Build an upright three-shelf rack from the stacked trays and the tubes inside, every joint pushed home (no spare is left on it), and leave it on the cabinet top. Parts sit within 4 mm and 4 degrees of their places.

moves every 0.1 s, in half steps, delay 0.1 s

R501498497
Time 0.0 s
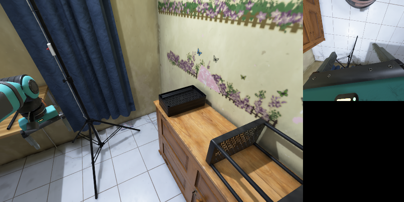C537 R389610344500600500427500432110

B502498500
B507492500
B514483500
B521473500
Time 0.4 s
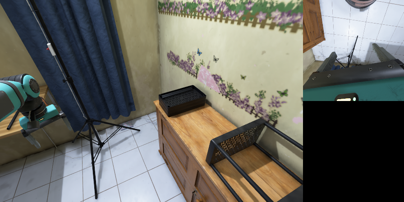C537 R389610345500600500427500432110

B527465500
B532459500
B536454500
B540449500
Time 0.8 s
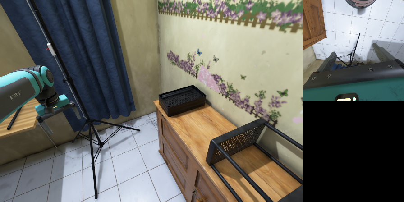C537 R392610365500600500427500432110

B543446500
B544444500
B544444500
B542446499
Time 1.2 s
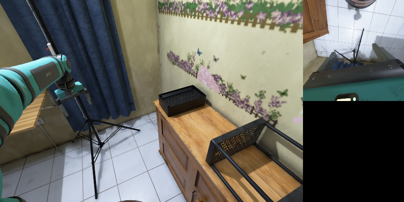C537 R396610393500600500427500432110

B540450499
B536454500
B532460500
B527466500
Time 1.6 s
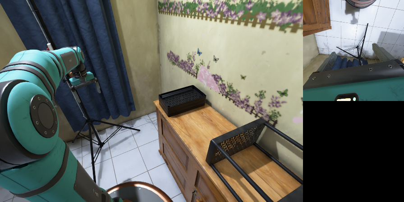C537 R400610419500600499427500432110

B520474500
B513483500
B506492500
hold
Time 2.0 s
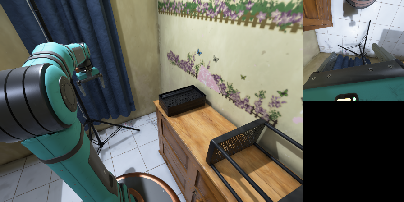C537 R403610431500600499427500432110

hold
hold
hold
R516500501502506499460
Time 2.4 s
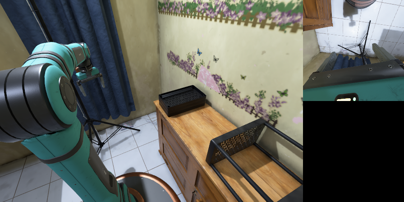C537 R402610431500600500427500432110

R535500504504516498460
R561504509506528499460
R583506512506538499460
R600510516508544498463
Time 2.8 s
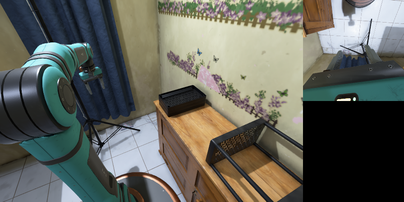C537 R408611432500600501421501438058

R609510516509548496500
R613510516509550496500
R615510515509552496500
R617512514509552496500
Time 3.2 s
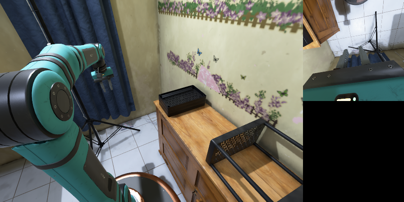C537 R424613435502600505408504460032

R616512513511552495500
R618512512511552495500
R618510512511552495500
R619512509510552498500
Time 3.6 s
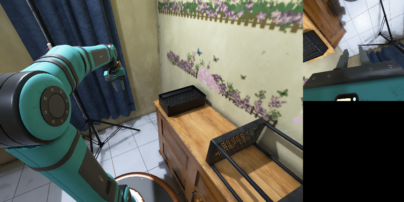C537 R442615437506599509401507487032

R619512509510552498500
R621512508509552496500
R622512507511552495500
R624514507511552495500
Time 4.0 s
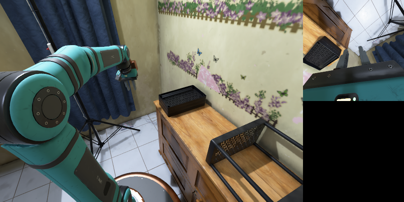C537 R460617439509599511401508515032

R624514507511552495500
R626514506509552496500
R628514505509552496500
R629516502509552496500
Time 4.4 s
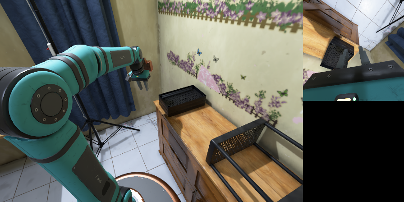C537 R479620440515598513410508542032

R631516501511552495500
R634518500511552495500
R636518499511552495500
R640520497512552497500
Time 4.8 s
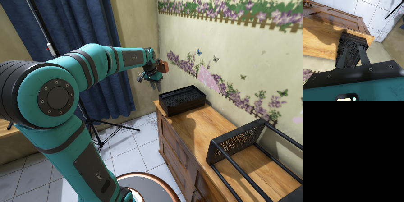C537 R499623441520597513425506565032

R642520496512552497500
R645522495511552495500
R644524493509550496500
R635536493509546496500
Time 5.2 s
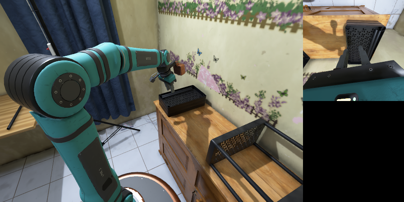C537 R517626440524596513443503582032

R617546492507540497500
R583552493505528497500
R546550494
R519536498
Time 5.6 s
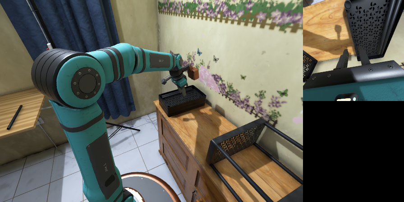C537 R537633439528595511464500593032

R505520497
hold
hold
hold
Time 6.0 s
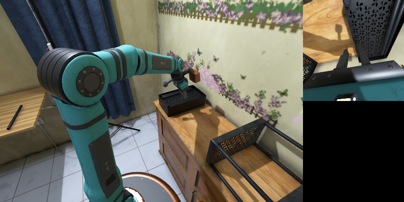C537 R539637439529595511465500594032

hold
hold
hold
R500496496
R500494496
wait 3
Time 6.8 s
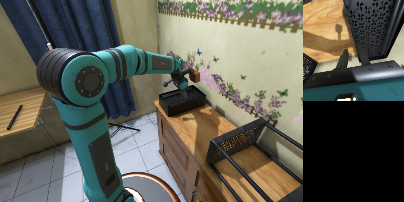C537 R539637439529595511465500594032

R499498498
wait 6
R502516499
R503538501
R506560504502502499500
R506572504
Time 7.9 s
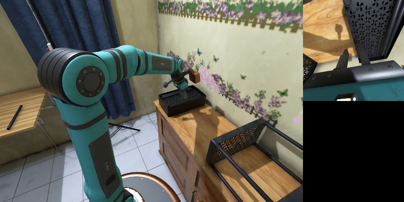C537 R539638439529595511465500594032

R503570503
R503562501
R500554500500500500500
R499546498
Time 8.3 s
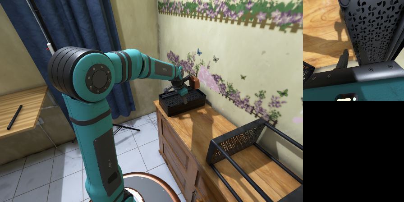C537 R540650440529595511466500594032

R499530498
hold
hold
hold
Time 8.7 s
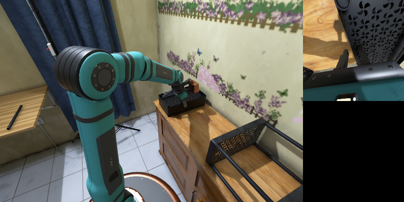C537 R539656440529595511466500594032

hold
R501498497500500500468
hold
hold
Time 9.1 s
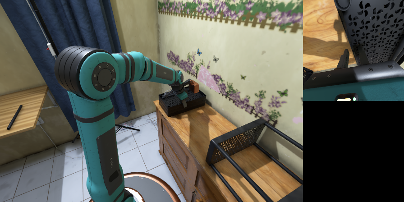C537 R539656440529595511466500594017

hold
R499494498
R499482498
R501462497
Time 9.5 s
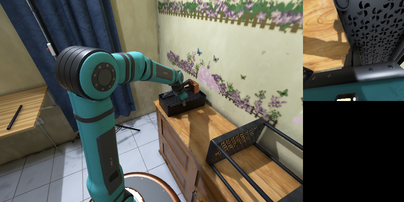C537 R540656440529595511466500594002

R501438493
R504424480
R511434448
R522456413
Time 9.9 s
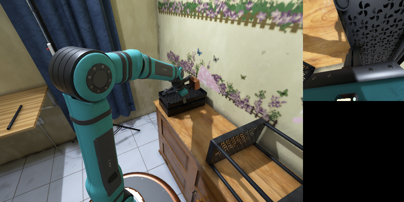C537 R540648439529595510466501594002

R530480383502498499500
R535494367
R538504363
R540510363500498500500
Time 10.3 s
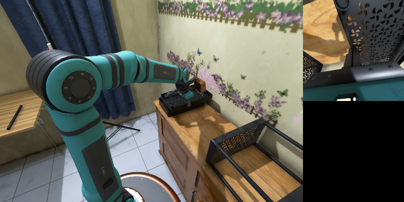C537 R544645422529595511465500594002

R545516365500498500500
R552522368500496500500
R559532374
R566542381
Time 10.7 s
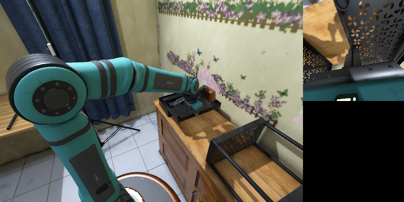C537 R551648402528595511463500593002

R568552389500498500500
R567562401
R553574425500498500500
R537580452501498497500
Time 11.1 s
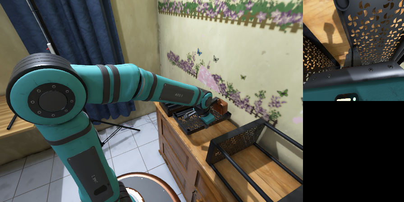C537 R561656385528595512462500593002

R519574474
R508562488
R502544495
R501532497
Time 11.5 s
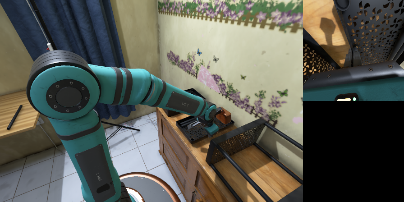C537 R565667381529595512461500592002

R500518500
hold
R499502498
hold
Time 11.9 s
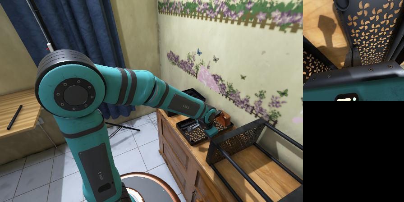C537 R565671381529595512461500592002

hold
R499500498500500500530
hold
hold
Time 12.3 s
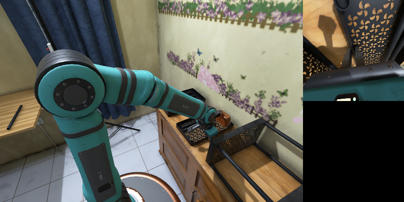C537 R565671381529595512461500592023

hold
R500488500
R500470500
R496446506
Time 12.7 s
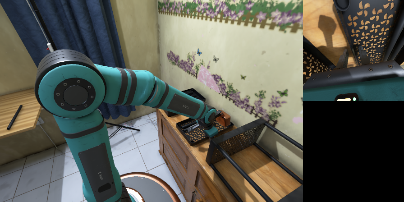C537 R565671381529595512461500592032

R490422518
R480416542501500502500
R465424571
R453440599502502504500
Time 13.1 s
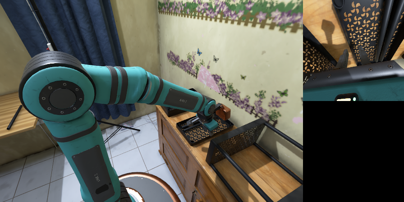C537 R563660384528595512462500592032

R445450614
R443456621
R442460623
R443464625502502499500
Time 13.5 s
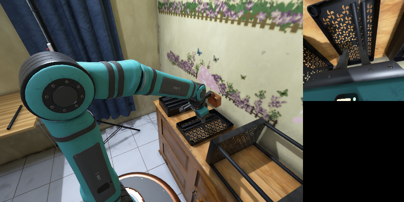C537 R555652401528595512462499593032

R446466626
R446466626500504500500
R449464627500504500500
R448472621500504500500
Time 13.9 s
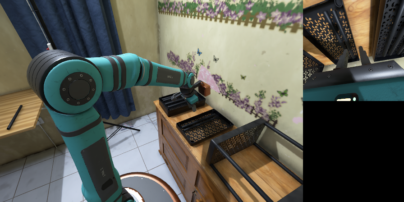C537 R547647421528595511464500593032

R453484612
R461500588502502499500
R475518556
R488524526
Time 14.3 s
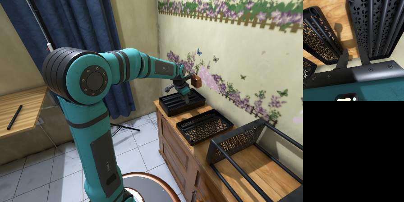C537 R541645438529595511465500594032

R494520507
hold
hold
hold
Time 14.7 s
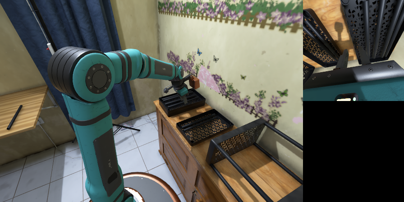C537 R539648440529595511465500594032

hold
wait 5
R501512497
R501528497
R501546497
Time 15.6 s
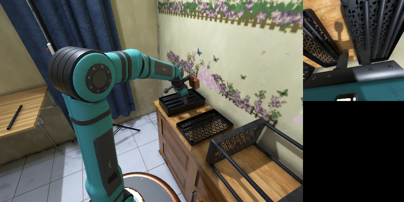C537 R539649440529595511465500594032

R501554497
R499554498
R499550498
R499542498
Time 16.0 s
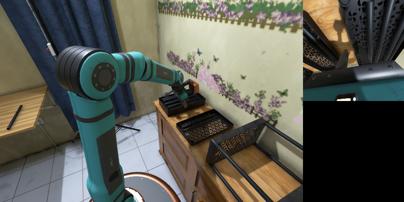C537 R540658440529595511465500594032

R499536498
hold
hold
R501502497
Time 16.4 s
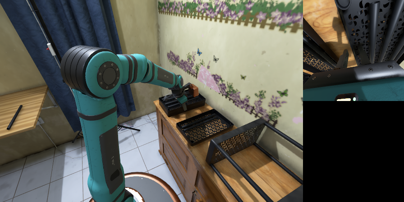C537 R539663440529595511465500594032

hold
hold
R499498498
R499498498500500500468
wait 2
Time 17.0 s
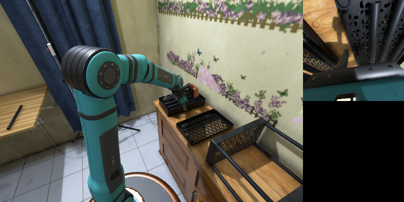C537 R540664440529595511465500594022

hold
R499494498
R499480498
R500460496
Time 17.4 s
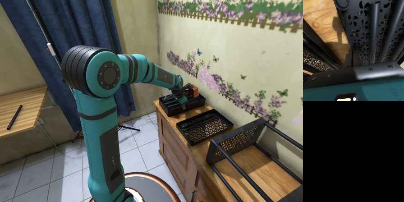C537 R539663440529595511466500594002

R503434488
R507420472
R517430437
R527454402
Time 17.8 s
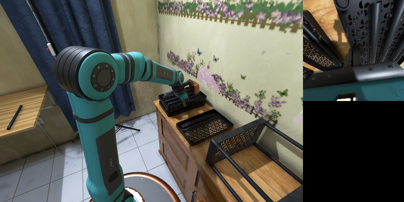C537 R540655438529595510465500594002

R534476372
R540490358502498499500
R546496356
R550500356
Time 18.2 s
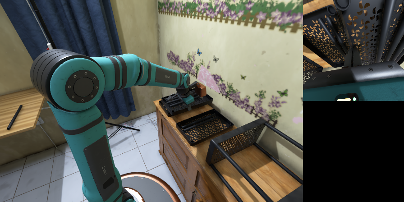C537 R544651422529595511465500594002

R558500359500498500500
R566502362500496500500
R574500365
R577500372501496497500
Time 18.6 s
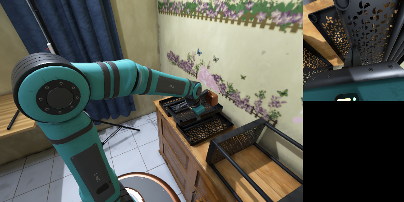C537 R552651401528595511463500593002

R566518395
R551540419499498498500
R530556451
R517558475
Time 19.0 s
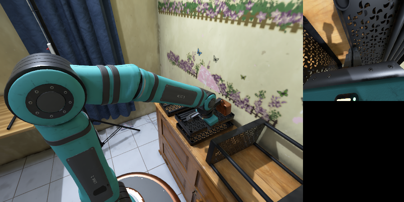C537 R563654384529595512462500592002

R507548490
R500536496
hold
hold
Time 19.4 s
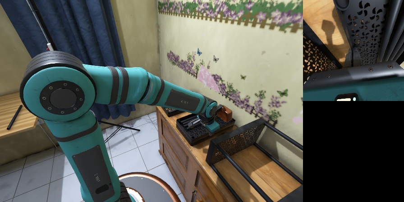C537 R565662381529595511462501592002

hold
hold
hold
hold
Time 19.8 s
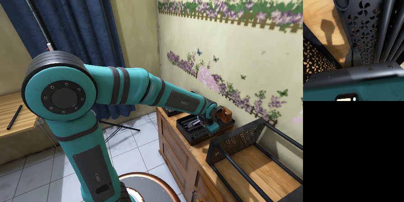C537 R565664381529595512462500592002

R500500500500500500530
hold
hold
hold
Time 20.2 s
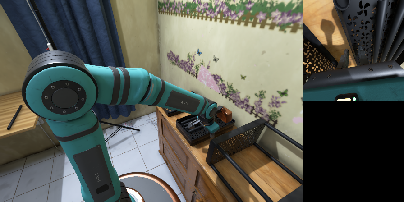C537 R565664381529595512462500592027

R499494498
R499476498
R498454501
R493432519500500504500
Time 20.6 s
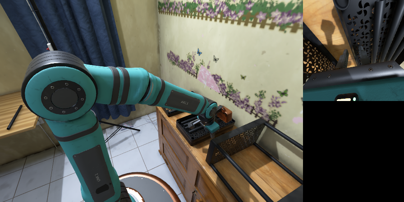C537 R565662381529595512462500592032

R483422543498500510500
R470432578495500518500
R457450608492500526500
R445468624490500531500
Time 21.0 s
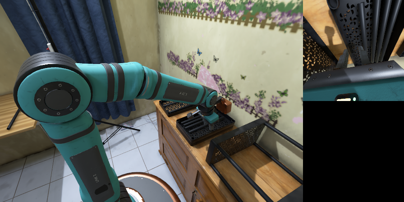C537 R562652388523597510462499592032

R436480633488500536500
R427488633486500537500
R421494634485502540500
R418500633485502540500
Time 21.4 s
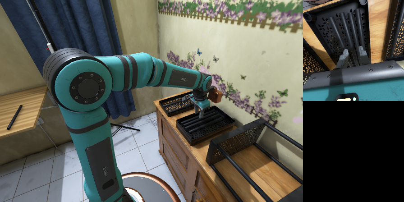C537 R553649408506600504462499592032

R417506631484502541500
R419510630485502540500
R420512632484504538500
R423512635487504535500
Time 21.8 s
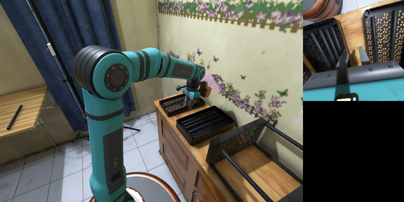C537 R541650428486599495463499593032

R428512635488504532500
R433512628489502529500
R441516615490502527500
R457522584492502521500
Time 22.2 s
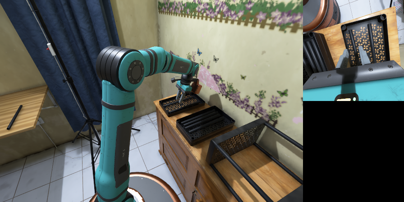C537 R530652449470595489465500594032

R472526550493502519500
R487520519
hold
hold
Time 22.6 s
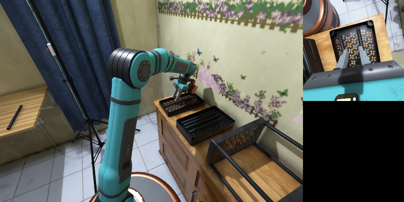C537 R526655457461591486466500594032

R500500500501500502500
hold
hold
hold
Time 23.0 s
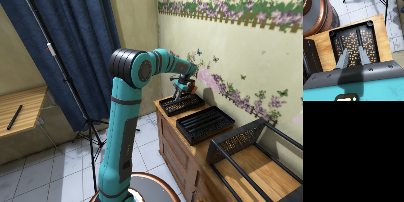C537 R526656457460591486466500594032

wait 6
R493510510
R489524523
R485542534
R485550534500498500500
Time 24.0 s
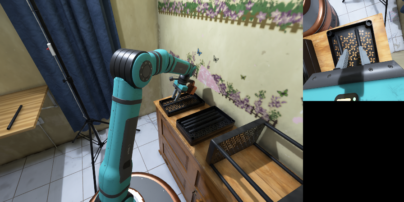C537 R525658459460591486466500594032

R489552525
R493550514
R497544503
R497538499
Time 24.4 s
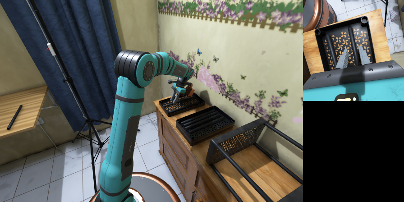C537 R523666463460591485465500594032

R499526498
hold
R501504497
hold
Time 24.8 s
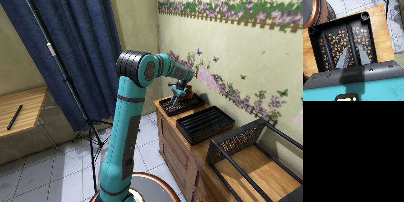C537 R523671464460591485465500594032

hold
hold
R499498498500500500468
hold
hold
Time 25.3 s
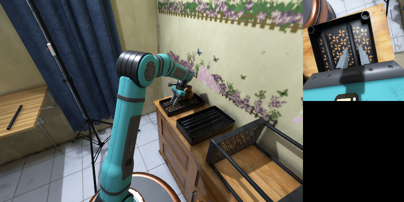C537 R523671463460591485465500594020

hold
R499494498
R501476497502500499500
R502454499502500495500
R507428501504500485500
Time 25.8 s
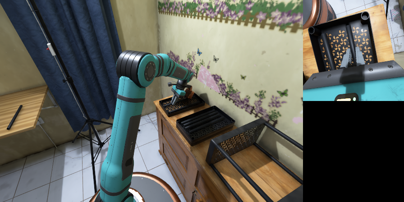C537 R523670464460591485465500594014

R514414507506502475500
R520416510507502464500
R526428514510504456500
R530440517510504451500
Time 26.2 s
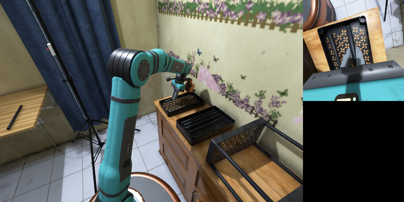C537 R525659464470595488466501594014

R533448520512504450500
R534448522512504450500
R534450522514504449500
R535450523514504449500
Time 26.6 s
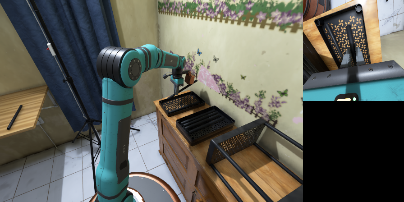C537 R530650468498600494469505595014

R534452526516502449500
R535454528516502449500
R536456530517502450500
R536460530517502450500
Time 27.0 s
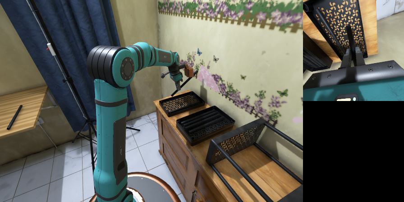C537 R536643472525597501472506596014

R537466532517502450500
R538472535517500450500
R541478536519500450500
R545484536519500450500
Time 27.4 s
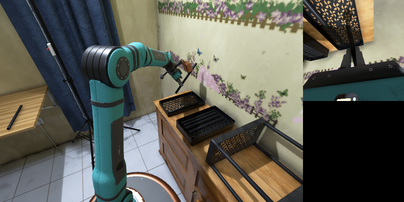C537 R541639476546588508474505596014

R549490539517500450500
R554494541517500450500
R560496540517498450500
R565494541518498452500
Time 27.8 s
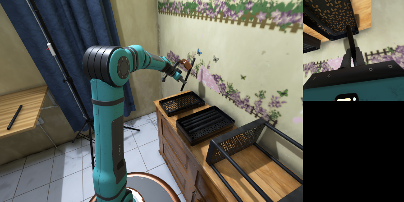C537 R549637483570570515476503597014

R569492539518498452500
R569506539516498458500
R566526533515498465500
R553538524
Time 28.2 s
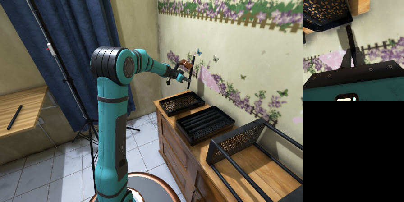C537 R560638490584550521475501597014

R539542513
R522530505504500494500
R510516502501500497500
hold
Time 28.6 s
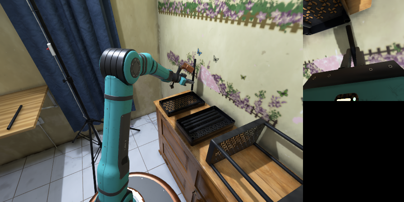C537 R566644492588543523475500597014

hold
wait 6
R503506497
R504514498
R504518498
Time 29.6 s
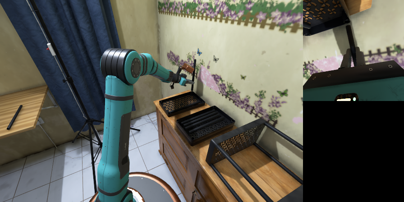C537 R566645492588542523475500597014

R502516499
R501514497
R501512497
hold
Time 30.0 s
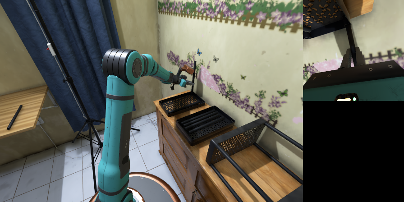C537 R567648492588542523475500597014

hold
hold
hold
R499504498
R499510498
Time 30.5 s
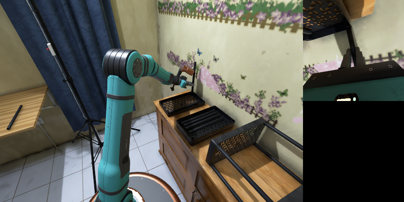C537 R567649492588542523475500597014

R499514498
R499514498
hold
R499500498
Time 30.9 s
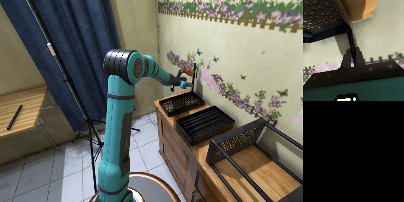C537 R567651492588542523475500597014

hold
R501500497
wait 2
R501500497500500500517
hold
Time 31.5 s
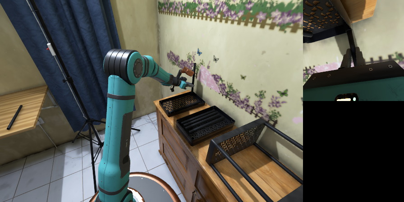C537 R567651492588542523475500597016

hold
hold
R489492494
R469486490
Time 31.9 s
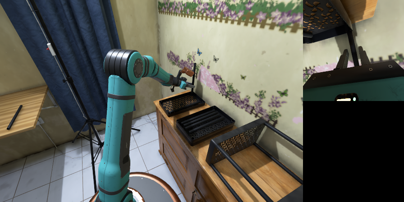C537 R567652492588542523475500597031

R444478479498500505500
R422472465495502513500
R419474449489502525500
R428480440485504535500
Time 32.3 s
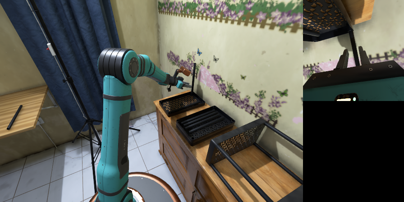C537 R559649489586545522475500597031

R440488437483502543500
R450494439482502548500
R456496439481502550500
R459496440481500550500
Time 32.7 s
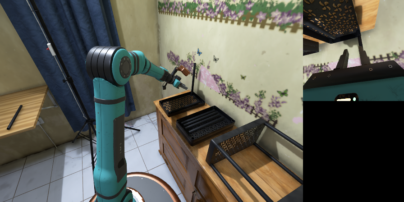C537 R549647480575564516476504597031

R462496441482500552500
R464500442482500552500
R468504444482500552500
R468506444484498551500
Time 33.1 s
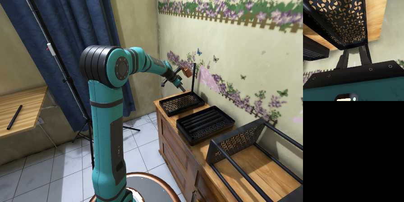C537 R544648471555583508475506597031

R470510444484498551500
R470512444484498551500
R470512445484498551500
R471512447485498553500
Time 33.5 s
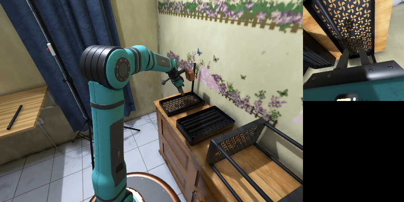C537 R539649464534594502473508596031

R474510448487496552500
R475510450489496553500
R476506452489496553500
R476504452491496553500
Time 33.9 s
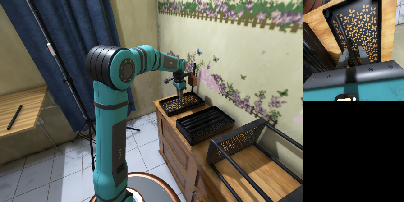C537 R535652455503600495469506595031

R477504455491496553500
R478506457492496550500
R482514466491498544500
R486520475494498534500
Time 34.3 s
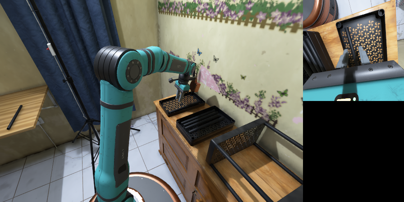C537 R531653449477597490466501594031

R493520485495500522500
hold
R498506496498500505500
hold
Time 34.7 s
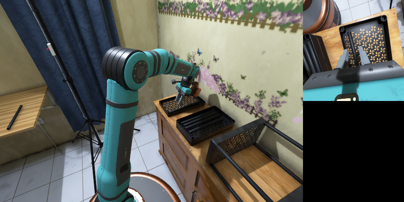C537 R530656447465593487466500594031

hold
hold
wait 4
R504514494500498500500
R507530490500494500500
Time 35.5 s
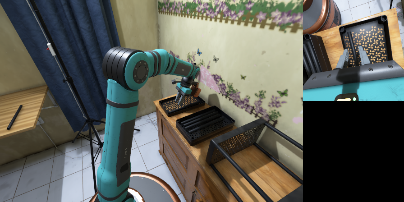C537 R530656447465593487466500594031

R508546490
R507552492500494500500
R504552494
R503548497
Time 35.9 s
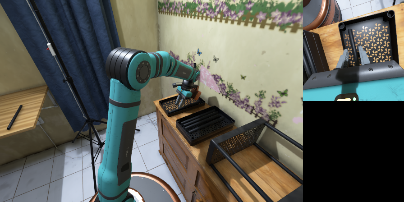C537 R531663446465593486463500593031

R501542497
R499534498
R499524498
hold
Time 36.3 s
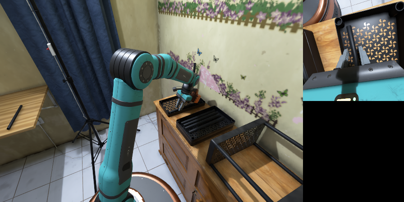C537 R531670446465593486462500593031

hold
hold
hold
R501498497500500500468
hold
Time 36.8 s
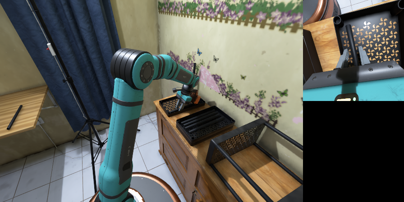C537 R531671446465593486462500593031

hold
R499496498
R499494498
R499476498501500497500
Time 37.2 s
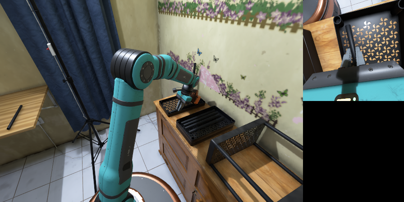C537 R531671446465593486462500593014

R502454499502500495500
R507428501504500485500
R512412503506502475500
R519416507507504464500
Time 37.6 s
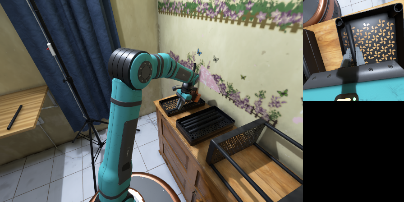C537 R531666446467594486462501593014

R524428509509506456500
R527442512508506450500
R529448511510506449500
R529452511510506449500
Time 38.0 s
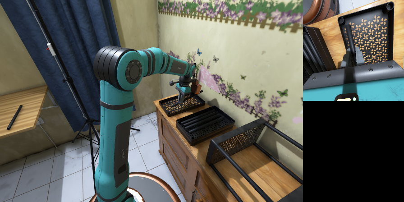C537 R535655447487599490465505594014

R531452510511506448500
R531456510511508448500
R533458509511508448500
R533460509511506448500
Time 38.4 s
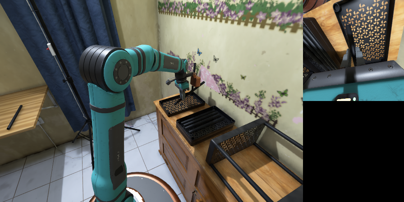C537 R539648449514599495470509595014

R535464510514506449500
R537468509514504449500
R540472510514504449500
R544478509514504449500
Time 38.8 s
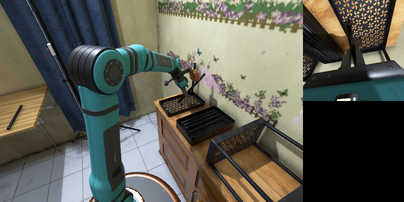C537 R545643451540592500477510597014

R548482509514504449500
R553486511514502449500
R560490512514502449500
R569490512516502449500
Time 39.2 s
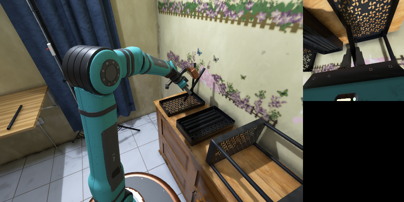C537 R552640452563578505481509598014

R577488513517502450500
R584484514519500450500
R590484514519500451500
R591500515517500457500
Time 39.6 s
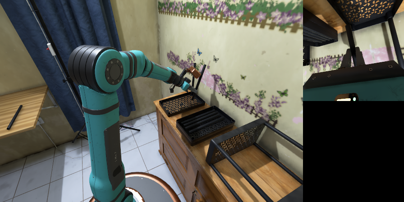C537 R562639454579561509484506599014

R585518513515500465500
R566534509511500477500
R546540505
R525530502
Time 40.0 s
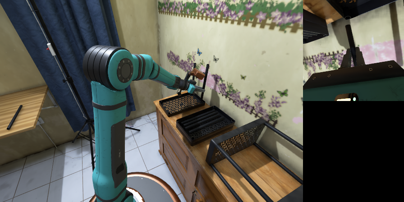C537 R575640456590541513485501599014

R511516499
hold
hold
hold
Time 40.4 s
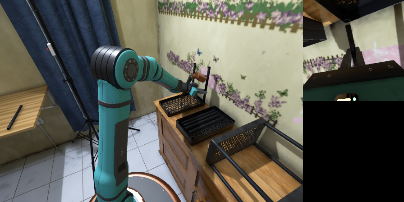C537 R580645457592538514485500599014

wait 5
R501504497
R502512499
R502516499
R502516499
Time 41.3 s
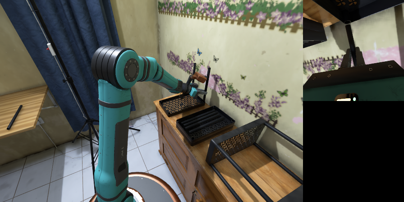C537 R580646457592538514485500599014

R501512497
R501510497
R501508497
hold
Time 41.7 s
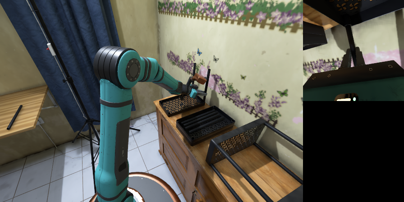C537 R580648457592538514485500599014

hold
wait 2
R499504498
R499510498
R499514498
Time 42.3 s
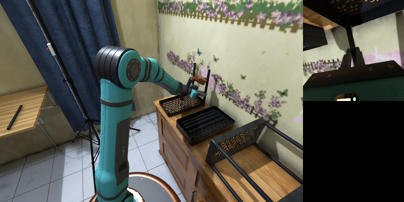C537 R580649457592538514485500599014

R499514498
hold
R499502498
R501500497
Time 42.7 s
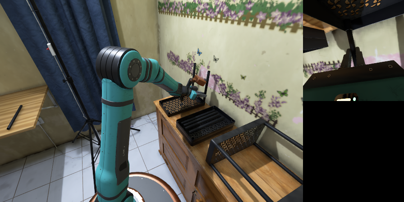C537 R580651457592537514485500599014

hold
hold
R501500497500500500517
hold
hold
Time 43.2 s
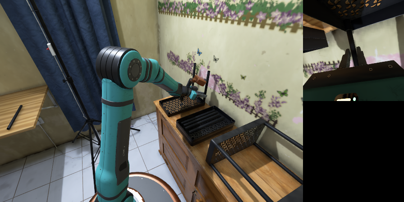C537 R580651457592538514485500599020

hold
R489492494
R468486493
R444478484498502505500
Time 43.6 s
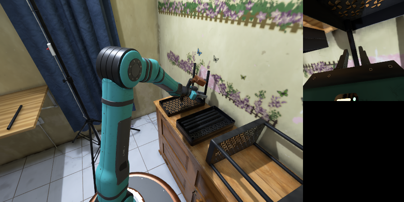C537 R579651457592538514485500599031

R424472473493502514500
R424474460487504524500
R436480448483504534500
R453488440482506541500
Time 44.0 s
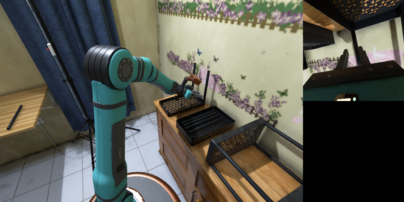C537 R569648453589544511487503599031

R465490433482504548500
R470488426483504550500
R472488420484504551500
R475488417486502551500
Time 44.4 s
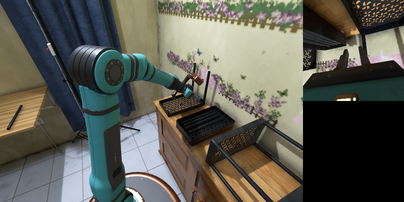C537 R563647443576565503488509599031

R475490417487502552500
R478492415487500552500
R477494416488500554500
R478496420489498553500
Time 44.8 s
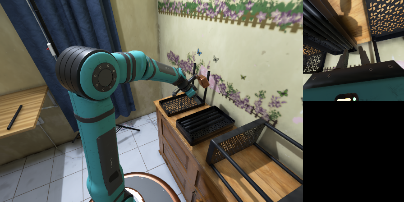C537 R560645430556583497486513598031

R479496421489496553500
R478498424491494553500
R480500428491494553500
R479500430491492553500
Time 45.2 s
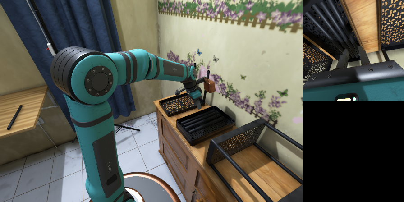C537 R556645419531595493480513597031

R481500434491492553500
R484500437493490552500
R485498439493490552500
R488496441495488551500
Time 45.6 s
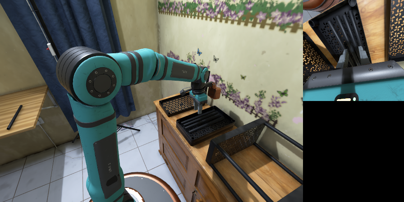C537 R553646409504599490472511596031

R488494441496488553500
R490496445497488550500
R490500450496490548500
R492506459495492542500
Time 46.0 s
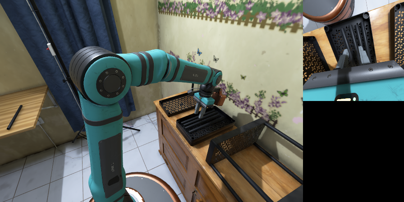C537 R552646401481597488465505594031

R493516470495496533500
R494518483495498522500
hold
R498506496
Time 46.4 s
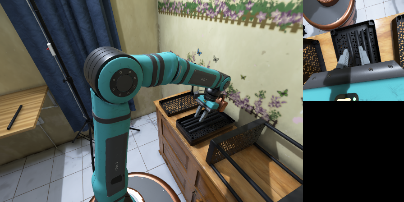C537 R551648396462591484462500592031

hold
hold
R499498498
hold
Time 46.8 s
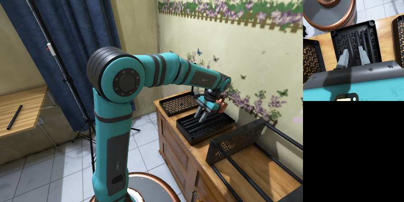C537 R551649396461591484462500592031

hold
hold
hold
hold
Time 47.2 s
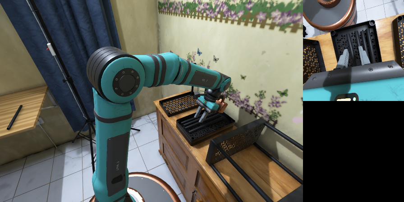C537 R551648396461591484462500592031

hold
hold
hold
hold
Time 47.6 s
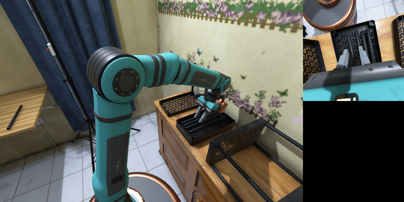C537 R551648396461591484462500592031

R505514491500498500500
R510530484500496500500
R515546480500494500500
R515554480500494500500
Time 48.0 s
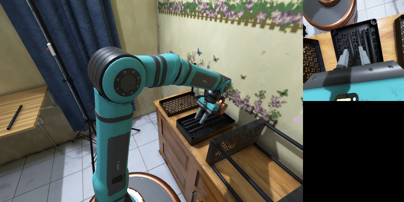C537 R552651395461591483461500592031

R511552486
R507550490
R503544497
R499538498
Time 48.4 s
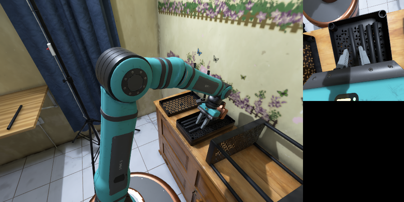C537 R553659393461591482459500591031

R499526498
hold
hold
hold
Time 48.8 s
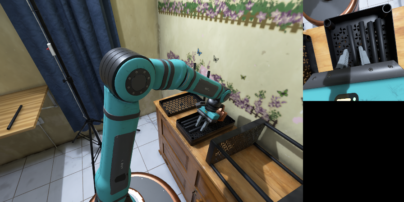C537 R553664393461591482459500591031

hold
hold
hold
hold
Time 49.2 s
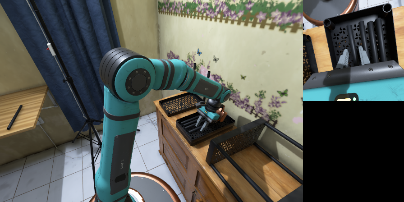C537 R553664393462591482459500591031

R499498498500500500468
hold
hold
hold
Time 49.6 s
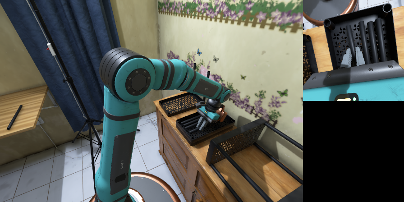C537 R553664393462591482459500591014

R499486498502500499500
R500466500
R495440509503500492500
R486418526504502480500
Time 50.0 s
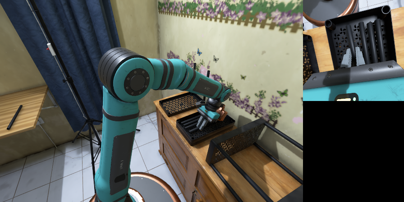C537 R553661393462591483459500591014

R469412552504504470500
R455418578506506460500
R441432597505508454500
R435442603506508451500
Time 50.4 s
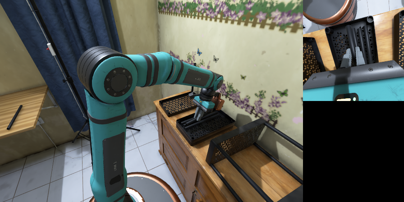C537 R549649401476596485461505592014

R431448603508510450500
R426452598512510450500
R425456596512508450500
R424462592514508449500
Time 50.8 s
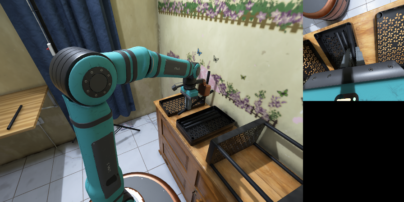C537 R539642417502599488468512594014

R424466588514506449500
R422472584515506451500
R423478582517506450500
R423484582517504450500
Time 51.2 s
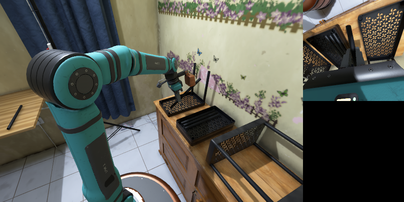C537 R529637429525597493474514596014

R425492581517504450500
R429496579517502450500
R432498578517502450500
R433502575517502450500
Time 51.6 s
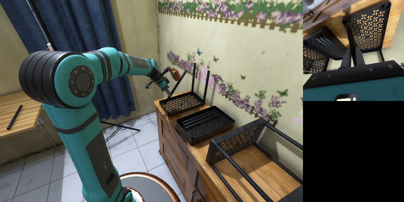C537 R516636443553585500480512597014

R437502573517502450500
R440502572517500450500
R443500572519500451500
R447498571522500452500
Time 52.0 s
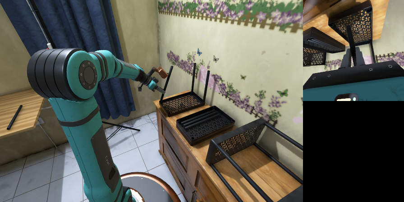C537 R507636455573568506484509598014

R454506567521500455500
R468524559519500460500
R485540544515500471500
R502548528510500482500
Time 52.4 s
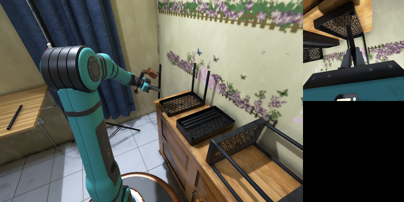C537 R500637464586550511485503599014

R509540514
R508526503503500497500
hold
hold
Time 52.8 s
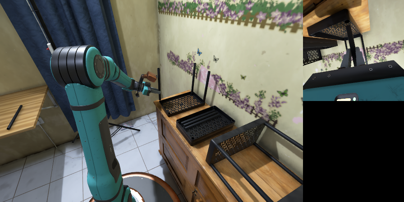C537 R501645468590542513485500599014

R501498497
hold
hold
hold
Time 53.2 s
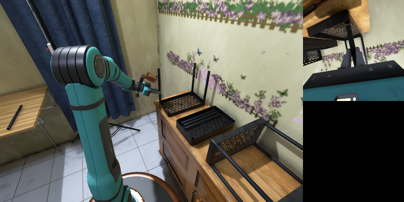C537 R501645468590542513485500599014

hold
hold
hold
hold
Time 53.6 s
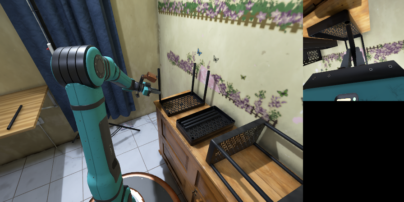C537 R501645468590542513485500599014

hold
R501498497
R501504497
R503512497
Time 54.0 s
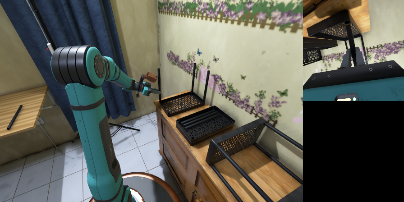C537 R501645468590542513485500599014

R501514497
R501514497
R499512498
R499512498
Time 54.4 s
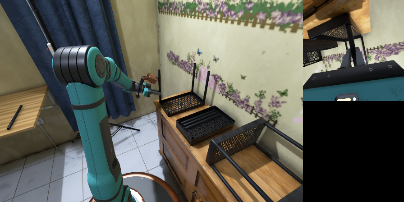C537 R501647468590542513486500599014

hold
hold
hold
hold
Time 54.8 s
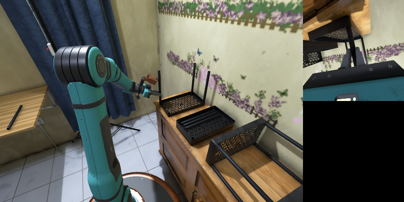C537 R501649468590542513485500599014

R501504497
R499510498
R499516498499500498500
R499516498
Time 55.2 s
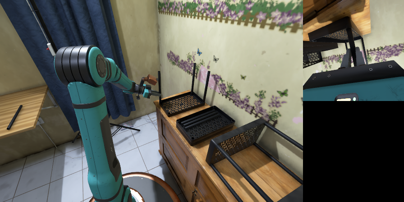C537 R501650468590542513485500599014

R499508498
R499500498
R501500497
R501500497501500502500
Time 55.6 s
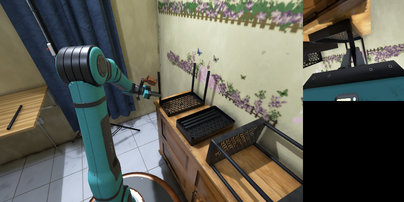C537 R501651468590541513485500599014

hold
hold
hold
R501500497500500500518
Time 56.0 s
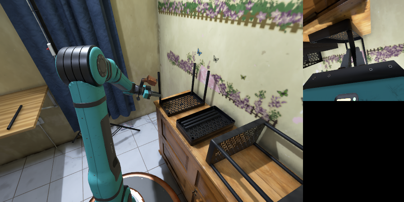C537 R501651468590541513485500599014

hold
hold
hold
R489492496
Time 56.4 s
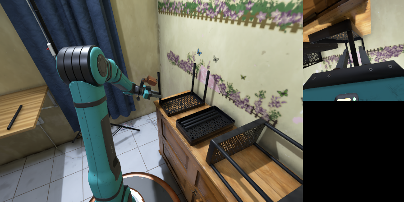C537 R501652468590541513485500599032

R471486494
R450476483498500505500
R434466467495498513500
R438462452491498524500
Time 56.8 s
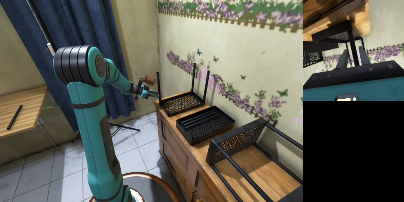C537 R497650467590542513485501599032

R457464436487496535500
R484470428484496542500
R506474422484496547500
R523476421484498547500
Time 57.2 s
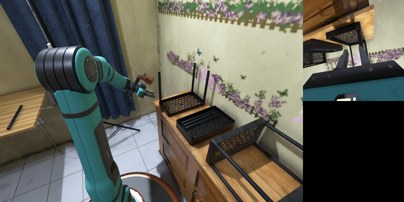C537 R490645459583555511484504599032

R536478420485498549500
R548480418485498549500
R561480417485498549500
R572482416485498549500
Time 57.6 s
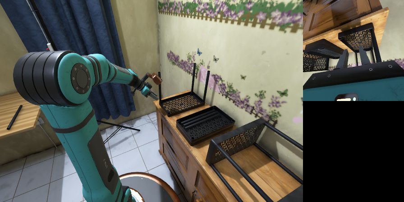C537 R496642446563577506481508598032

R582484416485498549500
R591488416485498549500
R598492417485498549500
R603496417485498549500
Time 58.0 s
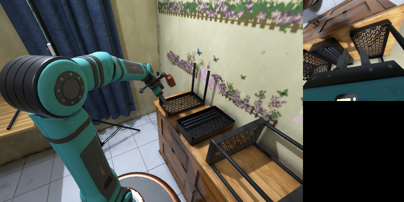C537 R507641435544590501478510597032

R604500419485498549500
R600504421487496548500
R597504424488494550500
R594508426490494549500
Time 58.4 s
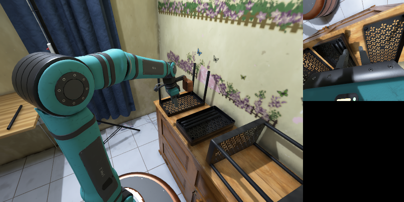C537 R524641421516599493473511596032

R588510428492492550500
R585512430494492549500
R579512433494492549500
R574514437496492548500
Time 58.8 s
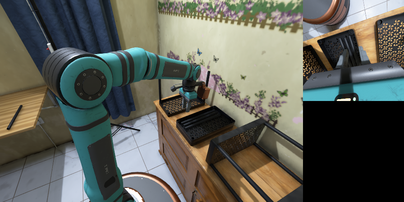C537 R538643410489599489467507594032

R567518440495492546500
R553522452494494540500
R533526467495496531500
R516524482496498520500
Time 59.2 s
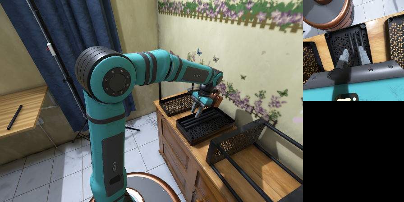C537 R548646402467593486463501593032

R505514491496498511500
hold
hold
R499498498500500500500
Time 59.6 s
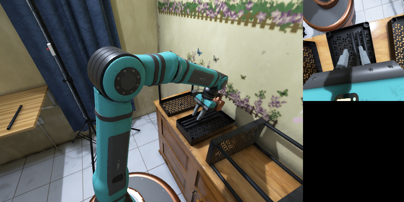C537 R549648400461591484462500592032

hold
hold
hold
hold
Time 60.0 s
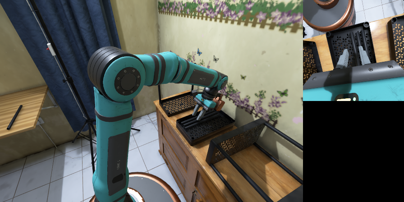C537 R549648400461591484462500592032

hold
hold
hold
hold
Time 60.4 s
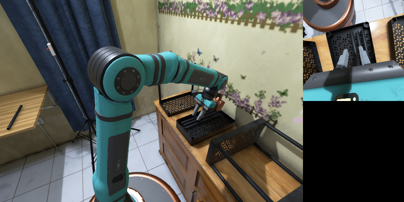C537 R549648400461591484462500592032

hold
hold
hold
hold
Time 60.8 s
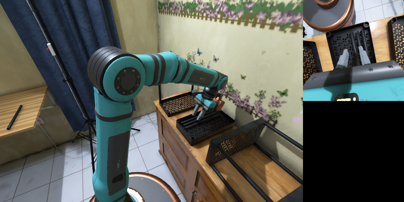C537 R549648400461591484462500592032

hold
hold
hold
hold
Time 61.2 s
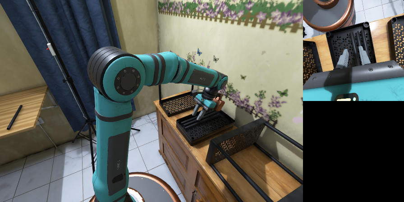C537 R549648400461591484462500592032

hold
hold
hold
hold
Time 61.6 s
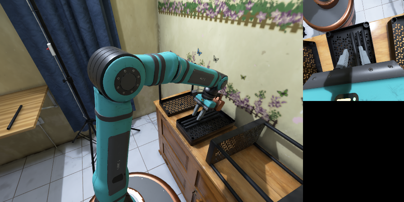C537 R549648400461591484462500592032

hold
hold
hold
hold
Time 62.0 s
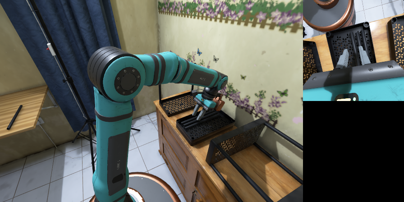C537 R549648400461591484462500592032

R506512495
R513528490
R520546486
R524556485
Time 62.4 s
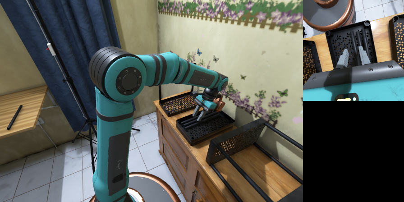C537 R550651400461591484462500592032

R518554487
R511546491
R504530494
R501516493
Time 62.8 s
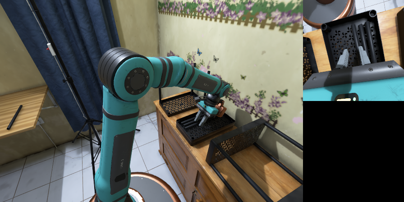C537 R552659398461590484462500592032

R508506479
R514502463
R520498449
R521492446
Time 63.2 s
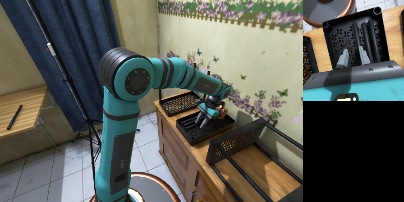C537 R553660396461591484462500592032

R519468451
R514448463
R509448476
R503464488
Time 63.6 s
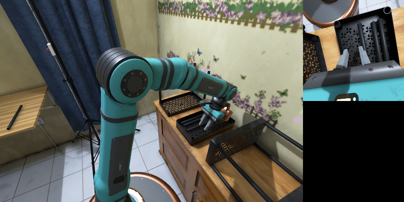C537 R557656388461591484462499592032

hold
hold
hold
hold
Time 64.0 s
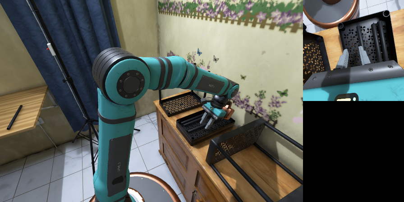C537 R557653387461591484462500592032

hold
hold
hold
hold
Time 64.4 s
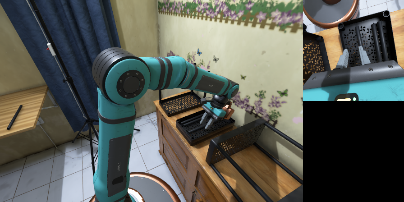C537 R557653387461591484462500592032

hold
hold
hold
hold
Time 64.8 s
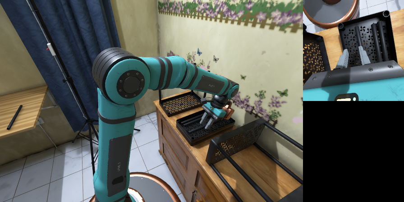C537 R557653387461591484462500592032

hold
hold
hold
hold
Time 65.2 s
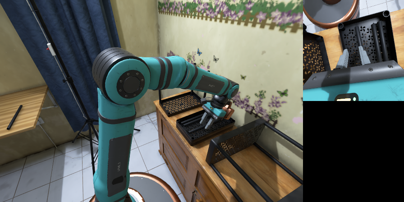C537 R557653387461591484462500592032

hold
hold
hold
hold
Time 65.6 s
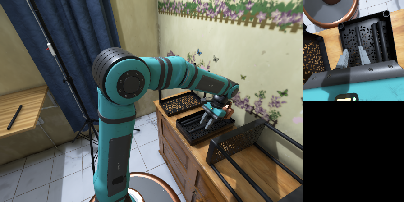C537 R557653387461591484462500592032

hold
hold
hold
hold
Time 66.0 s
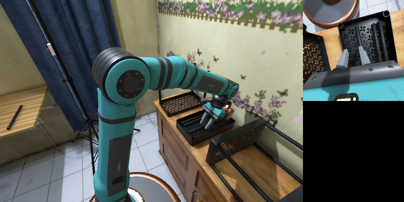C537 R557653387461591484462500592032

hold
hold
R489504509
R479510521
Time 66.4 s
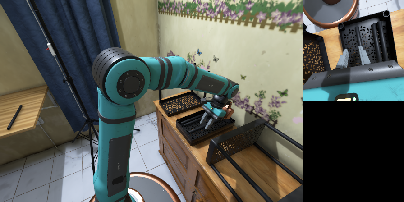C537 R557653387461591484462500592032

R474522530
R474530530
R482538519
R489540509
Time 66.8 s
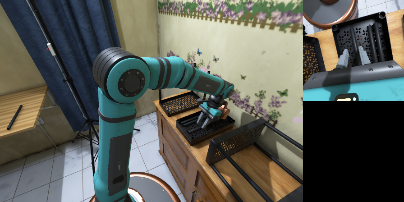C537 R553656392461591484462500592032

R495538503
R498534501
R499522498
R499512498
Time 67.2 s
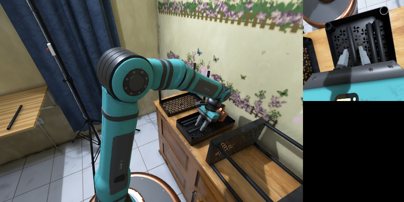C537 R552662393461590484462500592032

hold
hold
hold
hold
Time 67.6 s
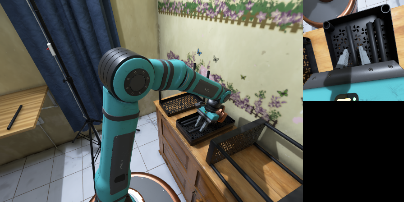C537 R552664393461591484462500592032

hold
hold
hold
hold
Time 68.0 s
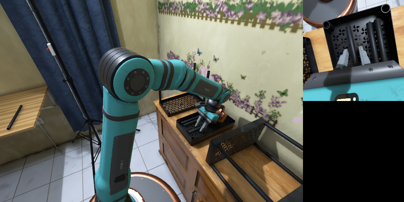C537 R552664393461591484462500592032

hold
hold
hold
hold
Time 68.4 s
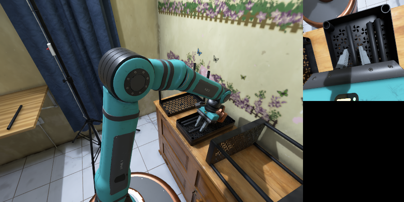C537 R552664393461591484462500592032

hold
hold
hold
hold
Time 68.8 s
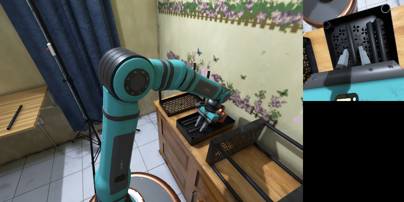C537 R552664393461591484462500592032

hold
R499498498500500500468
hold
hold
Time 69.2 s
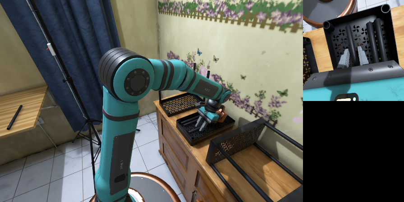C537 R552664393461591484462500592026

hold
R500492500
R500474500501500497500
R497450503503500492500
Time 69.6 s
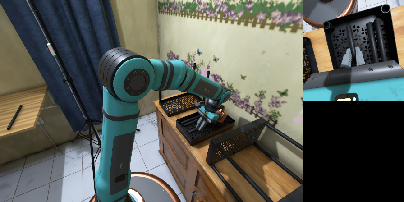C537 R552663393461590484462500592014

R483424516503502483500
R465410534505502473500
R443416553505504463500
R428428568506506455500
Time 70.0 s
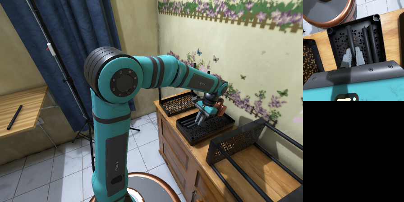C537 R550653396469594486463502593014

R417440573507508453500
R416448572508510450500
R418454566510510449500
R422460560510510449500
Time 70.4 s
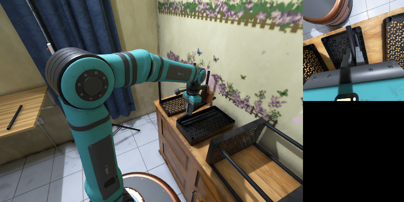C537 R538644407493599488468509594014

R426466554510508451500
R432472549512508450500
R439478544512506450500
R443482539514506449500
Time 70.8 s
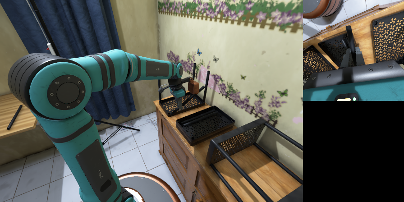C537 R528640415516598492474512596014

R449486537515506451500
R453490537515504451500
R459494534515502451500
R463498535514502449500
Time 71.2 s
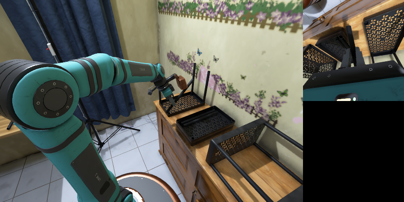C537 R519637421545589498481512598014

R469498532516500449500
R472500530517500450500
R476498529517500450500
R479496527518500452500
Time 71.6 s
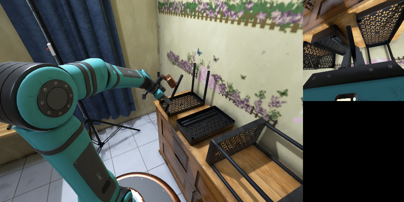C537 R514638427567574504484509598014

R480494524519500451500
R486496522520498453500
R496512520518498459500
R505530515515498466500
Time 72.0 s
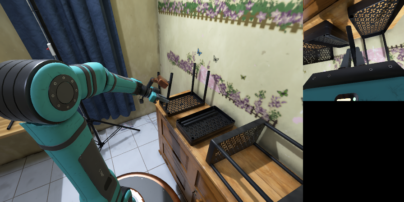C537 R512637431584554510486503599014

R512544512510498478500
R516542506
R512530501502500495500
R508514498
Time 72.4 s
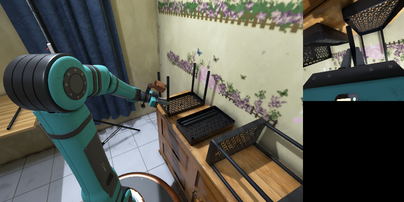C537 R513643433589543513485500599014

hold
R501500497
hold
hold
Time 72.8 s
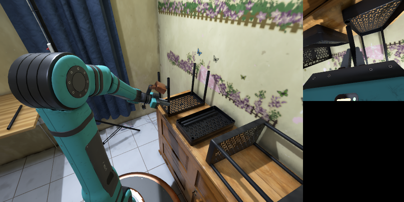C537 R514645433590542513485500599014

hold
hold
hold
hold
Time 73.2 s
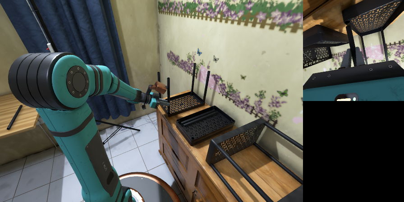C537 R514645433590542513486500599014

hold
hold
R501506497
R501514497
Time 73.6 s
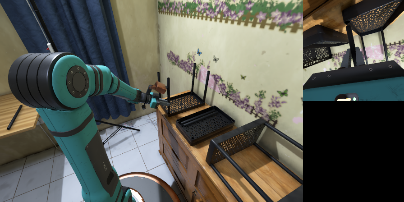C537 R514645433590542513486500599014

R501518497
R499516498
R499514498
R499512498
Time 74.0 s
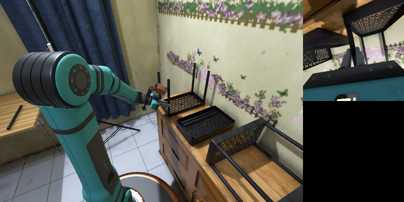C537 R514647433590542513486500599014

hold
hold
hold
R502502499
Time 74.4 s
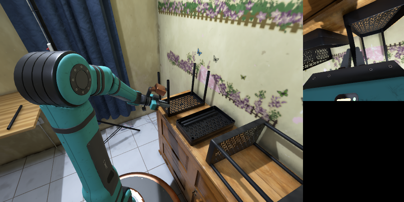C537 R514648433590541513486500599014

R502496499
R502490499
R501486497
hold
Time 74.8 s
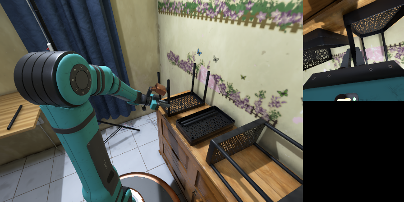C537 R514648433590542513486500599014

hold
hold
hold
hold
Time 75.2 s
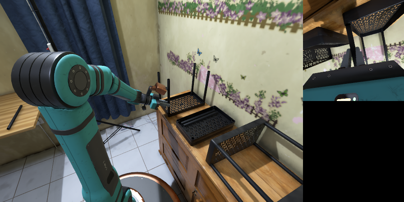C537 R514647433590542513486500599014

hold
hold
hold
hold
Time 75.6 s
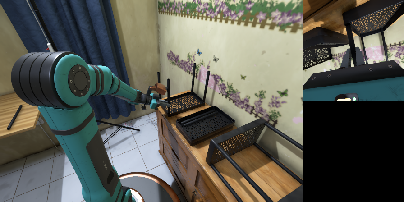C537 R514647433590542513486500599014

hold
hold
hold
hold
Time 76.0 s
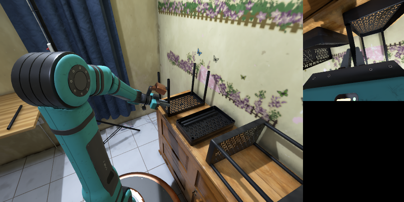C537 R514647433590542513486500599014

hold
hold
R502500499
R502504499
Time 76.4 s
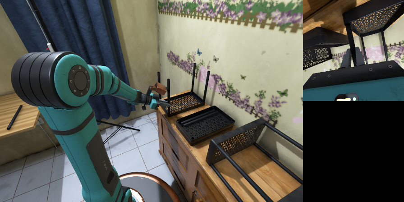C537 R514647433590542513486500599014

R502506499
R501508497
R501508497
R499508498
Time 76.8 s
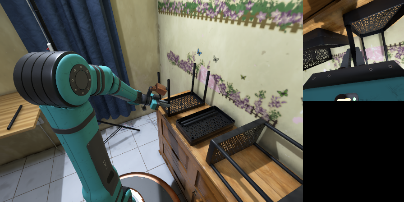C537 R514648433590542513486500599014

R499506498
hold
hold
hold
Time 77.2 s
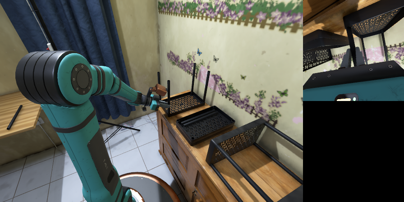C537 R514649433590542513486500599014

hold
R501504497
R501510497
R501516497
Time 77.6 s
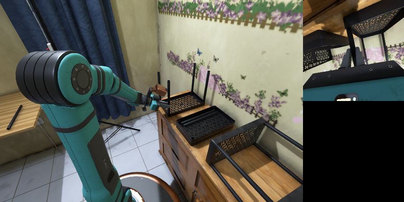C537 R514650433590542513486500599014

R499516498
hold
R499500498
hold
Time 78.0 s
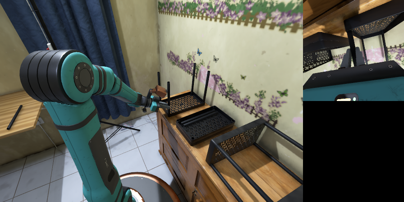C537 R514651433590542513486500599014

hold
R501500497501500502518
hold
hold
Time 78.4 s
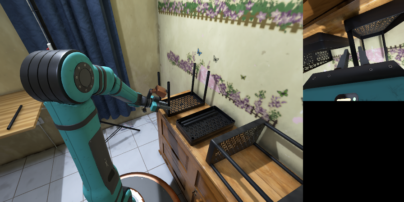C537 R514652433590542513486500599032

hold
R499496498
R488492497
R469486495
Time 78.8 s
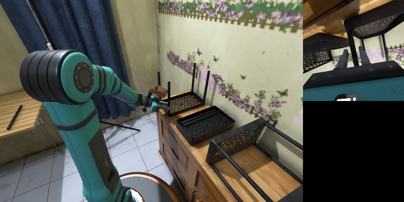C537 R514652433590542513486500599032

R450472481497498503500
R436458466496498511500
R450446444492496521500
R477440427487494530500
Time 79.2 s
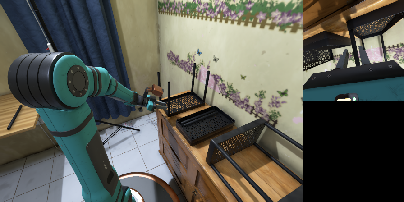C537 R507648430588545513485501599032

R511446414483492539500
R535454409483490543500
R557464408483490545500
R572470407485490544500
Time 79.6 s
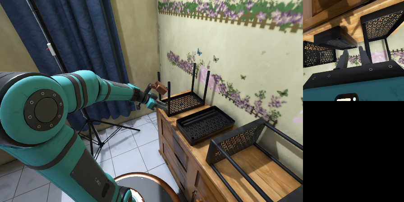C537 R508640418577563512481506598032

R588478409486490542500
R598484411489492538500
R603490413490492535500
R608496415493492532500
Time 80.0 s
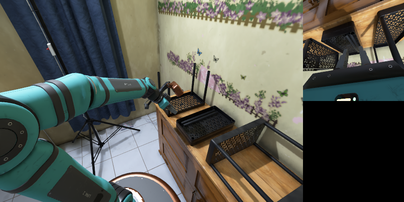C537 R519638406562578510475508597032

R611500416494492529500
R611506416496492528500
R611512416497492528500
R608518415497490528500
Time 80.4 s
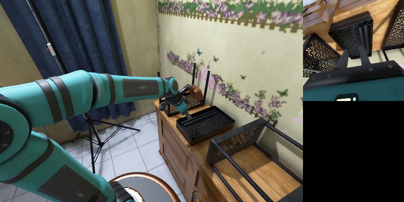C537 R535638393548587510470506595032

R599530419499490527500
R587538427498488525500
R564546444499490518500
R540546466
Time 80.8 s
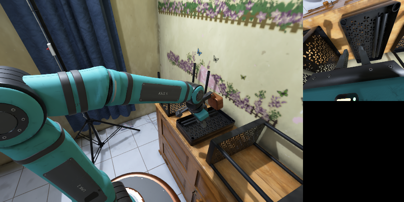C537 R552642380532594512463501593032

R517538484500498504500
hold
R500510496
hold
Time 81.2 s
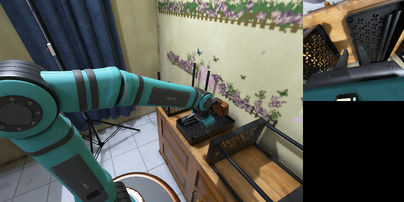C537 R556648377528595512462500592032

hold
hold
hold
hold
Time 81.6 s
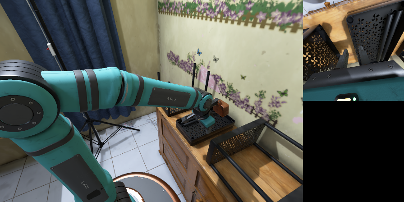C537 R556648377528595512462500592032

hold
hold
hold
hold
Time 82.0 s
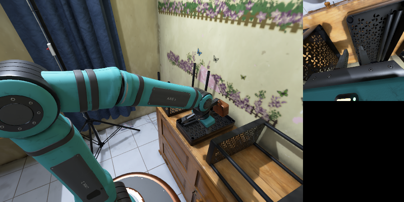C537 R556648377528595512462500592032

hold
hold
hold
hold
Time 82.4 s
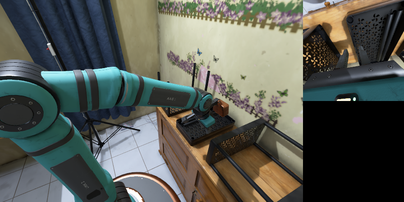C537 R556648377528595512462500592032

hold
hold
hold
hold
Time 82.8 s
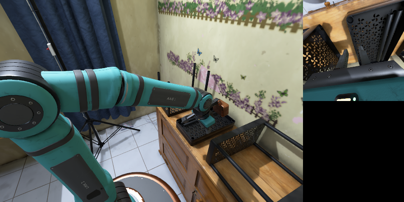C537 R556648377528595512462500592032

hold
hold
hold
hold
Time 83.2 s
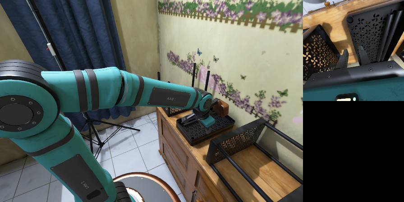C537 R556648377528595512462500592032

R499500498
R499514498
R499530498
R499546498
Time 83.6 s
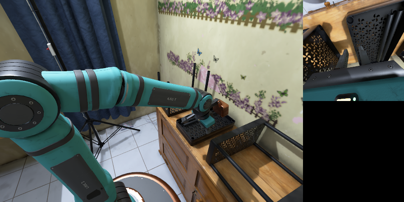C537 R556649377528595512462500592032

R499554498
R499554498
R499550498
R499544498
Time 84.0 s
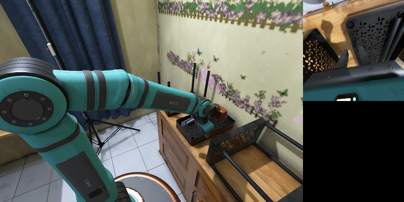C537 R556657377528595512462500592032

R499536498
R499524498
hold
R499504498
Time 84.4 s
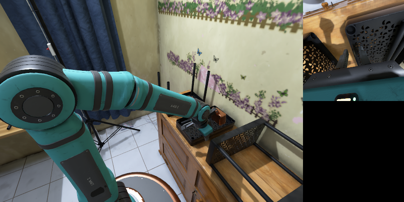C537 R556663377528595512462500592032

hold
hold
hold
hold
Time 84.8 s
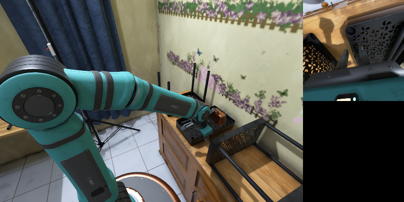C537 R556663377528595512462500592032

hold
hold
hold
R499498498500500500468
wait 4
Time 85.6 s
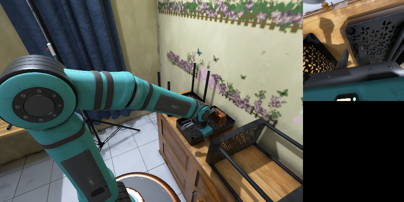C537 R556663377528595512462500592032

hold
hold
hold
R499488498
R499470498
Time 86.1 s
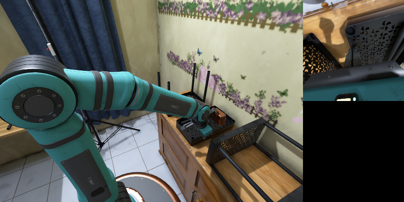C537 R556663377528595512462500592002

R500440500
R498410501
R492382506
R483364510
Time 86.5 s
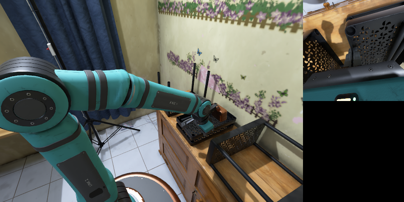C537 R556657377528595511462500592002

R476352515
R471348518
R468346521502502499500
R465348525
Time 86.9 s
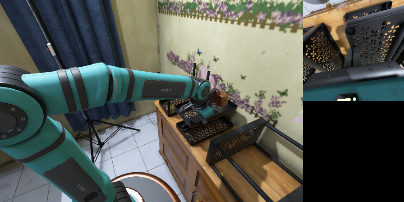C537 R553636379528595511462500592002

R462350533
R459354541501502502500
R456362553
R452372568
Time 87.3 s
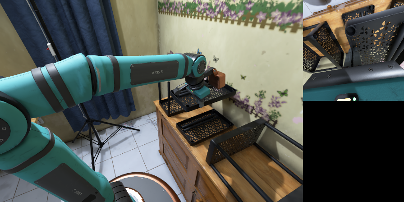C537 R546611385528595511463501593002

R449392590
R447414610503502501500
R449440627
R451464637503502501500
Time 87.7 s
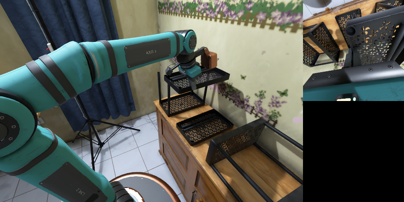C537 R539594398528595510464501593002

R456482644
R460496648
R463504649503502501500
R465508648
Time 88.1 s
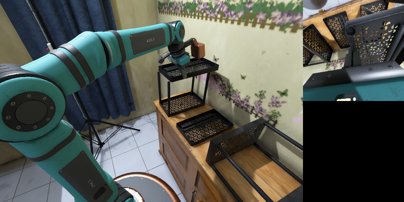C537 R533592418528596510464501593002

R469514638
R473524618
R480530586
R489534552
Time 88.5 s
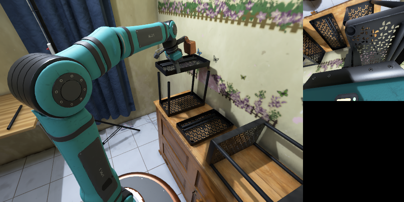C537 R528594440528596510465501594002

R493528523
R499518507
hold
hold
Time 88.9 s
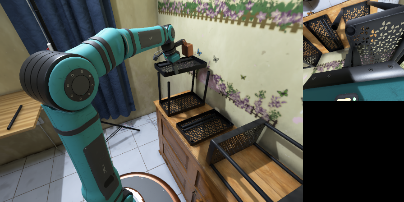C537 R527599446528596510465500594002

hold
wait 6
R504496485
R507496472
R512496459
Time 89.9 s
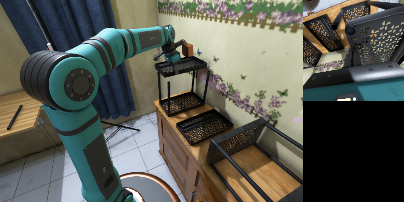C537 R527600446527596510465500594002

R514496454
R514496454
R514498458
R510500469
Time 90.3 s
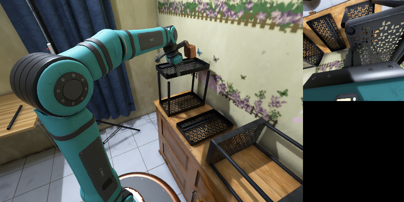C537 R529600440527596510465500594002

R505504482
R503508492
R503510497
R501510497
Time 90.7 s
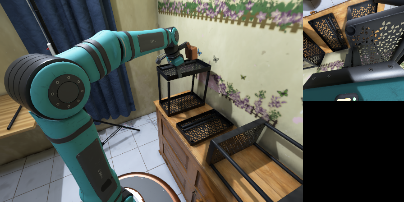C537 R530601437528596510465500594002

R501510497
R501508497
R501508497
R501508497
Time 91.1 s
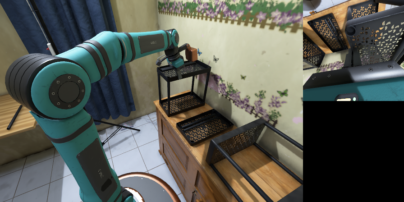C537 R530603437527596510465500594002

R501508497
R501506497
hold
hold
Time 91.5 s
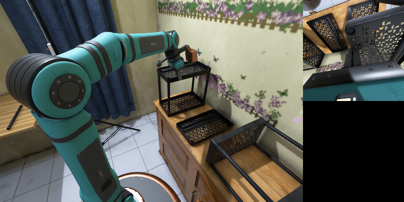C537 R531604437527596510465500594002

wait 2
R501502497
R499508498504500498500
R498512496
R498512496505500496500
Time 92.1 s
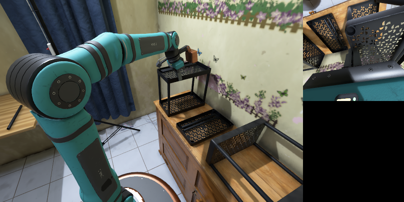C537 R531605437528596510465500594002

hold
R499498498502500499500
hold
hold
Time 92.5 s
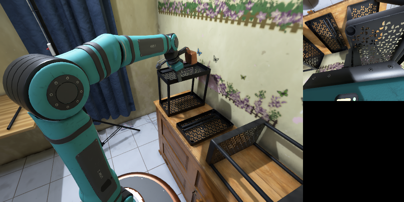C537 R530607437529595511465499594002

hold
R501498497500500500530
hold
hold
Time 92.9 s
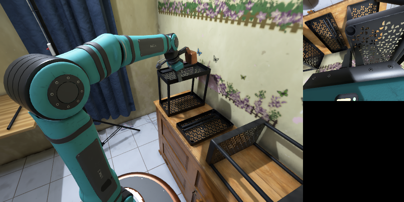C537 R530607437529595511465500594021

hold
R499494498
R498476496
R499456498
R498432510498500505500
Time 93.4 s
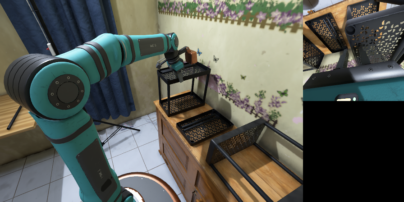C537 R530606437529595511465500594032

R496420524494500511500
R491426548489500523500
R484442567483502534500
R480460575482500541500
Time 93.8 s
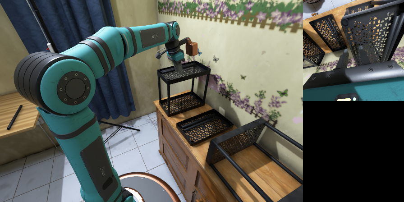C537 R530596440524597509465500594032

R475472575480500547500
R475480569482500548500
R474484567482500548500
R476488566483500550500
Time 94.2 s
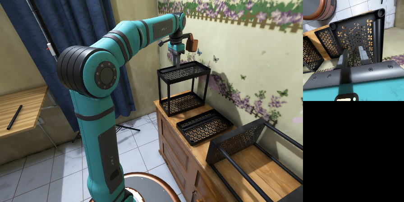C537 R526590453499600498466502594032

R478490567485500549500
R484494565484500547500
R487498557487500543500
R490508540488500536500
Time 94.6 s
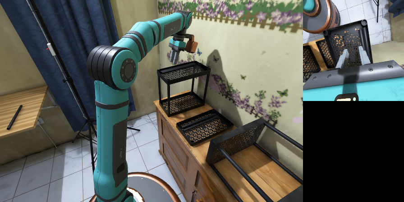C537 R523589464474596490465501594032

R492516521492500526500
R494514507494500516500
hold
hold
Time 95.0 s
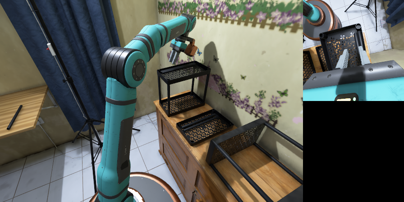C537 R522591468461591485465500594032

R501500497501500502500
R501498497
hold
hold
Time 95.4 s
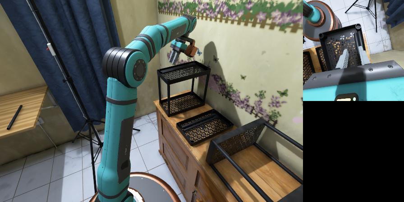C537 R522592468460591485465500594032

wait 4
R504512498
R509526500
R512544501
R512554503
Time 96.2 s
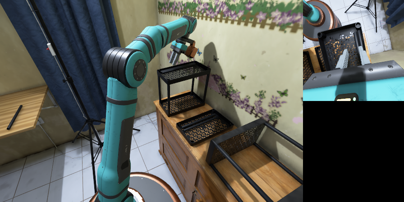C537 R523594468460591485465500594032

R509552500
R506544499
R503528497
R503514492
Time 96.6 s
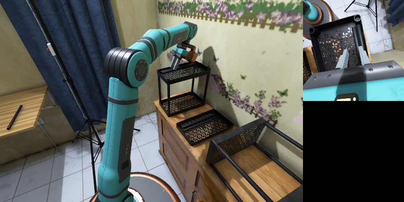C537 R524601469460590485465500594032

R508504479
R513500461
R518496448
R520490442
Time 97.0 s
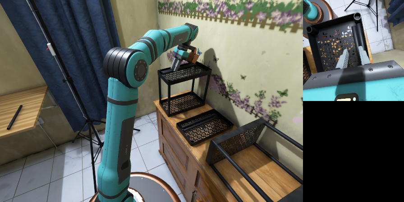C537 R525603466460591486465500594032

R519468450
R513448461
R507448477
R503464488
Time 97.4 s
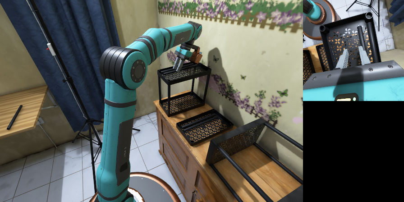C537 R528599459460591485465500594032

hold
hold
hold
hold
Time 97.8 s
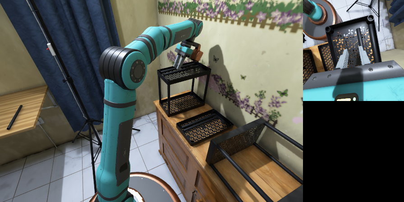C537 R528596458460591485465500594032

hold
hold
hold
hold
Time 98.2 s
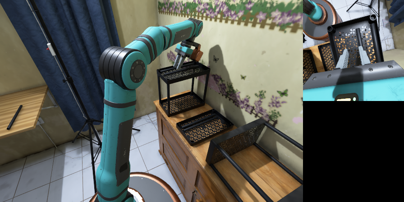C537 R528596458460591485465500594032

hold
hold
hold
hold
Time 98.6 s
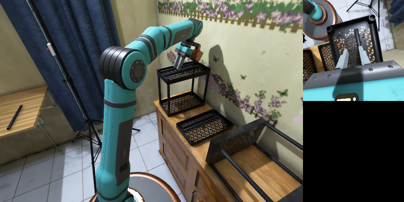C537 R528596458460591485465500594032

hold
hold
hold
hold
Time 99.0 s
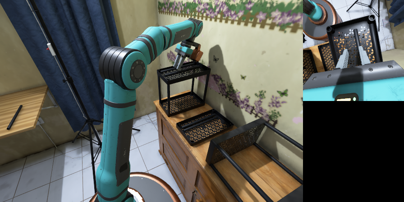C537 R528596458460591485465500594032

hold
R495504509
R491512519
R489524525
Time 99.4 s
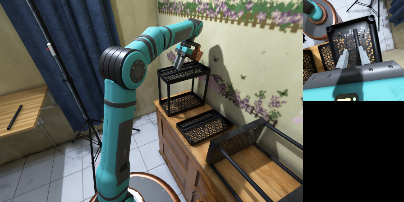C537 R528596458460591485465500594032

R490534522500502500500
R492538512
R495538504
R498534501
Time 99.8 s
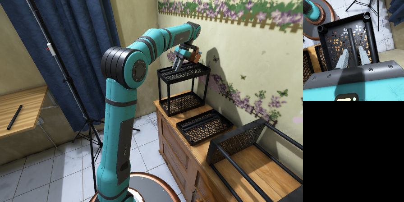C537 R526602462460590485466500594032

R499530498
R499520498
hold
hold
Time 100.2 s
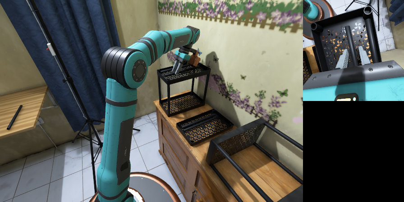C537 R526606462460591485466500594032

hold
hold
R500498496500500500468
hold
hold
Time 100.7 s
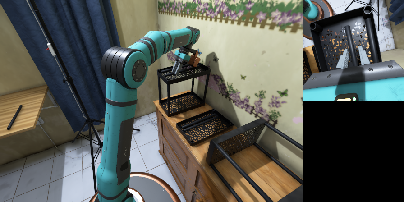C537 R526607462460591486466500594030

R499498498
R499486498502500499500
R499466498501500497500
R503440497504500489500
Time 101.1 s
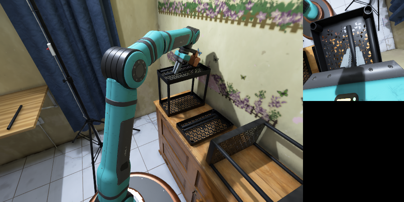C537 R526607462460591486466500594014

R509416496507500481500
R515410493510502469500
R522416490513502461500
R526430490517504455500
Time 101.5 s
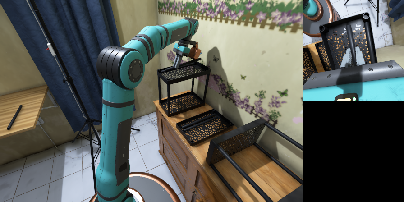C537 R527596462467594488466500594014

R530440488518502452500
R533448489517504450500
R536452488517504450500
R539458489517504450500
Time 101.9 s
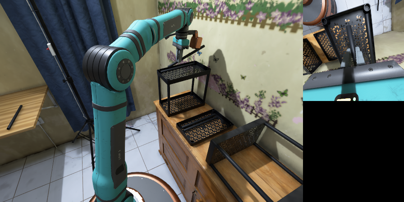C537 R532586461494600497468501595014

R542460487517502450500
R547466487517502450500
R550470488517502450500
R552474489516502449500
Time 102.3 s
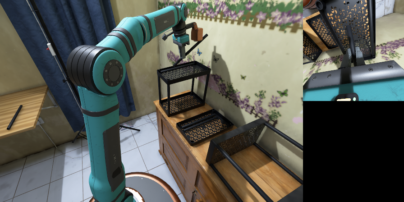C537 R539581459520598505470501595014

R554478488518502448500
R559482488518500448500
R560484488519500450500
R564486490517498450500
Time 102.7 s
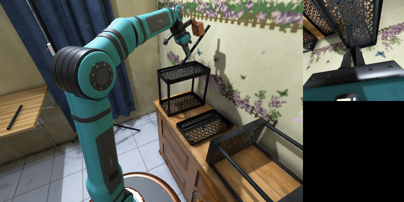C537 R547578458545588513471501596014

R566488490517498450500
R571488491517496450500
R574486492517496450500
R578482493517494450500
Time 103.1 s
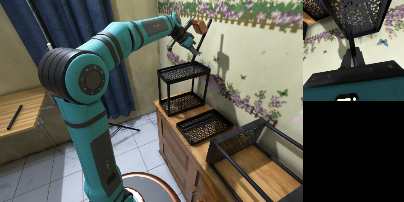C537 R557576457566572521470500595014

R585480494517494450500
R586490496517494455500
R583508499516494462500
R570528503512496473500
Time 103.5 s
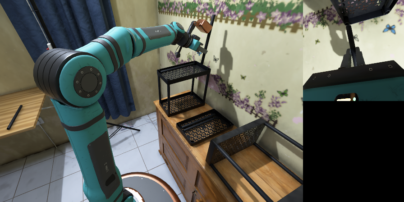C537 R570574456581551528467500595014

R551540505
R530536504
R515522500
R505508497499500498500
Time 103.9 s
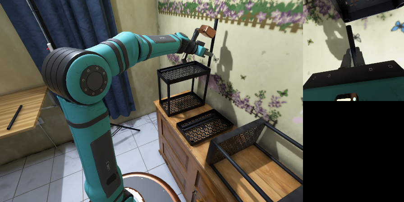C537 R578580457585543531466499594014

hold
hold
hold
hold
hold
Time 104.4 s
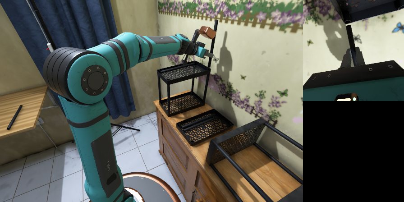C537 R579580457585542531466500594014

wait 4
R504506498
R505512497
R505518497
R504516498
R501514497
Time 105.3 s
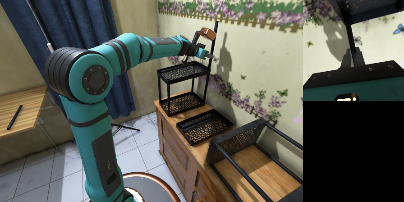C537 R579583457585542531466500594014

R501512497
hold
hold
hold
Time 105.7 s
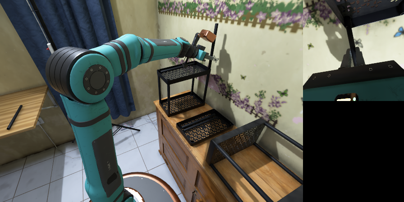C537 R580585457585542531466500594014

hold
R499504498
R499510498
R499516498
R501516497
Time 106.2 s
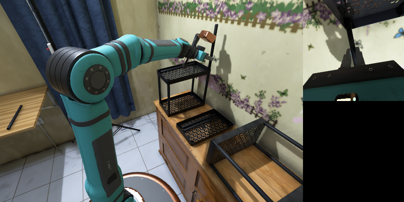C537 R580586457585542531466500594014

hold
R501502497
hold
hold
R501500497500500500517
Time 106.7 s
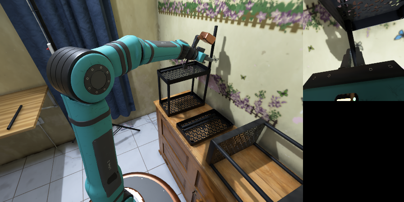C537 R580587457585542531466500594014

hold
hold
hold
R490492492
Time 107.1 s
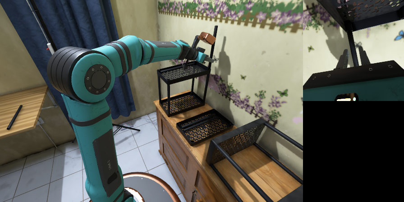C537 R580588458585542531466500594031

R472486487
R444480484500500504500
R413476487498502510500
R394480498494502520500
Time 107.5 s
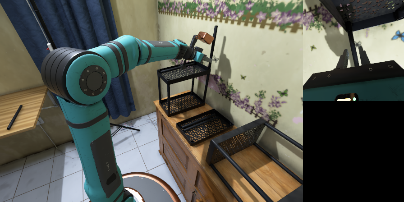C537 R576586456585542531466500594031

R388492519490504531500
R392502532485506540500
R400508537483504545500
R411510532482504548500
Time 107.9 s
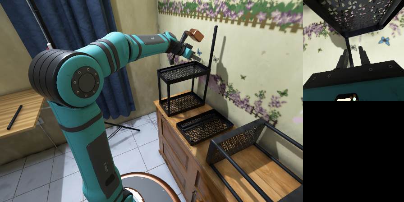C537 R560584458580554527468500595031

R421508525481502550500
R428506520481502550500
R435506517481502550500
R440504512483500550500
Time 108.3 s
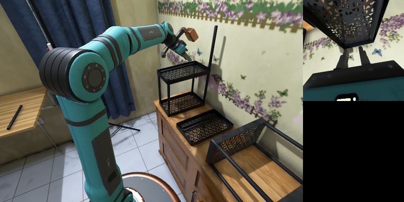C537 R546587463562577518470501595031

R443504511483500550500
R447502509483500550500
R451502507483498550500
R455502508485498549500
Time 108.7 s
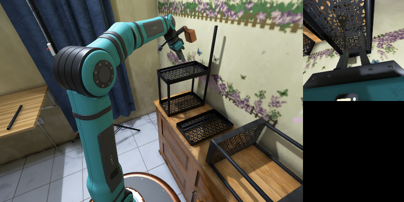C537 R537587466540591511470502595031

R457500507485498549500
R460500505485498549500
R462500504485498549500
R466500503484498551500
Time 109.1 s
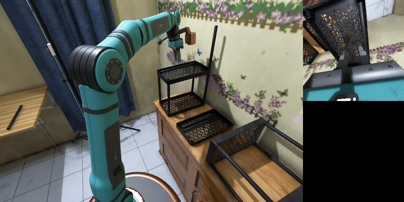C537 R531588467515599504468501595031

R470498501483498550500
R472498502483498550500
R474498501485498549500
R476500500485498549500
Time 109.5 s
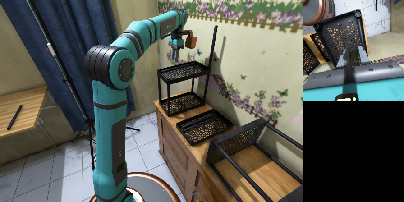C537 R526588468489599495467501594031

R479504498486498546500
R484510499487498539500
R488518497489498529500
R492518497492498521500
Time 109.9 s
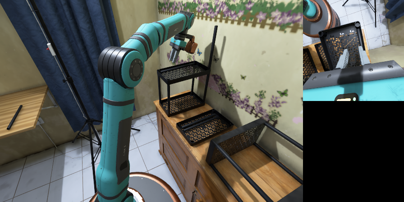C537 R523589468467594488466500594031

hold
hold
hold
hold
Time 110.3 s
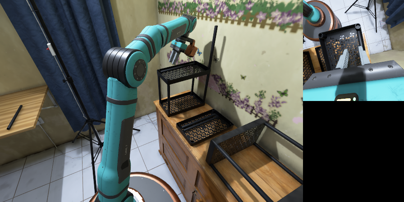C537 R522592468460591485465500594031

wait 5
R503510503
R504526509
R507544515
R506554517
R505552511
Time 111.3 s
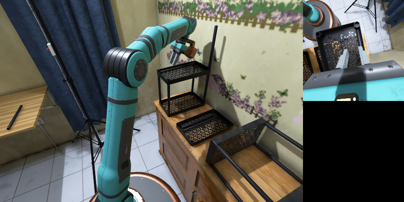C537 R523595470460591485465500594031

R503546505
R502530499
R502514495
R508504479
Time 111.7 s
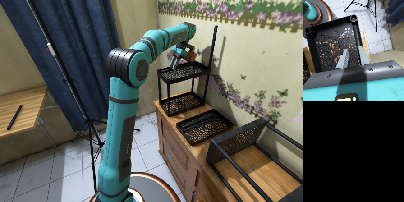C537 R523602471460590485465500594031

R514500463
R520498447
R520490442
R517468450
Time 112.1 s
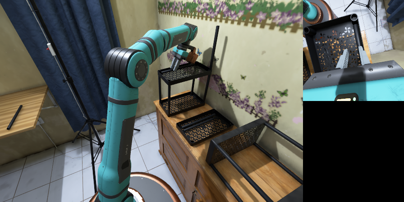C537 R525603467460590486465499594031

R513446461
R509448476
hold
R501484493
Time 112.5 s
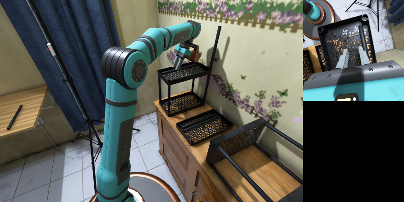C537 R527598461460591486465500594031

hold
hold
hold
hold
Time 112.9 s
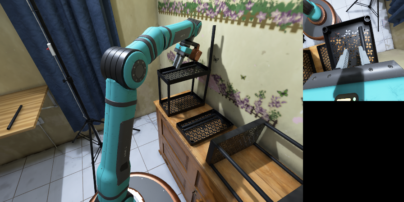C537 R527596461460591485465500594031

hold
hold
hold
hold
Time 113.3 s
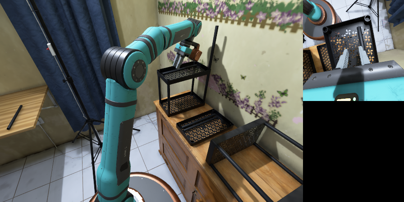C537 R527596461460591485465500594031

hold
hold
hold
hold
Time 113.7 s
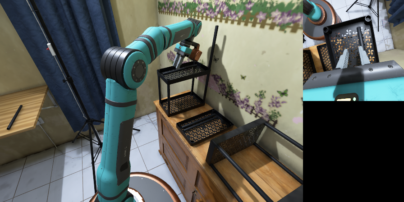C537 R527596461460591485465500594031

hold
hold
hold
hold
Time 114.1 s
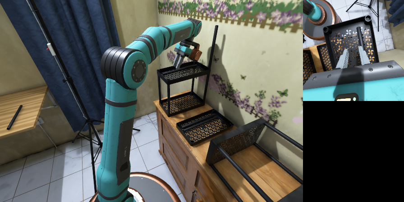C537 R527596461460591485465500594031

hold
R492502510
R484508523
R478520532
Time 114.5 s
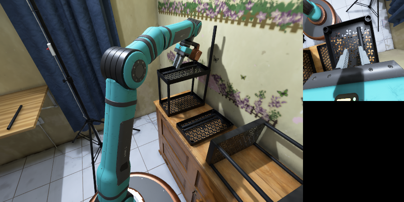C537 R527596461460591485465500594031

R478530532
R484536523
R492540510
R496538502
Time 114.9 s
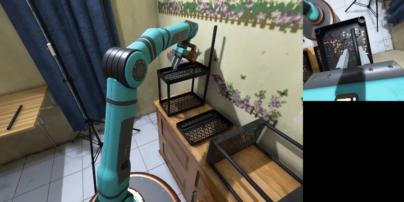C537 R524600466460591485465500594031

R499534498
R499522498
hold
hold
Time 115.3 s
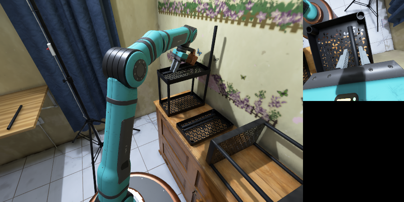C537 R523605467460590485465500594031

hold
R500498496
hold
hold
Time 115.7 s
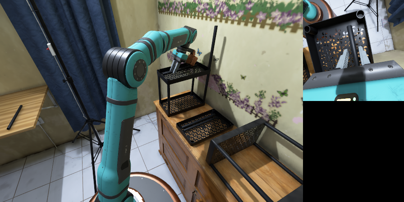C537 R523607467460590485465500594031

hold
hold
hold
hold
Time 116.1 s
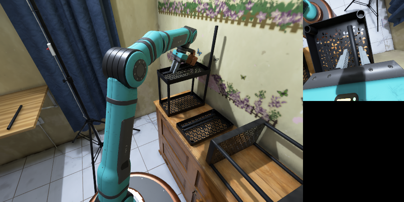C537 R523607467460591485465500594031

hold
hold
hold
hold
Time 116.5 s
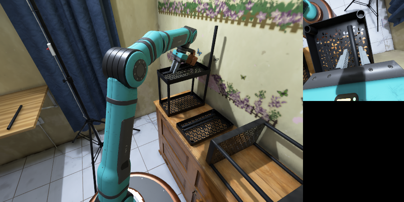C537 R523607467460591485465500594031

hold
R499498498500500500468
hold
hold
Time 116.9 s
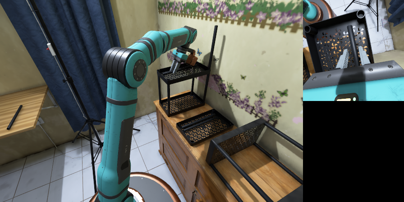C537 R523607467460591485465500594028

hold
R501494497
R501476497501500497500
R501454497502500495500
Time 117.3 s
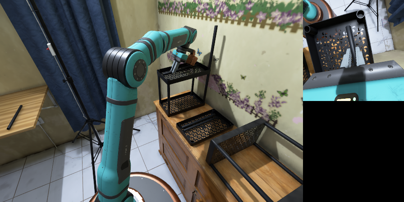C537 R523607467460591485465500594014

R502428499506500484500
R505410502509502476500
R509412505512502464500
R511424506514504458500
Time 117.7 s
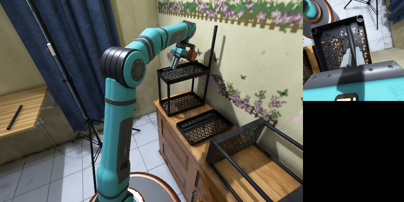C537 R524598467466593487465500594014

R514438507516504453500
R517446508515504451500
R520452510517504450500
R526456512516504449500
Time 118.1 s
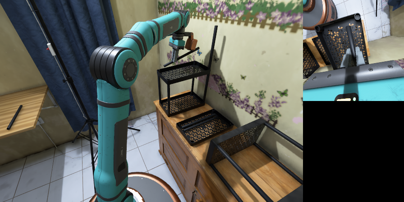C537 R526588468488599494467501594014

R529462515516502449500
R534466515516502449500
R537470518517502450500
R541470521517502450500
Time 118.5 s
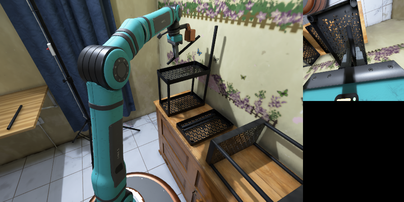C537 R530582471514599502469503595014

R544474524517502450500
R546478527517500450500
R547480531517500450500
R550482532517498450500
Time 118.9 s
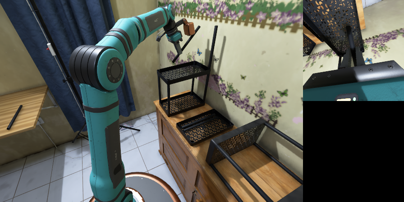C537 R536579474536593509471502596014

R553482535519496450500
R555484538519496450500
R559484541519494450500
R564484543519494450500
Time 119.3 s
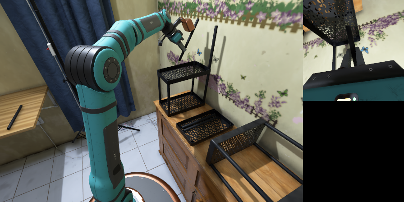C537 R545576480562577518470502596014

R571482544519492451500
R576482544518492454500
R576496540516492459500
R571516535514494467500
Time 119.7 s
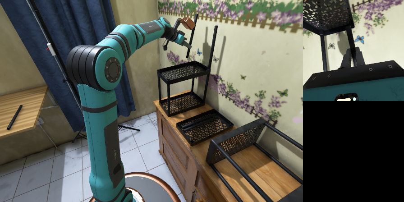C537 R555574487578557526468501595014

R556534525510496478500
R540540515
R522530505
hold
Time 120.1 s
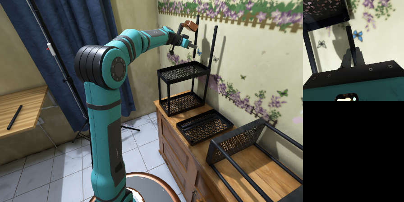C537 R565578492585543531465500594014

hold
R501498497
hold
hold
hold
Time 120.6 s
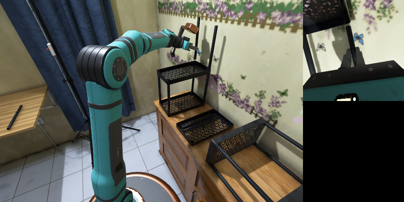C537 R566580493585542532465500594014

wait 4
R501506497
R504514498
R504520498
R504518498
R501514497
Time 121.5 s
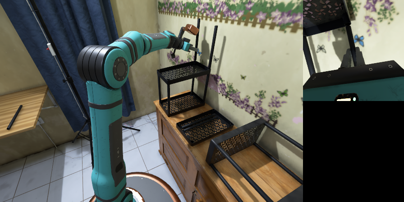C537 R566583493585542531465500594014

R501512497
R499508498
hold
hold
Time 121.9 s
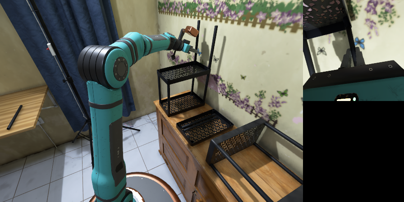C537 R567585493585542531465500594014

hold
R500504496
R500510496
R500516496
R500514496503500501500
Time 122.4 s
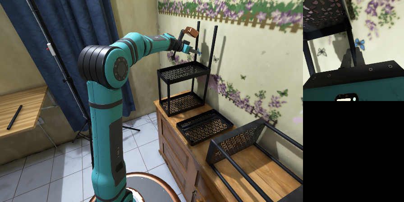C537 R567586493585542532465500594014

hold
R501500497
hold
hold
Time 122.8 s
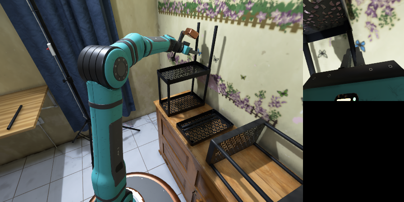C537 R567587493585542532465499594014

hold
hold
hold
hold
R500500496500500500517
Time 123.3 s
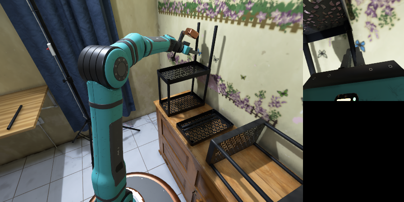C537 R567587493585542532465499594014

hold
hold
hold
R493494494
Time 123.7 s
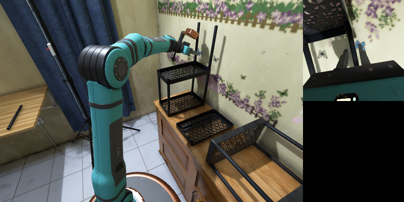C537 R567588493585542532465499594031

R477488489
R457480474499500503500
R436474448497502508500
R432474419492504517500
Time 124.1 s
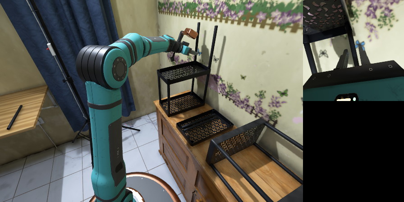C537 R565587492585542532465499594031

R444484389487504528500
R462494365482506537500
R479502353481506544500
R489508347482504546500
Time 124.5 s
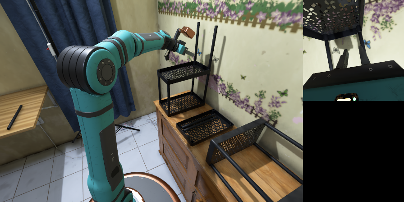C537 R555584477580553528467500594031

R496514348482504548500
R501520350481504549500
R505532354481502549500
R509546362481502549500
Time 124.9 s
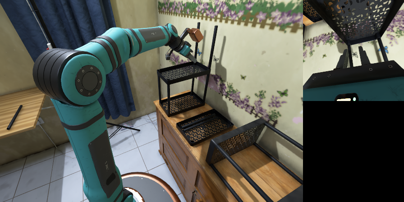C537 R554586454565573520469502595031

R513562371480502547500
R513576380478500548500
R513590390478500548500
R510600398478500548500
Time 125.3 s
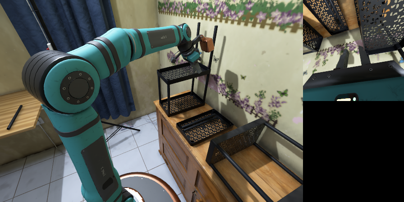C537 R556595434544589511469504595031

R507610406481500549500
R504616412481498549500
R497620418482498548500
R491622423483496550500
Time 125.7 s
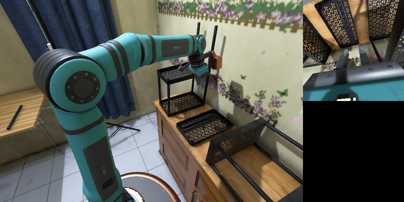C537 R557609421523597502468506594031

R484622426485496549500
R479624430486496551500
R475622432488498550500
R474620435488498550500
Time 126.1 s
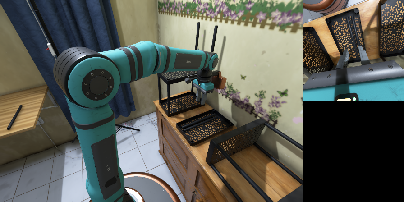C537 R555628410498600494464505593031

R477612440489498547500
R479600450491498542500
R484576465491498533500
R488552479492498521500
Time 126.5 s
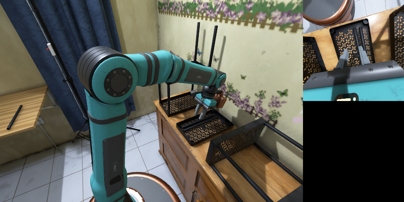C537 R552647400472595487462501593031

R493528490
R497512495498500505500
hold
hold
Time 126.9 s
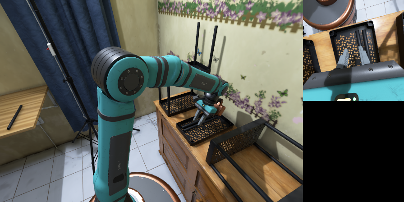C537 R550656397461591484461500592031

hold
hold
hold
hold
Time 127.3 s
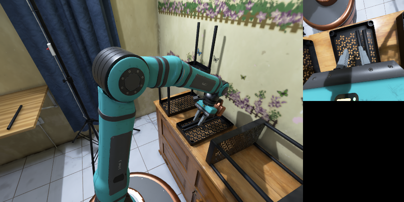C537 R550656397461591484462500592031

hold
hold
hold
R503512505
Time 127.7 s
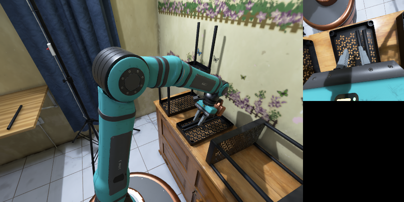C537 R550656397461591484462500592031

R505526511
R509544516
R509554516
R507554510
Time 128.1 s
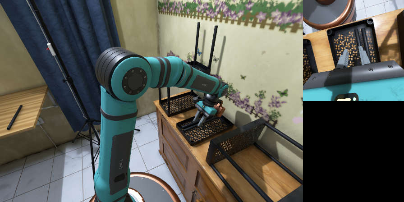C537 R551659398461590484462500592031

R503546505
R503530501
R502514495
R509506481
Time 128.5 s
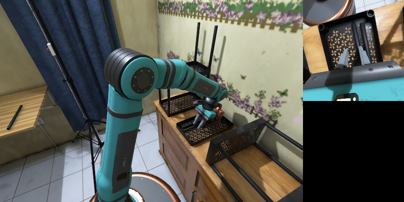C537 R552667400461590484462500592031

R514502463
R520498449
R521492446
R519468451
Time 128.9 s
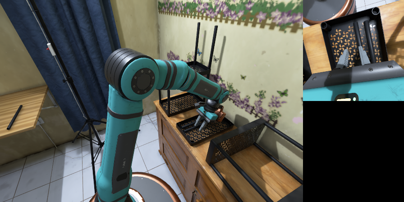C537 R553667397461590484462500592031

R514446463
R507448477
R503464488
R502486495
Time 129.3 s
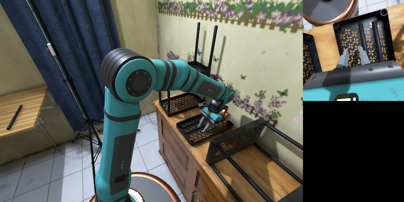C537 R556663390461591484462499592031

R501494497
hold
hold
hold
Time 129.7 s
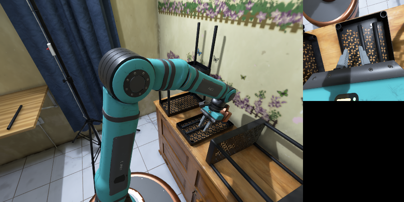C537 R556660389461591484462500592031

hold
hold
hold
hold
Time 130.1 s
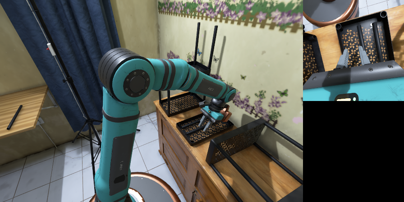C537 R556660389461591484462500592031

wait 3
R488504512
R478510523
R469520534
R468528535
R475534527
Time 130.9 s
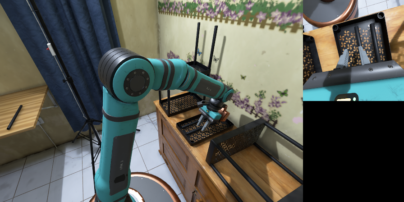C537 R554662392461591484462500592031

R485540516
R494540505
R498536501
R499524498
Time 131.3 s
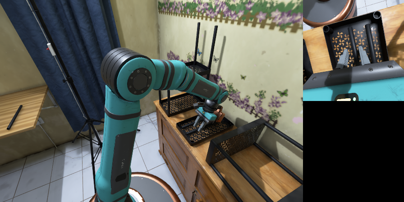C537 R551668396461590484462500592031

hold
R499504498
hold
hold
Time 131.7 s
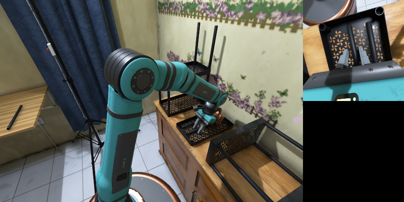C537 R551671396461590484462500592031

hold
R499498498500500500468
hold
hold
hold
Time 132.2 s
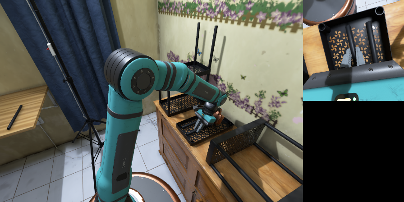C537 R551671396461591484462500592015

R500494500
R500476500501500497500
R500452500502500495500
R491420504506498489500
R481396511510494480500
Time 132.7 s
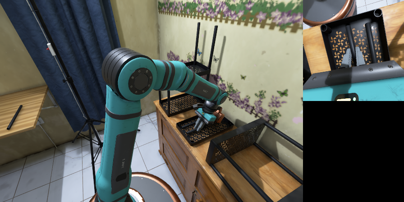C537 R551669396461591484462500592014

R464384523515490471500
R451380532518488463500
R442380536520486458500
R436380538524486456500
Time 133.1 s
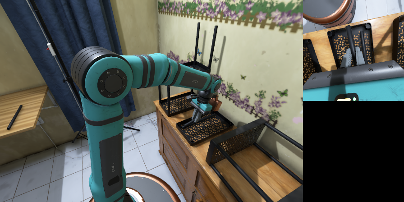C537 R546650399477597489457500590014

R434380539526486455500
R432380538526484457500
R430378539527484459500
R427376538530484460500
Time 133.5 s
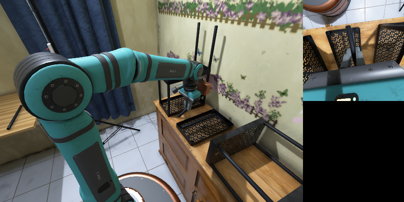C537 R536632406501600501450500587014

R425376539530484460500
R424376540533484461500
R425376543533484463500
R427376547533482463500
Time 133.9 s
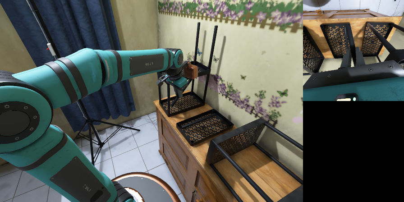C537 R524614412522596517443499582014

R432380553534482464500
R435382559536482464500
R440388570537480465500
R445394581538480467500
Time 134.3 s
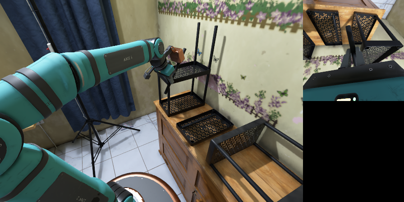C537 R514596421537586535435497576014

R453404594536478468500
R459414607536476468500
R464426618536474468500
R466440626535472471500
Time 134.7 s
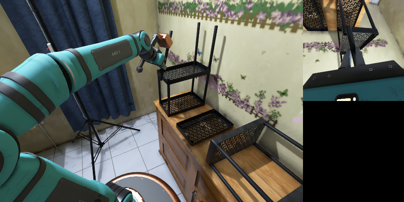C537 R507581435546570555426496567014

R466452632535470471500
R467466634533470472500
R472492625528472476500
R481516608522476481500
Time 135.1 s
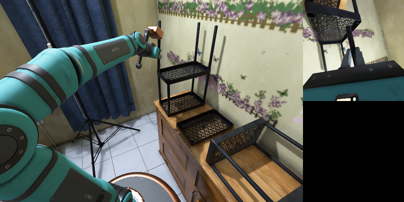C537 R502575453547554570417498556014

R492536579515484489500
R501542550
R505534524
R504520509502498499500
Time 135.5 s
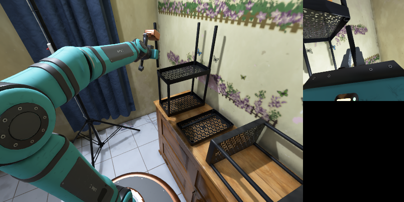C537 R500579468543543580412500547014

hold
hold
hold
hold
hold
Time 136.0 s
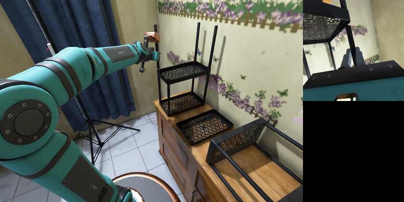C537 R501581469542542580412500547014

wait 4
R498504496
R497510495
R497514495
R500514496
R500514496
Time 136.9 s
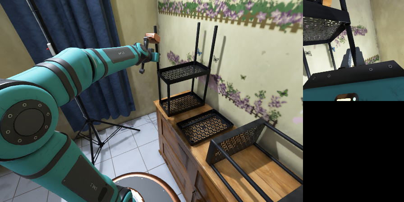C537 R500582469542542580412500547014

R501512497
R501508497
hold
hold
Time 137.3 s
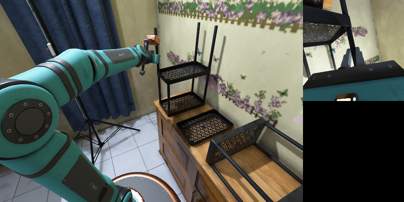C537 R500585469542542580412500547014

R498498496
hold
hold
R501504497
R501510497501500502500
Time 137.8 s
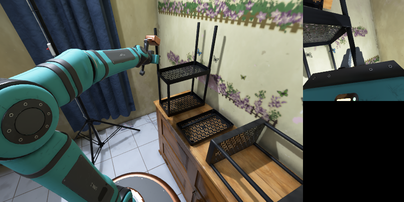C537 R500585469542542580412500547014

R503514497
R501514497
R501506497501500502500
hold
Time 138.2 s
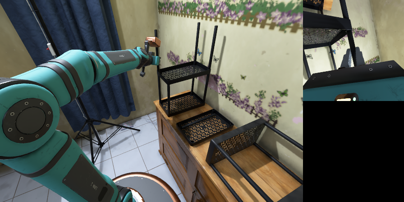C537 R501587469542542580412499547014

hold
R501500497
hold
hold
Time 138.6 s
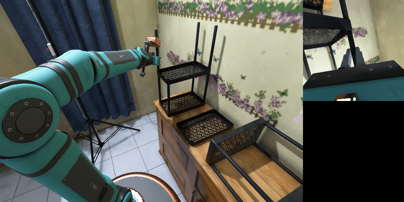C537 R501587469542542580412499547014

hold
hold
hold
R499500498500500500517
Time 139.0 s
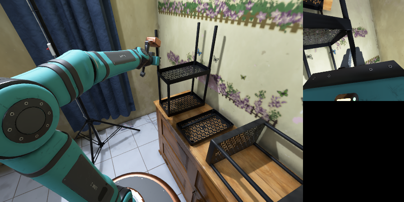C537 R501587469542542580412499547014

hold
hold
R500496496
R496492486
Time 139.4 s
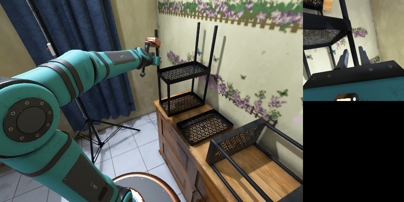C537 R501588469542542580412499547031

R487486471
R478482444496502502500
R475484412494506505500
R481496388487512510500
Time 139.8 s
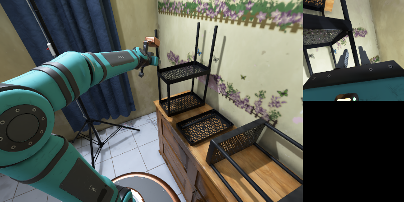C537 R499586464542543580412499547031

R497516374480520518500
R510538370473524523500
R521550374469526528500
R523556379467526528500
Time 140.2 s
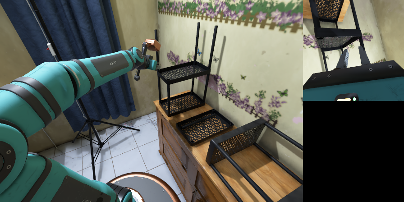C537 R498589446545554571417496556031

R527558386466524531500
R533560395467522533500
R538558405467522533500
R546560417468520535500
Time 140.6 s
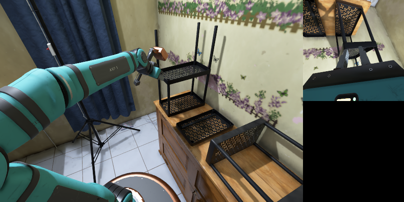C537 R501597431544570557424494565031

R553560429468520535500
R563562440468520537500
R569564453468520537500
R575568461469520538500
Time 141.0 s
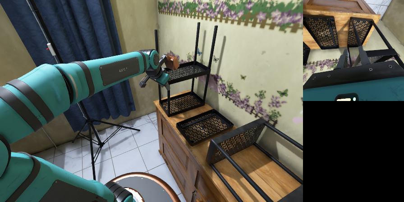C537 R509606419534585540433492574031

R578570468469518538500
R580574474469518538500
R580578478469516538500
R579582479471516538500
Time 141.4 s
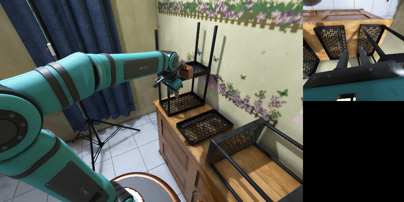C537 R521618414516597520444492582031

R575584481472516539500
R570586481472514539500
R567588482472514539500
R562590482472512539500
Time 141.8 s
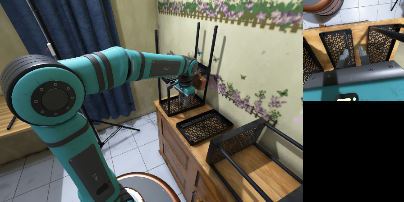C537 R533631411497600505452494587031

R560590483472512539500
R555588486472512539500
R549586486474510539500
R537574490478508534500
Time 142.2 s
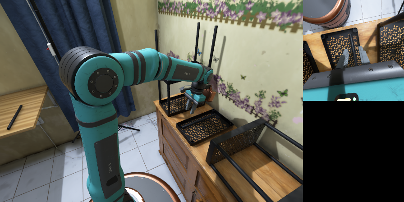C537 R541644409478597493458497591031

R524560489483504525500
R510538493490502518500
R502520495
R501508497
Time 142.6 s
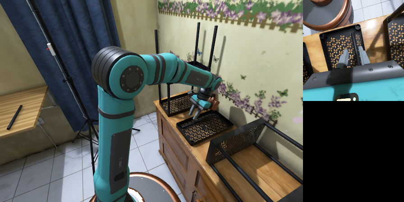C537 R546655408462591484461500592031

hold
hold
hold
R499498498
hold
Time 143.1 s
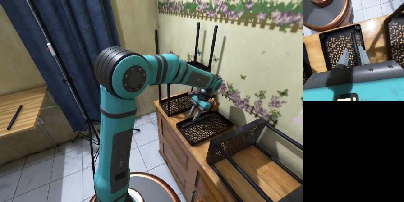C537 R546656408461591484461500592031

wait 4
R501514502
R502532504
R503548505
R503556505
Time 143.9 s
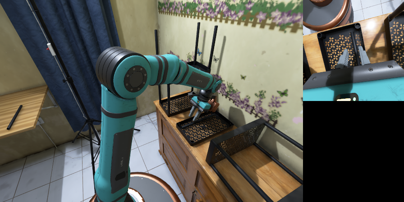C537 R546658408461591484461500592031

R502554504
R501548502
R502542499
R501536497
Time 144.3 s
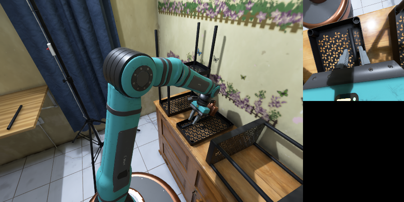C537 R546667409461591484461500592031

R501524497
R499512498
hold
hold
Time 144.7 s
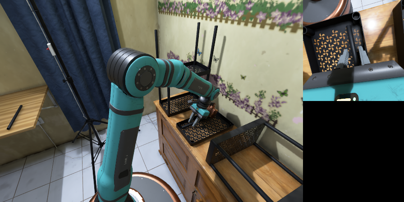C537 R546671409461591484461500592031

hold
R499498498500500500468
hold
hold
hold
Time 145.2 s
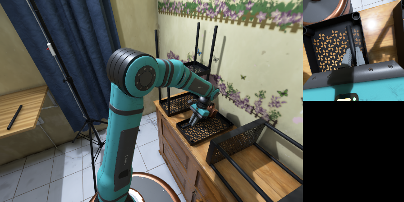C537 R546671409461591484461500592015

R501494497
R501478497501500497500
R500456500502500495500
R495424503506498489500
R487400506512496483500
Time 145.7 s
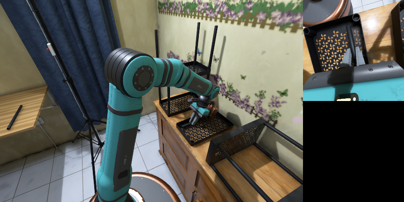C537 R546667409462591484461500592014

R477388508517492475500
R468386512522490468500
R461388516525488464500
R459390517529486462500
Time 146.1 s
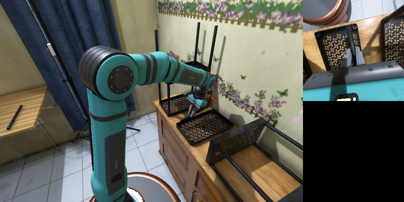C537 R544653410473596490458498591014

R459390517529486462500
R459392517531484462500
R458392515531486462500
R458392515531484462500
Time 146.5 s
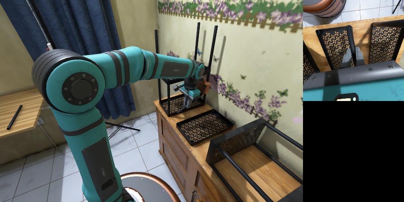C537 R537635414495600505450494586014

R459392512532486463500
R459394512532486463500
R461396511532486463500
R459396512531486462500
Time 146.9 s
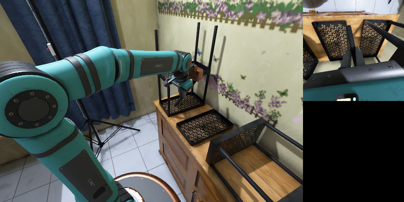C537 R531619416514597521442491581014

R462396513531486462500
R462396513532484463500
R464398512532484463500
R465400514533484463500
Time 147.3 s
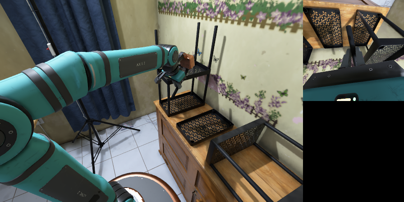C537 R525604418531588537434492575014

R465402514533486463500
R465406519533486463500
R466412522532484465500
R466416527532484465500
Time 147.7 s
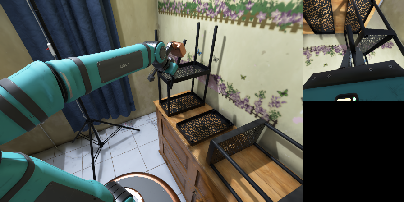C537 R519589421543572554427494568014

R467422533532482465500
R467430539532482465500
R474458545530484469500
R484488547524486476500
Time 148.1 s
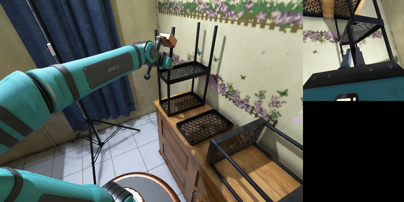C537 R514577427550554568420497560014

R494514540517490484500
R502528528
R503526516
R503516507
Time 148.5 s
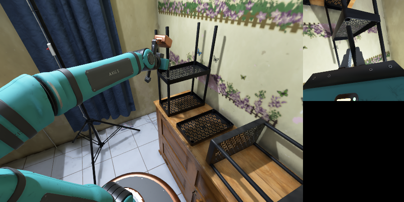C537 R513579433550543575417500556014

hold
hold
hold
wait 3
R503498497
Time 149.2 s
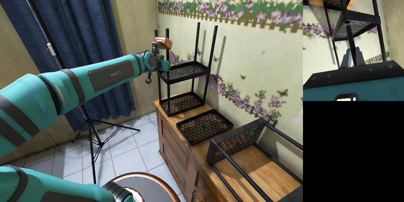C537 R513581433550542575417500556014

hold
hold
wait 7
R502506499
R500514500
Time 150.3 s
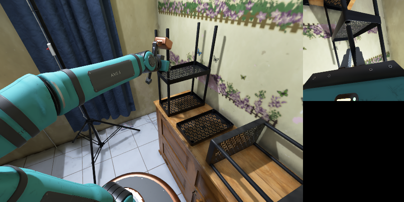C537 R514581433550542575417500556014

R500518500
R500518500
R502514499
R502512499
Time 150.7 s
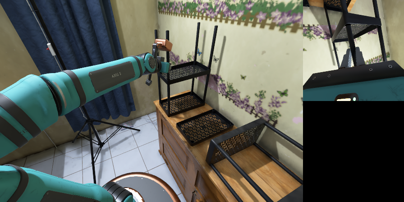C537 R514583433550542575417500556014

R501508497
hold
hold
hold
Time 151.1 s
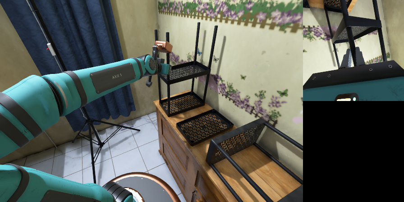C537 R514585434550542575417500556014

R501506497
R502512499
R502516499
R502516499
hold
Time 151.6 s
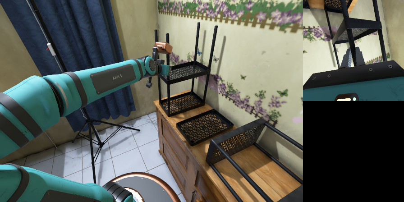C537 R514586434550542575417500556014

R501502497
hold
hold
R502502499500500500517
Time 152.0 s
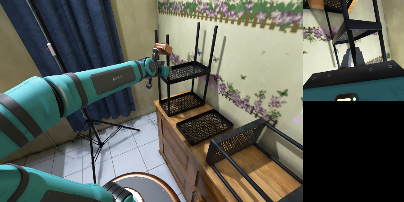C537 R514587433550542576417500556014

hold
hold
hold
R498496496
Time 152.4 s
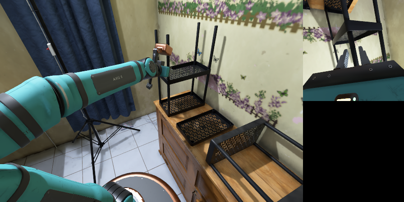C537 R514588433550542575417500556031

R490490483
R481486465
R482492438495504504500
R490508416491510509500
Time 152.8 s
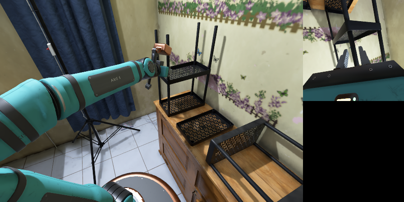C537 R513587432550542576417500556031

R518538410485518516500
R548568414481522520500
R571590419478526523500
R579602424475528527500
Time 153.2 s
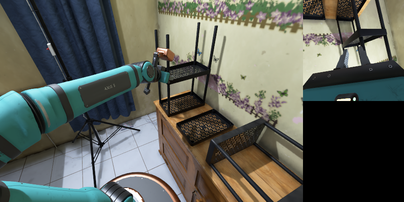C537 R515592418553551568422498562031

R581608423473530528500
R580608421473530528500
R579608422474528530500
R579608422474528530500
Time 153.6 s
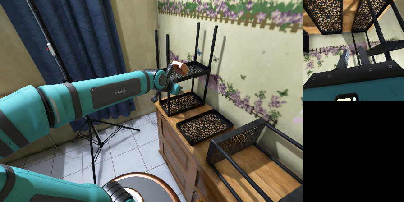C537 R526609407553567552432496574031

R579608422474528530500
R579608422472528530500
R578606420475526531500
R578606420476526533500
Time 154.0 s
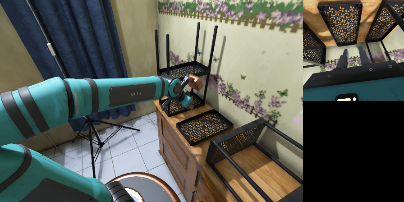C537 R536623396549579538443496582031

R578604420478524532500
R577602423478524532500
R568600429480520529500
R558598440482518524500
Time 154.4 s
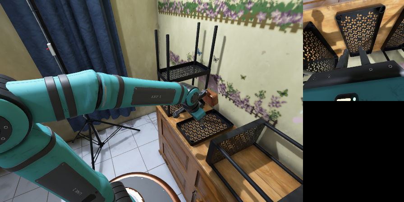C537 R548639385538590522454498589031

R540584457488512517500
R521568475
R508542488
R502520495
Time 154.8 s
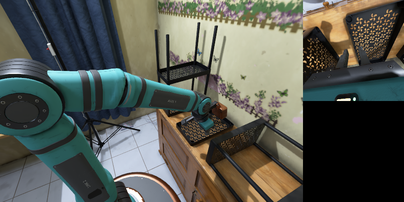C537 R555654377528595512461500592031

hold
hold
hold
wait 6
R499514498
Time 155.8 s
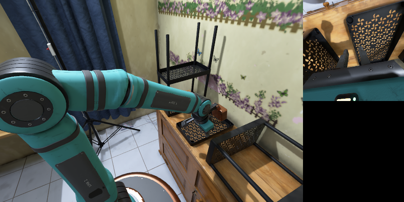C537 R556656377528595512461500592031

R501530497
R501546497
R501554497
R499554498
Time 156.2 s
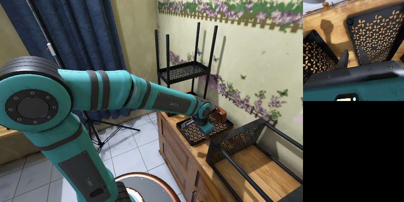C537 R556660377528595512461500592031

R499550498
R499544498
R499536498
R499524498
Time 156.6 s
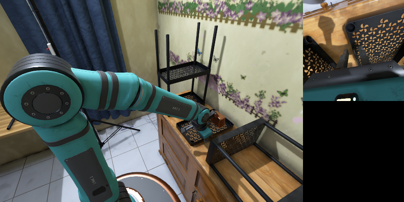C537 R556668377528595512461500592031

hold
hold
hold
hold
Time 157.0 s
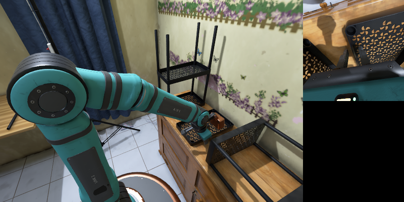C537 R556671377528595512461500592031

hold
hold
R499498498500500500468
hold
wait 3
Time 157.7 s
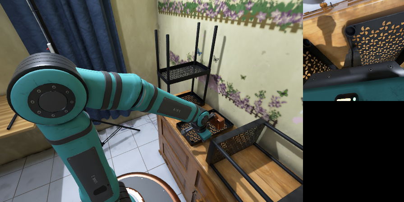C537 R556671377528595512461500592002

hold
R500488500
R500470500
R500442500
R497410499
R493382499
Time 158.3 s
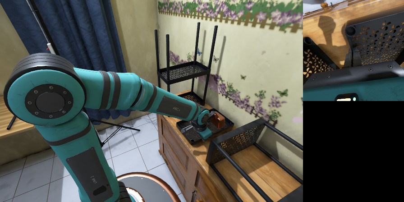C537 R556669377528595511461500592002

R488362499
R483352501
R481348502
R479344503502502499500
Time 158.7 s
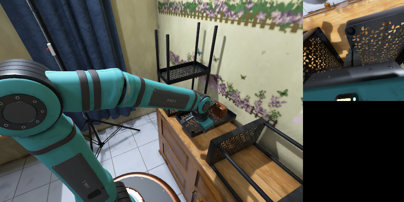C537 R554649377528595511461500592002

R479344503
R479342503
R478344501
R481344502
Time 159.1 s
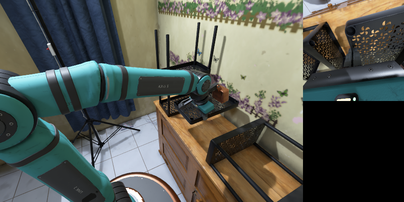C537 R552629378528595511462500593002

R480344500
R483344501
R483344501
R483344501500502500500
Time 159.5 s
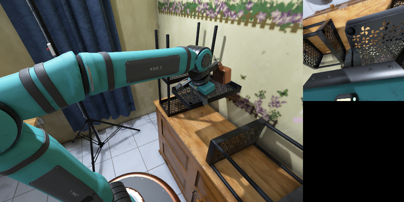C537 R548602378528595511462500593002

R484344503
R485344505
R484344509
R484344514
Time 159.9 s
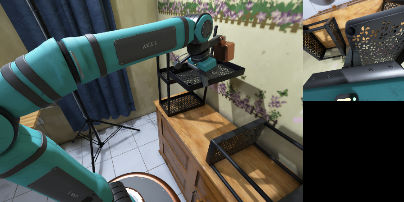C537 R546578379529595511463501593002

R482346519
R482348528501502502500
R483352539
R480360558
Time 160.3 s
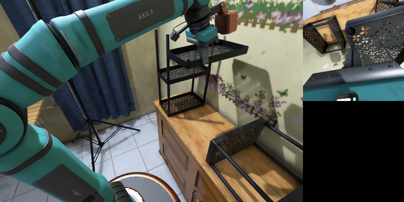C537 R544558381529595511463501593002

R477372574
R471392595
R469414614502502499500
R466438628
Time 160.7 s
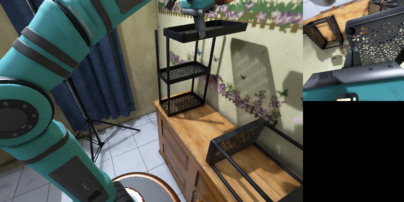C537 R540535392528596510464501593002

R465460639503502501500
R463480645
R461496646
R461506646
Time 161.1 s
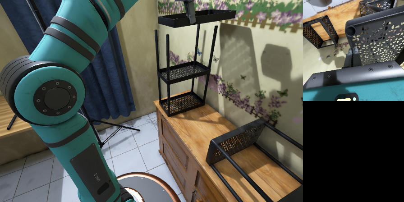C537 R535527413528596510465501594002

R461512646
R465518633501502502500
R470526615
R477532583
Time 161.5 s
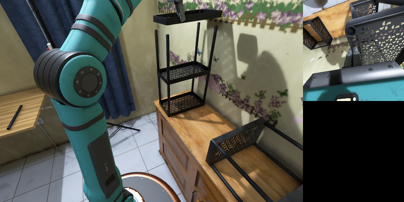C537 R530528433528596510465501594002

R487534548502500499500
R492528521
R497518503
hold
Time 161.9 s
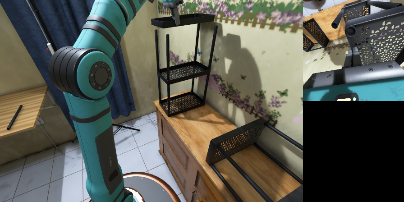C537 R527534446527596509466501594002

hold
hold
hold
hold
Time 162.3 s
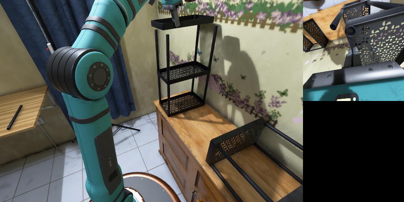C537 R527536447528596509466501594002

hold
hold
R498494496
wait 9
R506496484
R510496473
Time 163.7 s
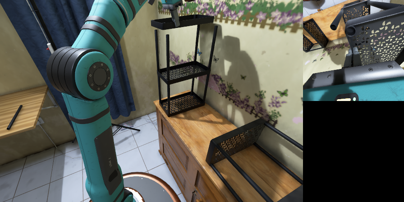C537 R527535447528596509466501594002

R515496460
R515496456
R516496458
R513496461
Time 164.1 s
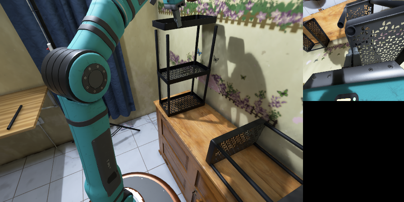C537 R529535442527596509466501594002

R509500472
R504504480
R502508490
R501510493
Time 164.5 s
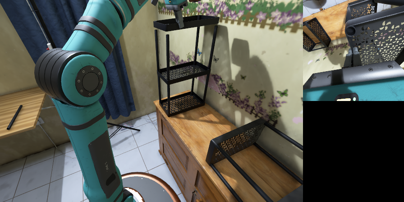C537 R530536438528596509466501594002

R501510493
R501510493
R500510491
R499510494
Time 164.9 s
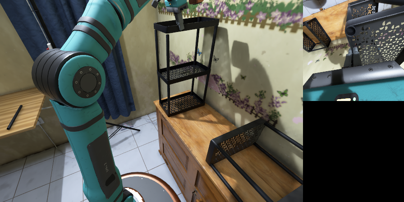C537 R530538437528596509466501594002

R499510494
R499510494
hold
hold
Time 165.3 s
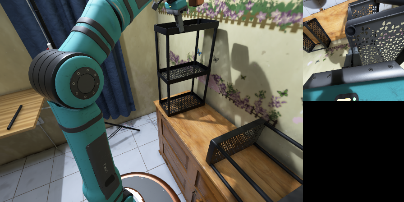C537 R530540437528596509466501594002

hold
hold
R501502497502500499500
R501508497504500498500
R500512500
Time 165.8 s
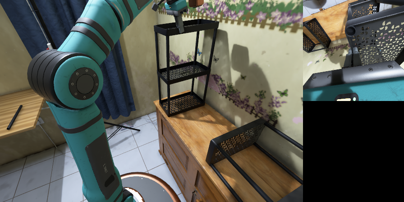C537 R530541437528596509466501594002

R500512500504500498500
hold
R499500498
hold
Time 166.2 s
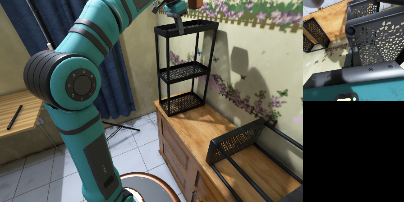C537 R530542437529595511466500594002

R501496497
hold
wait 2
R498498496500500500540
R498498496500500500540
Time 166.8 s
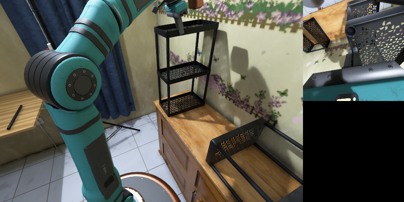C537 R530542437529595511466500594002

R498498496500500500540
R500498496500500500540
R500498496500500500540
R501498497500500500540
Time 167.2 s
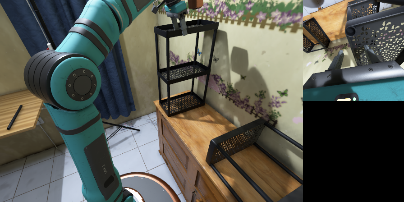C537 R530542437529595511466500594073

R501498497500500500528
hold
R498494496
R498474496
R497452495
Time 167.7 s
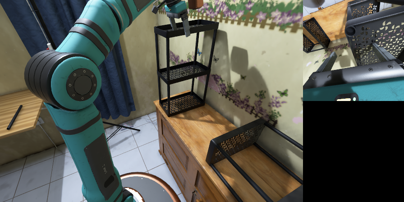C537 R530542437529595510466500594110

R487426491
R469414486
R436428472
R405452460
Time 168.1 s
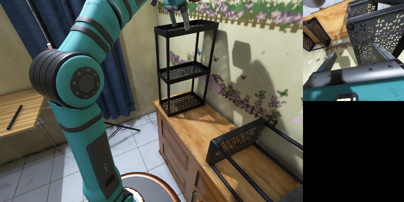C537 R529534436529595510466500594110

R383476451
R372488447
R370494448
R375496450
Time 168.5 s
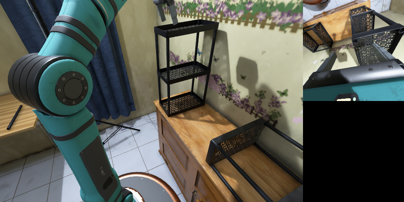C537 R513528431529595511466500594110

R397498457
R422498465
R452498478
hold
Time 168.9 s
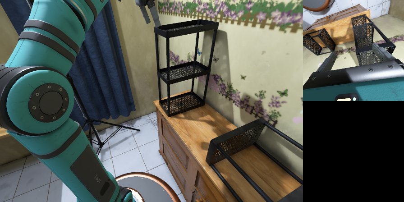C537 R496528424529595510466500594110

hold
hold
hold
hold
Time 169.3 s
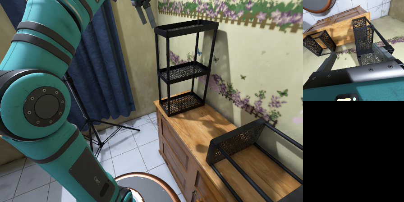C537 R493528423529595510466500594110

hold
hold
hold
hold
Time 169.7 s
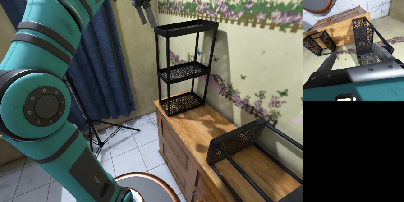C537 R493528423529595510466500594110

hold
hold
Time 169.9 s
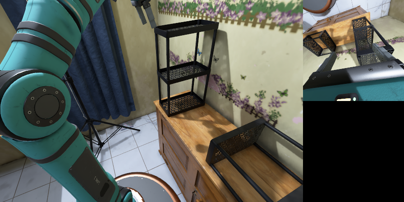C537 R493528423529595510466500594110

hold
hold
hold
hold
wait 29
done
